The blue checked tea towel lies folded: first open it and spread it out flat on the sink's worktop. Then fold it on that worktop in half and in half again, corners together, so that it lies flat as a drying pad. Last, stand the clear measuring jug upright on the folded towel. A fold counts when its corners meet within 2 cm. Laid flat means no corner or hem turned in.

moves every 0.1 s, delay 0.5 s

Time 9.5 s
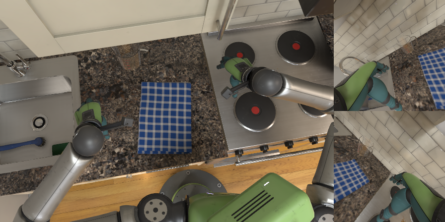C574 R552705338500600499463500593096t515488623i521606624m504606625r487607622l472604602e640689305 L446701301500600500537500407096t515512623i521394624m504394625r487393622l472396602e407678212

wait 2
Li501500500r500511501l500502501
Li502500500m501500500r500542494l502524507
Li502500500m502500500r502563467l506554496
Lr503550448l507560468
Ll505537455
Ll501511465
Ll500500486
Lr500499495l500499494
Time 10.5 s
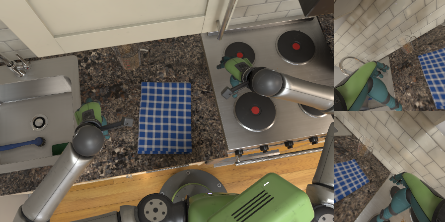C574 R552705338500600499463500593096t515488623i521606624m504606625r487607622l472604602e640689305 L446701302500600500537500407096t515512623i523395624m505394625r487424620l473412608e407678212

hold
Ri501500500r500489501l500498501
Ri502500500m501500500r500458494l502476507
Ri502500500m502500500r502437467l506446496
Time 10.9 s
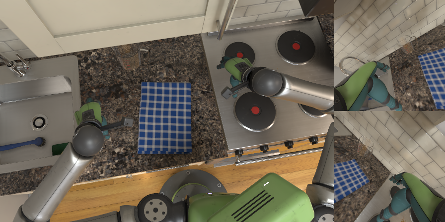C574 R552705338500600499463500593096t515488623i521606624m504606625r487607622l472604602e640689305 L446701302500600500537500407096t515512623i523394624m506394625r490461571l478462564e407678212

Rm502500500r503450448l507440468
Rl505463455
Rl501489465
Rl500500486
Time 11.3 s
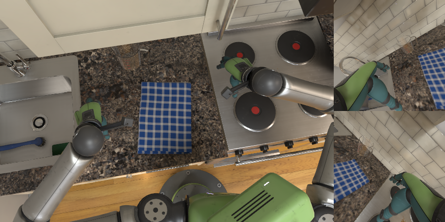C574 R552705338500600499463500593096t515488623i522605624m504606625r487589622l472597606e640689305 L446701302500600500537500407096t515512623i523394624m506394625r490460566l479461560e407678212

Rr500501495l500501494 Li500502501
L502506500500504500500t500494501i500509501m500506500
Rr500500498 L505515500500510500500t500489501i500514501m500512500
Rr500500499 L507526499500517500500t500488501i501512500m500512500
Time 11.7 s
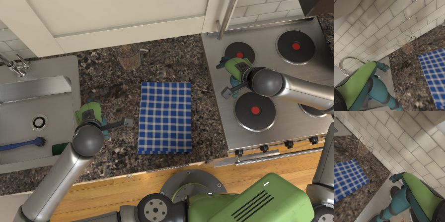C574 R552705338500600499463500593096t515488623i523606624m506606625r490539572l479538570e640689305 L446701302500600500537500407096t515512623i523394624m506394625r490460566l479461560e407678212

L510536500500524500500t500487500i501510500m500512500
L512543500500529500500t500488500i500511500m500512500
L513546500500531500500t500487500i500511500m500512500
L515548499501532499500t500487500i500511500m500512500
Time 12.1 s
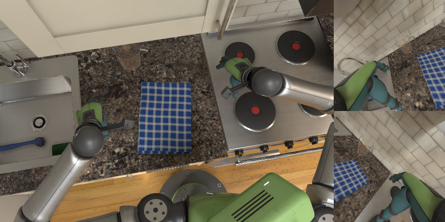C574 R552705338500600499463500593096t515488623i523606624m506606625r490540567l479539560e640689305 L447703302500600500533500406094t515509624i523401626m506397625r490460566l479461560e407678211

L515548499501531499500t500489500i500512500m500512500
L516546498500530500500t500490500i500507500m500512500
L518545497500528500500t500492500i500506500m500505500e493510517
L521542494500523500500t500497500m500504500
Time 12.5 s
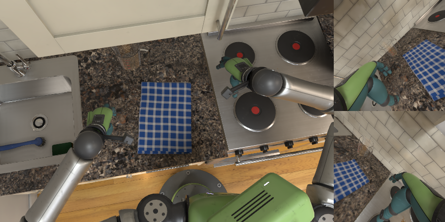C574 R552705338500600499463500593096t515488623i523606624m506606625r490540566l479539560e640689305 L451719302500600499496499400062t515492624i524417626m506414625r490460566l479461560e409677203

L524537490500518500500i500501500m500501500
L527534488500515500500t500495499i499504499m500505499r500500499l500500499
L527531488501513500500t500498500i500501500m500501500r499500500l501500500
L524526489501510500500t500495499i500503499m500502499r500500499l500500499
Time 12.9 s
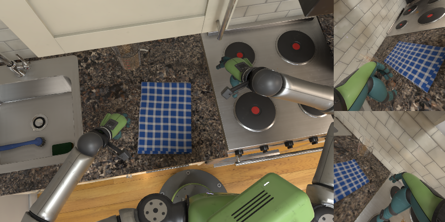C574 R552705338500600499463500593096t515488623i523606624m506606625r490540566l479539560e640689305 L458739301500600500452500412035t515479624i524429626m506429625r490460566l479461560e409678205

L518520491500507500500t500501500i500499500m500499500r500500501l501500500
L511512495500504500500i500499500
L505505498l500500501
hold
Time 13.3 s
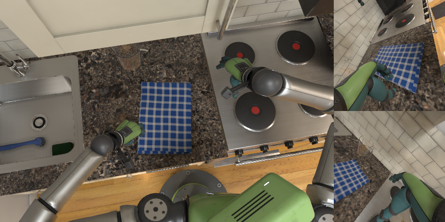C574 R552705338500600499463500593096t515488623i523606624m506606625r490540566l479539560e640689305 L469756297500600500431500428027t515474624i523433625m506432625r490460566l478461559e406681213

hold
L499501500r500500499
L498504498500499500500
L497508497499498500500
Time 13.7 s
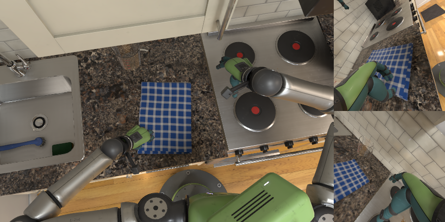C574 R552705338500600499463500593096t515488623i523606624m506606625r490540566l479539560e640689305 L476763293500600500424500435027t515474624i523432625m506432625r490460566l479461559e405684220

L496512496499497500500
L495514496500497500500
L496513496
L498510498500499500500
L499508499500499500500
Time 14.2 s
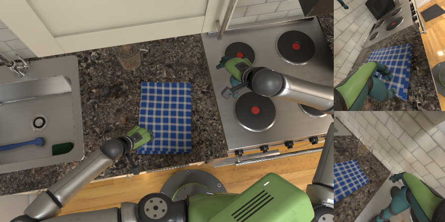C574 R552705338500600499463500593096t515488623i523606624m506606625r490540566l479539560e640689305 L475764293500600500425500434028t515475624i524432625m506432625r490460566l478461560e405684220

L500505500
L500503500
Lm501499501
Lt500500501
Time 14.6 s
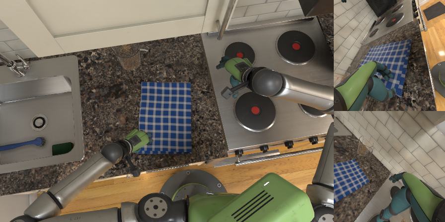C574 R552705338500600499463500593096t515488623i523606624m506606625r490540566l479539560e640689305 L474769291500600500427500432028t515475624i524432625m506432625r490460566l478461560e405684220

Li500499501
L498503500i500498501
L494504501500502500500
L489504504500505500500
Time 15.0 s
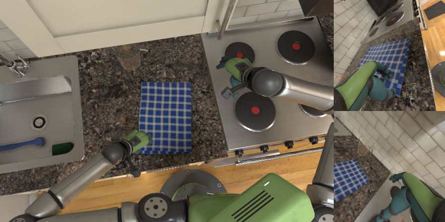C574 R552705338500600499463500593096t515488623i523606624m506606625r490540566l479539560e640689305 L474771291500600500427500431028t515475624i524433625m506433625r490460566l478461560e405684220

L482504507499508500500
L477504509499510500500
L475504510500511500500t499502500
L473504511500512501500t499503500
L473504511500512501500m499500500
L474504510500512500500i500500499
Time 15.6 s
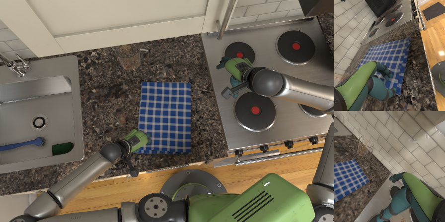C574 R552705338500600499463500593096t515488623i523606624m506606625r490540566l479539560e640689305 L472771292500600500425500434027t516473625i524431626m507431625r490460566l478461560e405683220

L474504510500511500500t499503500
L476503510500511500500
L481503508500509500500t498503500
L486503505500506500500t499498500m500501500l500500499
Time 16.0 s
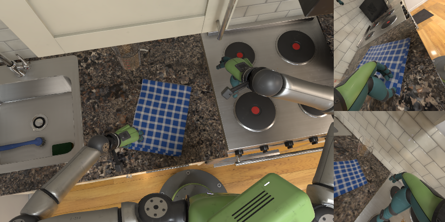C574 R552705338500600500463500593096t515488623i523606624m506606625r490540566l479539560e640689305 L462771296500600500416500446027t516473624i524431626m507431625r490460566l478461560e405684220

L491503503500504501500t500493499i500502500m500503499r500500498l501500498
Lt501488497i499505499m500506498r500500497l501500497
Li499505499r500500497
Lt500495499r500500497l501500497
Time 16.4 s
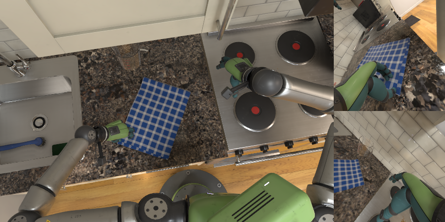C574 R552705338500600500463500593096t515488623i523606624m506606625r490540566l479539560e640689305 L452771300500600500408500461028t516474624i524431625m506431625r490460566l478461560e405686223

Lt500501501i500501500m500501500r500500497
Lt500503502i500500501m500500501r500500497l500500498
Lt500504502r500499497l500500498
Lr500499499l500499499
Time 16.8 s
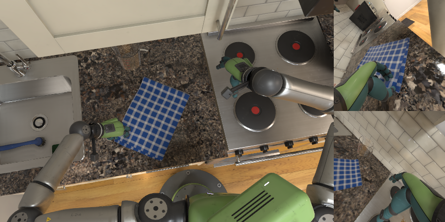C574 R552705338500600499463500593096t515488623i523606624m506606625r490540566l479539560e640689305 L448771302500600500406500467017t516466622i523434624m506435624r490460564l479461558e404687225

Lt500499500i500502500m500503500r500499500
Lt501491497i500506499m500506498
Lt501485495i499509498m500509497r499499499l500499499
Lt501486495i499508498r499499498l500499498
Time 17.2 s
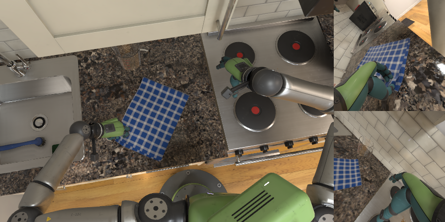C574 R552705338500600499463500593096t515488623i523606624m506606625r490540566l479539560e640689305 L448771302500600500406500467014t516464622i523435624m506436624r490460561l479461555e404687225

L501500500t501491497i499507499m500505499r500499498
L502495500t501492497i500506498r500499498l500499498
L504489501m499505498r500499498
L506482503t501490496i499507498m499506498
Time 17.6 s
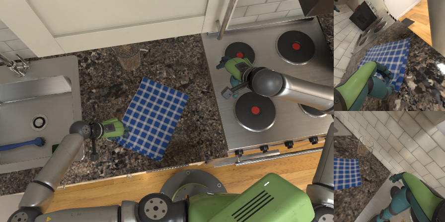C574 R552705338500600499463500593096t515488623i523606624m506606625r490540566l479539560e640689305 L448771302500600500406500467011t516463622i523437624m506438624r490459560l479460554e404687225

L507481503
L506484502
L504489500t501489496i499507498m500506498
L501494500
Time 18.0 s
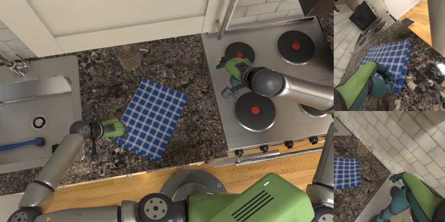C574 R552705338500600499463500593096t515488623i523606624m506606625r490540566l479539560e640689305 L448771302500600500406500467000t516456621i523442624m506443623r490458557l478459552e404687224

Lt501488496i499508498
Lt501488495i499508497m500507497
Lt501487495
L504497502i499509497m500508497
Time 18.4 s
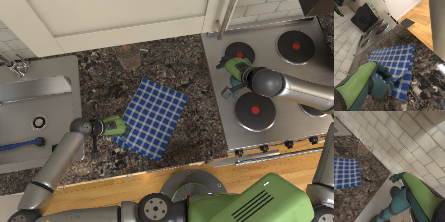C574 R552705338500600499463500593096t515488623i523606624m506606625r490540566l479539560e640689305 L451763303500600500406500467000t516456621i523443624m506444623r490457556l478458551e405686223

L511491505500499500500
L521484509500497500500i498509497
L529478513500496500500t501486494m499508496
L536478517500496500500i498509497
L541483519500496500500
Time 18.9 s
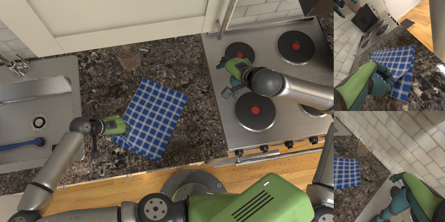C574 R552705338500600499463500593096t515488623i523606624m506606625r490540566l479539560e640689305 L451762303500600500406500467000t516456622i523443625m506445624r490457556l478458551e405686223

L545491520500496500500
L545500520500496500500t501485494m500508496
L545509519500496499500
L541516518501496499500e509516540
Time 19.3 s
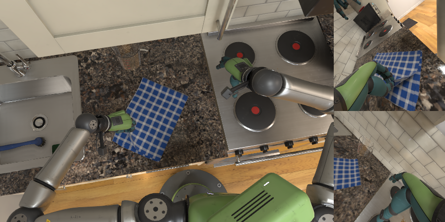C574 R552705338500600499463500593096t515488623i523606624m506606625r490540566l479539560e640689305 L459755307500600500407500463000t516456622i524443625m506445624r490457556l478458551e404688226

L538521516501497500500i498510496
L533523515m499509496
L528525512500499500500
L524524510
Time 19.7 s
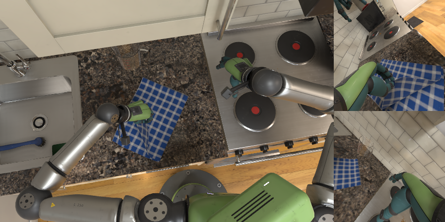C574 R552705338500600499463500593096t515488623i523606624m506606625r490540566l479539560e640689305 L481752316500600500410499457000t517456622i524444625m506445624r490457556l478458551e406698246

L518519508
L513514506t501484493
L508509503t500487494i498508497m499507496
L503504501t499500499i499499499m500497499r500501503l501502502
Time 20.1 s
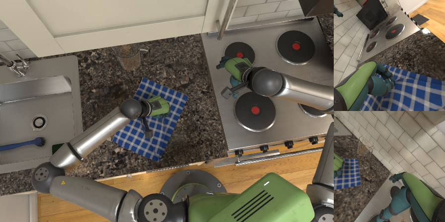C574 R552705338500600499463500593096t515488623i523606624m506606625r490540566l479539560e640689305 L495760322500600500411500455000t517456622i524444625m507445625r490457556l478458551e410703258

Lt499517501i500487500m500485500r500501504l501502506
Lt498524502i500484500m500482501r500501506l501502507
Lt499522502i500485501m500484501r500501504
Lr500500502l500501503
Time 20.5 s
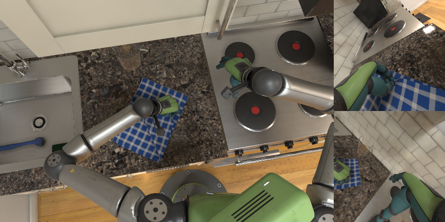C574 R552705338500600499463500593096t515488623i523606624m506606625r490540566l479539560e640689305 L503768326500600500411500454000t517456623i524444625m506446625r490457556l478458551e414709267

Lt500504500m500497500r500500502l500500502
Lr500500502
Lr500500502
Lr500500502
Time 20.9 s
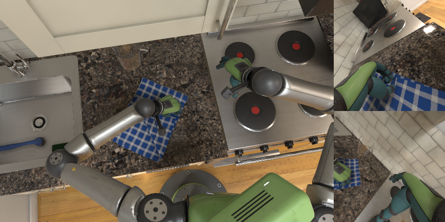C574 R552705338500600499463500593096t515488623i523606624m506606625r490540566l479539560e640689305 L504769326500600500411500454022t515470624i524433625m506433625r490459561l479460556e415710267

L501500500r500501501
L501500501r500501501
L503501502
L507501504
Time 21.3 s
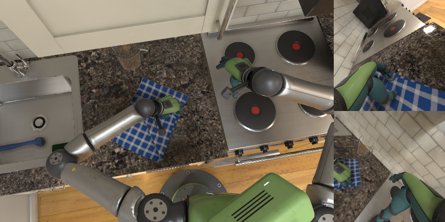C574 R552705338500600499463500593096t515488623i523606624m506606625r490540566l479539560e640689305 L504769326500600500411500454041t515481624i524426626m506425625r490459565l479461560e415710267

L512501506
L516500508
L519500510
L520499511
L520495509
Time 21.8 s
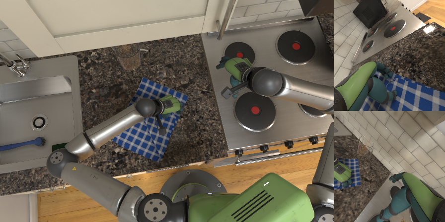C574 R552705338500600499463500593096t515488623i523606624m506606625r490540566l479539560e640689305 L505769327500600500411500454041t515481624i524426626m506425625r490460566l479461560e415710268

L517490506
L509484502
L497478495
L481478488500502500500
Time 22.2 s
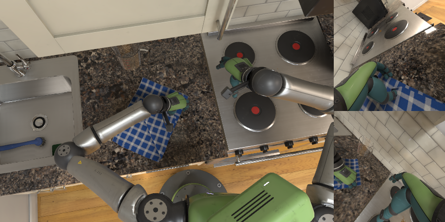C574 R552705338500600499463500593096t515488623i523606624m506606625r490540566l479539560e640689305 L513770331500600500411500454041t515481624i524426626m506425625r490460566l479461560e421713276

L463482483500503500500
L450489479499504500500
L443494477499505500500
L439496477500505500500
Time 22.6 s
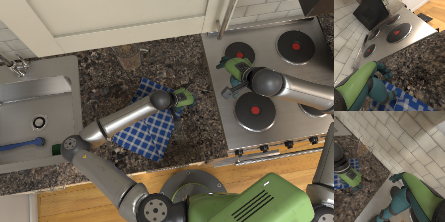C574 R552705338500600499463500593096t515488623i523606624m506606625r490540566l479539560e640689305 L518764332500600500411500454041t515481624i524426626m506425625r490460566l479461560e424713280

L437498476500505500500
L439500476500504500500
L442503476499503500500
L444507476
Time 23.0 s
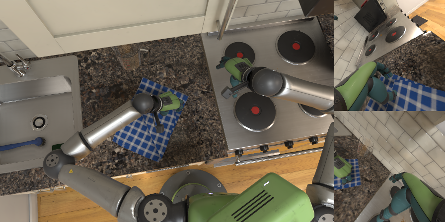C574 R552705338500600499463500593096t515488623i523606624m506606625r490540566l479539560e640689305 L500757325500600500409500458041t515481624i524426626m506425625r490460566l479461560e414707267

L449511477
L458512480500499500500e501487469
L468510483
L479507489
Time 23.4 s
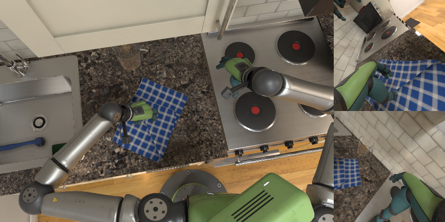C574 R552705338499600499463500593096t515488623i523606624m506606625r490540566l479539560e640689305 L474757314500600501407500464041t515481624i524426626m506425625r490460566l479461560e405696242

L490504495
hold
hold
hold
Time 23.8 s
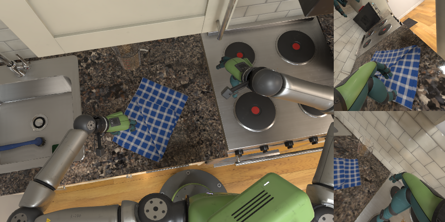C574 R552705338499600499463500593096t515488623i523606624m506606625r490540566l479539560e640689305 L453761305500600500407500464041t515481624i524426626m506425625r490460566l479461560e404687225

L500505499
L498510498
L497514497
L497515497
L498514498
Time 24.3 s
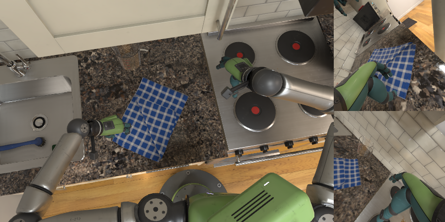C574 R552705338500600499463500593096t515488623i523606624m506606625r490540566l479539560e640689305 L449762303500600500407500464041t515481624i524426626m506425625r490460566l479461560e405686221

L499511499
L500508500
L500505500
hold
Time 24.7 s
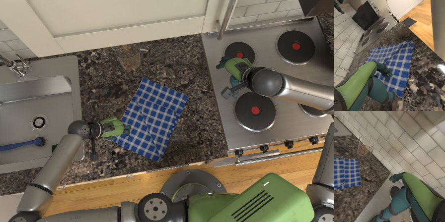C574 R552705338500600499463500593096t515488623i523606624m506606625r490540566l479539560e640689305 L448767302500600500407500464041t515481624i524426626m506425625r490460566l479461560e405686222

hold
Lt500495500i500505500m500505500
hold
Li500506500
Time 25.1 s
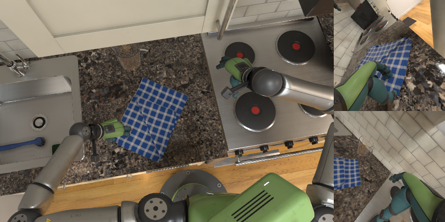C574 R552705338500600499463500593096t515488623i523606624m506606625r490540566l479539560e640689305 L448771301500600500407500464041t515481624i524426626m506425625r490460566l479461560e405687223

Lt500496500i500506500m500505500
Li500506500
Lt500496500i500507499m500505500
Lt500496500i500507499m500505500
Lt500496500i500506500m500505500
Lt500495500i500505500m500505500
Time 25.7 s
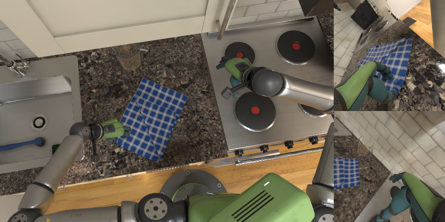C574 R552705338500600499463500593096t515488623i523606624m506606625r490540566l479539560e640689305 L448771301500600500407500464033t515477624i524430626m506429625r490460566l479461560e405687223

Lt500495500i500505500m500505500
Lt500495500i500506500m500505500
Lt500494500i500506500m500505500
Lt501494500i499507500m500506500
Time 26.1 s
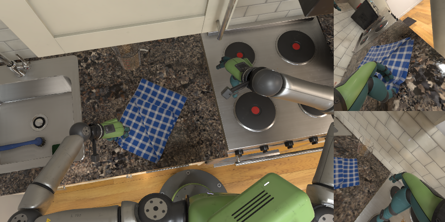C574 R552705338500600499463500593096t515488623i523606624m506606625r490540566l479539560e640689305 L448771301500600500407500464024t515475624i524436625m506435625r490460566l479461560e405687223

L499503499t501493499i499508499m500506499
Lt501493499i499508498m500506499
Lt500493499i500507498m500506499
Lt501498500i500504499m500505500
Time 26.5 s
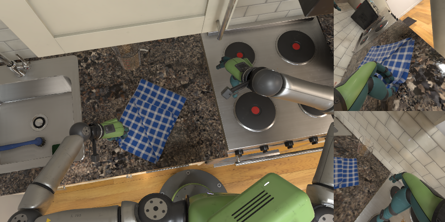C574 R552705338500600499463500593096t515488623i523606624m506606625r490540566l479539560e640689305 L448771301500600500407500464015t514471625i524442626m506440626r490460566l479461560e405687223

Lm500505500
Lt501496499m500501499
Lt501487496i498505498m499504497r500500499l500500499
Lt502479493i497509496m499508495r500500497l500500497
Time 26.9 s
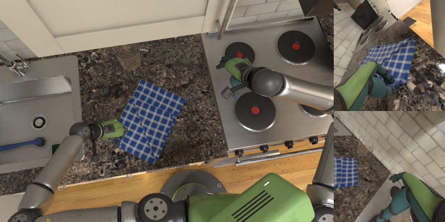C574 R552705338500600499463500593096t515488623i523606624m506606625r490540566l479539560e640689305 L448771301500600500407500464004t514467625i524450626m506446625r490460566l479461560e405687223

Lt503475491i496511495m499510495l501500497
L501500500r500500497
L503495501i495509496r500500497l501499498
L505488502l501500498
L506482502m498511495r500500497l500500498
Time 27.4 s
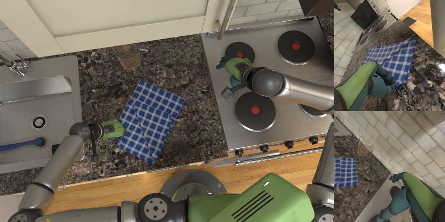C574 R552705338500600499463500593096t515488623i523606624m506606625r490540566l479539560e640689305 L448771301500600500407500464000t514464624i524452625m506450625r490460565l479461559e405687223

L506482502r500500497l500500498
L506485502l500500498
L504489502t503477491i495510496r500499498l500499498
Ll500499498
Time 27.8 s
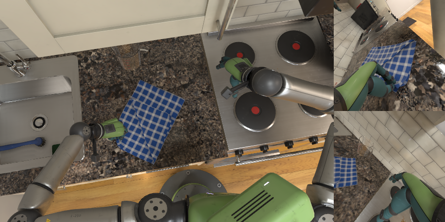C574 R552705338500600499463500593096t515488623i523606624m506606625r490540566l479539560e640689305 L449770302500600500407500464000t514462624i526453625m508449625r490460561l479460556e405687223

L500499500r499499499
Lr499499499l500499499
Ll500499499
L503498501r500499499
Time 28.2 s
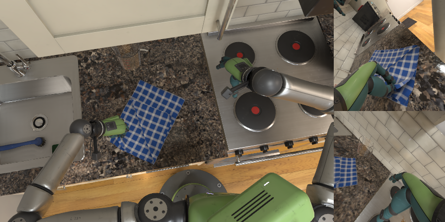C574 R552705338500600499463500593096t515488623i523606624m506606625r490540566l479539560e640689305 L451763302500600500407500464000t514463624i525453625m509450625r490460559l479460553e405686222

L511494505r500499499
L522492509r500498499
L532493512
L538496515
L540504516
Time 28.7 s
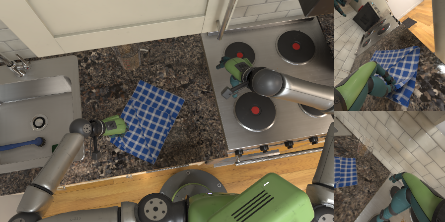C574 R552705338500600499463500593096t515488623i523606624m506606625r490540566l479539560e640689305 L451762302500600500407500464000t514463625i525454624m508450625r490459557l478458551e405686222

L538510515
L532514512
L524515509
L515513506
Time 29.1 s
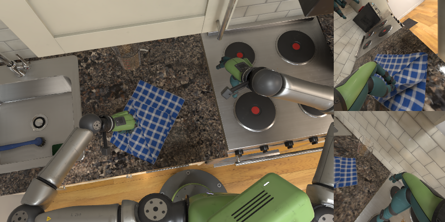C574 R552705338500600499463500593096t515488623i523606624m506606625r490540566l479539560e640689305 L462759307500600500407500464000t514463625i525454624m508450625r490457556l478458551e404688227

L508509503t503478491i496508496
L503505501t502487495i498500500m497503497r500501502l501501502
Lt501499499i500491501m498493499r500502507l501502506
Lt501505500i500485502m500488500r500502506
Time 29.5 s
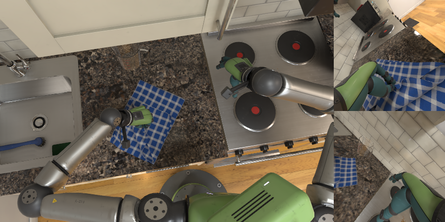C574 R552705338500600499463500593096t515488623i523606624m506606625r490540566l479539560e640689305 L477764313500600500407500464000t514463625i525454624m508450625r490457556l478458551e405696240

Lt501508500i499485500m500488500
Li499490500m500493501r500500502l500500502
Lt500502500i499497499r500500502l500500502
Lr500500502
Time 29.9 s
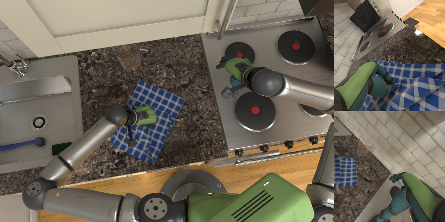C574 R552705338500600499463500593096t515488623i523606624m506606625r490540566l479539560e640689305 L480767314500600500407500464000t514462624i524451625m506448625r490458559l479460553e406699245

L500498500t500504500i500496500m500496500r500500502l500500502
L500493500t500506501i500494501m500495500
L498487499r500501501
L495482498t500503500r500501501
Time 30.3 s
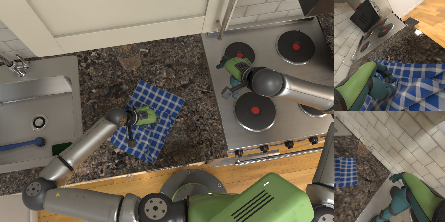C574 R552705338500600499463500593096t515488623i523606624m506606625r490540566l479539560e640689305 L480767314500600500407500464017t515469624i523437625m507437625r490459563l479460557e406699245

L489483496
L478488492
L468496487
L459502484
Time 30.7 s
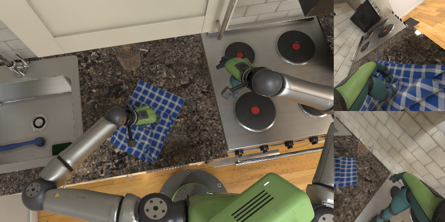C574 R552705338500600499463500593096t515488623i523606624m506606625r490540566l479539560e640689305 L480764314500600500407500464027t515474625i523432626m507432625r490459565l478460560e406698244

L455506482
L454507482e501485469
L460507484e502490475
L467505488
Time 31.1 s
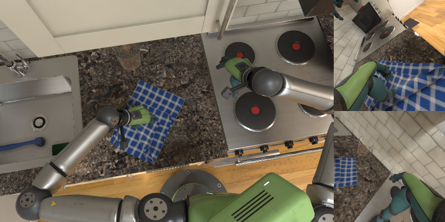C574 R552705338500600499463500593096t515488623i523606624m506606625r490540566l479539560e640689305 L473759311500600500407500464028t515475624i523432626m507432626r490460566l478460560e405695238

L477504492
L490502496
L498501499
hold
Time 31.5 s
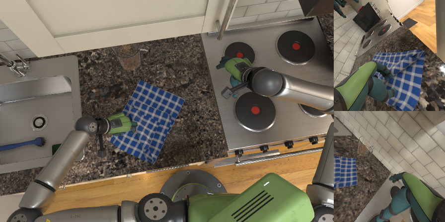C574 R552705338500600499463500593096t515488623i523606624m506606625r490540566l479539560e640689305 L454761303500600500407500464028t515475624i523432626m507432626r490460566l478460560e404687225

L500500500
L499502500
L498506499
L497511498500501500500
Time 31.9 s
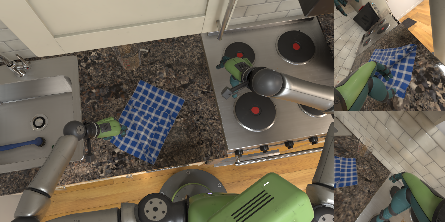C574 R552705338500600499463500593096t515488623i523606624m506606625r490540566l479539560e640689305 L446762300500600500407500464028t515475624i523432626m507432626r490460566l478460560e405685219

L496515498500502500500
L496516498500503500500
L497514498
L498510499
L499508500
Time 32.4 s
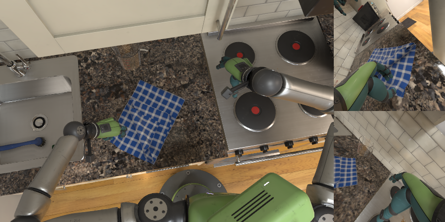C574 R552705338500600499463500593096t515488623i523606624m506606625r490540566l479539560e640689305 L445765300500600500407500464028t515475624i523432626m507432626r490460566l478460560e405685220

L499505500
hold
hold
Lt500499501i500503500m500502500
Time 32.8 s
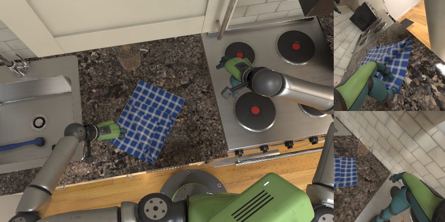C574 R552705338500600499463500593096t515488623i523606624m506606625r490540566l479539560e640689305 L444770299500600500406500467028t515475624i523432626m507432626r490460566l478460560e405686221

Lt500495501i500506500m500505500
Lt500495500i500506500m500505500
Lt500493500i500507500m500506500
L501504500t500493500i500507500m500506500
Li500507500m500506500
Lt500493499i500508499m500506499
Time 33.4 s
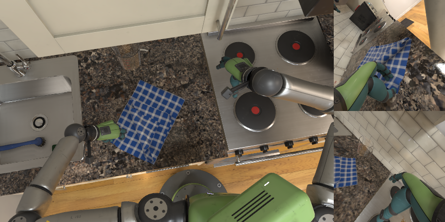C574 R552705338500600499463500593096t515488623i523606624m506606625r490540566l479539560e640689305 L444771299500600500406500467028t515475624i523432626m507432625r490460566l478460560e405686222

Lt500493499i500508499m500506500
Lt500493499i500508499m500505500
Lt500494500i500507499m500505500
Lt500499499i499506498m500506499
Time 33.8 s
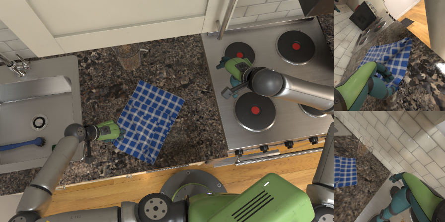C574 R552705338500600499463500593096t515488623i523606624m506606625r490540566l479539560e640689305 L444771299500600500406500467015t515469625i524439626m507439626r490460566l478460560e405686222

Lt500499499m499507499
Lt501489497i498506498m499504498
Lt502480494i497509497m499506496r500500497l501500498
Lt503473490i496513495m499509494
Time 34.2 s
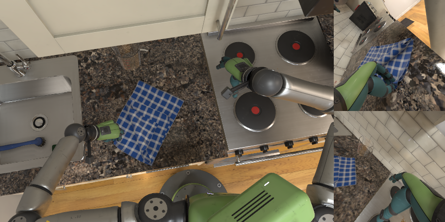C574 R552705338500600499463500593096t515488623i523606624m506606625r490540566l479539560e640689305 L444771300500600500406500467002t515464625i524447626m507446626r490460566l478460560e405686222

L501499500m499511494r500500497l501500497
L503494500r500500497
L506487501t503474490r500500497l500500498
L507481502r500500497l500500498
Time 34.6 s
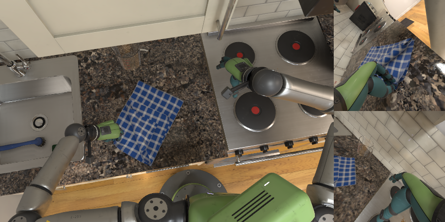C574 R552705338500600499463500593096t515488623i523606624m506606625r490540566l479539560e640689305 L444771300500600500406500467001t515465625i525449626m506450626r490460566l478460560e405686222

L506481503r500500497l500500498
L505485502l500499498
L503491501r500499498l500499498
Lr500499498l500499498
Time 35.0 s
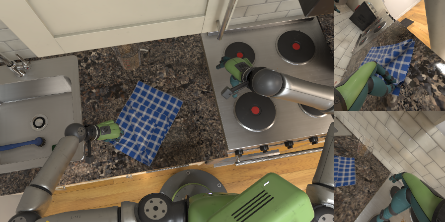C574 R552705338500600499463500593096t515488623i523606624m506606625r490540566l479539560e640689305 L444770300500600500406500467000t515463625i526452625m509449625r490460562l479460557e405686222

Ll500499498
Lr500499499
Ll500499499
L506497502r499499499
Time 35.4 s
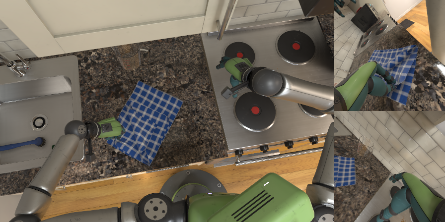C574 R552705338500600499463500593096t515488623i523606624m506606625r490540566l479539560e640689305 L447763301500600500406500467000t514463625i526452625m509449626r490460559l479460554e405685220

L514494505r499499499
L524494509r499498499
L531497511
L535502512
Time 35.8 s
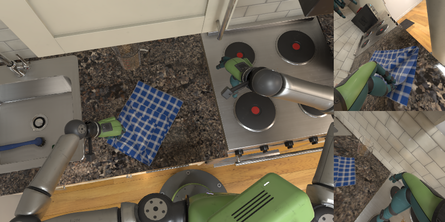C574 R552705338500600499463500593096t515488623i523606624m506606625r490540566l479539560e640689305 L447762301500600500406500467000t514463625i526452625m509449626r490459557l478459552e405685220

L535507512
L530511510
L523512508
L515512505
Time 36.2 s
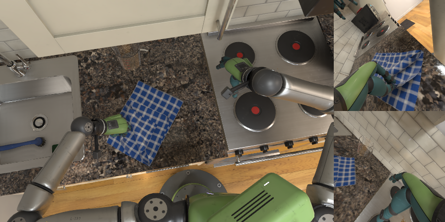C574 R552705338500600499463500593096t515488623i523606624m506606625r490540566l479539560e640689305 L455760303500600500406500467000t514463625i526452625m509449626r490457556l478458551e405686223

L508510503
L504506501t503480492i496506497m497507495r500501501l501501501
Lt502493497i498497500m498499498r500502504l501502505
Lt501504499i499488501m498491499r500501506l501502507
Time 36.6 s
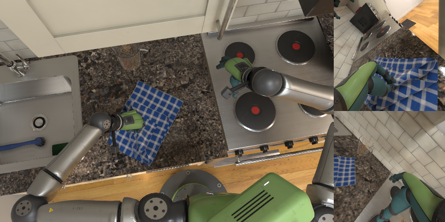C574 R552705338500600499463500593096t515488623i523606624m506606625r490540566l479539560e640689305 L470764308500600500406500467000t514463625i526452625m509449626r489457556l478458551e404693235

Lt502506500i501486501m499489501r500502508l500501504
Lt502507500i500486499m499490501r500501505
Li499493499m500496500l500500502
Lt500501500i499498500r500500502
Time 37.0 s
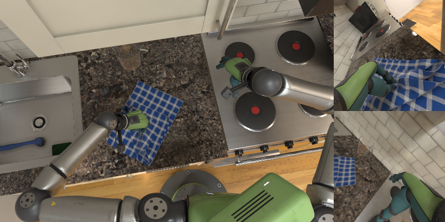C574 R552705338500600499463500593096t515488623i523606624m506606625r490540566l479539560e640689305 L472767309500600500406500467000t513463625i525452625m508448625r490458557l478459552e405694237

Lt500502500i500499500m500499500
L500496500t500507500i500494500m500493500
L499490500t500511500i500489500m500489500l501501501
R498502499 L498484500500498500500
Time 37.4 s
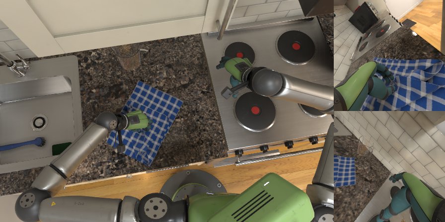C574 R552705338500600499463500593096t515488623i523606624m506606625r490540566l479539560e640689305 L472767309500600500406500467016t515468624i524438625m506437625r490460565l478460557e405694237

R496504498500501500500t500502500i500495501m500498500 L497480500500495500500
R490510497500504500500t500507501i500490501m500493500 L492481501500489500500
R484517495500506500500t500512501i500486501m500488500 L486485501500481500500t500501500
R478523492500507500500t500514501i501488500m500488500 L480490502500473500500
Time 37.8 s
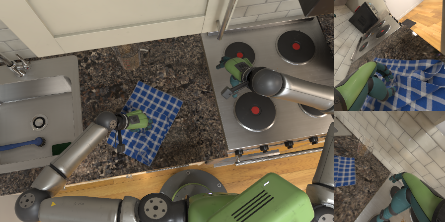C574 R552705338500600499463500593096t515488623i523606624m506606625r490540566l479539560e640689305 L472765309500600500406500467025t515473624i524433625m506433625r490460566l478460559e405694237

R474528490500509500500t500511500i501489500m500488500 L477493501500468500500
R472530490500510500500t500510500i500489500m500488500 L476495501500466500500e502488474
R470530490501510500500t500512500i500488500m500488500 L475496502500465500500
R470531490501510500500t500513500i500489500m500488500e469498507 L474495502500464500500
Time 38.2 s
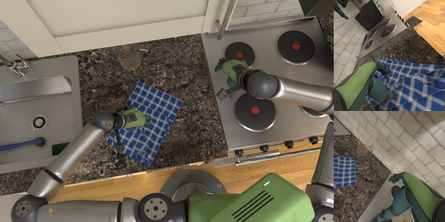C574 R549708337500600499467500594092t515492624i523597626m506601625r490540566l479539560e638689305 L470758309500600500410500456039t515480624i524426625m506426625r490460566l479461560e404691233

R471530490500509500500t500511500i500495500m500489500e470489505 L475496501500464500500
R472529490500509500500t500503500i500496500m500495500e468488504 L475496501500464500500
R471530491500510500500t500502500m500496500e464498503 L475496501500464500500
R472529492500510500500m500499500 L476497499500463500500
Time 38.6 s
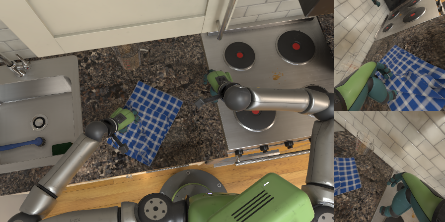C574 R537720333500600499480501598061t515508624i524582626m506585625r490540566l479539560e628693309 L460755310500600500441500419040t515480624i524426625m506426625r490460566l479461560e405685222

R474527492500508500500t501509499i499495499m500495499r500501498l500500498 L479499495500464500500
R476524492501507500500t500502500i500500499m500499500r500501500l501500500e468520498 L481501491500464500500
R477522493501507500500i500501500e470520497 L482502488500464500500
R477522494500507500500r500500501l500500501 L483503487500464500500
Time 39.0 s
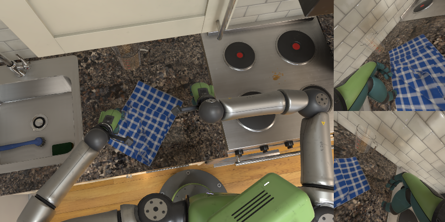C574 R524733328500600500494500600040t515518625i524573626m506574625r490540566l479539560e614691312 L448753310500600500490500400040t515480624i524426625m506426625r490460566l479461560e406682215

R477521494500506500500 L484504486500464500500
R477521494500506500500m500501500 L484504485499464500500
R478521494500507500500 L484504485499464500500
R479521494500507501500 L485504486499465500500
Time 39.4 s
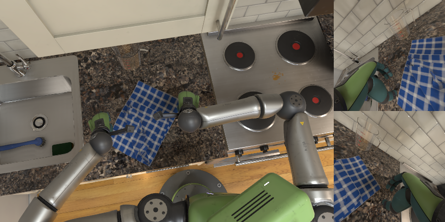C574 R513744325500600500506500600033t515523624i523571625m506571625r490541566l479539559e599697312 L439753308500600500543500410040t515480624i524426625m506426625r490460566l479461560e406682214

R479520495501506501500 L486505487499468500500
R483516496501504500500 L488504489499473500500
R487512496500503500500 L491503492499480500500
R493507498 L495501495499488500500
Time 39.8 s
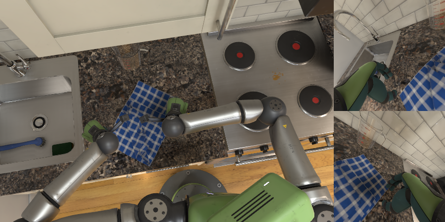C574 R503753322500600500516500599036t515521624i524572625m506572625r490541566l479539560e586703310 L432754302500600501583500444040t515480624i524426625m506426625r490460566l479461560e405684218

R498502500500501500500
R500500500
hold
hold
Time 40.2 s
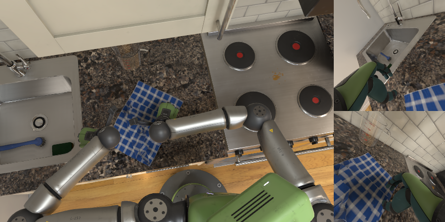C574 R495761320500600500524500597036t515521624i524572625m506573625r490541566l479539560e575709306 L426755297500600501599500485040t515480624i524426625m506426625r490460566l479461560e404687224

R500503498
R500508495500501500500
R501512494
R503514495
R505514497e504514498
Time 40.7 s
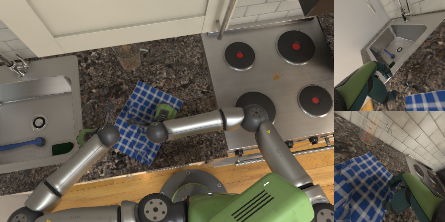C574 R494762320500600500526500597036t515521624i524572625m506573625r490541566l479539560e573710305 L425755296500600500600500492040t515480624i524426625m506426625r490460566l479461560e404688225

R505513499500501500500e505516498
R504509501e504511498
R503506502
R502504501
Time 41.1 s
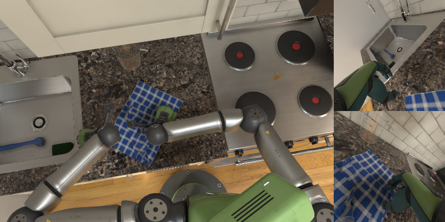C574 R494765318500600500526500596036t515521624i524572625m506573625r490541566l479539560e573712304 L425755296500600500600500492040t515480624i524426625m506426625r490460566l479461560e404688225

hold
hold
Rt500503500i500497500m500497500
Rt500505500i500495500m500495500
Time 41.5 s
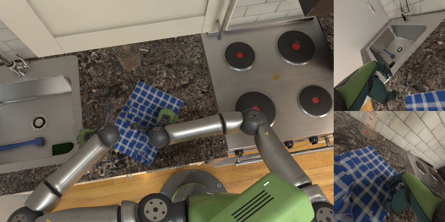C574 R496771317500600500527500596036t515521624i524572625m506573625r490541566l479539560e574717303 L425756296500600500600500491040t515480624i524426625m506426625r490460566l479461560e404688225

Rt500505500i500495500
Rt500505500i500495500m500495500
Rt500505500i500495500m500495500
Rt500505500i500495500m500495500
Rt500506500i500494500m500495500
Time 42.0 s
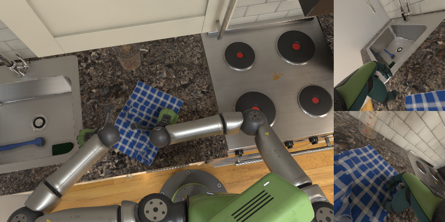C574 R496771317500600500527500596034t515522625i524571625m506571625r490541566l479539560e575718303 L425755296500600500600500492040t515480624i524426625m506426625r490460566l479461560e404688225

Rt500506500i500494500m500495500
Rt500507500i500494500m500495500
Rt500508499i500494500m500495500
Rt500508499i500493500m500495500
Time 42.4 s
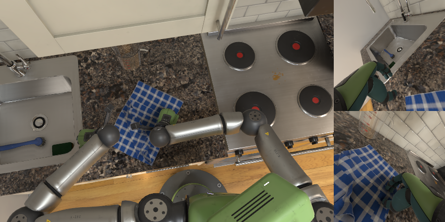C574 R496771317500600500527500596024t515526625i524565626m506565625r490541566l479539560e575718303 L425755296500600500600500492040t515480624i524426625m506426625r490460566l479461560e404688225

Rt500508499i500493499m500495500
Rt500506500i500492499m500495500
Rt500505500i500493499m500495500
Rt500507500m500494500
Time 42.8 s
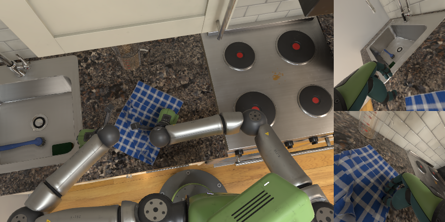C574 R496771317500600500527500596013t515531625i524558626m506559625r490541566l479539560e575718303 L425755296500600500600500492040t515480624i524426625m506426625r490460566l479461560e404688225

Rt500503499m500493499
Rt501513496i497494498m500494497r500500499l500500499
Rt502523492i496490496m499490494r500500497l501500497
R500501499t503530489i495488495m498488493
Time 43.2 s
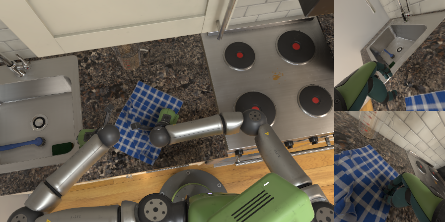C574 R497771317500600500527500596000t515537625i525551626m506553626r490541566l479539560e575718303 L425755296500600500600500492040t515480624i524426625m506426625r490460566l479461560e404688225

R502497499500497500500r500500497l501501497
R505492499500494500500m500487493r500500497l501500497
R507486499500491500500m503491494l500500498 L502501500
R509482500500489500500r500500497l500500498 L505503500
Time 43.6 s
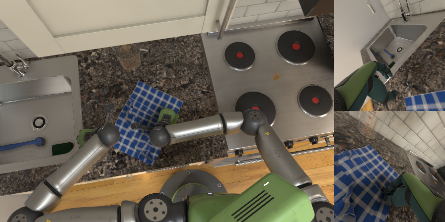C574 R497771318500600500527500596000t515536626i525549625m507551627r490541566l478539559e575718303 L425755296500600500600500491040t515480624i524426625m506426625r490460566l479461560e404688225

R511483499499486500500l500500498 L511506500
R513485498499485500500i496486494m497490494r500500497l500501498 L516508500
R513489498500485500500l500501498 L521510500
R512491498500485500500r499501498e524489507 L522511499
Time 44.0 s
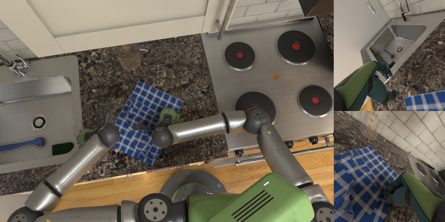C574 R498769317500600500522500598000t515540625i523550626m504549625r490540562l479539555e577717304 L426756296500600500600500492040t515480624i524426625m506426625r490460566l479461560e404688225

R510494498500488500500l500501499e520490505 L519510500
R508496499500491500500l500501499 L515507500
R504498499r500501499 L508504500
hold
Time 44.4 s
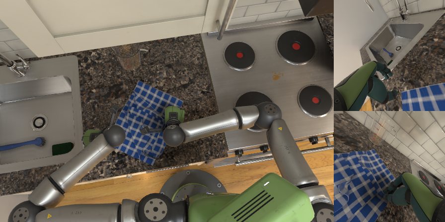C574 R503762317500600500501500600000t516539626i524551626m506550625r491540558l479540553e586712308 L431758296500600500600500492040t515480624i524426625m506426625r490460566l479461560e404689229

Rr500501499
Rr500501499
L500500500
hold
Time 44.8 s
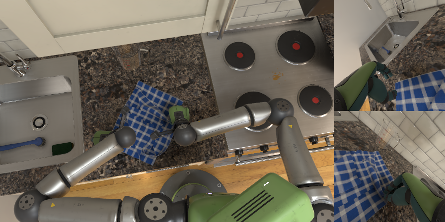C574 R507759316500600501484499599000t516540626i524551626m504549625r490541557l478541551e595709310 L439762296500600500600500491040t515480624i524426625m506426625r490460566l479461560e404694236

L502503500500501500500t500498500i500501500
L505507500500504500500t500493499i500503499m500503499r500500498l500500498
L507511500500507500500t500498500i500501500m500501500r500500499l500500499
L508515499500509500500t500502500l500500501
L508515499500509500500m500499501r500500501l500500501
L506514499500506500500
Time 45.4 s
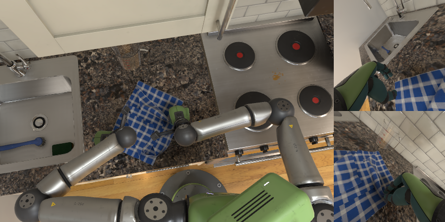C574 R507759316500600500484500599000t516540626i524551626m504549625r490543556l478541551e595709310 L439762296500600500600500491040t515480624i524426625m506426625r490460566l479461560e405694237

L503511500500503500500
L501507501
L500504500
hold
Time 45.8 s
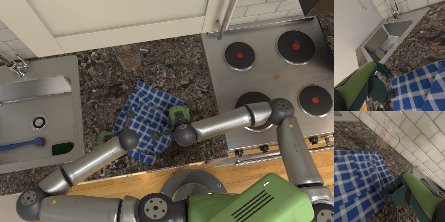C574 R507759316500600500484500599000t516540626i524551626m504549625r490543556l478541551e595709310 L441767295500600500598500482036t515478624i524427625m506427625r490460565l479461559e405695238

hold
Lt500498500i500502500m500502500
Lt500496500i500504500m500505500
hold
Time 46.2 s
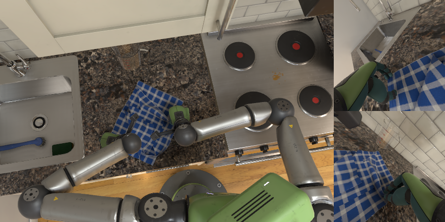C574 R507759316500600500484500599000t516540626i524551626m504549625r490543556l478541551e595709310 L443771295499600500597501476038t515480624i524427625m506427625r490460566l478461560e405697239

Lt500496500i500504500m500505500
Lt500496500i500504500m500504500
Li500504500m500504500
Lt500496500i500504500m500504500
Li500504500m500504500
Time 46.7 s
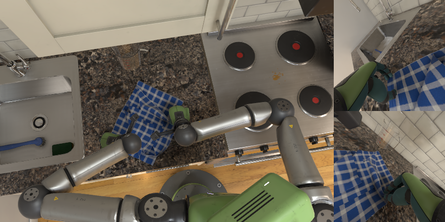C574 R507759316500600500484500599000t516540626i524551626m504549625r490543556l478541551e595709310 L443771295499600500597501477034t515478624i524429625m506430625r490460566l478461560e405697239

Lt500496500i500504500m500504500
Lt500496500i500504500m500504500
Lt501496500i500504500m500504500
Lt501496500i500504500m500504500
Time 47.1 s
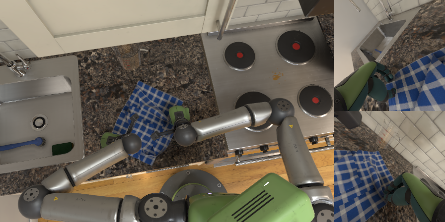C574 R507759316500600500484500599000t516540626i524551626m504549625r490543556l478541551e595709310 L443771295499600500597501476026t515475624i524434625m506435625r490460566l478461560e405697239

Lt501495500i500504500m500504500
Lt500495500i500504500m500504500
Lt500495500i500504500m500504500
L500503500500500500500t500495500i500504500m500505500
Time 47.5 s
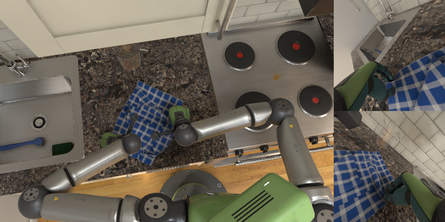C574 R507759316500600500484500599000t516540626i524551626m504549625r490543556l478541551e595709310 L443771295499600500597501476017t514471624i524439625m506440625r490460566l478461560e405697239

Lt500494500i500504500m500505500
Lt501493499i500504500m500505500
Lt501492499i500504500m500505500
Li500504500
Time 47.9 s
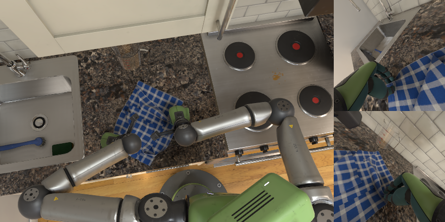C574 R507759316500600500484500599000t516540626i524551626m504549625r490543556l478541551e595709310 L443771295500600500597500476008t515467624i524444625m506445625r490460566l478461560e405697239

Lt501497499i500505499
L499503499500500500500t502488497i499504499m499505498r500500499l501500499
Lt503479493i497507497m499509495r500500497l501500497
Lt503472490i496509496m498512494
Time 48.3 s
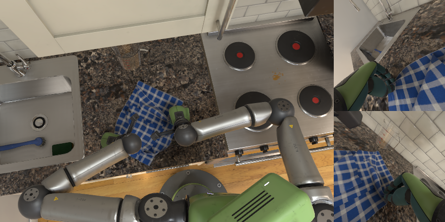C574 R507759316500600500484500599000t516540626i524551626m504549625r490543556l478541551e595709310 L443771295500600500597500476001t514465625i524448625m507450626r490460566l478461560e405697239

L499502500r500500497l501500497
L497498501r500500497l501499497
L496492503500501500500i498510495
L494484504500502500500m497512493r500500497l500500498
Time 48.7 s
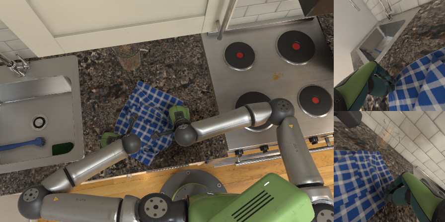C574 R507759316500600500484500599000t516540626i524551626m504549625r490543556l478541551e595709310 L443771295500600500597500476000t514465625i524451625m507452626r490460566l479461559e405697239

L494480504500502500500i498510496r500499497l500500498
L494482504500502500500l500500498
L495486504t504474490r500499498l500499498
Lr500499498
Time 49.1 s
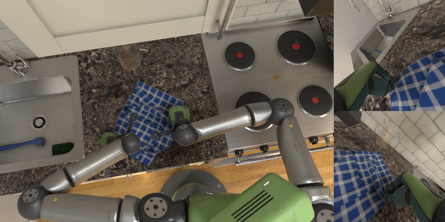C574 R507759316500600500484500599000t516540626i524551626m504549625r490543556l478541551e595709310 L442771296500600500597500476000t514463625i522451625m508451626r490460561l479460555e405696239

L499498500l500499499
Lr500499499l500499499
Lr499499499
Lr499499499
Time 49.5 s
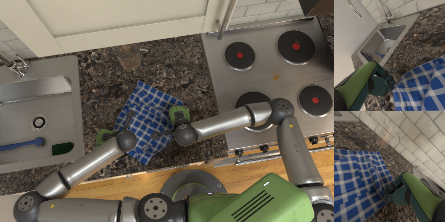C574 R507759316500600500484500599000t516540626i524551626m504549625r490543556l478541551e595709310 L440763298500600500596500473000t513463625i524452625m505452626r490460558l479460553e404693235

Lr500498499
hold
R502497500500499500500 L498497500500501500500
R506489499 L494490500500504500500
R512479497500498500500 L488482500500506501500
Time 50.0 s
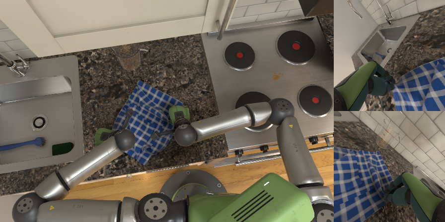C574 R507759316500600500484500599000t516540626i524551626m504549625r490543556l478541551e595709310 L440762298500600500596500473000t513462625i524452625m505452626r490458556l478459551e404693234

R518468494 L482473499500509501500e501487467
R522461493499497499500 L478466499500511500500
R524456492499496499500e523470503 L476462499500513499500
R525455492500497500500e525457502 L475461498500513500500
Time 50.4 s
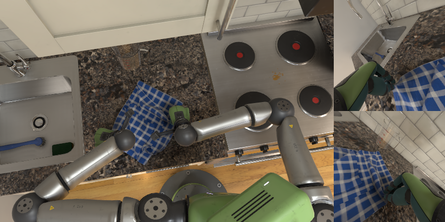C574 R507759316500600500484500599000t516540626i524551626m504549625r490543556l478541551e596709310 L439761298500600500596500473000t513462625i524452625m505452626r490457556l478459551e404692233

R526454491500497500500e527447499 L475459497501514501500
R526455490500496499500e527453495 L478459494501515501500
R525457490500496499500e528455491 L481458489502515501500
R525459489499496500500e528459489 L484456483502516501500
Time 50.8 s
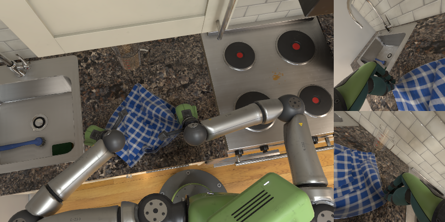C574 R514746314500600500481500598000t516540626i524551626m504549625r490543556l478541551e602703312 L432750298500600500592500461000t513462625i524452625m505452626r490457556l478459551e405687220

R524460487499496500500e527470489 L487455479503517502500
R524462487500495500500e525480489 L489455478503517503500
R523463487500495499500e524483489 L490456477503516503500e518510468
R523463487499495499500e524484488 L490456476503517502500e515513475
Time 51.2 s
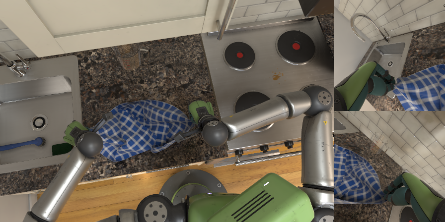C574 R525726310500600500475500597000t516540625i524551626m504549625r490543556l478541551e614683311 L422733296499600501582501442000t513462625i524452625m505452626r490457556l478459551e409682202

R523462487499495500500 L489455476503517502500e512513481
R523463486500496500500 L490456476503516502500e508511488
R522463483500496500500e524476480 L491457474502515502500e505510493
R520464479500496500500e522471476 L493459471502514502500
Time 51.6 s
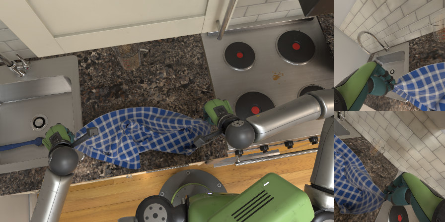C574 R536709305499600500469499595000t516540625i524551626m504549625r490543556l478541551e626669306 L416713288497600505565506424000t513462625i524452625m505452626r490457556l478459551e417682184

R518463473501496500500e516474478 L496460467503512502500
R515465469502497500500e511474479 L499463465503510501500
R513466466502498501500e512469472 L501465464502508501500
R512466465502498501500e511470471 L502466463502507501500
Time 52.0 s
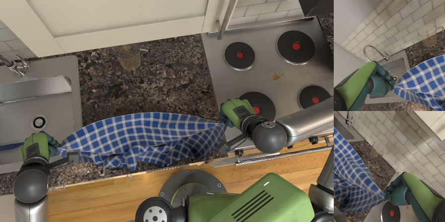C574 R546692299499600500463500593000t515540625i524551626m504549625r490543556l478541551e636662301 L411694278496599511545512411000t513462625i524452625m505452626r490457556l478459551e423687175

R511467466502498501500 L502468464502506500500
R510471469 L501472468501505500500
R508478475501499501500e507483478 L501478475501504500500
R506484482e509485477 L501483482501503500500
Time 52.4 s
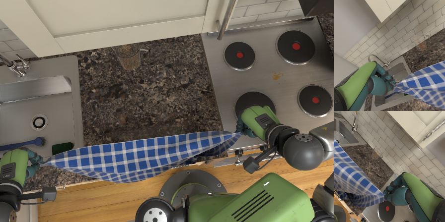C574 R554676288499600502457497590000t515540625i524551626m504549625r490543556l478541551e644651291 L409676264496599516528517405000t513462625i524452625m505452626r490457556l478459551e425691173

R503491491500499500500e506492486 L501492491500502500500
L500498498
hold
hold
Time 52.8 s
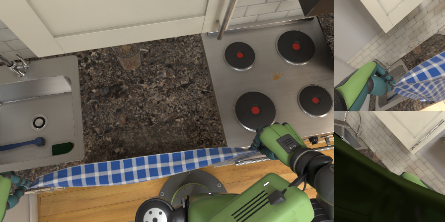C574 R559662273497600505455494589000t515540625i524551626m504549625r490543556l478541551e647640280 L410663249496598520519520404000t513462625i524452625m505452626r490457556l478459551e426689171

hold
hold
hold
hold
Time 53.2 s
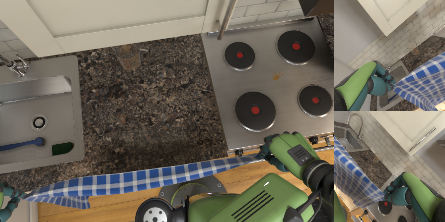C574 R560658268497600506454493589000t515540625i524551626m504549625r490543556l478541551e650636274 L411658244497598521516521403000t513462625i524452625m505451626r490457556l478459551e427688170

hold
hold
hold
hold
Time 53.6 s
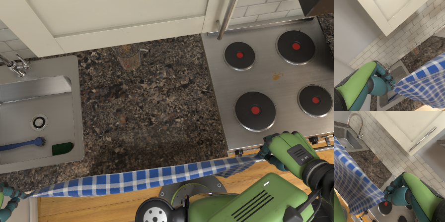C574 R560658269497600506454493589000t515540625i524551626m504549625r490543556l478541551e650636274 L411658244497598521516521403000t513462625i524452625m505451626r490457556l478459551e427688170

hold
hold
hold
hold
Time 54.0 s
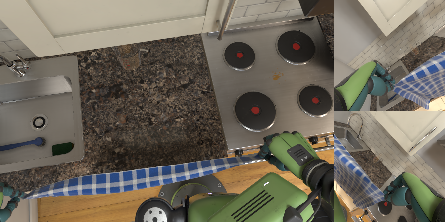C574 R560658269497600506454493589000t515540625i524551626m504549625r490543556l478541551e650636274 L411658244497598521516521403000t513462625i524452625m505451626r490457556l478459551e427688170

hold
hold
hold
hold
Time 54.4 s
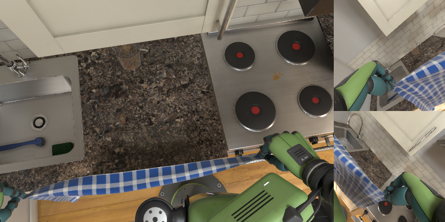C574 R560658269497600506454493589000t515540625i524551626m504549625r490543556l478541551e650636274 L411658244497598521516521403000t513462625i524452625m505451626r490457556l478459551e427688170

hold
hold
hold
hold
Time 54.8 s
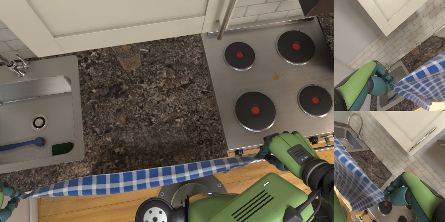C574 R560658269497600506454493589000t515540625i524551626m504549625r490543556l478541551e650636274 L411658244497598521516521403000t513462625i524452625m505451626r490457556l478459551e427688170

hold
hold
hold
hold
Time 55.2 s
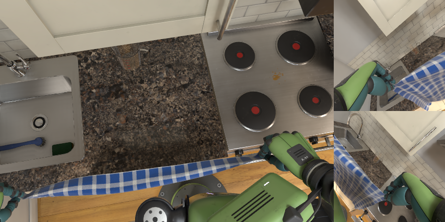C574 R560658269497600506454493589000t515540625i524551626m504549625r490543556l478541551e650636274 L411658244497598521516521403000t513462625i524452625m505451626r490457556l478459551e427688170

hold
hold
hold
hold
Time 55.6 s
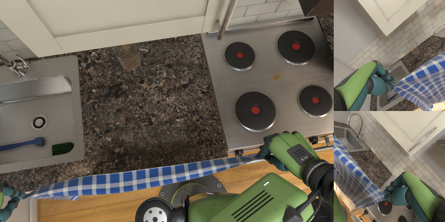C574 R560658269497600506454493589000t515540625i524551626m504549625r490543556l478541551e650636274 L411658244497598521516521403000t513462625i524452625m505451626r490457556l478459551e427688170

hold
hold
hold
hold
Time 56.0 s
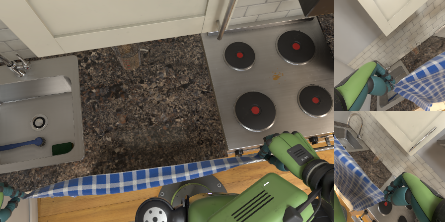C574 R560658269497600506454493589000t515540625i524551626m504549625r490543556l478541551e650636274 L411658244497598521516521403000t513462625i524452625m505451626r490457556l478459551e427688170

hold
hold
hold
hold
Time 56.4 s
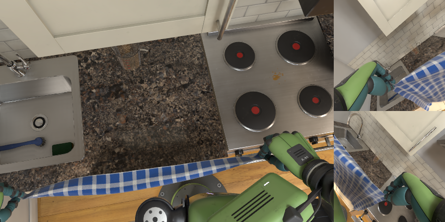C574 R560658269497600506454493589000t515540625i524551626m504549625r490543556l478541551e650636274 L411658244497598521516521403000t513462625i524452625m505451626r490457556l478459551e427688170

hold
hold
hold
hold
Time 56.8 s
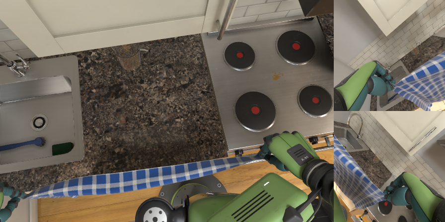C574 R560658269497600506454493589000t515540625i524551626m504549625r490543556l478541551e650636274 L411658244497598521516521403000t513462625i524452625m505451626r490457556l478459551e427688170

hold
hold
hold
hold
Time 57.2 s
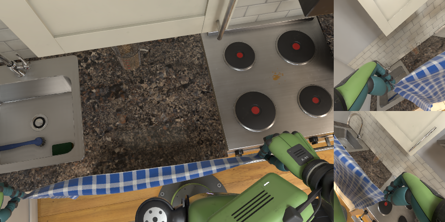C574 R560658269497600506454493589000t515540625i524551626m504549625r490543556l478541551e650636274 L411658244497598521516521403000t513462625i524452625m505451626r490457556l478459551e427688170

hold
hold
R499500503496503499500 L499500502498500500500
R499499505491505497500 L498500505497499500500
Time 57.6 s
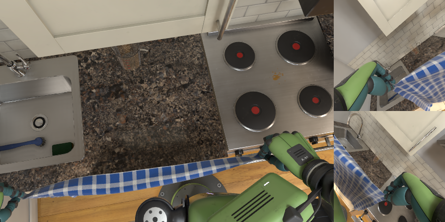C574 R560658269497600506454493589000t515540625i524551626m504549625r490543556l478541551e650636274 L411658244497598521516521403000t513462625i524452625m505451626r490457556l478459551e427688170

R498499508487508495500e490495502 L498499508495498499500
R499500510484510494500e491491496 L498499509493498498500
R499501511482511493500e490493499 L498501509492498498500
R499505512482511493500e486501512 L498505509492497499500
R499516511486509495500e489509518 L497515509493497499500
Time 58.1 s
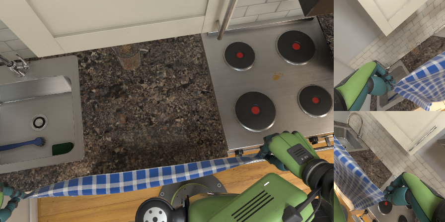C574 R560658269497600504456495590000t515540625i524551626m504549625r490543556l478541551e649636274 L411658244497598519516520403000t513462625i524452625m505451626r490457556l478459551e427687170

R499527510490506496500e496512516 L497526509494497499500
R500536509495504498500 L497536509495498499500
R499543512 L497543512495498499500
R498545518 L497545518496497499500
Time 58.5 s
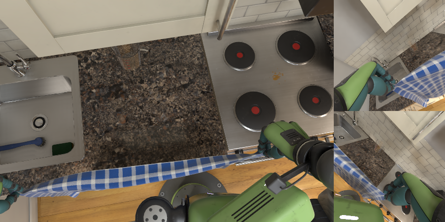C574 R560658272505598480469520593000t516540625i524551626m504549625r490543556l478541551e645633274 L410658248499599510519510402000t513462625i524452625m505451626r490457556l478459551e426681172

R496544524502501500500 L496544525497497499500
R495541530503501501500 L495541530498498500500
R495539533503501501500 L494539533498498500500
R495539535504501501500 L494539535499498500500
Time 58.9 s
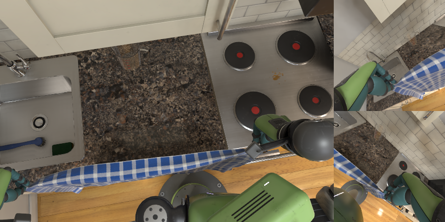C574 R559671276508593464480537591000t516540625i524551626m504549625r490543556l478541551e643640283 L408671252500600499523499403000t513462625i524452625m505451626r490457556l478459551e426684172

R494538535504501501500e499519512 L494538535499498500500
R494538535504502501500 L494538535499498500500
R495538535504502501500 L494539536499498500500
R494538536504501501500 L494539536499498500500
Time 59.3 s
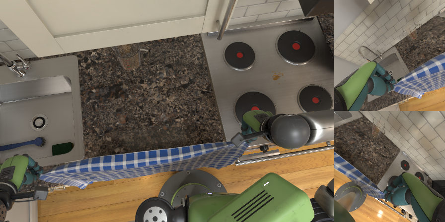C574 R558688285507594466481535592000t516540625i524551626m504549625r490543556l478541551e644647288 L407688261501600495526495404000t513462625i524452625m505451626r490457556l478459551e424687173

R494538537504501501500 L494539536499498499500
R494537537504502501500 L494537536499497500500
R494535537504503501500e492517510 L494535536
R494532537505504500500 L494533536500498500500
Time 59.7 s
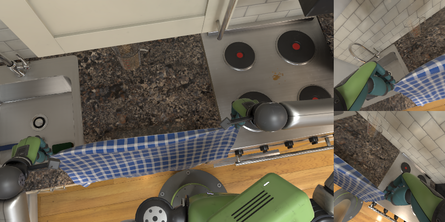C574 R556705300506595470483530594000t516540625i524551626m504549625r490543556l478541551e644656294 L404705276502600493529492405000t513462625i524452625m505451626r490457556l478459551e420687179

R494530537505505500500 L494532537500497500500
R494530538504505501500 L494531538500497500500e488506535
R494529539504505501500 L494530537501498500500e489508536
R493529539505506501500 L494529538501497500500
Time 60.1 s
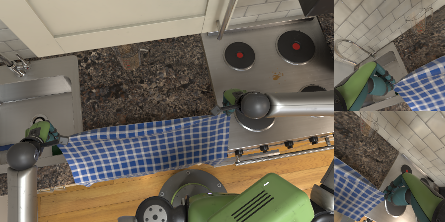C574 R553722316504597475484526595000t516540625i524551626m504549625r490543556l478541551e642667300 L402722292503599490532490406000t513462625i524452625m505451626r490457556l478459551e413686190

R493529538505506501500 L494530537
R494529538504505500500 L494530537501497501500
R495527537504505500500e483515507 L494528536501497501500
R495525535505505501500e483513506 L494525534501497501500
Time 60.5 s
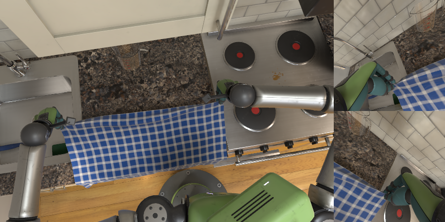C574 R550737334502598480491520598000t516540625i524551626m504549625r490543556l478541551e636676305 L399737310504599490536489407000t513462625i524452625m505451626r490457556l478459551e407687209

R494522533505505501500 L495523532502497501500
R495520531504505500500 L495521530502498501500
R495518529504505500500 L496519528502498501500
R495518527504504500500 L496518527502498502500
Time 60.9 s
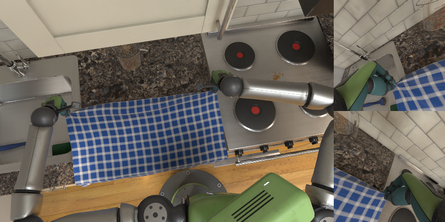C574 R548749348501599485498515599000t516540625i524551626m504549625r490543556l478541551e630682308 L397749324504599491539490409000t513462625i524452625m505451626r490457556l478459551e405689221

R496516524503503500500 L496516524502498501500
R497514521502502500500 L496513521502498501500
R497511517e488506501 L497510517
R498509513 L498507513
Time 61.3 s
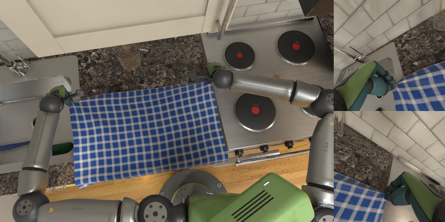C574 R546759362500600490505510599000t516540625i524551626m504549625r490543556l478541551e623688310 L394759338504600492543491410000t513462625i524452625m505451626r490457556l478459551e404693236

R499506510 L499505509
R499503504 L500502504
hold
hold
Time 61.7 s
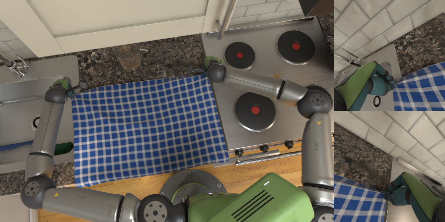C574 R544766373500600494510506599000t516540625i524551626m504549625r490543556l478541551e616694312 L392766349503600495545494411000t513462625i524452625m505451626r490457556l478459551e406697247

L500500500
hold
hold
R499500502501499500500 L500500501501503500500
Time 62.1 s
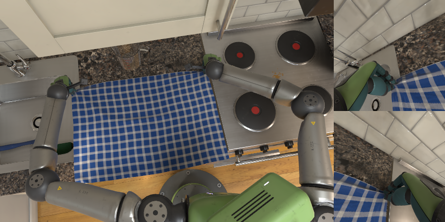C574 R543769377500600494510506599000t516540625i524551626m504549625r490543556l478541551e613696312 L392769353502600495546495411000t513462625i524452625m505451626r490457556l478459551e407698251

R499500504501497500500 L500500503501506500500
R498500505502494500500 L499500505501509501500
R498500506502492500500 L500500506502512501500
R498502506502492500500 L500501505502512500500
R498503506502493500500 L500502505502510500500
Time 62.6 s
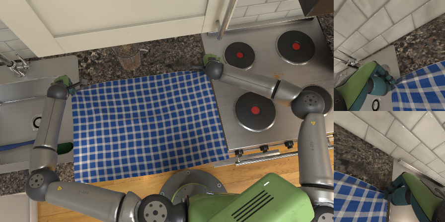C574 R543769377499600495510505599000t516540625i524551626m504549625r490543556l478541551e613696312 L392769353502600496545495411000t513462625i524452625m505451626r490457556l478459551e407698251

R498505504 L501503504502507500500
R499507502501498500500 L501504502501504500500
R499507501 L500504500
R500505501 L500503500
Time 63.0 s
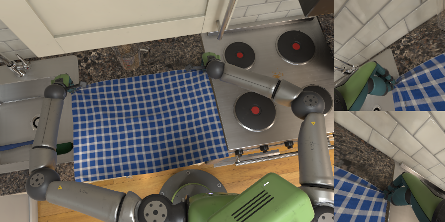C574 R542769380500600497500503600000t516540625i524551626m504549625r490543556l478541551e613696312 L392768355501600498532498405000t513462625i524452625m505451626r490457556l478459551e407699251

R500504500
hold
hold
R500502501 L500501501
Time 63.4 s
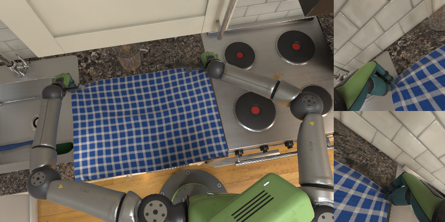C574 R542772381500600499494501600000t516540625i524551626m504549625r490543556l478541551e613699312 L392770356500600499523499403000t513462625i524452625m505451626r490457556l478459551e408700252

R500502502t501518492i498491496m501495496r500500501l500500501 L499501503t504481493i498504498m501507495r500501501l500500501
R500502503t500501497i500506500m502508499r500497503l501499503 L499501504t502498497i500491501m502492498r500502505l501502503
R501501504t499486499i501517500m502516500r500498506l501498507 L499501503t502512499i501482501m501486498r500501506l501502505
R500501504t499482500i499519501m501518501l500499504 L499501503t501517500i500482501m500481500r500502508l501502507
R500501503t499483501i499517499m501518501r500500503l500499502 L499501503t500516501i499482499m499484501
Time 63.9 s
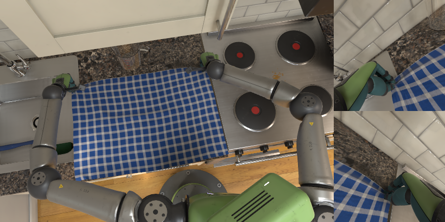C574 R542772381500600500494500600000t516540625i524551626m504549625r490543556l478541551e613699312 L392770356501600499523499403000t513462625i524452625m505451626r490457556l478459551e408700252

R500501503t500493500i498512498m500508500r500500502l500500502 L500501503t500507500i499486498m500492500l500500503
R500501503i499508498m500502500r500500502 L500501503i499489498m500498500r500500502
R499500503i500503500r500500502 L499500503l500500501
R499500503i501497501m500499500r500500502l500500501 L499500503i500502501
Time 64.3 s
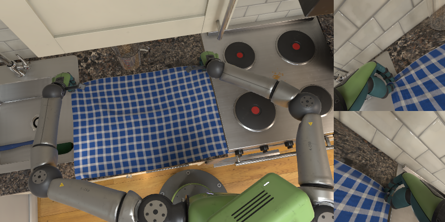C574 R542773383500600499494501600011t515534624i525560626m506561625r490540561l479540556e612699312 L391771358501600499523499403011t515466624i524441626m507441624r490458561l479461555e408700254

R500500504t500507499i501500501m500499500 L499500504t500493499i500500501m500502499r500500499
R500499503t501510498i500499500m500497499 L499499503t500490499i500502501m500503499l500500499
R500493501t500506499m500499499l501500500e500493501 L500495501t500494499m500501499
R500486499t500496500m500503500e502489501 L500489500t500504501i501501501m500497501
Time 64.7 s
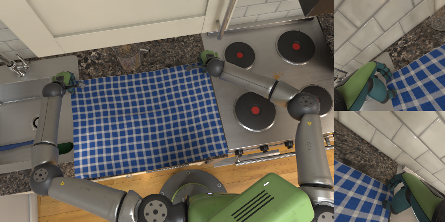C574 R542773384500600499495501600035t515523624i523575624m506571625r490540564l478540558e611700312 L391771359501600499523499403036t515477624i523424624m506430625r490460566l479461559e409701255

R500480498t499489502i500501501m500506501r500500501l500500501e504487500 L500483499t500511501m500494501r500500501l500500501
R500478498 L500481498
R500478498t500494501 L500483497
R500483499 L501486498m500499500
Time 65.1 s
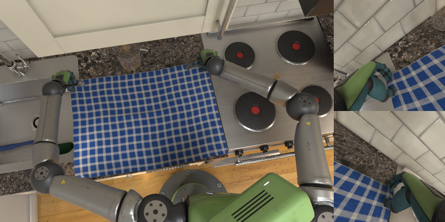C574 R542773385500600499495501600026t516530623i524574625m506569624r490540565l478540559e610700312 L391770360501600499523499403027t515470623i523425625m506432624r490460565l479461559e409701256

R500491500 L501492500
hold
R500500500
hold
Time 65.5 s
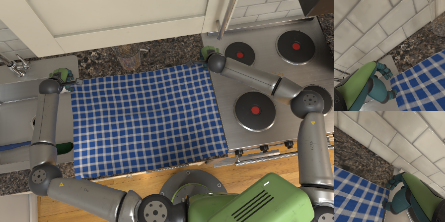C574 R542764385500600499494501600039t515521625i523575626m506574625r490540566l478540560e612695312 L391763359500600499523499403039t515479624i524425626m506426625r490460566l478461560e408699255

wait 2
Le500505499
Le500509499
Le501510499
Le501511499
Le501512499
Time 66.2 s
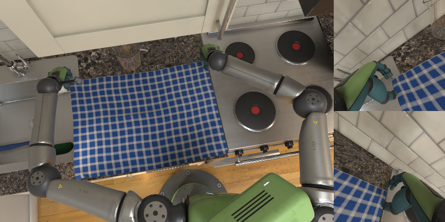C574 R542760384500600499495501600040t515519625i523575626m506574625r490540566l478540560e612693312 L391761359501600499523499403040t515480624i524425626m506426625r490460566l478461560e408698254

L500501500e501512499
Le502512499
Le502514499
Le503515500
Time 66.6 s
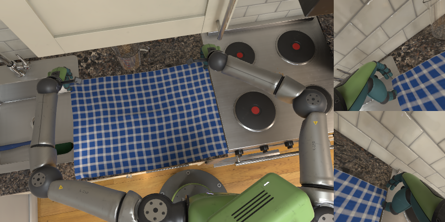C574 R542761385500600499495501600040t515519625i523575626m506574625r490540566l478540560e613693312 L391761359501600499523499403040t515480624i524425626m506426625r490460566l478461560e408701253

L500500499e503516500
Le504518500
Le506520502
Le507521503
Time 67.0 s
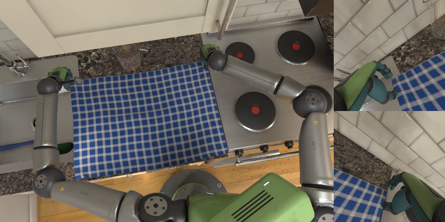C574 R542761385500600499495501600040t515519625i523575626m506574625r490540566l478540560e613693312 L391761359500600499523499403040t515480624i524425626m506426625r490460566l478461560e409707253

L499501500e509523504
Le510524506
Le512525507
Le514525509
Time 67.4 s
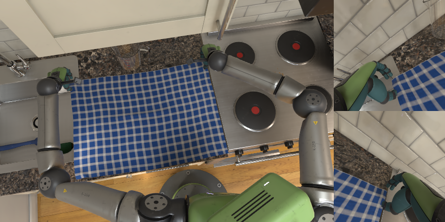C574 R542761384500600499495501600040t515519625i523575626m506574625r490540566l478540560e613693312 L391760359500600499523499403040t515480624i524425626m506426625r490460566l478461560e410714253

Le516525511
L500500500e518524513
Le513516509
hold
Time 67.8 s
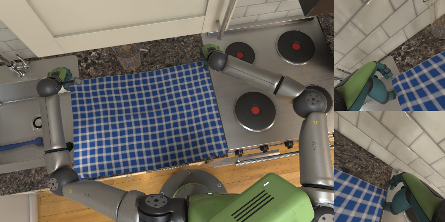C574 R542761384500600499495501600040t515519625i523575626m506574625r490540566l478540560e613693312 L391761359501600499523499403040t515480624i524425626m506426625r490460566l478461560e414723254

hold
R503498489502496501500t500499500i500501500m500501500 L499492489502504500500t500502500i500498500m500498500
R506496477504492502500t500495500i500505500m500505500 L498484476504508500500t500508500i500493500m500492500
R509492465506487503500e541490493 L498475462506511500500i500493500m500492500
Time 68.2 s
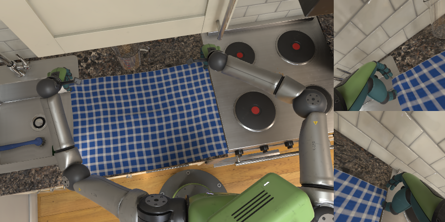C574 R542761385500600499495501600040t515519625i523575626m506574625r490540566l478540560e613693312 L391761359500600500523499403040t515480624i524425626m506426625r490460566l478461560e421734259

R510491457508484503500e547489489 L497470455507515499500e490502459
R512491450509482503500e550493485 L496466449508517499500e495505461
R512490447509481504500e550498481 L496463445509518499500t500501500e499508466
R512490447509480504500e548501479 L496464445509519499500
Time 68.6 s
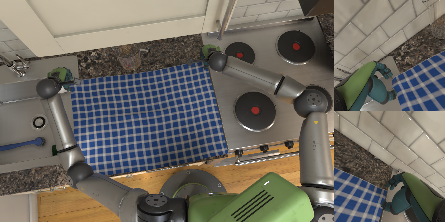C574 R542760383500600500492500600040t515519625i523575626m506575625r490540566l478540560e615692312 L391760358500600500521500402041t515481624i524425626m506425625r490460566l478461560e421736258

R512490447509480504500e546503476 L496465445509518499500
R513492447509481505500e544507473 L498469445509516499500
R513494448508482505500t500498500i500501500m500502500e542510470 L501477446510513499500
R514498448508482506500t500492500i500507500m500507500e542515467 L506491446511506499500
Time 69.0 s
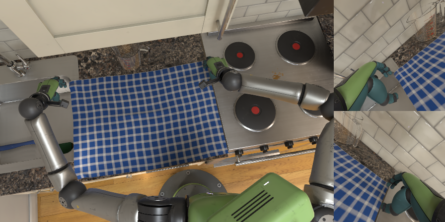C574 R546756366494599512471487595050t515515625i523579626m506579625r490540566l478540560e634689307 L390747340502599511500511401055t515488624i524418626m506418625r490460566l478461560e417737241

R514502449507483507500t500487500i500512500m500513500e540520463 L510507446512499498500
R515507450506484509500t500487500i500513500m500513500e538524458 L515521447513493498500
R515509452506485510500 L518530448513488498500
R516510452506485510500 L520534449513486498500
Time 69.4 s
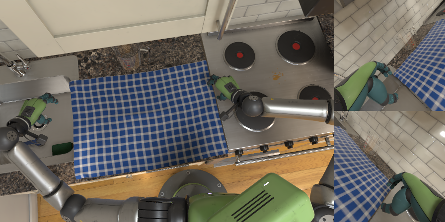C574 R550751343482596523447471580050t515515625i523580626m506579625r490540566l478540560e654690297 L389732317507597524475525406056t515489624i524418626m506418625r490460566l478461560e418740231

R515509454506486509500 L520533451513486497500
R512508461505488508500 L518529459512488497500e562530494
R510507469504490507500 L515525467510490498500
R508506473503492506500 L512522472508491499500
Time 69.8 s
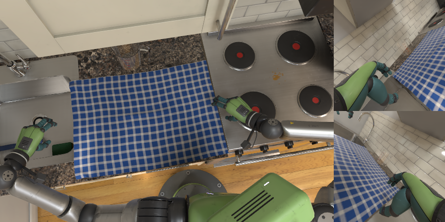C574 R556751321466590527433457560073t515503625i524591626m507591625r490540566l478540560e671698281 L392733295508591541475542413056t515489624i524418626m506418625r490460566l478461560e431755222

R507506476502493505500 L510519476507493499500
R506506480502495504500 L509516480506495499500
R505506485502496503500 L507514484505495499500
R504506484502496503500 L507514485504495499500
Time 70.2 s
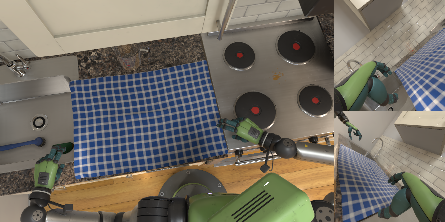C574 R561755301449582527429443542081t515499625i524594626m507595625r490540566l478540560e683709259 L400745274500581559493559420056t515489624i524418626m506418625r490460566l478461560e459773214

R504507485502497503500 L507514485504496499500
R503511485501499503500 L506516486504496499500
R502516486501502503500 L505519487504496499500
R502520489501506502500 L504521490e514502510
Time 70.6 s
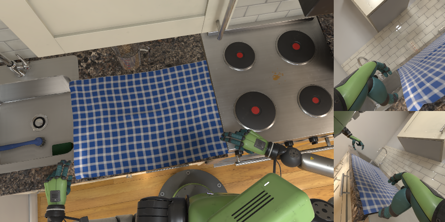C574 R564757291441577525430436532081t515499625i524594626m507595625r490540566l478540560e687715243 L404753264494573568503568427056t515489624i524418626m506418625r490460566l478461560e476777214

R500523492501509501500 L503522494501499500500e507503518
R498522496500510500500 L501520499e503503521
R498518497500508500500 L500515500e501502516
R499512498500506500500 L500510500e499501510
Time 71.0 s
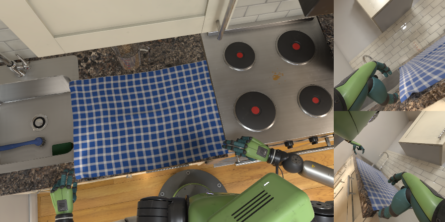C574 R566760284436573524432432527081t515499625i524594626m507595625r490540566l478540560e687722231 L407759257490569572509573432056t515489624i524418626m506418625r490460566l478461560e485779214

R500506499
L500501500500500500500
hold
hold
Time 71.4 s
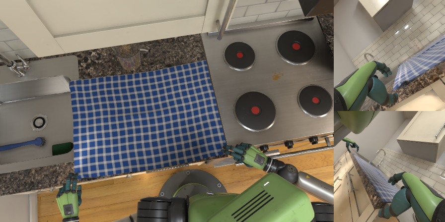C574 R566769281438572532436430533081t515499625i524594626m507595625r490540566l478540560e682733216 L408768255488567574511574434056t515489624i524418626m506418625r490460566l478461560e490780221

R500504501 L500504501e500500505
R501509502 L500508502e500500511
R501513503 L501511503e499500515
R501515503 L501513502e501500512
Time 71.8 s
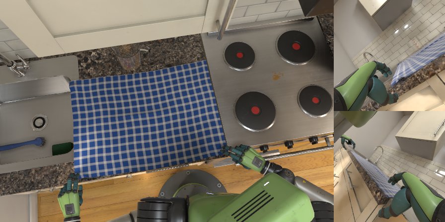C574 R566772281440572536438430537081t515499625i524594626m507595625r490540566l478540560e679736211 L408771254488567573511574434056t515489624i524418626m506418625r490460566l478461560e490780223

R501514502 L501513502e501500509
R501513501 L500511501e500500508
R500509501 L500508501e500500506
R500505500 L500505500
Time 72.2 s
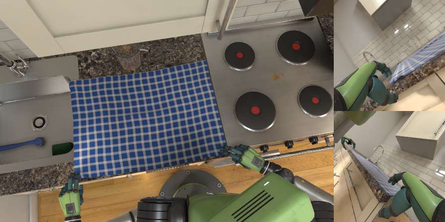C574 R566775281440572536438430537081t515499625i524594626m507595625r490540566l478540560e678737211 L408773255488567574511575434056t515489624i524418626m506418625r490460566l478461560e490780226

R500503500
hold
L500502500
Ri500498500 Lm500502500
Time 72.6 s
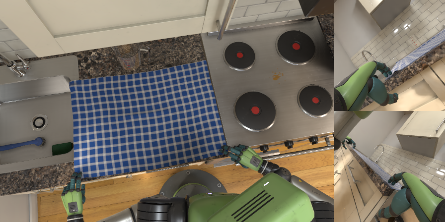C574 R567781282440572535438430537081t515499625i524594626m507595625r490540566l478540560e676741209 L408778256488567574511575434056t515489624i524418626m506418625r490460566l478461560e490780230

Rt500501500i500497500m500497500 Li499503499
R497500497t500503500i500495500m500495500 L498502496
R494500494i500494500m500495500 L495502492m500503500
R492499491t500503499i500494500m500495500 L494501490i500504500
R492499491t500503499i500493500m500495500 L494501490
R492499491t500504500i500493501m500495501 L494502490i500505500m499504500
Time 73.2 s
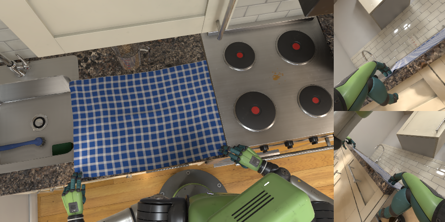C574 R566781282440572536438430537082t515499625i524596625m507595625r490540566l478540560e675742208 L408779256488566574510575434058t515489624i524416626m506416625r490460566l478461560e490780231

R492499492t500506500i500493500m500495500 L494502489t500497500e496499487
R492499491t500506500i500494500m500495500 L494500490t500495500i500502501m500506500e496499486
R493499492t500505500i500494500m500495500 L495500492i500501501m500505500
R495499495t500505500i500494500m500495500 L496499496t500496500i500501500m500505499
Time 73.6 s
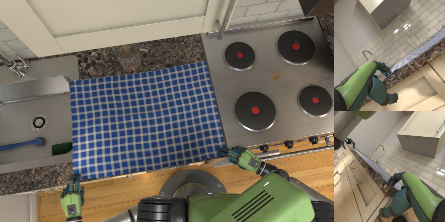C574 R564781280440572536439430537075t515502625i523593625m506592625r490540566l478540560e674742208 L407779253488566574510575434058t515489624i524416625m507416625r490460566l478461560e488780229

R496499499t500505500i500494500m500495500 L498498500t500496500i499500500m500501500
R497499501i500494500m500495500 L499498502i500499500
R498499501t500504500i501494500m500495500 L499498502t500497500m500499500
R498499501t500504500i500495500m500495500 L499498502t500497500
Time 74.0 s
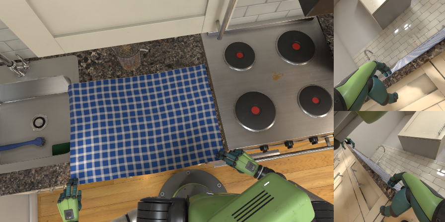C574 R561780276440571536439430537064t515508624i523588625m506587625r490540566l478540560e673743207 L404778249488566574510575434055t515486624i524417625m506417626r490460566l478461560e486780224

R498499501i500495500m500495500 L500497503t500497500
R498498501t500503500i500495500m500495500 L500497503t500497500
R498498501t500503500i500495500m500495500 L500498502t500497500
R498498501t500503500i500495500m500495500 L499498502
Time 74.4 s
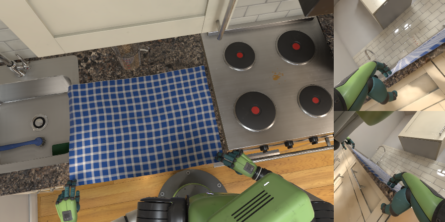C574 R559779275440572536439430537054t515514624i523583625m506582625r490540566l478540560e673744207 L403778248488567573511574434050t515482624i524416626m506418626r490460566l478461560e485780223

R498499501t500503500i500496500m500495500 L499498502t499497500
R498498501t500503500i500496500m500495500 L500497502
R498498501t500503500i500496500m500495500 L500497502t500497500
R498499501t500504500i500496500m500495500 L500498502t500497500
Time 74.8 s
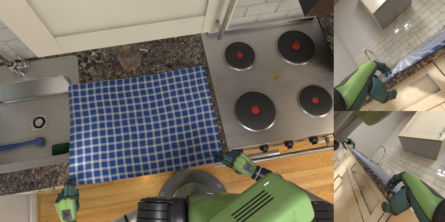C574 R558778276440572536438430537044t515518624i524577625m506577625r490540566l478540560e674744210 L403777249488567573510574434047t516478624i524416626m506418625r490460566l478461560e485780224

R498498501i500496500m500495500 L499498502
R498498501t500504500i500496500m500495500 L499498502t500497500
R498498501t500504500i500496500m500494500 L500497502
R498498501t500504500i500496500m500494500 L500497501t500497500
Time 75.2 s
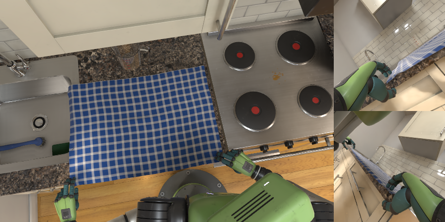C574 R558777276440572536438430537037t515521624i524573625m506573625r490540566l478540560e674744211 L403776250488567573511574434044t515475624i524416626m506418625r490460566l478461560e484780224

R498498501t500504500i500496500m500494499 L500498500
R498499501t500504500i500496500m500494499 L500499499t500498500
R498499500t500504500i500496500m500494499 L500499499t500498500
R498498499t500504500i500496500m500494500 L500499498
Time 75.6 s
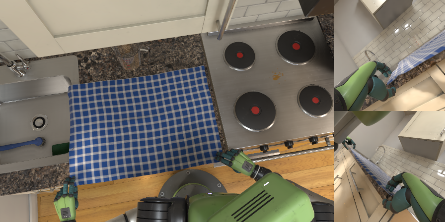C574 R557776277440572536438430537028t515525624i524568625m506568626r490540566l478540560e674744213 L403775251488567573511574434041t515472624i524416626m506418625r490460566l478461560e484780225

R498498498t500505500i500495500m500494500 L500500498t500498500
Rt499505500i500495500m500494499
R500500498t499505500i500495500m500493499 Lt500498500
Rt499506500i500495500m500493499 Lt500498500
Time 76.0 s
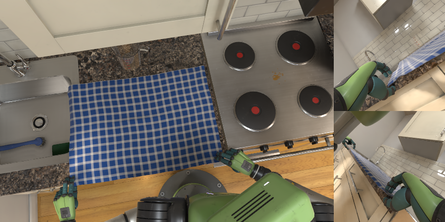C574 R556775277440572536438430537018t515530624i524563625m506563626r490540566l478540560e674744215 L403774251488567573510574434038t515469624i524416626m506418625r490460566l478461560e484780225

R500501500t500506500i500494500m500498499 L500499500t500498500
R499499503499498499500t500507500i500494500 L500496503498500499500t499498500
R499495506499496498500t500509499i500492499 L499493506496500499500t499498500
R499489510499494497500t499510498i499493498 L498489510495500499500t500498500
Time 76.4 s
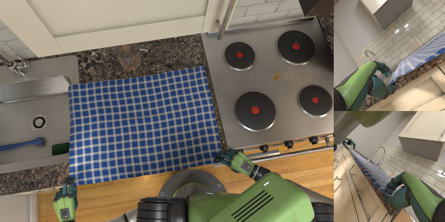C574 R555774277440572536438430537009t516534625i524558625m506558626r490540566l478540560e674744215 L403774250488567573510574434036t515467624i524416626m506418625r490460566l478461560e484780224

R497485513499492496500t498511497m500497499 L498486513494500499500t500497500
R497483516499492496500t497522493i498494498m499493497r500500498l501500498 L497485514493500499500t500501500m500501500
R498483517499492497500t496531488i497491496m499490495r500500497 L497485515493500499500t501491497i499503500m500504499r500500499l501500499e490499504
R498486513499493497500t496532488i496490496m499491496r500500497l501500497e503477536 L497487514494500500500t501485496i499504500m500505499r500500497l501499498
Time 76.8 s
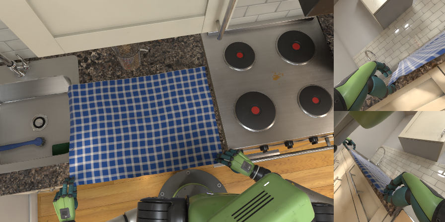C574 R555774276440572535438431536002t516537626i524553626m507556626r490540566l478540560e675743217 L403773251489568573511574433033t515465624i524416626m506418625r490460566l478461560e484780224

R499490508500495498500t499520492i496491496m500497499r500500497e502483524 L499491509496500500500t501490497i500504500l501500497
R500494503500497499500t499513495i497493497m500499500r500500497l501500498e501490512 L499495503t500495498i500503500m500503500r500500497
Rr500500497l500500498e501496504 Lt499504502i500504500m500503501r500500502l500500502
Rr500500497l500500498 L500500500i500505500m500504501
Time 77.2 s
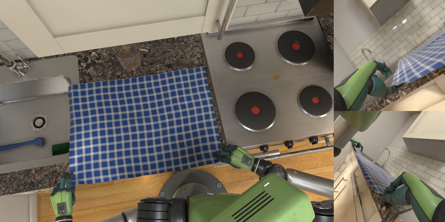C574 R554768281440576526430435530000t519538626i525550626m506551623r490540565l479540559e681731242 L402767255490575565512566426038t515470626i524416626m506418625r490460566l478461560e480779224

Rl500500498 Lt500504502i500505500m500504501
Rr500501497l500501498 Lt500499501i500505500m500505500
Rl500501498 Lt500497500i500506500m500506500
Rl500501498 Lt500496500i500506500m500506500
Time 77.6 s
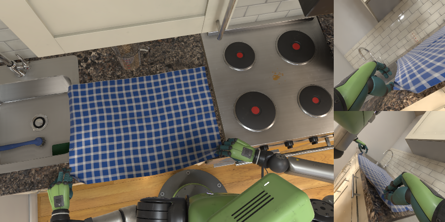C574 R554764284441578521427437526000t516541625i524551626m506549623r490540562l479540556e681727249 L401764259490579561512562422021t516457622i523420626m506423624r491460563l479461557e478779225

Rr499501499 Lt500494500i500506500m500505500
Rl500501499 Lt500495500i500506500m500506500
Rr500501499l500501499 Li500506500m500506500
Rr500501499 Lt500497500i500506500m500506500
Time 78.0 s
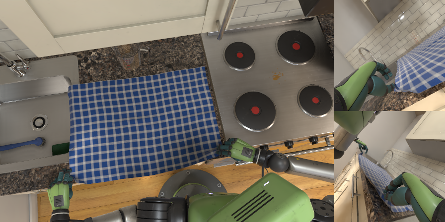C574 R554764284441578521427437526000t516541625i524551626m506549623r490540559l479540553e681726249 L401764259490578561512562423020t515461625i523426626m506428626r491460566l479461560e478779225

Rr500502499 Li500506500m500506500
Li500506500m500506500
Lt500502500i500506500m500506500
Lt500503499i500507499m500506499
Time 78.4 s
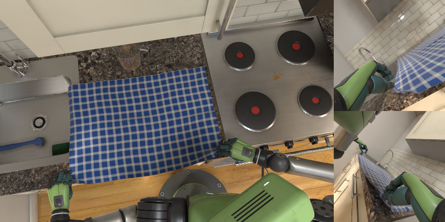C574 R554764284441578521427437526000t516541625i524551626m506549623r490541557l478541552e681726249 L401764259490578561512562423006t515456625i523434626m506435626r491460566l479461560e478779225

Lt500502499i500507499m500506499
Lt501493496i499504498m500504497l500500499
Lt501495498i499501499m500501498r500500497l500500497
Lt500496499i500499500m500500499r500500498l500500498
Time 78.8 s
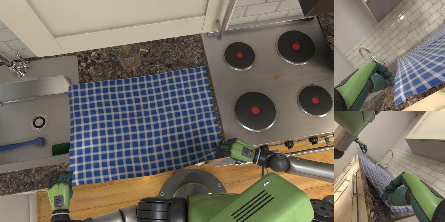C574 R554764284441578521427437526000t516541625i524551626m506549623r490543556l478542551e681726249 L401764259490578561512562423000t515453625i523441626m506443626r491460566l479461560e479779225

L501500498t500504501i500495501m500495501
L501501495502500500500t500515501i501487501m500487501r499500501l500500501
L501502493503500500500t500521500i500486500m500485500r499500502l500500502
L502502491504500500500i500487500m500487500
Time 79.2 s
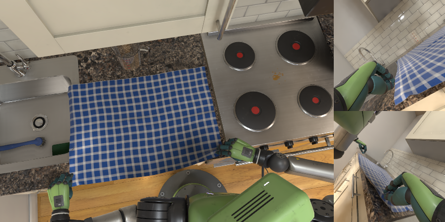C574 R554764284441578521427437526000t516541625i524551626m506549623r490543556l478542551e681726249 L401764259490578561512562423000t515457624i524448625m506448625r491460566l479461560e479779225

L502502490504500501500
L502503490504500501500i500497500
L502503490504500501500
L503504490504500501500
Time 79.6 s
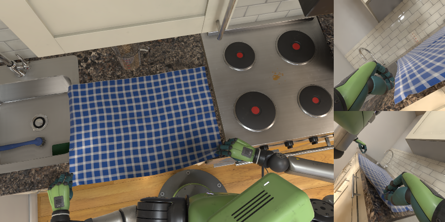C574 R554764284441578521427437526000t516541625i524551626m506549623r490543556l478542551e681726249 L402764258490578562512563423004t515461625i524441626m507441625r490460564l479461558e479779225

L502507492503500500500
L501511494503500500500
L501516497
L501518500
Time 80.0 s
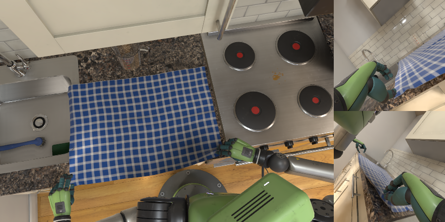C574 R554764284441578521427437526000t516541625i524551626m506549623r490543556l478542551e681726249 L402765254489574567512567427033t515477624i524429626m507429625r490460566l478461559e480779224

L500517501
L500514501e502500504
L500510501
L500506501
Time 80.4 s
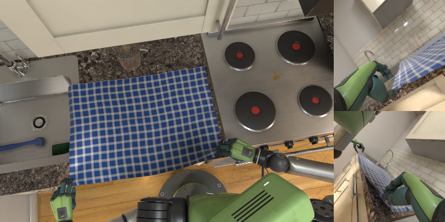C574 R554764284441578521427437526000t516541625i524551626m506549623r490543556l478542551e681726249 L403769250488570571511572431034t515477624i524429626m507429625r490460566l478461559e483780223

L500503500500500500500
hold
hold
L500501497t500496501i500506500m500505500
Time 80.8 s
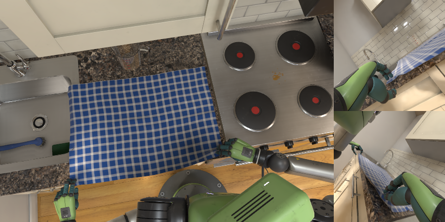C574 R554764284441578521427437526000t516541625i524551626m506549623r490543556l478542551e681726249 L403775251489570571511572431034t515477624i524429626m507429625r490460566l478461559e485780224

L501500494t500495501i500507500
L501499496t500495500i500508499m500506499
L500499500t500494499i500503499m499507499
L499499502t500494499m499506499
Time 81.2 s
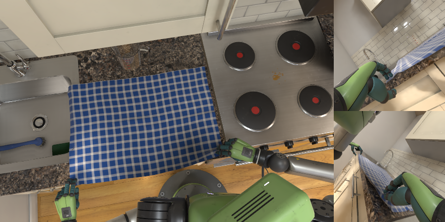C574 R554764284441578521427437526000t516541625i524551626m506549623r490543556l478542551e681726249 L403776251488569571511572432035t515477624i524428626m507428625r490460566l478461559e485780224

L499499502t500496500m500506500
L500499502t500497500m500506500
L500499502t500497500m500506499
L499499503t500497500m500507499
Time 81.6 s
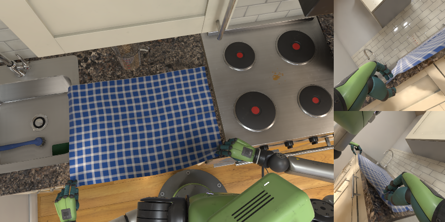C574 R554764284441578521427437526000t516540625i524551626m506549623r490543556l478542551e681726249 L404775249488569571511572432027t515472625i524431626m507431626r490460566l478461559e485780224

L499498503t500497500
Lt500497500m500506500
L500499500t500497500m500506500
L500499500t500497500m500504499
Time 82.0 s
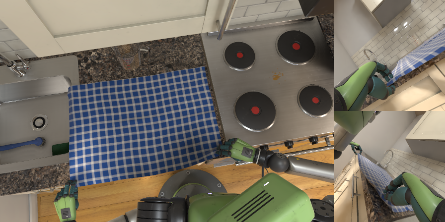C574 R554764284441578521427437526000t516540625i524551626m506549623r490543556l478542551e681726249 L403775250488569571511572432020t515468624i524432625m507435626r490460566l478461559e484780224

L500499499t500497500m499501499
Lt500497500
L501500498t499496500
hold
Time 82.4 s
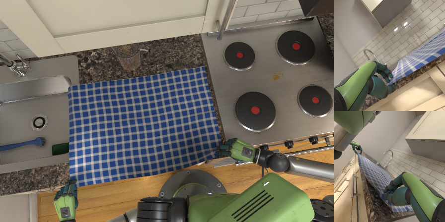C574 R554764284441578521427437526000t516540625i524551626m506549623r490543556l478542551e681726249 L403774251488569571511572432014t515464624i524432625m507440626r490460566l478461559e484780224

L500499500t500495500
L499495503499500500500t500495500
L498490507497500500500
L498485511495500499500t500498500i499501500m500501500
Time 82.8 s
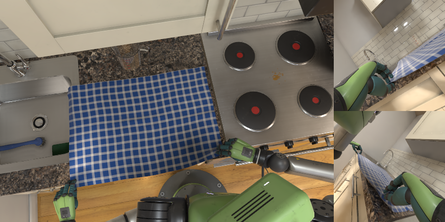C574 R554764284441578521427437526000t516540625i524551626m506549623r490543556l478542551e681726249 L403773251488570571511572431009t516460624i524432625m506441626r490460566l478461559e484780224

L497482513494500499500t501494497i499505499m500505498r500500499l500500499
L497484512495500499500t501490496i499507499m500506498r500500498l501500498
L498487509496500499500t501491497m500507498r500500497l501500497e492499503
Lt500491497i500504499r500500497
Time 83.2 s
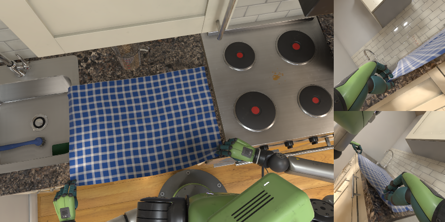C574 R554764284441578521427437526000t516540625i524551626m506549623r490543556l478542551e681726249 L403773251488570571511571431004t515456625i524432625m506441626r490460566l478461559e484780224

L500497502m500507497r500500497l500500498
Lt500489496i500504499r500499498l500499498
L500500500t501488495m500508496r500499498
Lt501487495i499504499r500499498l500499498
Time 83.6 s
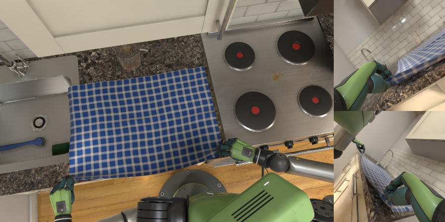C574 R554764284441578521427437526000t516540625i524551626m506549623r490543556l478542551e681726249 L402766255489575565512566426000t516453624i523436625m506442625r490460565l478461559e481779224

Lt501486495m499509496r500499498
Lt501485494i499505499m499510496r500499498l500500498
Lt501484493m499510495r500499498
R499498502 L499498502t501482493i499507498m499512495l500499499
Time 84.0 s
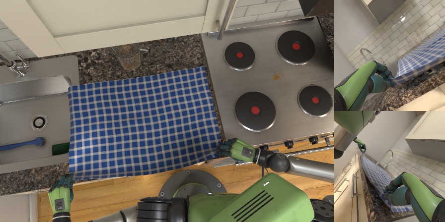C574 R554764284441578521427437526000t516540625i524551626m506549623r490543556l478542551e681726249 L402764257490577563513564424000t516453624i524438624m506443626r490460561l479460556e480779224

R498492507499501498500 L498492509497500500500t501480492i499508498m499513495r500499499
R497485513498502495500 L497485517494500499500t502479491i499509497m499513494r500499499l501499499
R496477520497502493500 L495476526490499498500r500499498e481496492
R495471525496503491500e492468541 L494469532489499498500t501479491m498513494l500500499e473493487
R494466530495506489500e488464543 L494465535488498498500e464490490
R492463533495508488500e483458545 L494462537488497497500e455485487
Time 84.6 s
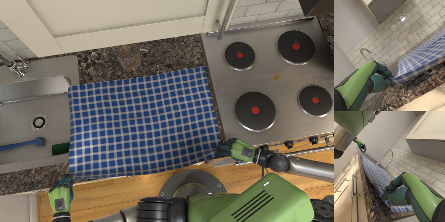C574 R554764284441578521427437526000t516540625i524551626m506549623r490543556l478542551e681726249 L402764257490577564513564424000t516452624i523438625m507443626r490458558l478459553e479779225

R492462534494509488500 L494462537488496497500m498513493e450480492
R492463534494511488500 L494464537488496498500
R492466535493514489500m500499500 L493467536488498498500e445469501
R492470535492516490500 L492470536489500497500e444462499
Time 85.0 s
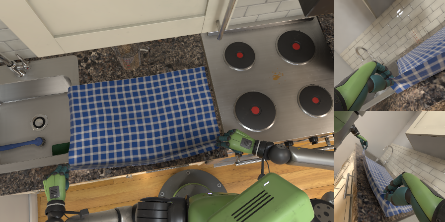C574 R553755293449584520422445531000t516541625i524551626m506550623r490543556l478542551e679716263 L400755267491584553514554417000t516452624i524439625m508443626r490457556l478458551e471777222

R491473534492518490500 L493474535489502497500
R491477535492520490500t500516495i497491497m500497499 L493478536489503498500
R491480535491521491500t499513496i498492497m500498499 L492481537489503498500
R491485535491521492500 L493485537489503497500
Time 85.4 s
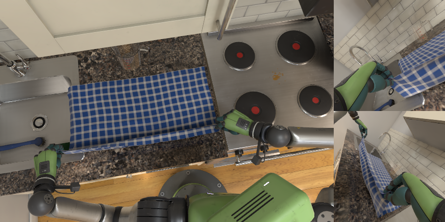C574 R550740307467593517419463546000t517541625i524552626m506550623r490543556l478542551e671697281 L398739282492593535521536409000t516451624i524439625m506444626r490457556l478458551e450769220

R492494538492521493500t500516495i497491497m500497499e463481518 L493494539489502497500
R492504542491522494500t500514495i497493497m500498499 L492504542490501498500
R492514543491521495500 L492514543491500498500
R492521544492520496500t500516495i497491497m499496498 L493521544491500498500
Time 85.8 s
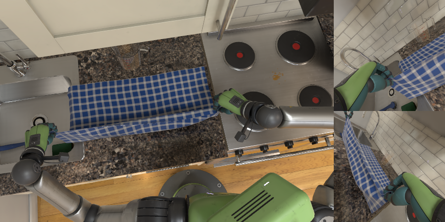C574 R547728322486598511431482570000t517541625i524552626m506551624r490543556l478542551e657683294 L395728298496598518520518404000t516451624i524438625m506444626r490457556l478458551e428752223

R493523542493518497500t500517494i497489496m499495498 L494525543492499498500
R494525540493517498500t501521492i497487495m499493496e467510511 L494526541493499499500e492473524
R495528536494514498500t501523491i496486495m500492496 L495528537494499499500e498482527
R495530532495511498500t502524489i495486494m500492495 L495530532495498499500
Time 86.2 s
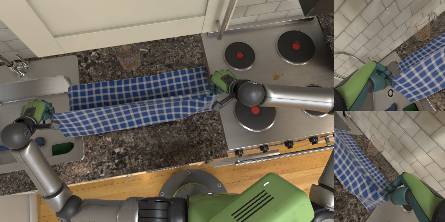C574 R544725339498600499456500590000t516541626i524551626m506552625r490543556l478542551e641675302 L392725314500600500517500402000t516451624i524438625m506444626r490457556l478458551e415734232

R496531527496508499500 L497532528497498499500
R497532523497506500500t502524490 L499533526498499499500
R497533521498505500500m499492496 L499533523498499499500
R497532521498504500500 L498532522498498500500
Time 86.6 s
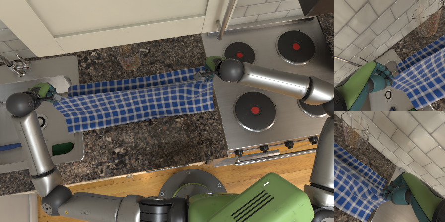C574 R541735356501599486482514597000t516542625i525551626m506552625r490543556l478542551e626679309 L389735331503599486519486403000t516451624i524438625m506444626r490457556l478458551e410720241

R497530519498503500500 L497530519
R498527516499502500500e482514500 L498526516499499500500
R498523511 L498522512
R498519509500501500500t501521491i496487495m500493496 L499519509
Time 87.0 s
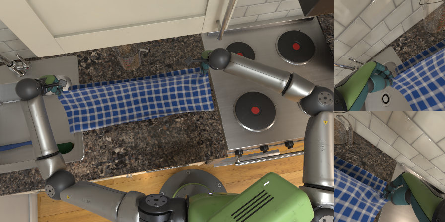C574 R539749368501598478496522597000t516542625i525551626m506552624r490543556l478542551e615687312 L387749343505598479522479405000t516451624i524438625m506444626r490457556l478458551e412721253

R499515506t501514495i497490497m500496498 L499514506
R500509504t500512496i497492497m500497499 L499509504
R500505502 L500504502
L500501501
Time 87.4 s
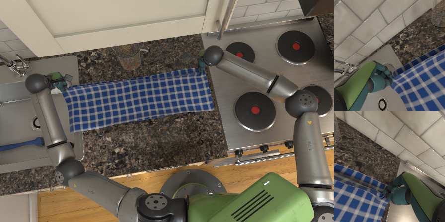C574 R538762375500597474501526597000t516543625i525551626m505552624r490543556l478542551e606695312 L386762351506597477524476406000t516451624i524438625m506444626r490457556l478458551e418725262

L500500500
hold
hold
hold
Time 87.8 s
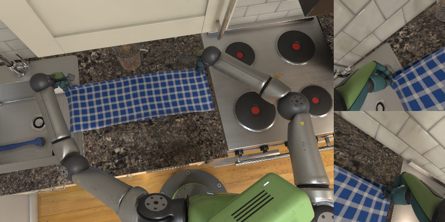C574 R538769378500597474501526597000t516542625i525551626m506551624r490543556l478542551e602699312 L385768354506597477524476406000t516451624i524438625m506444626r490457556l478458551e420726266

hold
hold
hold
hold
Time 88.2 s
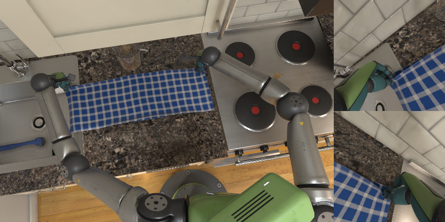C574 R537769379500597474501526597000t516542625i525551626m506551624r490543556l478542551e602700312 L386768354506597477524476406000t516451624i524438625m506444626r490457556l478458551e420727266

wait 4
R499500500 L498500502
R497500500t500512496 L497500503m499512494
Rt500503498i499501500m501505500r500499502l500499501 L498500503t500493497i499503499m500504497r500501502l501501501
Rt499485500i501515501m501518501r500499503l501499503 L499500501t500514501i499492500m500488499r500501504l501503503
Rt500476500i500527500m501525501r500498508l501497506 Lt499530501i500484500m500480499r500502508l501502507
Rt501474500i500523500r500499505l501498507 Lt499530500i500483500m500480499r500501505
Rt500484499i499515498m500512500 Lt499524499i500490500m500486500l500500504
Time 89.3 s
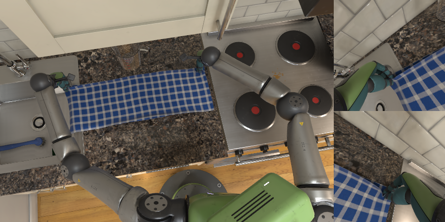C574 R537769379500597474501526597000t516542625i525551626m506551624r490543556l478542551e602700312 L385768354506597477524476406000t516451624i524438625m506444626r490457556l478458551e420726266

Ri499506499r500500502 Lm500494500r500500502
Rl500500501 Ll500500502
Rr500500502l500500501 Lt500502500r500500502
hold
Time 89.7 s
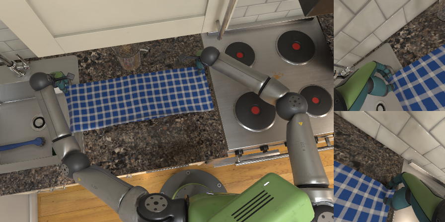C574 R537769379500597474501526597030t515525625i525569627m507571625r490541561l479539556e601700312 L385768355506597477524476406026t516469625i524427625m506429625r490459562l479461556e421726267

Rr500499501 Lr500501501
R500501500503499500500r500499501 L500500500503500500500
R500501499507498500500 L500501499506500501500
R500501499511496501500 L499501498510501502500
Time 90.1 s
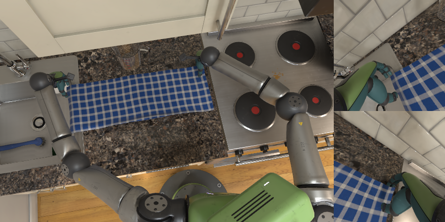C574 R537769379500597474501526597050t515514624i524579625m507579625r490541565l479539560e601700312 L385768355506597477524476406051t515486624i523421625m506420625r490459565l478461560e421726267

R500502499514495501500 L500501499513502503500
R500503500514496501500 L500501500514501503500
R499502502513496501500e510497500 L500501502513501503500
R498502508511496500500e502498500 L499501508510501503500
R497501514508498500500e495502500 L499500514507501502500
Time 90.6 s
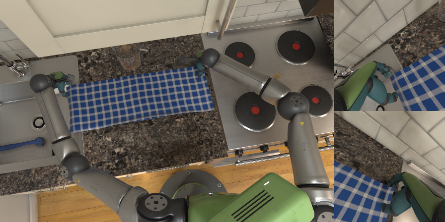C574 R537769379500598479500521598050t515514624i524579625m507579625r490540566l479539560e603699312 L385768355505598481524480405051t515486624i523421625m506420625r490460566l478461560e420727265

R495501520504499501500e488505500 L498500520
R495500523e483505500 L498500522501500500500
R495498524 L498498523
R495495521 L498495521
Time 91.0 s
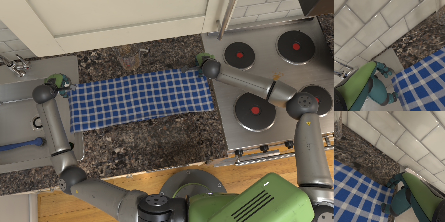C574 R536770380500600499493501600050t515514624i524579626m507579625r490540566l479539560e610699312 L384769356500600500522500402051t515486624i523421625m506420625r490460566l478461560e417732254

R496487515501499500500 L502488515501501500500
R498481506500498500500 L506481506500502500500
R502476495500495500500 L515476492500505501500
R504477486499491499500t500503500i500497500m500497500 L524475480500509501500t500497500i500502500m500502500
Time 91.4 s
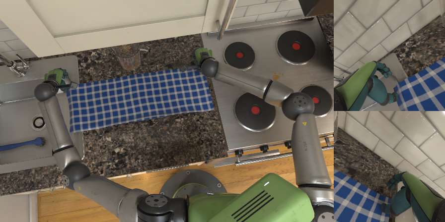C574 R535770388499600507491493599050t515514624i524579626m507579625r490540566l479539560e605700312 L384769364499600507521507402051t515486624i523421625m506420625r490460566l478461560e420732260

R507482478499486499500i500499500m500499500e532484500 L533480469500513500500t500495500i500505500m500505500
R507487473498482500500t501510499i500495499m500495499r500500499l500500499e536486498 L541486463500517499500t500495500
R509492471498480500500t500503500i500497500m500497500r500500501l501500500e536491496 L548490462500519499500t500497500i500501500m500501500l500500499
R509495470498479499500t500506499i500496499m500496499r500500499l500500499e534495495 L553492466500521499500t500490499i500504500m500503499r500500498l501500498
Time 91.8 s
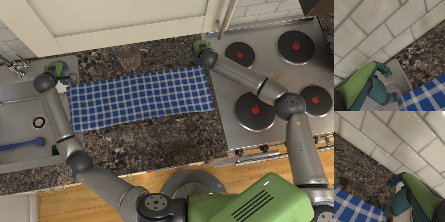C574 R533766394499600507490493599050t515514624i524579626m507579625r490540566l479539560e601699312 L384764370499600507520507402051t515486624i523421625m506420625r490460566l478461560e422730267

R508497470498478499500t499498500i500500501m500499500r500500501l500500501e530497494 L560495476499522499500t500499500i500501500m500501500r499500500l501500500
R507497471498478499500e527498494 L564496485499522500500t500493499i500504500m500505500r500500499l500500499
R507498471498478499500m500501501e524499494 L568497493499522500500t500504501i500499501m500499501r500500501l500500501
R506499471498479499500e522500493 L570498497499522499500i500499500
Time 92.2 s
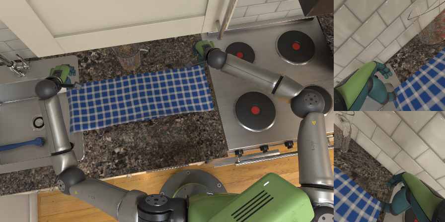C574 R535757386499600505470495595043t515518624i524576625m507577625r490540565l479539560e613693312 L398755359499600507502507400043t515482624i523425625m506424625r490460566l478461560e416730252

R506500471498479499500i500500499l500500499e520502493 L572498500499522499500i500498500m500498500
R506500472498479499500e518503494 L570499501499522500500t500502500
R506500472499478500500e517505494 L570500506499522500500
R506501473499479500500 L570501511499521500500
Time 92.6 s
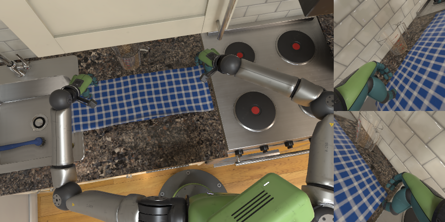C574 R539755373499600503442497581039t515520624i524575626m507574625r490540566l478539560e627691309 L423753348501600507471507405035t515477624i523427625m506427625r490460565l479461559e414731242

R507504474499480499500 L569502518499520500500
R506505476499480499500 L565503522499519501500
R505505477500480500500 L565504525499519501500
R506505478500481500500 L565505526499519501500
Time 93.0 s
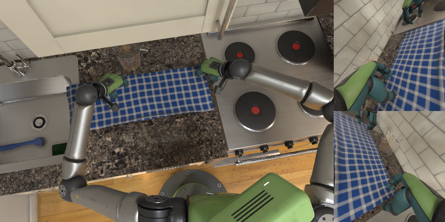C574 R542755360500600501419499559040t515519624i524574625m507575626r490540566l478539560e636692307 L453752347503600505442505419040t515480625i523426625m506426625r490460566l479461560e418735250

R504506479499482500500 L563505527500518501500
R501506480499483500500 L562507528500517501500
R497507485500486500500e498506501 L556509527500514501500
R494507488500487500500e494505503 L553510528500512500500
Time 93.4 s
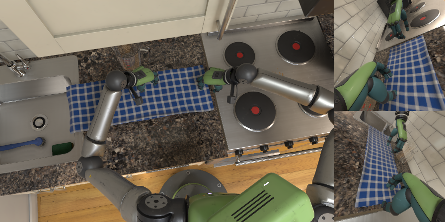C574 R544756349500600500405500532040t515519624i524575625m507575626r490540566l478539559e641695304 L483753354502600502420503440040t515481624i523426625m506426625r490460566l479461560e431740270

R491508490499489500500e491506504 L547511527500510500500
R490507492499492500500 L542510525501509500500
R492506494500494500500 L533508520501507500500
R494504496500495500500 L524507515501504500500
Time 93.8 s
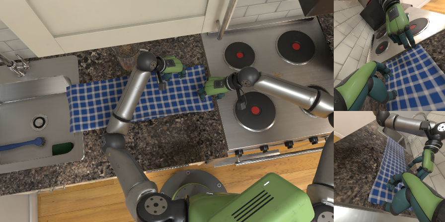C574 R546758340500600500400500505040t515519624i524575625m507575626r490540566l478539559e644700302 L510756365501600500407501464040t515481624i523426625m506426625r490460566l479461560e451739291

R496502498500497500500 L512504508
L504501503
L500500500500500499500
hold
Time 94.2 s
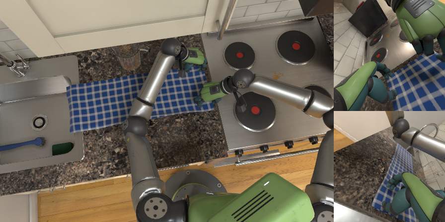C574 R542761335500600500401500488040t515519624i524575625m507575626r490540566l478539559e640702304 L531760377500600499402500480040t515481624i523426625m506426625r490460566l479461560e472734303

L499500500500500500500
hold
hold
R503505500 L500505501
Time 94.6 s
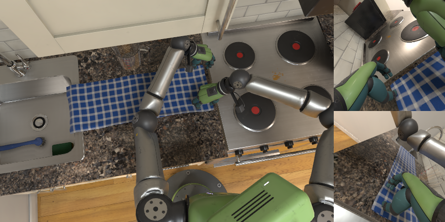C574 R540763334500600500401500484040t515519624i524575625m507575626r490540566l478539559e639703305 L538762381500600500401500484040t515481624i523426625m506426625r490460566l479461560e479731307

R506511501 L499510502
R508515502 L499514502500500501500
R508517502 L499516503
R506516501 L499515502
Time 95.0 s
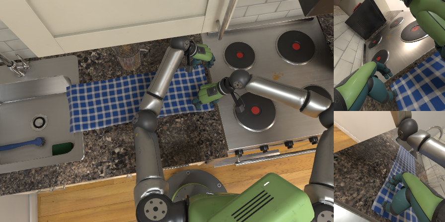C574 R540762334500600500401500484040t515519624i524575625m507575626r490540566l478539559e639703305 L538762381500600500401500484040t515481624i523426625m506426625r490460566l479461560e479731307

R504513501 L500513502
R502509500 L500510501
R501506500 L500506500
R500503500 L500503500
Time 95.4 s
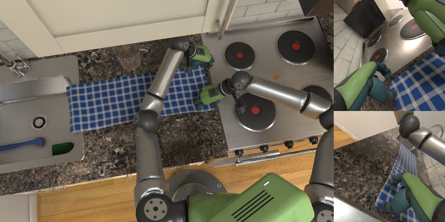C574 R543767335500600500401500484040t515519624i524575625m507575626r490540566l478539559e640706304 L538767382499600500401499484040t515481624i523426625m506426625r490460566l479461560e480732306

hold
hold
hold
R501503500m499500500
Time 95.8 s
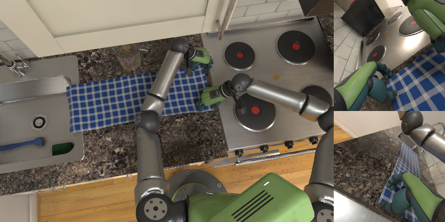C574 R544772335500600500401500484040t515519624i524575625m507575625r490540566l478539559e641709303 L537772382499600500401499484040t515481624i523426625m506426625r490460566l479461560e481733306

Rt501500500
Rt501500501
Rt501501501
Rt501505500i500498500m500498500r500500499
R500504500t501509499i500496500m500496500r500500497l501500497
R500504500t501507499 Lt500499500i500501500m500501500
Rt501512497i499494499m500493498r500500497 Lt500495500i500505500m500505500
Rt501518495i499490498m500490497r500500497l501501498
Rt501516495i499490498r500500497l501501498 Lt500495500i500505500m500505500
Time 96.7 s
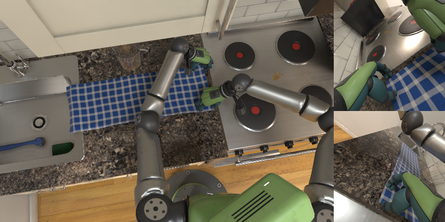C574 R544772335500600500401500484039t515520625i524575625m506574625r490540566l478539559e641709303 L537772382499600500401499484040t515481624i523426625m506426625r490460566l479461560e481733306

Rt501511497i500492499m500494499r500500497l500501498 Lt500495500i500505500m500505500
Rt500506499i500494500m500495500r500500497l500500498 Li500505500
Ri500495500m500496500l500500498 Lt500495500i500505500m500505500
Rt500505499i500495499m500495499r500501498l500501498 Lt500495500i500505500m500505500
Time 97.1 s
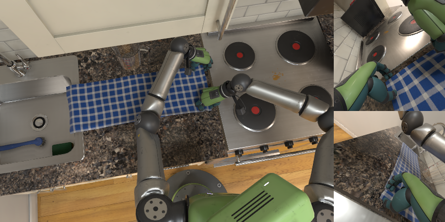C574 R544773335500600500401500484023t516531622i523569624m506568624r490540563l479539556e641709303 L537772382499600500401499484036t515479624i523429625m506429625r490460566l479461560e481733306

Rt500506498i499494499m500495499 Lt500494500i500506500m500505500
Rt500507498m500495499r499501498l500501499 Lt500493500i500506500m500505500
Rt501508498i499494499m500494499r499501499l500501499 Lt501493500i500506500m500505500
Rt501509497i500493498 Lt501493500i500507500m500505500
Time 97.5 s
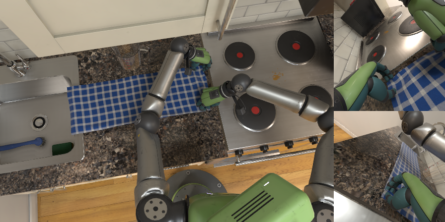C574 R544773335500600500401500484001t517544619i523560623m506560622r491540559l479540554e641709303 L537772382499600500401499484027t515476625i524434626m506434625r490460566l479461560e481733306

Ri500492498m500494498r500501499 Lt501493500i500507500m500505500
Rt501510496m499493497r500501499 Lt500492499i500507499m500505500
Rr500502499 Lt500492499i500508498m500505500
Rt500511496i498492497m499493497 Lt501492499m500506500
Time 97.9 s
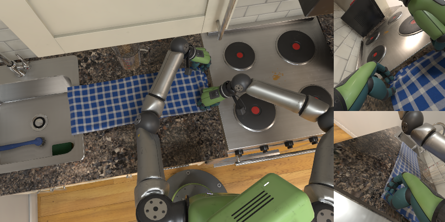C574 R544773335500600500401500484000t516544620i522559624m506558623r490541557l479541552e641709303 L537771382499600500401499484016t514471625i524441626m506440625r490460566l479461560e481733306

R501503500 Lt501497499m500506499
Lt501493498i498502499m500503498
Ri499491497 Lt502485495i497505498m500505496r500500499l500500499
Lt503477492i497509496m499508495r500500497l500500497
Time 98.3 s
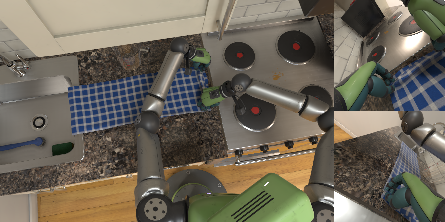C574 R544773335500600500401500484000t517544621i524558624m506556623r490542556l478542551e641709303 L537771382499600500401499484005t514466625i524447626m506446626r490460566l479461560e481733306

Rm500493497 Lt503475491i497511496m499510495l501500497
R501500500 L500500500r500500497
R501495500t500512495 L500495500r500500497l501499498
R500488500e501490501 L499488500i496510496m498508496l501500498
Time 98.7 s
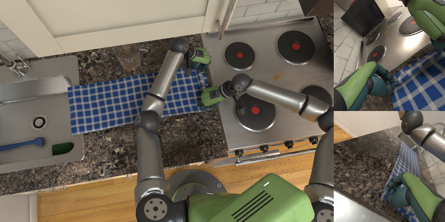C574 R544773335500600500401500484000t517544621i523558624m505556623r490543556l478542551e641709303 L537771382499600500401499484000t514464625i524450625m506450625r490460566l479461560e481733306

R500482499m500493497 L499482500t502483493m498509496r500500497l500500498
R500480499 L500480500r500500497l500500498
R500479500 L500481500500500499500t503484493l500500498
R500481500 L500483500m502506496r500499498l500499498
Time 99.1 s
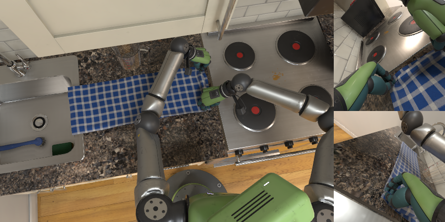C574 R544772335500600500401500484000t517544621i523558625m506556624r490543556l478542551e641709303 L537771382499600500401499484000t516454623i525452625m507452624r490460562l479461557e481733306

R500486500 L500487500l500499498
R500492500 L500492500t501498499i498501499m502498500r499498499l500499499
Lt500501501i498499500m501497501
Lt499504501i499499500m501496501r500499502l500500502
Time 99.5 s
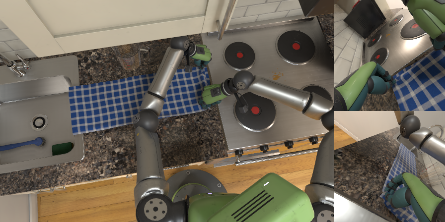C574 R545764335500600500401500484000t517544621i523558625m506556624r490543556l478542551e642704303 L537763382500600500401500484000t515452622i525453625m503455624r490460559l479460553e480730307

Lt499503500m500498501r500500503l500501503
Lm500498501r500500503
hold
Lt499504500i500501500m500497501r500500501l501500501
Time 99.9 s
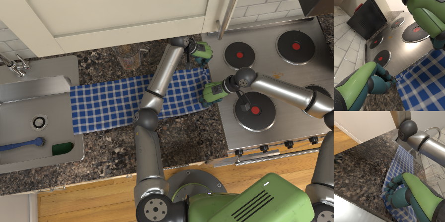C574 R544759335500600500401500484000t517544621i523558625m506556624r490543556l478542551e642702303 L537759382500600500401500484000t516452623i525450625m505453624r490459557l478459552e480729308

L501501499t499512501i501493501m500489502r500500502l501500502
L501502498t499522502i501484501m500483502l500500503
L501503497500500501500t499525502i501481500m500480502r500500503
L502503496m500484500l500500502
L502503496500500501500i499491499r500500502
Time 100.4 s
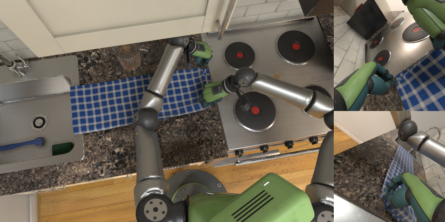C574 R544760335500600500401500484000t517544621i523558625m506556624r490543556l478542551e642702303 L537759382500600500401500484000t516453622i525449626m505452624r490458560l478460555e480729308

L502504496t500502500i498497499
L502504496499500501500r500501501l501500501
L502503496r500501501
L502503496500500501500t500499501i499500500m501501500l500501501
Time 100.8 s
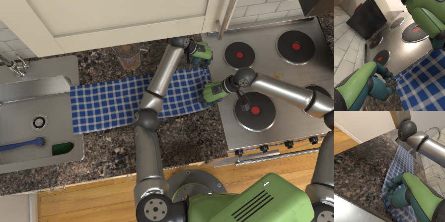C574 R544760335500600500401500484000t517544621i523558625m506556624r490543556l478542551e642702303 L538760381499600500401499484028t515475624i526432627m505434626r490459563l478460558e479730307

L501505496
L501508497500500501500
L502512498
L502514499
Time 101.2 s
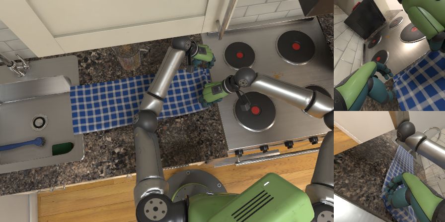C574 R544760335500600500401500484000t517544621i523558625m506556624r490543556l478542551e642702303 L538762380498600499401498484038t515480624i525427626m505427626r490459565l479460559e479731306

L501515499
L500514499
L500512500
L500508501
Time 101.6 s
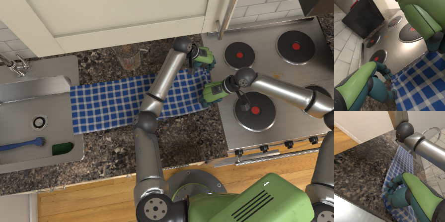C574 R544760335500600500401500484000t517544621i523558625m506556624r490543556l478542551e642702303 L539764378497600499401497484037t515479625i524427626m506428626r490460566l478461560e479733306

L500505500
L499503500
Lm500499500
L499503500
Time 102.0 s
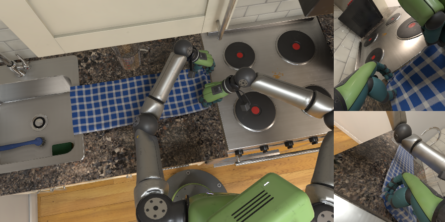C574 R544760335500600500401500484000t517544621i523558625m506556624r490543556l478542551e642702303 L539770378497600499401497484036t515479625i524427626m506428626r490460566l478461560e480735304

hold
Lt500495500i500505500m500505500
L498503500t500494500i500506500
L497503500t500494500i500506500m500505500
L497503499t500495500i500507500m500505500
L497503499t500495500i500506500m500505500
L497503499t500495500i500506500m500505500
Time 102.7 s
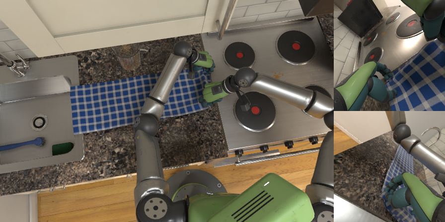C574 R544760335500600500401500484000t517544621i523558625m506556624r490543556l478542551e642702303 L540772378497600500401497484036t515479625i524428626m506428625r490460566l478461560e480736304

L497503500t500494500i500506500m500505500
L497503500t500494500i500506500m500505500
Lt500493500i500506500m500505500
L498503499t499493499i500507499m500506499
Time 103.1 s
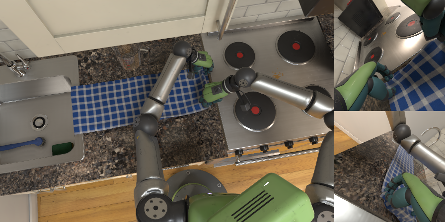C574 R544760335500600500401500484000t517544621i523558625m506555624r490543556l478542551e642702303 L539772378497600500401497484024t515473625i524435626m506434625r490460566l478461560e479736304

L498503499t499492499i500507499m500506499
L497503499t500496499i499507499m500506500
Lt500497499i499502499m500506500
Li499501499m500507499
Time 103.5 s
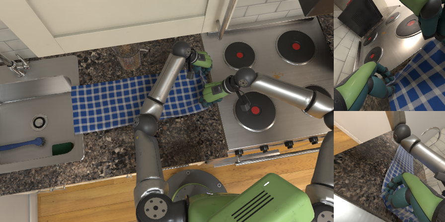C574 R544760335500600500401500484000t517544621i523558625m506555624r490543556l478542551e642702303 L538772378497600500401497484012t516468625i524442626m506440626r490460566l478461560e479736304

Lm500507499
Lt501488497i499506498m499504498l501500499
L498502500t502479493i498509496m499507495r500500497l501499497
L498496502t503472490i497512495m498510494
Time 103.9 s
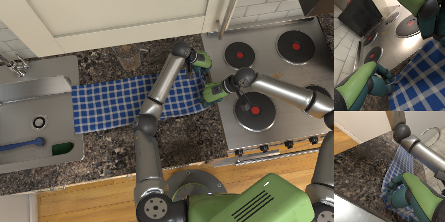C574 R544760335500600500401500484000t517544621i523558625m506555624r490543556l478542551e642702303 L538771377497600500401497484004t515465626i525447626m507445626r490460566l478461560e478736304

L499489503500500499500m499510494r500500497l501500497
L499482504500500498500r500500497l500500498
L499480504500500498500l500500498
L499482504500500498500m498511494r500500497l500500498
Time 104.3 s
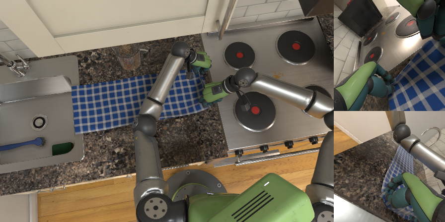C574 R544760335500600500401500484000t517544621i523558625m506555624r490543556l478542551e642702303 L537771377497600500401497484002t515467625i523450625m507450626r490460566l478461560e478736304

L500487503l501499498
L500494502r500499497l500499498
Ll500499498
Lr500499498l500499498
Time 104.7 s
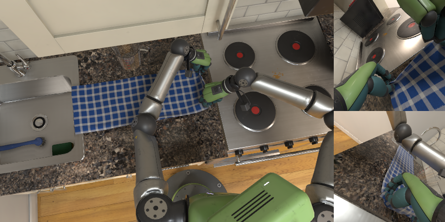C574 R544760335500600500401500484000t517544621i523558625m506555624r490543556l478542551e642702303 L537767378498600500401498484000t516464625i526449626m507449625r490460562l479461556e478734305

hold
Lr499499499l500499499
hold
R503495498500500501500 L502495497501500498500r500499499
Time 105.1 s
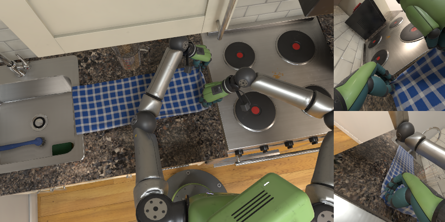C574 R544760335500600500401500484000t517544621i523558625m506555624r490543556l478542551e642702303 L537762380500600500401500484000t516464625i526449626m504450625r490459559l479460553e478732306

R508488494500500502500 L506487494501500497500r500499499
R514478489500500503500e519490491 L511477489501500495500
R519471485499500504500e526487487 L516468486501500493500
R522465482499500505500e529487483 L518462483501500492500
R524463480498500505500 L519459482501500491500
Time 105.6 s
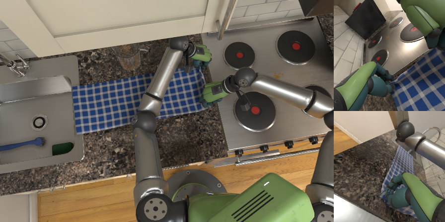C574 R545759335500600500401500484000t517544621i523558625m506555624r490543556l478542551e642702303 L537762380500600500401500484000t516464625i526449626m504450625r490458556l478458551e478732306

R524461482498500505500i498491497 L519458484501500491500
R523460485499500505500 L519457486501500491500
R521458488499500505500e521488482 L519455489501500491500
R519455492498500505500e517486484 L517454493501500491500e504486508
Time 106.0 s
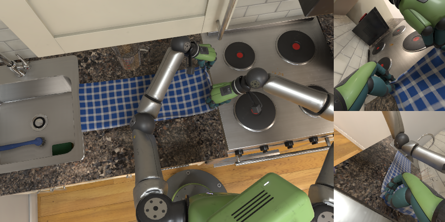C574 R551749330495600499401495484000t517544621i523558625m506555624r490543556l478542551e650699299 L543750375509600502402509484000t516464625i526449626m504450625r490457556l478458551e477733305

R518454496498499505500e513487487 L516453496501500491500e498479510
R517454498499499505500e510489489 L514454498502500491500i494514494e500478509
R512457498499500505500e507489492 L510457499502501492500
R506463498499500504500 L504463499501501493500
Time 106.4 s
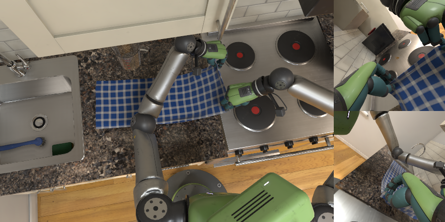C574 R561732322487599499402487484000t517544621i523558625m506555624r490543556l478542551e662695290 L552732368522598504404522484000t516464625i526449626m504450625r490457556l478458551e478733305

R492475498499500503500 L490475499500500494500
R476488498 L475488499
R463499499 L463500499
R456507499e474493523 L456508499500500501500
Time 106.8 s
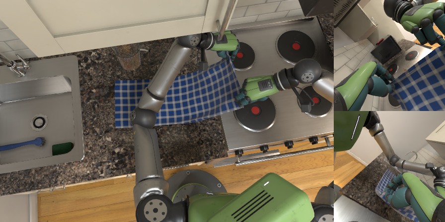C574 R568711321479598497404479484000t517544621i523558625m506555624r490543556l478542551e668689284 L559711366534594506408535485000t516464625i526449626m504450625r490457556l478458551e478725309

R453511498500500499500e471493523 L452512499
R454512498e469494522 L453512499500500502500
R459511498 L460511499
R469508499 L469508499
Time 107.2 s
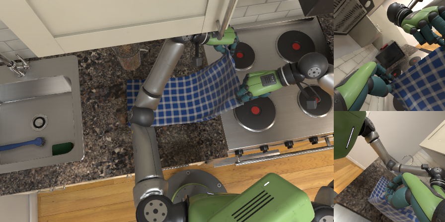C574 R560703320475597496404475484000t517544621i523558625m506555624r490543556l478542551e664685289 L551702366540591506410541485000t516464625i527449626m504450625r490457556l478458551e474722309

R481506499501500499500 L480506499
R492503499
hold
L500501501
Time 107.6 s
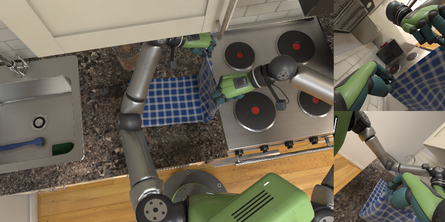C574 R541707319476597495404476484000t517544621i523558625m506555624r490543556l478542551e651683298 L532707365539592507409540485000t516464625i527449626m504450625r490457556l478458551e463726305

R500501500
hold
hold
hold
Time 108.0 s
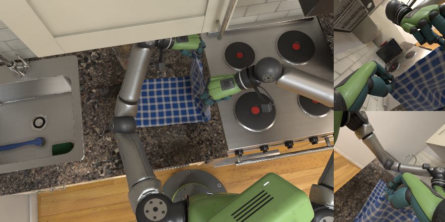C574 R536708319477597496404477484000t517544621i523558625m506555624r490543556l478542551e647682300 L527708365539592506409539485000t516464625i527449626m504450625r490457556l478458551e460726303

hold
hold
hold
hold
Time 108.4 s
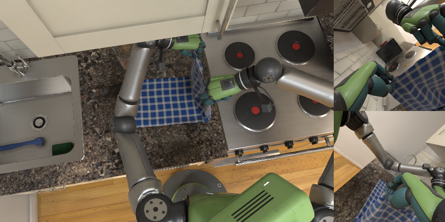C574 R536708319477597496404477484000t517544621i523558625m506555624r490543556l478542551e647682300 L527708365538592506409539485000t516464625i527449626m504450625r490457556l478458551e460726303

hold
R491503500500502501500 L493503501500500503500
R481508500499504503500 L486507501501501506500
R470513500499506504500 L478511502502501509500
R463516501500508504500e480497509 L473514502503501511500
R458518500500509504500e475494510 L469517502503501512500
R456520500500509505500e472496511 L468519502504501513500
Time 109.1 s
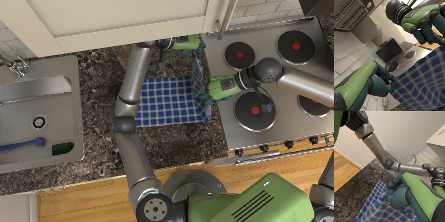C574 R536708319477597496404477484000t517544621i523558625m506555624r490543556l478542551e647682300 L527708365538592506409539485000t516464625i527449626m504450625r490457556l478458551e460726303

R459524500500508505500e472498510 L468523501504500511500
R460528499500508505500 L467528500503500510500
R462532498501507504500 L467532498503500507500
R466535498501506504500 L469534498503500505500
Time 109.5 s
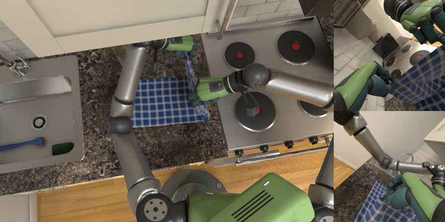C574 R524713320472596498404472492000t517544621i523558625m506555624r490543556l478542551e641683304 L518713366527596509405528487000t516464625i527449626m504450625r490457556l478458551e456725302

R468536498501506504500 L469536497503499505500
R468537497501506504500 L469537497503499505500
R470536497501505503500 L471535497503499504500
R472535498500504503500 L474534498503500503500
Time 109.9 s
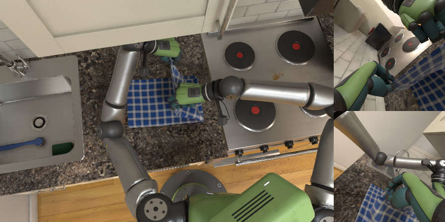C574 R506723320466594501406466504000t517544621i523558625m506556624r490543556l478542551e629682308 L503723366510599513401512489000t516464625i527450626m504450625r490457556l478458551e448725297

R476533499500503502500 L478533499502500502500
R479532499501503502500 L480532499501499502500
R482529499 L482529499501499502500
R484528498500502501500 L485527498
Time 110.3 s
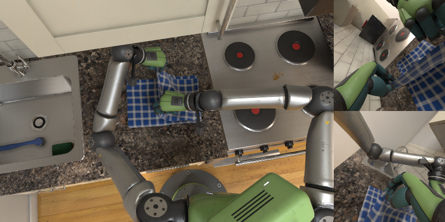C574 R492738319462592505408462511000t517544621i523558625m506556624r490543556l478542551e616686311 L489738365503598518401505488000t516464625i527450626m504450625r490457556l478458551e440731288

R486525498 L487524499
R489521499 L489520499501500501500
R492515500 L492514500
R495510500e496515496 L495510500
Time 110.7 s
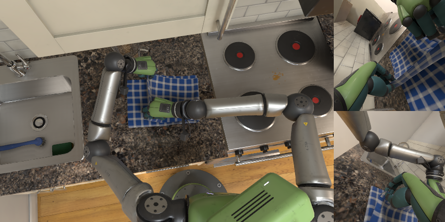C574 R481752318460591507410459515000t516544621i523558625m506556624r490543556l478542551e606704312 L478753364499598521401502488000t516464625i527450626m504450625r490457556l478458551e435735280

R497505499e499512496 L498505500
Re500505498
hold
hold
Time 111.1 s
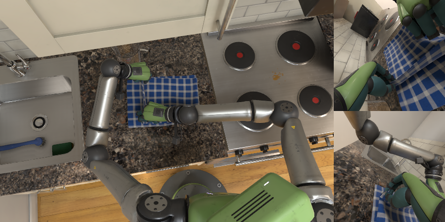C574 R475763317459591507411458517000t516544621i523558625m506556624r490543556l478542551e600714309 L472763364498597522401501487000t516464625i527450626m504450625r490457556l478458551e434738276

R499500498 L498500499
R497500497t501512495i499491497 L496500498i494512495
R497500497t500503499i500498499m500499499r500499502l500499501 Lt500485494i496504498m502502497r500501502l500501501
Rt499486502i500510500m500512501r500499504l501497503e501507498 Lt499504498i499489500m502485500r500502507l501501502
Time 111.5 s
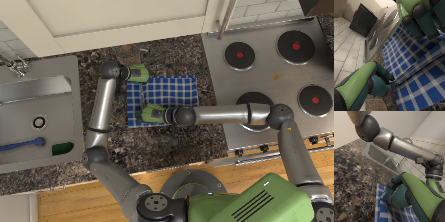C574 R473766317459591507411458517000t516544621i523558625m506556624r490543556l478542551e599718308 L471766364497597522401500487000t516464625i527450626m504450625r490457556l478458551e433739275

Rt498475503i500517500m500519501r500496507l501498507 Lt499518499i499478500m502478500r500502506l501502507
Rt499474503i500518501m500519501r500498507 Lt499522500i499477499m500481500l500502505
Rt499484501r500499505l500500504 Lt499516500i499483499m500485500r500500502
Rt500494500m500504500r500500502 Lt500506500r500500502l500500502
Rr500500502l500500501 Li499498500r500500502
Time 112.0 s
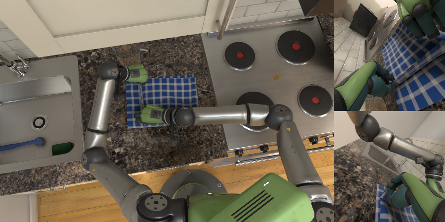C574 R473766316459591507411458517000t517544622i523558625m506556624r490543556l478542551e598719308 L470766363497597522401500487000t516464625i526449626m505450625r490458556l478458551e433739274

Lm500499500r500500502l501500502
Lr500500502
hold
hold
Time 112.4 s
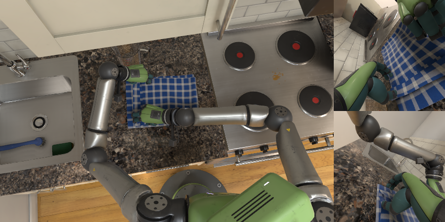C574 R473766316459591507411458517043t515518625i523576626m506576625r490540564l479539558e599721307 L470766363497597522401500487041t515482624i524425625m506427625r490460562l478461557e433739274

R499500502
R497501503e498504498
R495502504500500501500e496507497
R493502505e494508497
R489502504e490510495 L499501501499500501500
R484501501501500501500e486513493 L498502501499500502500
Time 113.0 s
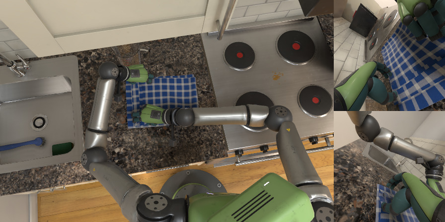C574 R473766316459591507411458517045t515516624i523577626m506577625r490540566l479539559e599721307 L470766363497597522401500487046t515484624i523423625m506423625r490460566l479461559e433739274

R481500500e483511493 L497503501499499503500
R479500499500501502500e481506494 L497503500499499503500
R478499499500501502500e480503495 L497503500499499503500
R479500499501501502500 L497503501499499503500
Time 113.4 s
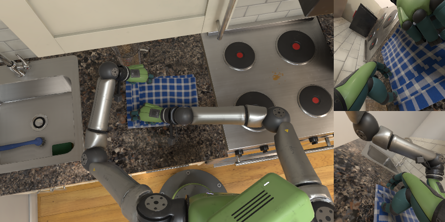C574 R471766318458591508411457517045t515516624i523577626m506577625r490540566l479539559e597723307 L470766363497597522401500487046t515484624i523423625m506423625r490460566l479461559e433739274

R479500499 L497503501499500503500
R480500499 L497503501499500503500
R484499499500500501500 L498503500
R489499499500500502500 L499502500500499502500
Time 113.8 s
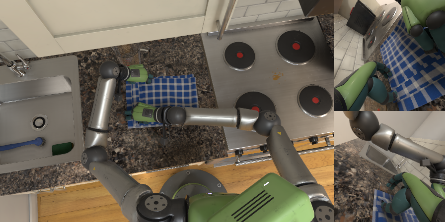C574 R463766318457590508412456517045t515516624i523577626m506577625r490540566l479539559e590726304 L469767364493598521401496486046t515484624i523423625m506423625r490460566l479461559e433738275

R494500500 L499501500
hold
hold
hold
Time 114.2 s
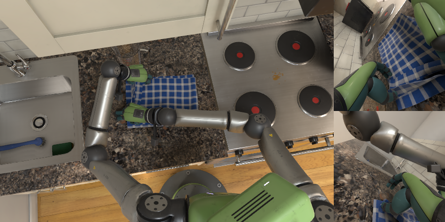C574 R454766318455589509413454518045t515516624i523577626m506577625r490540566l479539559e581727302 L467768364489597519401491486046t515484624i523423625m506423625r490460566l479461559e433738276

hold
L497500500
R500500499 L493500500
L488500500501500500500
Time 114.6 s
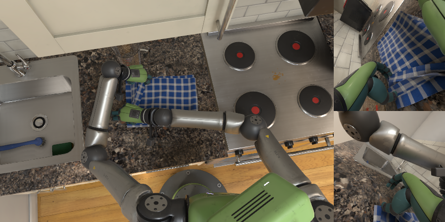C574 R451766318454588509414453518045t515516624i523577626m506577625r490540566l479539559e578727301 L467769364487597519402490485046t515484624i523423625m506423625r490460566l479461559e433738276

R500501498 L485500499
L484500499502500500500
R500501498 L483500499
R500500498 L483500499501500500500
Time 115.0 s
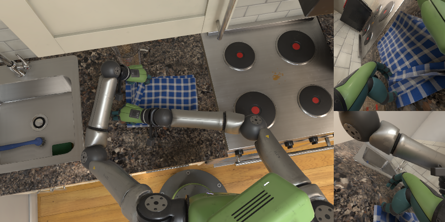C574 R451766318454588509414453518045t515516624i523577626m506577625r490540566l479539559e578727301 L466769364487597519402490485046t515484624i523423625m506423625r490460566l479461559e433737275

R501500498 L483500499501500500500
R500500498 L483500499501500500500
R500500497 L483500499
R500500497 L482500499501500501500
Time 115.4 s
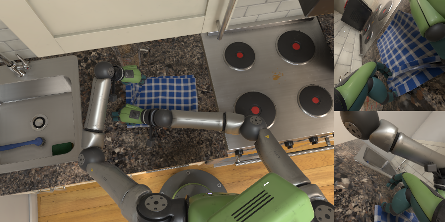C574 R451766317454588509414453518045t515516624i523577626m506577625r490540566l479539559e578728301 L460769364487597521402490485046t515484624i523423625m506423625r490460566l479461559e431737274

R500500498 L482501499i501500500
R500500498 L484501500501500500500
R500500498 L485500500
R500500498 L488500499i500501500
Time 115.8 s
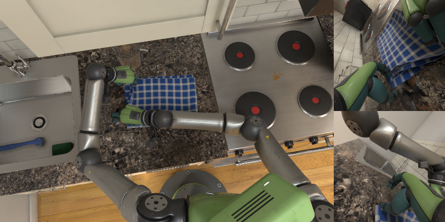C574 R451766316454588509414453518045t515516624i523577626m506577625r490540566l479539559e578728300 L452769363487597523402490485046t515484624i523423625m506423625r490460566l479461559e429735272

L491500500
L495501500
hold
Li499502500
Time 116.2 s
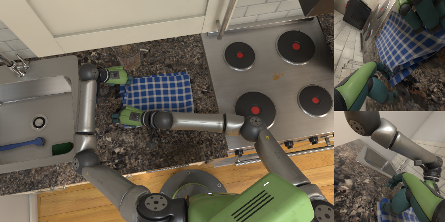C574 R451766315454588509414453518045t515516624i523577626m506577625r490540566l479539559e578729300 L445769363487596524402490485046t515484624i524422625m506423625r490460566l479461559e427734270

hold
L500500500
L499499499
L497497499499500500500
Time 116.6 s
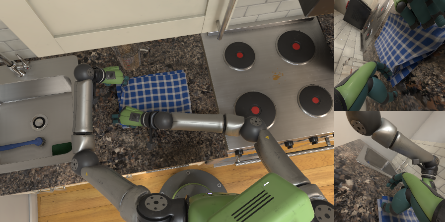C574 R451766315454588509414453518045t515516624i523577626m506577625r490540566l479539559e579730300 L442769363487596524402490485046t515484624i524423625m506423625r490460566l479461559e426733270

L495494498498500499500
L493492497497501498500
L491492497497501498500i500499500
L489492497496500497500
L491493498497500497500
L493495498498501498500
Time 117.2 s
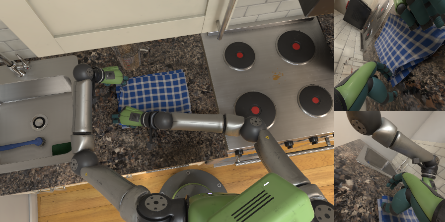C574 R451766315454588509414453518045t515516624i523577626m506577625r490540566l479539559e579730300 L441768362487596523402490485046t515484624i523424625m506423625r490460566l479461559e426733270

L496498499498501499500
L499499500499500499500
hold
hold
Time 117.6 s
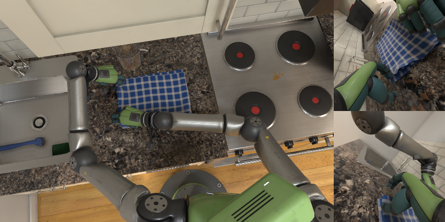C574 R451766315454588509414453518045t515516624i523577626m506577625r490540566l479539559e579730300 L437764361491598518401494486046t515484624i523423625m506423625r490460566l479461559e426731272

hold
L500501500500499497500t500498500i500501500m500501500
L500502501500497494500t500493500i500507500m500506500
L500503503500496491500t500488500i500512500m500511500
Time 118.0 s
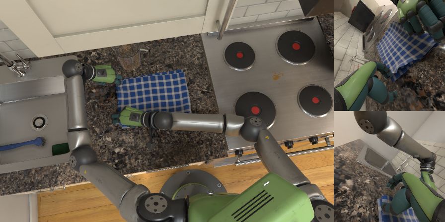C574 R451766315454588509414453518045t515516624i523577626m506577625r490540566l479539559e579730300 L436763361493598516401495487046t515484624i523423625m506423625r490460566l479461559e426729273

L501504503501495489500t500489500i500512500m500511500
L502505503501494487500t500490500i500505500m500510500
L502505503501494486500t500497500i500505500m500504500
L501504504501494486500t500497500m500503500
L501504503502494487500t500496498i500504499
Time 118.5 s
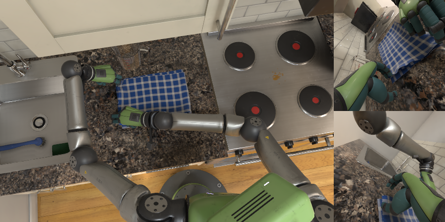C574 R451766315454588509414453518045t515516624i523577626m506577625r490540566l479539559e579730300 L436764361497599516401500485042t515481624i523425625m506425625r490460566l479461559e426730273

L502504502503494487500t500499500i500501500
L503503502503494488500t500496499i500502499m500502499
L502503503503493488500t501491497i499505498m500505498r500500497l500500498
L502503502503494489500t500501500i500501500m500501500r500500501l500500501
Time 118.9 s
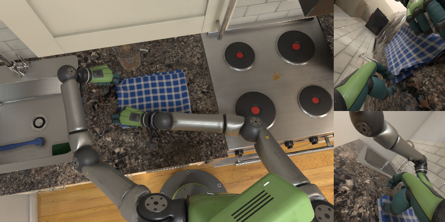C574 R451766315454588509414453518045t515516624i523577626m506577625r490540566l479539559e579730300 L437766362514597518404518477018t515469624i523436625m506437625r490460566l479461559e428733272

L502503501502495492500t500498500i500501500m500501500r500500499l500500499
L501502501502497494500t500495498i500502499m500503499r500500497l501500497
Lt500504501i501497501m500498501r500500501l500500501e499500498
Lr500500502l500500502
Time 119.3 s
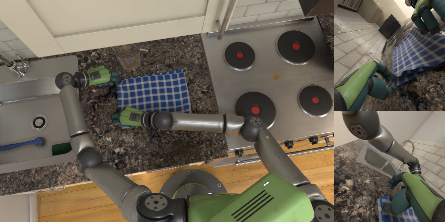C574 R451766315454588509414453518045t515516624i523577626m506577625r490540566l479539559e579730300 L439767364531592523412537469013t515467624i523440625m506439625r490460566l479461559e429737271

Lr500500502l500500502
Lr500500501
hold
R499499500500501500500 L500500500500499504500
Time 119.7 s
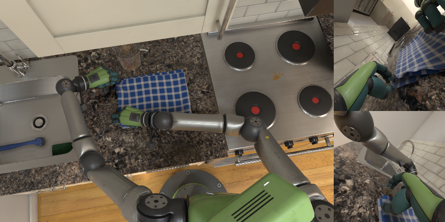C574 R451766315454588509414453518045t515516624i523577626m506577625r490540566l479539559e579730300 L440768364541587529420549465005t516462622i523443624m506442624r490460564l479461558e431741269

R498498501 L499499501499498509500
R498496502500501501500 L498499500499497514500
R498495503501501501500 L498500500499497517500
R497495503501502501500 L498501500499497518500
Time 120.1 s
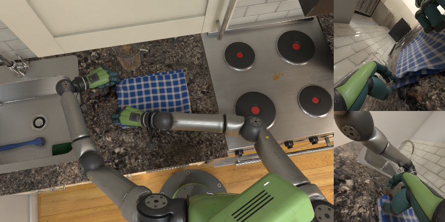C574 R451766315454588509414453518045t515516624i523577626m506577625r490540566l479539559e579730300 L440768365541586529421550465014t515468624i524439625m506439625r490460566l479461559e430740269

R495495504 L498501500499497518500
R493496506 L499503500499498515500
R493498506500501500500 L499504500499499510500
R493503505 L499505501500499505500
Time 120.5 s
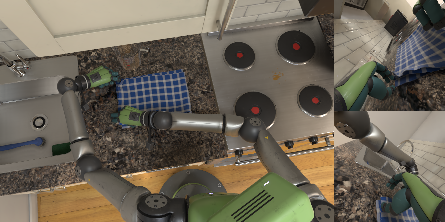C574 R450765315453588510414452519045t515516624i523577626m506577625r490540566l479539559e578730299 L439768365526592530415537462014t515468624i524439625m506439625r490460566l479461559e428740266

R494506504 L500505500500499502500
R496507502 L500505500
R498508501 L500504500
R499508500 L500503500
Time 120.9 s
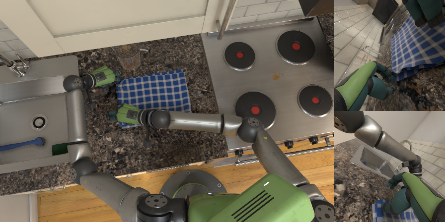C574 R448763317453588511415452520045t515516624i523577626m506577625r490540566l479539559e576729299 L437769365503596529410515458014t515468624i524439625m506439625r490460566l479461559e424737263

R500506499 L500504500
R501503496 Lt500500501
R502501494
R502501493 Li499500500
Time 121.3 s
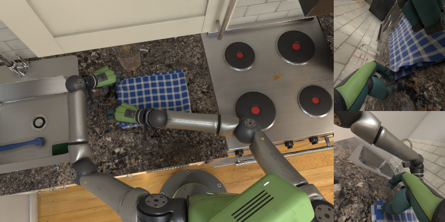C574 R445766319453588511415452521045t515516624i523577626m506577625r490540566l479539559e573729298 L437771365499596529410512457014t515468624i524439625m506439625r490460566l479461559e424737262

R502501494 L500503500
R502501496t501498500 L499498500
L497493501t499501500
R500501498 L496492500i501500500
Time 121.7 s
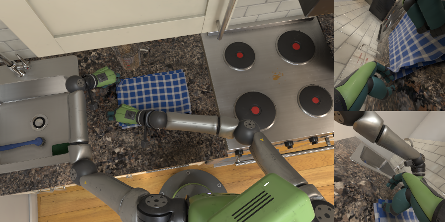C574 R446768318453588512415452521044t514518624i523577626m506577625r490540566l479539559e573730297 L437771365499596529410512457014t515468624i524439625m506439625r490460566l479461559e424737262

R501500495t502497500 L495495499
R502500492 L493496498t501500500
R502501491t502497501 L492496498t501500500
R502501491 L491496498
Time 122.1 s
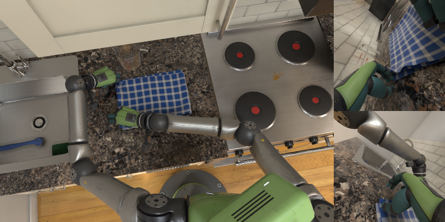C574 R447768315453588512415452521043t514518624i523577626m506577625r490540566l479539559e574733296 L436770365499596528410512457014t515468625i523439625m506439625r490460566l479461559e424737262

R502501491t501497501 L491496498
R502501492 L492496499
R501500494t501496500 L494497499
R501495498 L497499499
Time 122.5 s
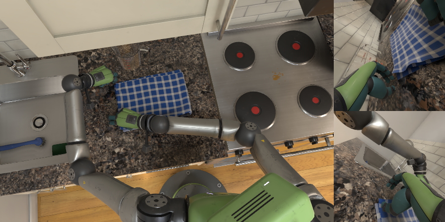C574 R447768313453588512415452521044t515517624i523577626m506577625r490540566l479539559e575734296 L434768364499596528410512457015t515468625i524439625m506439625r490460566l479461559e423736262

R503489501
R508484508499501499500t500499500
R514481515499502497500t499502500e511482514
R522482525499503495500e517477518
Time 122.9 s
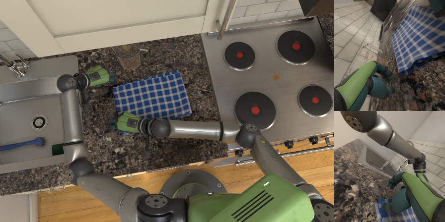C574 R448767309453588512415452521044t515517625i523577626m506577625r490540566l479539559e576737295 L430766364499596529410512457014t515468625i524439625m506439625r490460566l479461559e423735262

R531487535498504494500e522476519
R537490542497505492500e526469520
R539493545497506491500e525461521
R540497548497506490500e522464516
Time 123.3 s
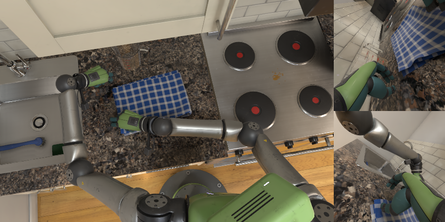C574 R450763311454588511415453522047t516514625i523577626m506577625r490540566l479539559e578735296 L430766363499596529410512457014t515468625i524439625m506439625r490460566l479461559e422734262

R540501549496505490500e518474511
R538506548496504490500e512483506
R537510549496505489500
R535511547495504489500
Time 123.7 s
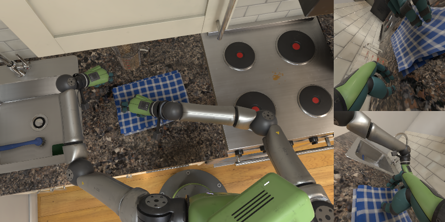C574 R465757327464593511412463529046t515516625i523577626m506577625r490540566l479539559e587724304 L430766363499596529410512457014t515468625i524439625m506439625r490460566l479461559e422734262

R532511544496504490500
R526509535497503492500
R519507526498502494500
R510504513499501497500
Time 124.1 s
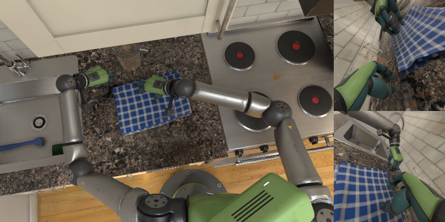C574 R482759348479598508410478537046t515516625i523577626m506577625r490540566l479539559e595713309 L430766363499596529410512457014t515468625i524439625m506439625r490460566l479461559e422734262

R503501504
hold
hold
R500501500500500499500 L500500499500501497500t500502500i500497500m500497500
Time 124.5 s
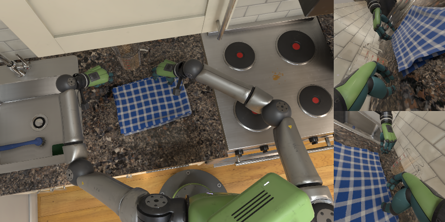C574 R496764365493600503410493543046t515516625i523577626m506577625r490540566l479539559e593711310 L430766363499596529410512457014t515468625i524439625m506439625r490460566l479461559e422734262

R500503500 L501500497501502493500t500508500i500492500m500492500
R500505499500500499500 L502500495502502488500t500510500i500490500m500490500
R500506498499500499500 L503500493502502485500
R500506498499500498500 L503500493502503484500
R500506499499500498500 L502500493502503483500
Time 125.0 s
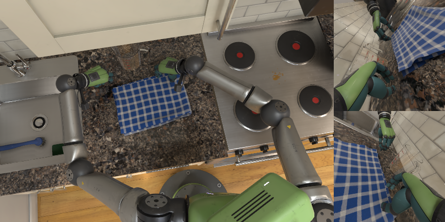C574 R498764367495600502410494543046t515516625i523577626m506577625r490540566l479539559e592711310 L430766363499596529410512457014t515468625i524439625m506439625r490460566l479461559e422734262

R500506499 L503500493503503483500
R500507499499500499500 L504501493502503484500
R501507499 L505502494501502487500
R500506500500500499500 L506502496501501491500
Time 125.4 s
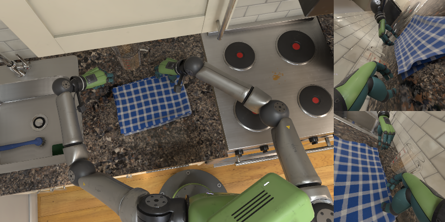C574 R498766366496600501410496543046t515516625i523577626m506577625r490540566l479539559e591711309 L431766362515594530412527460033t515477625i524429625m506429625r490460566l479461559e423737261

R500506500 L508502496501501495500
R500506500500500499500 L510503497
R501505500 L510502499
R500503500 L511502500e499502495
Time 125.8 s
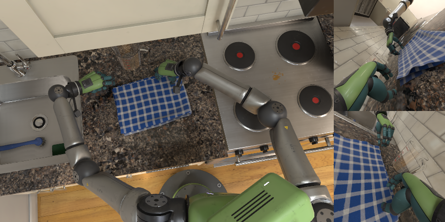C574 R498769366499600500410499543046t515516625i523577626m506577625r490540566l479539559e590712309 L434766358540586532421550465035t515478625i524428625m506428625r490460566l479461559e427740262

R500503500 L511501501
L510500501
Ri501500500 L509500501500500499500
L507499501
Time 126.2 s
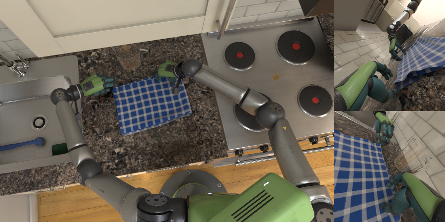C574 R498772366500600500410500543046t515516625i523577626m506577625r490540566l479539559e589713308 L437766357548582533425557467035t515478625i524428625m506428625r490460566l479461559e428743261

L504497501
Rt500501500m500500501 L502493501
L501491500
L501491500
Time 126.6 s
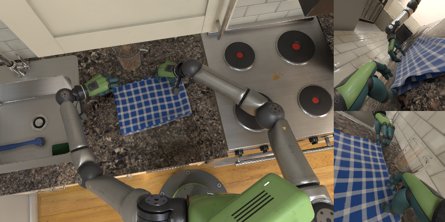C574 R498772366500600500410500543045t515516625i523577626m506577625r490540566l479539559e589713308 L442767357547582533425557467035t515478625i524428625m506428625r490460566l479461559e428745259

Rt500501499 L500495500
hold
hold
Rm500501500 L502500501
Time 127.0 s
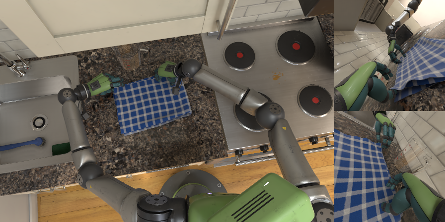C574 R498772366500600500410500543045t515516625i524577625m506577625r490540566l479539559e589713308 L444765357548581533425558467035t515478625i524428625m506428625r490460566l479461559e428745259

L503501501
Rt500499501 L504502501
L504503502
R501503499 L504504502
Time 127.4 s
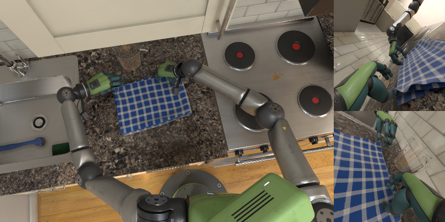C574 R498772366500600500410499543044t515517624i524577625m506576625r490540566l479539559e589713308 L444763357548581533425558467035t515478625i524428625m506428625r490460566l479461559e428744259

L503506502
L503507501
L502507501
L501506500
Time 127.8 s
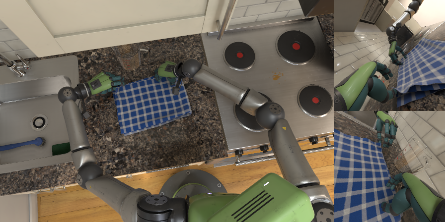C574 R498772366500600500410499543045t515517624i524577625m506577625r490540566l479539559e589713308 L446763358548581533425558467035t515478625i524428625m506428625r490460566l479461559e428745259

Ri499500500 L500505500
L498503500
L496502499
Rm500501501 L493501498
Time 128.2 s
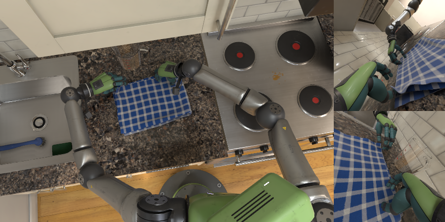C574 R498772366499600500410499543045t515517625i524577625m506577625r490540566l479539559e589713308 L447766358548581533425558467035t515478625i524428625m506428625r490460566l479461559e429746259

L491501498
Rt499499500i501500500 L490501498t500503500
Rt499499499 L490501497t500504500
L490500497t500502500
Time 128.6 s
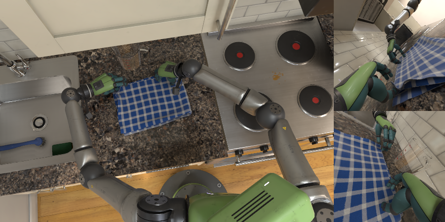C574 R498772366500600500410499543045t515517625i523577625m506577625r490540566l479539559e589713308 L447767358548581533425558467034t515477624i524428625m506428625r490460566l479461559e430746259

L491500498
L493501499
Rt501500500 L495501499
Rt501501501 L496499499
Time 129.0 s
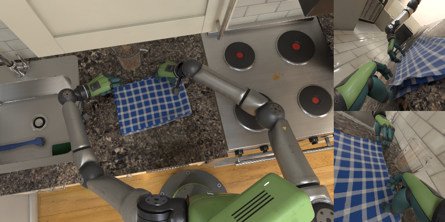C574 R498772366499600500410499543045t515517625i524577625m506577625r490540566l479539559e589713308 L443768357548581533425558467035t515478624i524428625m506428625r490460566l479461559e429746259

L496497499
Rm500501500 L495496499
L492494498t499500500
L489494497t500499500
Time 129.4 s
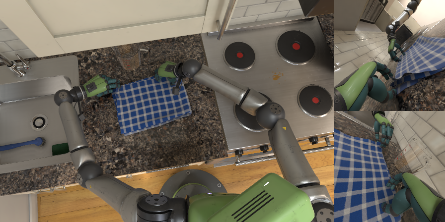C574 R498772366499600500410499543046t514516624i524577625m506577625r490540566l479539559e589714308 L440768356548581533425558467035t515478624i524428625m506428625r490460566l479461559e428745260

L487494496
L489495497
Ri500499500 L491496498
L494498499
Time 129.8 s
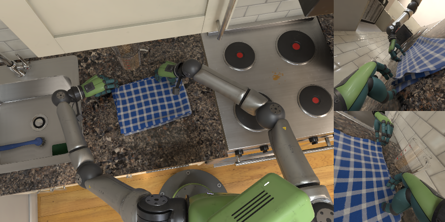C574 R498772366499600500410499543045t515517625i524577625m506577625r490540566l479539559e589714308 L438767356548581533425558467036t515479624i524428625m506428625r490460566l479461559e428744260

hold
Rm500500501
Rt500500499
hold
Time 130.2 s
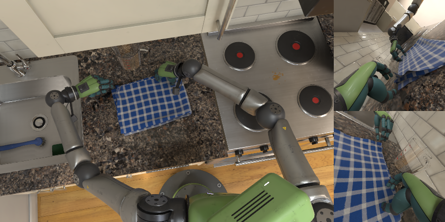C574 R498772366500600500410499543045t515517625i524577625m506577625r490540566l479539559e589713308 L433764354548581533425558467035t515478624i524428625m506428625r490460566l479461559e426742260

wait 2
Rt500500501
Rm500501500 Lt500501500m500499500
L500500501499500502500t500505500i500495500m500495500
L501500503499499506500
L501499506498499510500
L502499508497499513500
L503498510497499516500
L504498509496499517500e492488501
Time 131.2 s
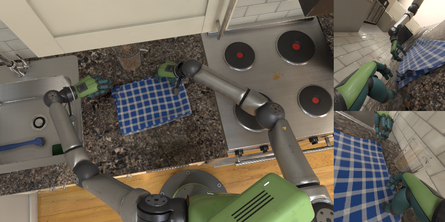C574 R498772366499600500410499543045t515517624i524577625m506577625r490540566l479539559e589714308 L432764354548581533425558467035t515478624i524428625m506428625r490460566l479461559e426741260

L507499508496498517500
Rt500499500 L510500507496498517500
L513501506496498516500
Rt500499499 L513501505496498514500
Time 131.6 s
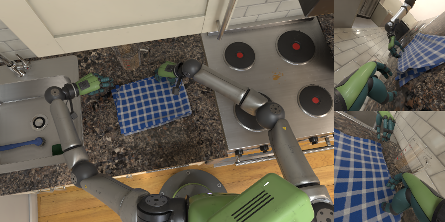C574 R498772366500600500410499543045t515517625i524577625m506577625r490540566l479539559e589713308 L432764356536588530418546465045t515483624i524423625m506423625r490460566l479461559e424739260

L512503504497498512500
L511505502497498510500
L508508500498499507500
Rt500500501 L504510499499500504500
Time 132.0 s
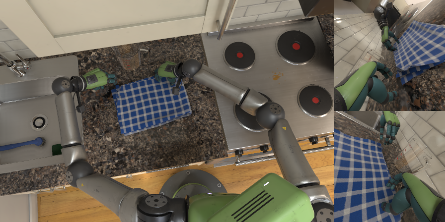C574 R498772366500600500410499543045t515517625i524577625m506577625r490540566l479539559e589713308 L434764359512596526411521461045t515483624i524423625m506423625r490460566l479461559e422734261

L502511499
L501509499
L500506498
L498503497
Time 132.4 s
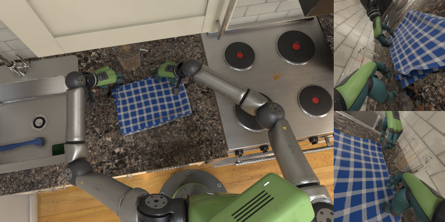C574 R498772366500600500410499543045t515516624i524577625m506577625r490540566l479539559e589713308 L438765361493598520410502457045t515483624i524423625m506423625r490460566l479461559e422733262

L497500497
L495499496
L494499496
Rt500500499 L493500496
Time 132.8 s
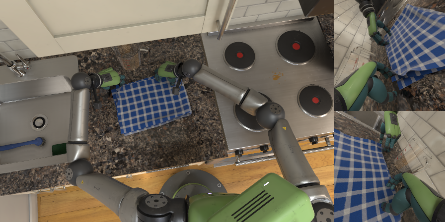C574 R498772366499600500410499543045t515517625i524577625m506577625r490540566l479539559e589714308 L439769360489597520410498457045t515483624i524423625m506423625r490460566l479461559e422734262

L492500496
Rm500500501 L491500497
L490500497
L490500497
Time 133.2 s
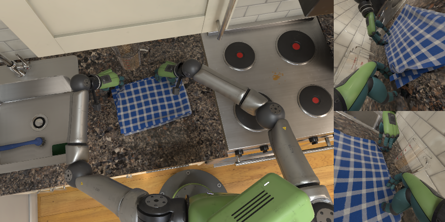C574 R498772366499600500410499543045t515517625i524577625m506577625r490540566l479539559e589714308 L438770359489597520410498457045t515483624i524423625m506423625r490460566l479461559e421734260

Rt500500501 L490501497
L490501497
L490501497
L490499498
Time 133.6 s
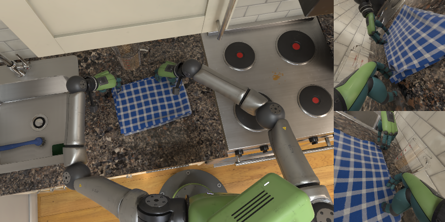C574 R498772366499600500410499543045t515517624i524577625m506577625r490540566l479539559e589714308 L435769357489597520410498457045t515483624i524423625m506423625r490460566l479461559e420733258

Ri499500500 L490496498
Rm500501500 L491492499
L493490499
Rt500500499i501500500 L495491500
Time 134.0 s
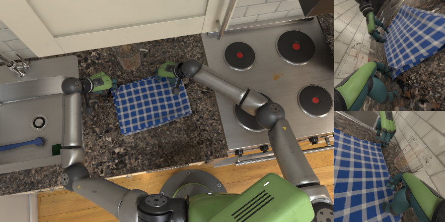C574 R498772366499600500410499543045t515517624i524577625m506577626r490540566l479539559e589714308 L430770356489597520410498457045t515483624i524423625m506423625r490460566l479461559e419732257

L497494500
hold
hold
L501499500
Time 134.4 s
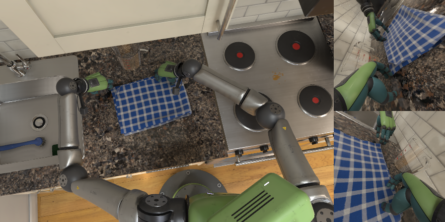C574 R498772366499600500410499543045t515517625i523577625m506577626r490540566l479539559e589713308 L426768355489597520410499457045t515483624i524423625m506423625r490460566l479461559e418731257

L503495500497501499500
L506490499494502499500
L510487499491503499500
Rt500500501 L515487498490504498500
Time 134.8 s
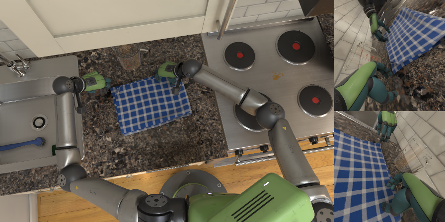C574 R498772366500600500410499543045t515517624i524577625m506577625r490540566l479539559e589714308 L425765355489597520410498457045t515483624i524423625m506423625r490460566l479461559e418729257

L521490499493503498500
L524496500496502499500
L522505500
Rm501501501 L517512501499500500500
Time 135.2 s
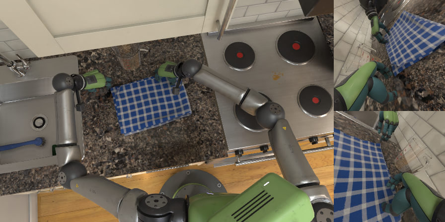C574 R498772366499600500410499543045t515517624i524577625m506577625r490540566l479539559e589714308 L427762354490599514409497459045t515483624i524423625m506423625r490460566l479461559e418728259

L511518500
L507520500
L504518500
Rm500501500 L501513500
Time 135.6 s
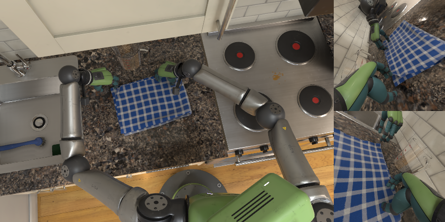C574 R498772366500600500410499543045t515517625i524577625m506577625r490540566l479539559e589714308 L436759354493600505407495463045t515483624i524423625m506423625r490460566l479461559e420728265

Rt500499499 L498508499
Re499497501 L495503499
Rm499501501 L491501498
L489501497
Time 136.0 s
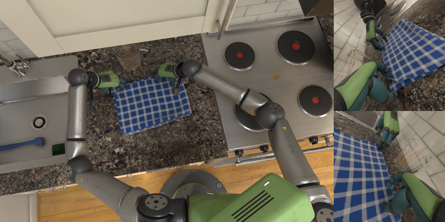C574 R498772366500600500410499543045t515517625i524577625m507577625r490540566l479539559e589713308 L440767354493600505407495463045t515483624i524423625m506423625r490460566l479461559e422731264

Rt500500501 L487501496
Ri500500501 L487500496
L488500497
L488501497i499501500
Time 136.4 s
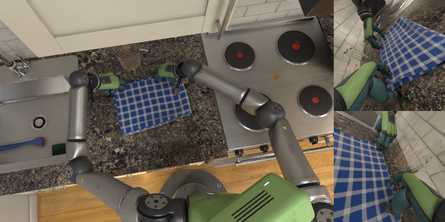C574 R498772366500600500410499543045t515516624i524577625m507577625r490540566l479539559e589713309 L439770353493600505407495463045t515483624i524423625m506423625r490460566l479461559e422732264

L490501498
R500502500 L492500498
R501497499500500501500i500500499 L496495498
R500491496501500502500 L498490496
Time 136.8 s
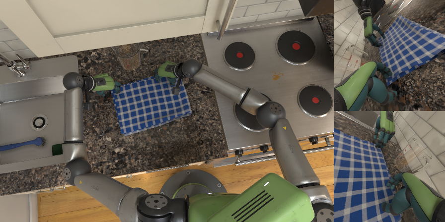C574 R498772365499600500410499543045t515516625i524577626m506577626r490540566l479539559e589712309 L433770351493600505407495463045t515483624i524423625m506423625r490460566l479461559e420731262

R498484490502499504500m501500500 L501485491499501500500
R494479482502497506500 L502484484e489489486
R491480470503495509500m500499499 L504486474499501500500
R486483458504493511500 L507490464498501500500
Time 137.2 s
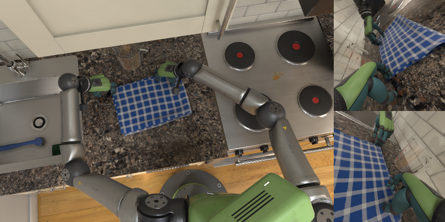C574 R498772365499600500410499543045t515516625i524577626m506577626r490540566l479539559e589712309 L430770350493600505407495463045t515483624i523423626m506423625r490460566l479461559e420731261

R483488451504493512500 L509494459498502500500
R482492449504492512500e517510498 L510497457498502500500
R483499450503492511500 L511500459498502499500e488480463
R485505453503493510500 L511503461497503499500e496499468
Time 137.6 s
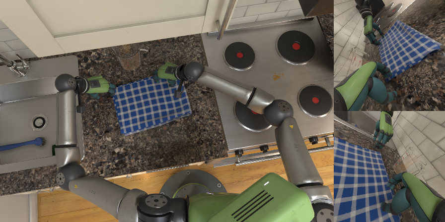C574 R496764360492600503409491541045t515516625i524577625m507577626r490540566l479539559e595711310 L430763345493600504407494464045t515483624i523423626m506423625r490460566l479461559e417728258

R485508456502494510500 L510506463497503499500e502513470
R486510457502494509500 L510507463498502499500
R488509462502495508500 L508506468498502499500
R490507471501496506500 L506505475
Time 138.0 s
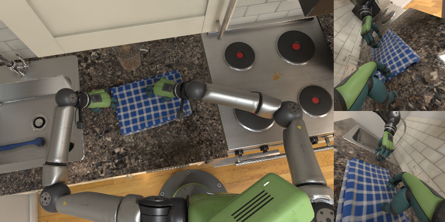C574 R487759336472596508409470528045t515516625i524577625m506577625r490540566l479539559e606716309 L435761325492600501406493467045t515483624i523424626m506423625r490460566l479461559e408717238

R494504484500497503500 L504503486
hold
R500501499500500500500
hold
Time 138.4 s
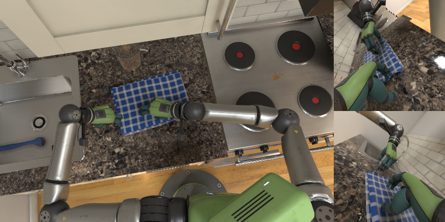C574 R481762320460591509411459520045t515516625i524577625m506577625r490540566l479539559e607725306 L439763312494600499405494471045t515483624i523424626m506423625r490460566l479461559e409722228

hold
R500502501 L501503500502500501500
R500505500 L502506500505500502500
R499507499 L503508499507500502500
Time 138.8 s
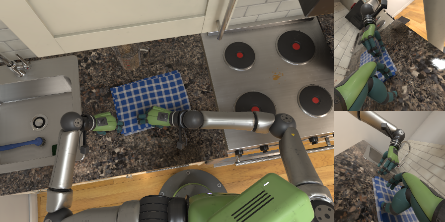C574 R479763314456589508412455516045t515516625i524577625m506577625r490540566l479539559e606731303 L441764306494600498404494472045t515483624i523424626m506423625r490460566l479461559e411726222

R499508499 L503509499508500502500
R499508500 L502510499506500502500
R499507500 L501509500504500502500
R500505500 L500506500
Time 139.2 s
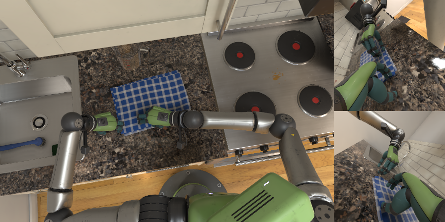C574 R479764314456589508412455517045t515516625i524577625m506577625r490540566l479539559e606732303 L441765307493600500404493472045t515483624i523424626m506423625r490460566l479461559e411727221

R500504500 L501504500501500500500
L502502498
L503501495
L503501494i501499500
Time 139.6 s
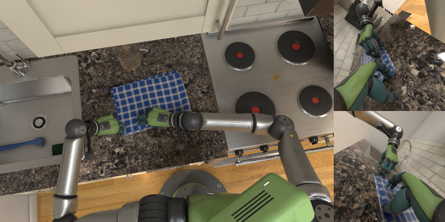C574 R478768314456589508412455517045t515516625i524577625m506577625r490540566l479539559e606734302 L442769307490599510404493471045t515483624i523424626m506423625r490460566l479461559e414732217

R500501500 L503500494
R501497500 L502497496499499499500
R503492499 L500492499498499497500
R504486498 L499487501498498496500
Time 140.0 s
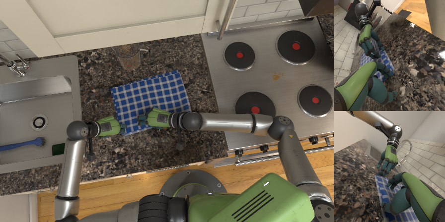C574 R478768314456589508412455517044t515518625i524577625m506577625r490540566l479539559e606734302 L442770306490599511404493471045t515483624i523424625m506423625r490460566l479461559e415733215

R505483497 L498485501498498495500
R504485497 L499486501498498496500
R503488498 L499489501498498497500
R502494499 L499494500
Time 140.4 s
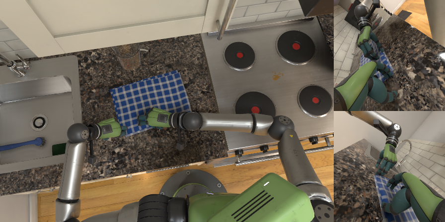C574 R479768313456589508412455517045t515517625i524577625m506577625r490540566l479539559e606734302 L443769304491599510405494470045t515483624i524423625m506423625r490460566l479461559e416734213

R501498499
hold
hold
R509500505500497496500 L500493508501497497500t500498500i500502500m500502500
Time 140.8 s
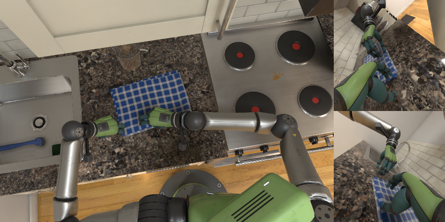C574 R480761312456589508412455517045t515517625i524577625m506577625r490540566l479539559e608732303 L443763304497600507405499468045t515483624i524423625m506423625r490460566l479461559e415733215

R520499510500494492500 L500484516501494494500t500495500i499503500r500500499
R531498516499491487500 L499476524502492492500t500498500i500502500r499500500e493492515
R539497519499489483500 L499470530503490491500t500494499i500503499m500503499r500500499
R543497522499488481500 L499466535503488490500t500501500i501500500m500501500r500500501
R543500521499487482500 L500464537504487489500i500499500
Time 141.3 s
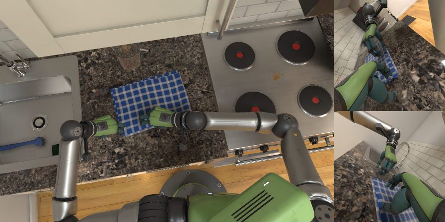C574 R481760312456589508412455517045t515517625i524577625m506577625r490540566l479539559e609731303 L443763304498600507406500467045t515483624i524423625m506423625r490460566l479461559e415733215

R537505517499487484500 L500465538504486489500
R531510513499489487500 L500468539505486489500
R521515509500493491500 L502473542506486491500e494484519
R512517505501496494500 L504477545506486492500
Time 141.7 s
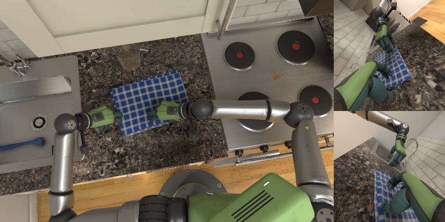C574 R494760318472596504404472505045t515517625i524577625m506577625r490540566l479539559e615712310 L443753314508599510411511456038t515479624i524426625m506426625r490460566l479461559e413730222

R505517502 L504481547506486493500
R502515501500499499500 L504484548507486494500
R501512501 L505487549507487495500
R500507500 L505492547506488496500
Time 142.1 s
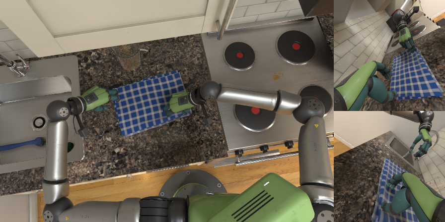C574 R511762325495600499401494488045t515517625i524577625m506577625r490540566l479539559e618706310 L444738331521596518424528441040t515480624i524425625m506426625r490460567l479461559e410725231

R501496500500501500500e502494501 L504497544505488497500
R505484500500502500500e507487501 L504501540504490498500
R510474500500505501500e515483500 L504502532503492499500
R517467501500507502500e524480498 L503502523503494499500
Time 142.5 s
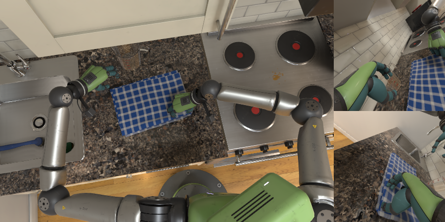C574 R515769327500600500401500484045t515517625i524577625m506577625r490540566l479539559e618708310 L445729351526592531442540429040t515481624i524425625m506426625r490460567l479461559e409718241

R529465501501512504500e539479493 L502501512
R539466502501516506500e552480486
R548469503501519507500e559482478
R553470503501521508500e562485471
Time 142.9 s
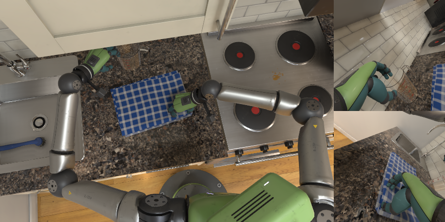C574 R516768327500600500401500485045t515517625i524577625m506577625r490540566l479539559e619706310 L446726371524588541457548424040t515481624i524425625m506426625r490460567l479461559e414722255

R553472503501521508500e558488466
R550474503500520508500e551491464
R539480502500516506500
R529486502500512504500
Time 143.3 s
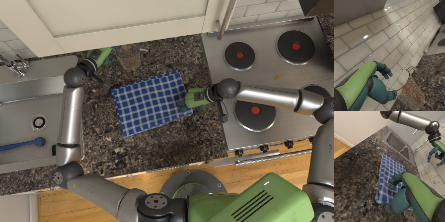C574 R527753328495600502400494502045t515517625i524577625m506577625r490540566l479539559e635698307 L447727377523586545461550423040t515481624i524425625m506426625r490460567l479461559e416725259

R514492501500507502500
R504498501
hold
hold
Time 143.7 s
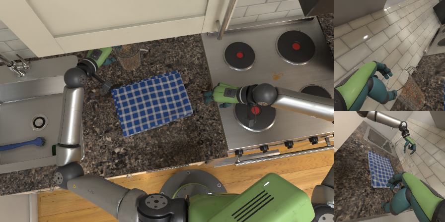C574 R549741329484598507407483532045t515517625i524577625m506577625r490540566l479539559e660692292 L447727377523586545461551423040t515481624i524425625m506426625r490460567l479461559e416725259

L501507502
L502515503
R500500500 L503522504
L503526504
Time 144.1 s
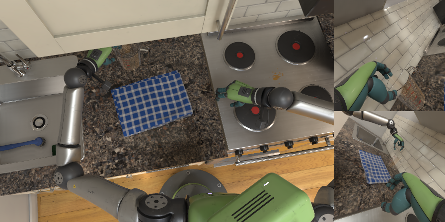C574 R557737330481598509412479543045t515517625i524577625m506577625r490540566l479539559e667692286 L447727377523586545461551423040t515481624i524425625m506426625r490460567l479461559e416725259

L503527504
L502524503
L501519502
L500513501
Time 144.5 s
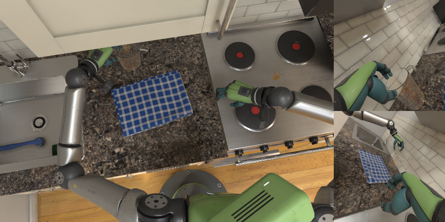C574 R557737330481598509412479543045t515517625i524577625m506577625r490540566l479539559e667692286 L448730378523586545461551423040t515481624i524425625m506426625r490460567l479461559e417726259

L500506501
L500502500
hold
Lt500497500i500502500m500503500
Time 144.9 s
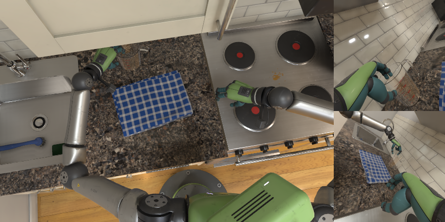C574 R557737330481598509412479543045t515517625i524577625m506577625r490540566l479539559e667692286 L449741379523586545461550423040t515481624i524425625m506426625r490460567l479461559e419731259

Lt500495500i500504500m500505500
Li500504500m500505500
Lt500496500i500504500m500505500
Lt500496500i500504500m500505500
Lt500496500i500504500m500505500
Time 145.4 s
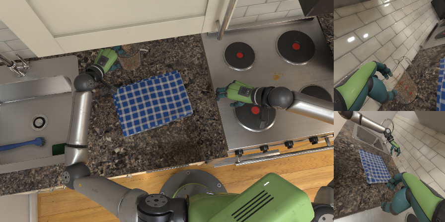C574 R557737330481598509412479543045t515517625i524577625m506577625r490540566l479539559e667692286 L449744380523586545461550423040t515481624i524425625m506426625r490460567l479461559e420732259

Lt500496500i500504500m500505500
Lt500496500i500504500m500505500
Lt500496500i500504500m500505500
Lt500496500i500504500m500505500
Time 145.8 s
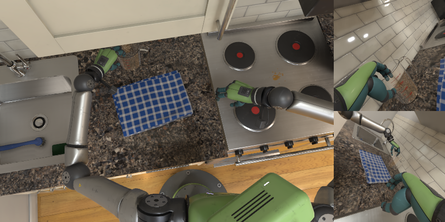C574 R557737330481598509412479543045t515517625i524577625m506577625r490540566l479539559e667692286 L449744380523586545461550423029t515475624i524430625m506433625r490460567l479461559e420732259

Lt500496500i500504500m500505500
Lt500496500i500504500m500501500
Lt500496500i500505500m500499500
Lt500496500i500505500
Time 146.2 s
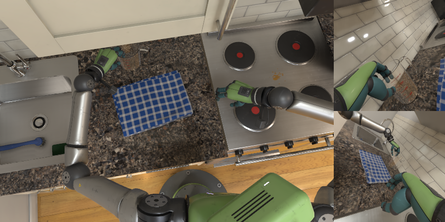C574 R557737330481598509412479543045t515517625i524577625m506577625r490540566l479539559e667692286 L449744380523586545461550423018t515470624i524436625m506439625r490460567l479461559e420732259

Lt500496500i500505500
Lt500496500i499500500
Lt500496499i499502499m500503499r500500499
Lt501489495i499506497m500507497r500500497l500500498
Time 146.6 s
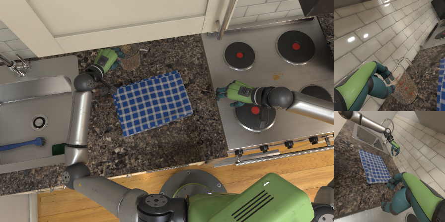C574 R557737330481598509412479543045t515517625i524577625m506577625r490540566l479539559e667692286 L449744380523586545461550423008t515465624i524441625m506442626r490460567l479461559e420732259

Lt502482492i498511496m499510495l501500497
Lt502481492i498511496r500500497
Li498509497r500500497l501499497
L500496500r500500497
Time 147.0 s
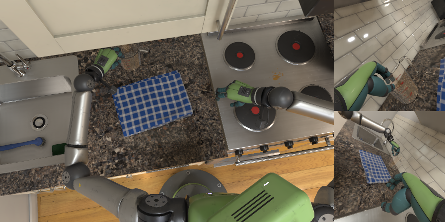C574 R557737330481598509412479543045t515517625i524577625m506577625r490540566l479539559e667692286 L449744380523586545461550423005t515462625i524443626m506441626r490460567l479461559e420732259

L500492500r500500497l500500498
L500489500r500500497l500500498
L500488500
L500488500r500499497l500499498
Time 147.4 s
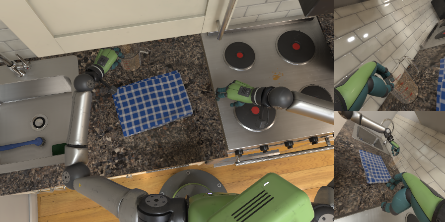C574 R557737330481598509412479543045t515517625i524577625m506577625r490540566l479539559e667692286 L449744379523586545461550423001t515460623i523446625m506444624r490460563l479461557e420732259

L500490500
L500494500
Lr500499499l500499499
hold
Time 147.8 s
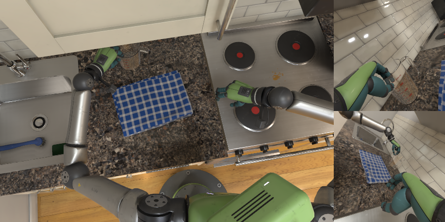C574 R557737330481598509412479543045t515517625i524577625m506577625r490540566l479539559e667692286 L449741380523587545461550423001t515460623i523446625m506444625r490460559l479460554e419731259

hold
L504498492500501500500r499499499
L509496482500503500500
L513494472500505500500
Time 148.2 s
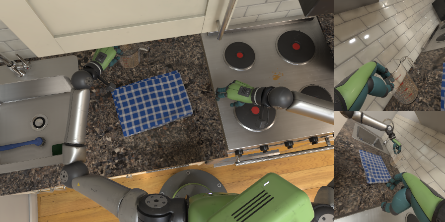C574 R557737330481598509412479543045t515517625i524577625m506577625r490540566l479539559e667692286 L449738380523587545461550423001t515460623i523446625m506444625r490459557l479459552e419730260

L516493466501506499500
L518493462501506499500
L518494461500506500500
L519497460500507500500
L519500460500507499500
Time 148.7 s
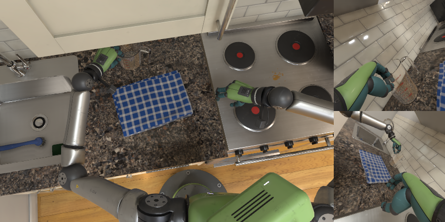C574 R557737330481598509412479543045t515517625i524577625m506577625r490540566l479539559e667692286 L451737376523587544459550424001t515460623i523446625m506444624r490458556l478458551e417729257

L518503462500507499500
L518505463500507500500
L516507466500506500500
L514508468499505500500
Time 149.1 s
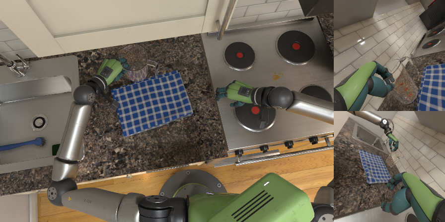C574 R557737330481598509412479543045t515517625i524577625m506577625r490540566l479539559e667692286 L458734360527586543453550428001t515460623i523446625m506444624r490458556l478458551e411724244

L511509476499504500500
L508509485500503499500e504508488
L504509493e503505493
L502509497500501500500e502505497
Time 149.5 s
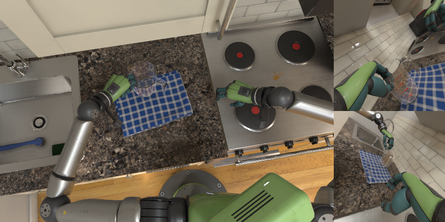C574 R557737330481598509412479543045t515517625i524577625m506577625r490540566l479539559e667692286 L467735343532586540446551433001t515460623i523446625m506444624r490458556l478458551e409722232

L501507499
L500506500t502486495i499507498m500506498r500499500
Lt501495498i500502499m500502499
Lt500501500i500499500m500499500r500501500
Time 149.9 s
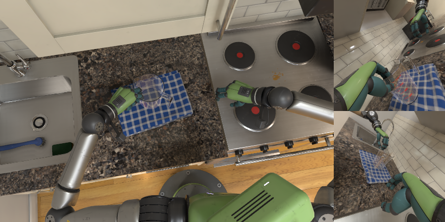C574 R557737330481598509412479543045t515517625i524577625m506577625r490540566l479539559e667692286 L472739333534586537442550436001t515460623i523446625m506444624r490458556l478458551e412728224

Lt500501500r500501500
Lt500501500i500498500m500498500
Lt500502500i500498500m500498500
Lt500506500i500493500m500494500r500500501l500501501
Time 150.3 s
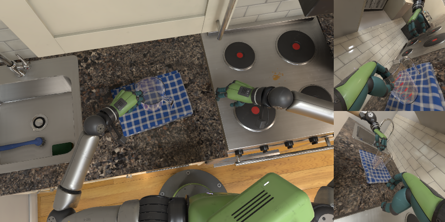C574 R557737330481598509412479543045t515517625i524577625m506577625r490540566l479539559e667692286 L472743332534587537441550437001t515460624i523446625m506444625r490458556l478458551e413730223

Lt500510500i500490500m500492500r500501502l500502504
Lr500501506l500501503
Lr500501504l501501505
Lr500500503
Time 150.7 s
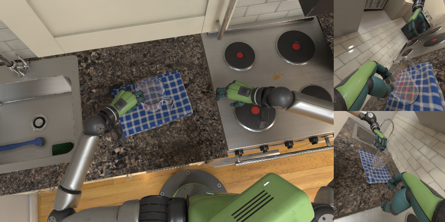C574 R557737330481598509412479543045t515517625i524577625m506577625r490540566l479539559e667692286 L472743332534586537441550437005t514463624i524444625m506442625r490458556l478458551e413730223

Lr500500502l501501504
Lr500500502l500500502
Lr500500502l500500502
Lr500500502
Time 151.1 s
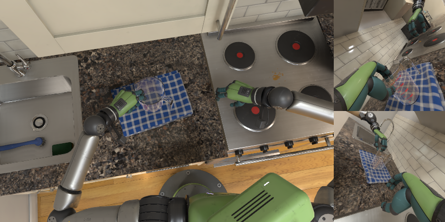C574 R557737330481598509412479543045t515517625i524577625m506577625r490540566l479539559e667692286 L472743332534586537441550437022t514471624i524434625m506434625r490460559l478460554e413730223

Lr500500502
hold
L500499500t501502500i500498500m500497500
L499493499
L498485498m500498500
L497477497
L495471496
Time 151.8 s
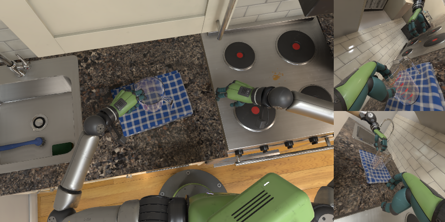C574 R557737330481598509412479543045t515517625i524577625m506577625r490540566l479539559e667692286 L472743332534586537441550437025t514473624i524433625m506433625r490460565l478461560e413730223

L490470494499499500500
L484472492498499501500t500504500i500496500m500497500
L473478491498498502500t500510500i500491500m500491500
L463484489497497502500t500514500i500486500m500486500
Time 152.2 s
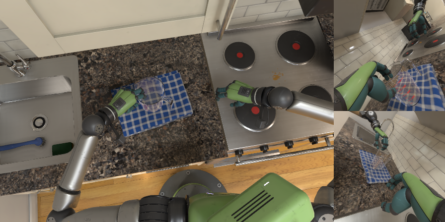C574 R557737330481598509412479543045t515517625i524577625m506577625r490540566l479539559e667692286 L472737331534586537441550437029t515475624i524431625m506430625r490460566l478461560e412728223

L454489487496496503500t500512500i500489500
L452492487496495503500e502502490
L452494487496495503500
L454495488496496504500
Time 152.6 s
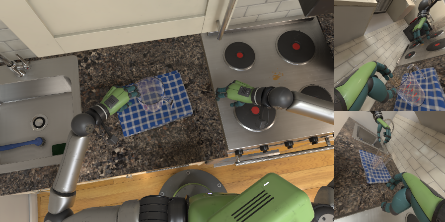C574 R557737330481598509412479543045t515517625i524577625m506577625r490540566l479539559e667692286 L466726328533587536441549435034t515477624i524429625m506429625r490460566l478461560e411727223

L463496491496497503500
L474496493497498502500
L486498496
hold
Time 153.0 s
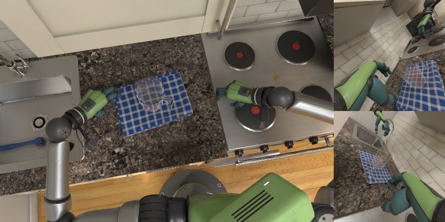C574 R557737330481598509412479543045t515517625i524577625m506577625r490540566l479539559e667692286 L446721323527590534444543429059t515490624i524416625m506416625r490460566l478461560e413729219

hold
hold
hold
Le504510507
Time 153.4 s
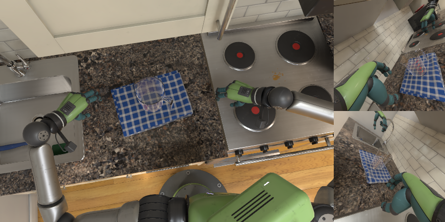C574 R557737330481598509412479543045t515517625i524577625m506577625r490540566l479539559e667692286 L432719319523592531446538425060t515491624i524416625m506416625r490460566l478461560e413729217

Le507518513
Le508519515
Le509518516
Le509518518
Le510518519
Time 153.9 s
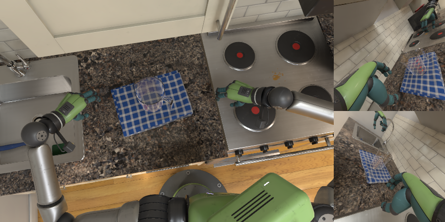C574 R557737330481598509412479543045t515517625i524577625m506577625r490540566l479539559e667692286 L431719319522593530446538425060t515491624i524416625m506416625r490460566l478461560e413729218

L500502502t500495500i500503500m500503500e510515519
L500508509499504502500t500490500i500509500m500508500e503505516
L500515517497509503500t500487500i500512500m500512500
L500523526496514505500t500497500i500504500m500505500
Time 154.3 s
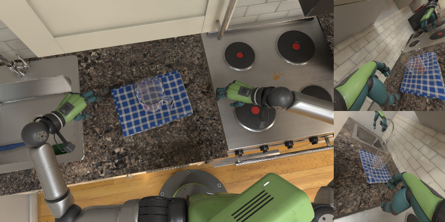C574 R557737330481598509412479543045t515517625i524577625m506577625r490540566l479539559e667692286 L431719319522593530446538425060t515491624i524416625m506416625r490460566l478461560e416736224

L501531534495517506500t500495500i500502500m500502500l501500499
L501536539495519507500t500501500i500502500m500502500l501500500
L502537539495520507500t500497500i500505500m500505500e496479541
L505538537495519507500t500497500e503485545
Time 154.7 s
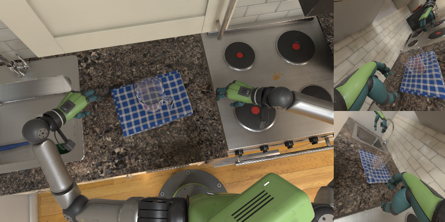C574 R557737330481598509412479543045t515517625i524577625m506577625r490540566l479539559e667692286 L431723323522594527440535428044t515482624i524424625m506424625r490460566l478461560e419741233

L510537532496517507500t500493499m500502499l500500499e510494544
L515536527496516508500t500500501m500501500l499500500
L519535523497514508500t500498500i500502500m500502500l499500500
R500500500 L520533519498512508500t501492498i499506499m500505499r500500498l500500499
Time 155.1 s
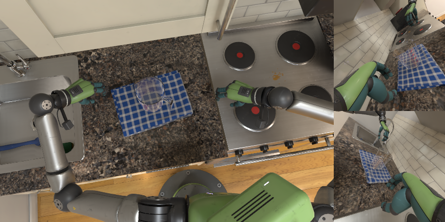C574 R557737330481598509412479543045t515517625i524577625m506577625r490540566l479539559e667691286 L432738338518597513419523445037t515480624i524428625m506428625r490460566l479461559e415730246

L519532516498510507500t500499500i500499500m500499500r500500501l501500500
L516529512498508505500r500500501
L512524508499505503500m500497501
L507518504500502502500i500499500
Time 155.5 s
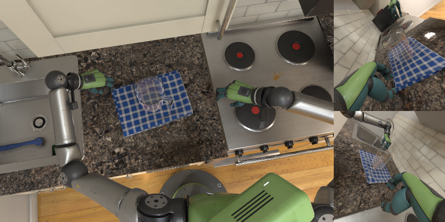C574 R557737330481598509412479543045t515517625i524577625m506577625r490540566l479539559e667691286 L436752348511599504408512463031t515477624i524430625m506430625r490460566l478461559e419729260

L504515502t500501500
L502511500
L501507500
hold
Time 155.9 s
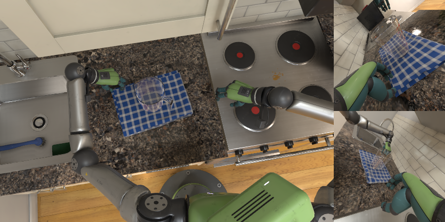C574 R557737330481598509412479543045t515517625i524577625m506577625r490540566l479539559e667691286 L443765354503600500403503476029t515475624i524430625m506430625r490460566l479461559e426733271

hold
Lt500498500i500502500m500503500
L501502500t500496500i500504500m500504500
Lm500504500
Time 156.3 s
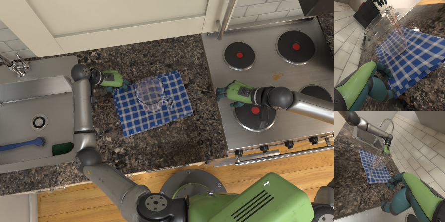C574 R557737330481598509412479543045t515517625i524577625m506577625r490540566l479539559e667692286 L444771355501600500403501477031t515476624i524430625m506430625r490460566l479461559e428735272

L502502500t501493499m500503499r500500499
Lt501485496i499506498m500507497r500500497l500500498
Lt502480494i499509498m500510497
Lt501485495m500508498r500500497l501500497
Lt501494498m500504499r500500497
Lt500501501i500502500m500501500r500500497l501499498
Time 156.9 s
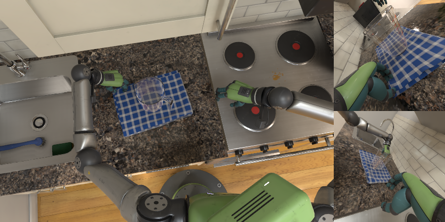C574 R557737330481598509412479543045t515517625i524577625m506577625r490540566l479539559e667692286 L445771355501600500403501477025t515473624i524433625m506434625r490460566l479461559e428735272

Lr500500497l500500498
Ll500500498
L498500500t499504502i500499500m500498501r500499500l501500500
L497500500t499512503i500494501m500493502r500500502l500500503
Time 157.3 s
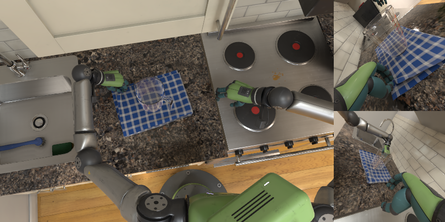C574 R557737330481598509412479543045t515517625i524577625m506577625r490540566l479539559e667692286 L445771355501600500403501477002t516457620i523440624m506441623r490460563l479461557e428735272

L497500500t499516503i501491501m500489502r500499505l500501503
L497501500t499515502i501491501m500490501l500501503
L497501500t499513502i501493501m500492501r500499503
L498501500t500509501i500495501r500500502l500500502
L498501500t500507501
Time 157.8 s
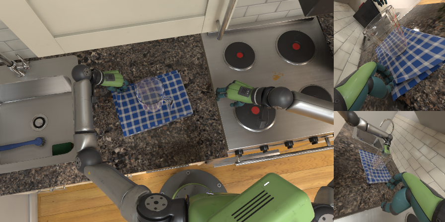C574 R557737330481598509412479543045t515517625i524577625m506577625r490540566l479539559e667692286 L445771355501600500403501477004t516459621i523440624m506441623r490460560l479460554e428735272

L497500500t500506500i500496500m500496501
L497496500i500496500
L498491499t500501500m500498500
L498485499t501497500i500500499
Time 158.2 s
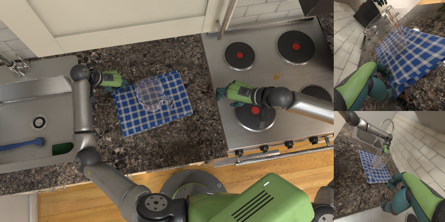C574 R557737330481598509412479543045t515517625i524577625m506577625r490540566l479539559e667692286 L444771355501600500403501477029t515475624i524431625m506430625r490459565l479461558e428735272

L497482499t501490499i500505500m500505499r500500499
L497484499t500497500i500502500m500503500r500501500
L498488499t500493499i500503500m500504499
L499493499t500502500i500499500m500499500
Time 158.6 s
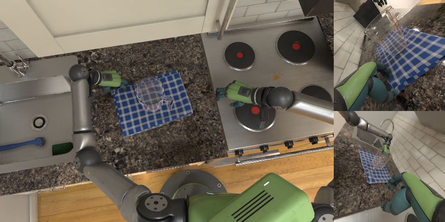C574 R557737330481598509412479543045t515517625i524577625m506577625r490540566l479539559e667692286 L442770355501600500403501477041t515482625i524427626m506426626r490459566l479461559e428734272

L500497500m500499500
Li500499500
hold
L500501500500501500500
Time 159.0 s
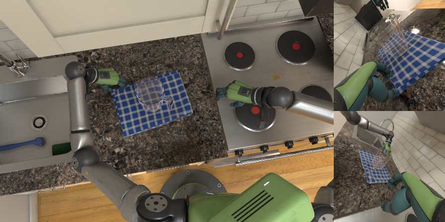C574 R557737330481598509412479543045t515517625i524577625m506577625r490540566l479539559e667692286 L441764354501600500403501477032t515476624i524429625m506429625r490460565l479461559e427732272

L500502500500504502500
L500504499500507503500
L501506499499510505500
L501507499499513506500
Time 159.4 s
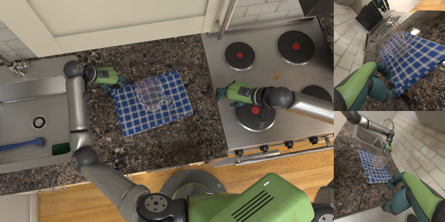C574 R557737330481598509412479543045t515517625i524577625m506577625r490540566l479539559e667692286 L441761354501600500403501477034t515477624i524428625m506428625r490460566l479461559e426731272

L500508499500514507500
L499509499500513507500
L498509499499510505500
L497507500500507503500
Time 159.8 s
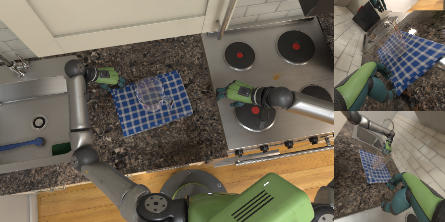C574 R557737330481598509412479543045t515517625i524577625m506577625r490540566l479539559e667692286 L441762354499600500402499482035t515478624i524428625m506428625r490460566l479461559e427731273

L496506500
L495505501500501501500
L494504501
L494502501
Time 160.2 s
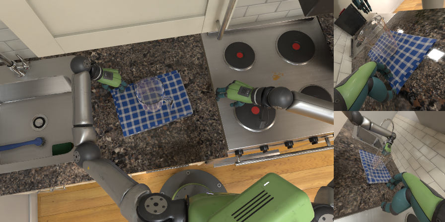C574 R557737330481598509412479543045t515517625i524577625m506577625r490540566l479539559e667692286 L441766354489599501401489502035t515478624i524428625m506428625r490460566l479461559e429730277

L494500502
L494500502
L494501502
L495501501
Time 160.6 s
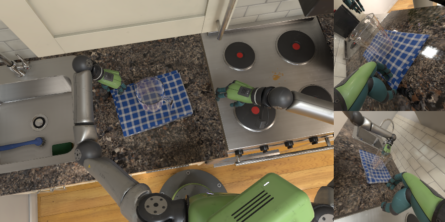C574 R557737330481598509412479543045t515517625i524577625m506577625r490540566l479539559e667692286 L439769354486599501401486508035t515478624i524428625m506428625r490460566l479461559e430729278

L496501501
hold
L499501500i500501500
hold
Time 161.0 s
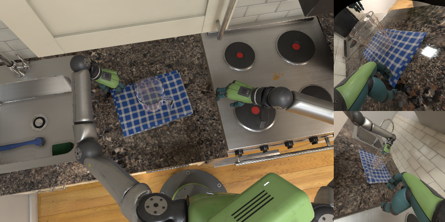C574 R557737330481598509412479543045t515517625i524577625m506577625r490540566l479539559e667692286 L436769354486599501401486508035t515478624i524428625m506428625r490460566l479461559e430729279

hold
L499499500
L499497500i500502500
L499494499500499499500
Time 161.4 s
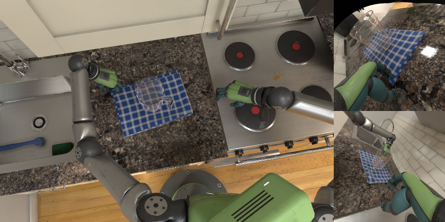C574 R557737330481598509412479543045t515517625i524577625m506577625r490540566l479539559e667692286 L435770355486599501401486508035t515478624i524428625m506428625r490460566l479461559e430728280

L500490499500497498500
L500486497500494496500i500499500
L499482496500492495500
L498480495500491494500
L499480495500491493500
L500483495500492494500
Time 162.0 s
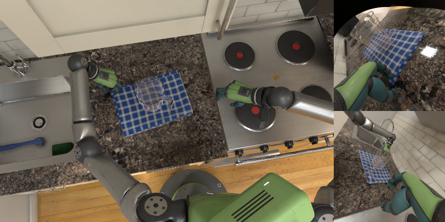C574 R557737330481598509412479543045t515517625i524577625m506577625r490540566l479539559e667692286 L434768355487599501401487508034t515478624i524430625m506428625r490460566l479461559e430728280

L500488496500494496500
L499494498500496498500
hold
hold
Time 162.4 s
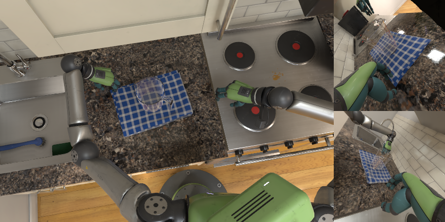C574 R557737330481598509412479543045t515517625i524577625m506577625r490540566l479539559e667692286 L434761353493600500400493497035t515478624i524429625m506428625r490460566l479461559e427727277

hold
L499496497501498499500t500506500i500494500m500494500
L498491494501494497500t500511500i500489500m500489500
L496486490502490496500t500516500i500484500m500485500
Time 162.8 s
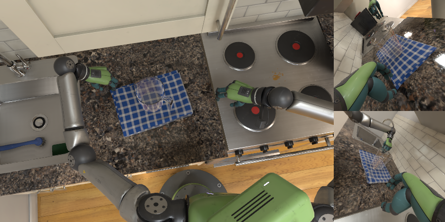C574 R557737330481598509412479543045t515517625i524577625m506577625r490540566l479539559e667692286 L434756352500600500401500487035t515478624i524429625m506428625r490460566l479461559e425727274

L495483488503488495500t500518500i500483500m500483500e485498474
L494481486503487494500
L494479485503486493500
L494479485503486493500
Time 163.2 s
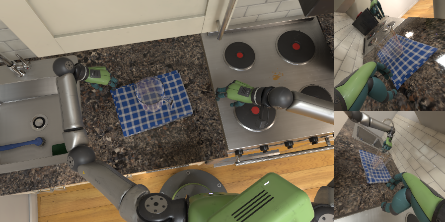C574 R557737330481598509412479543045t515517625i524577625m506577625r490540566l479539559e667692286 L434754350502600501401502483045t515483624i524423626m506423625r490460566l479461559e424727272

L494479485503486494500
L494479485503486494500
L494479484503486493500
L494479485503486493500
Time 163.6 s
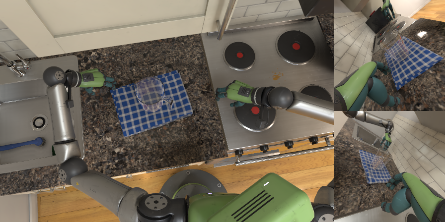C574 R557737330481598509412479543045t515517625i524577625m506577625r490540566l479539559e667692286 L432747346508599506406510467078t515500624i524407626m506407625r490460566l479461559e419727263

L494479485503486494500
L495480486503486494500
L495482486503487495500
L496486489502490496500
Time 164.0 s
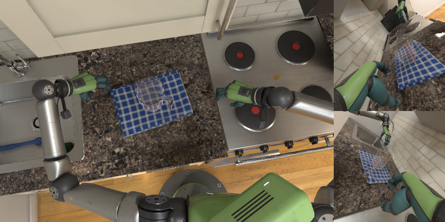C574 R557737330481598509412479543045t515517625i524577625m506577625r490540566l479539559e667692286 L430737340516598513416520449080t515501624i524406626m506406625r490460566l479461559e413725249

L497489492502492497500
L498494496501496498500
hold
hold
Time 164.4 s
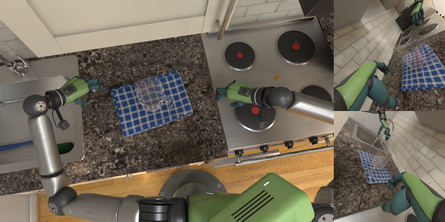C574 R557737330481598509412479543045t515517625i524577625m506577625r490540566l479539559e667692286 L428728334521595522431530434080t515501624i524406626m506406625r490460566l479461559e412728238

hold
hold
hold
hold
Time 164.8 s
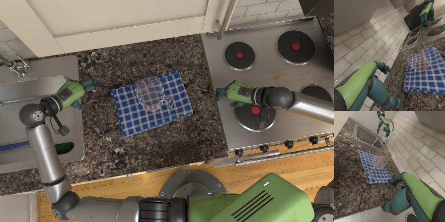C574 R557737330481598509412479543045t515517625i524577625m506577625r490540566l479539559e667692286 L427724331523594526439534429080t515501624i524406626m506406625r490460566l479461559e414732234

hold
hold
hold
hold
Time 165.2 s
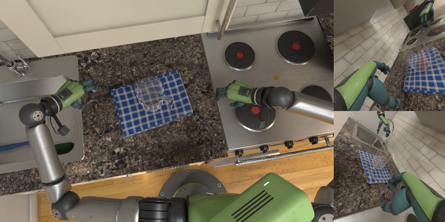C574 R557737330481598509412479543045t515517625i524577625m506577625r490540566l479539559e667692286 L427724331523594526439534429080t515501624i524406626m506406625r490460566l479461559e414732234

hold
hold
hold
hold
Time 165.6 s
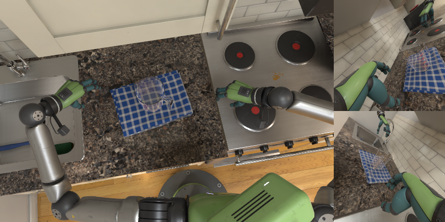C574 R557737330481598509412479543045t515517625i524577625m506577625r490540566l479539559e667692286 L427724331523594526439534429080t515501624i524406626m506406625r490460566l479461559e414732234

done
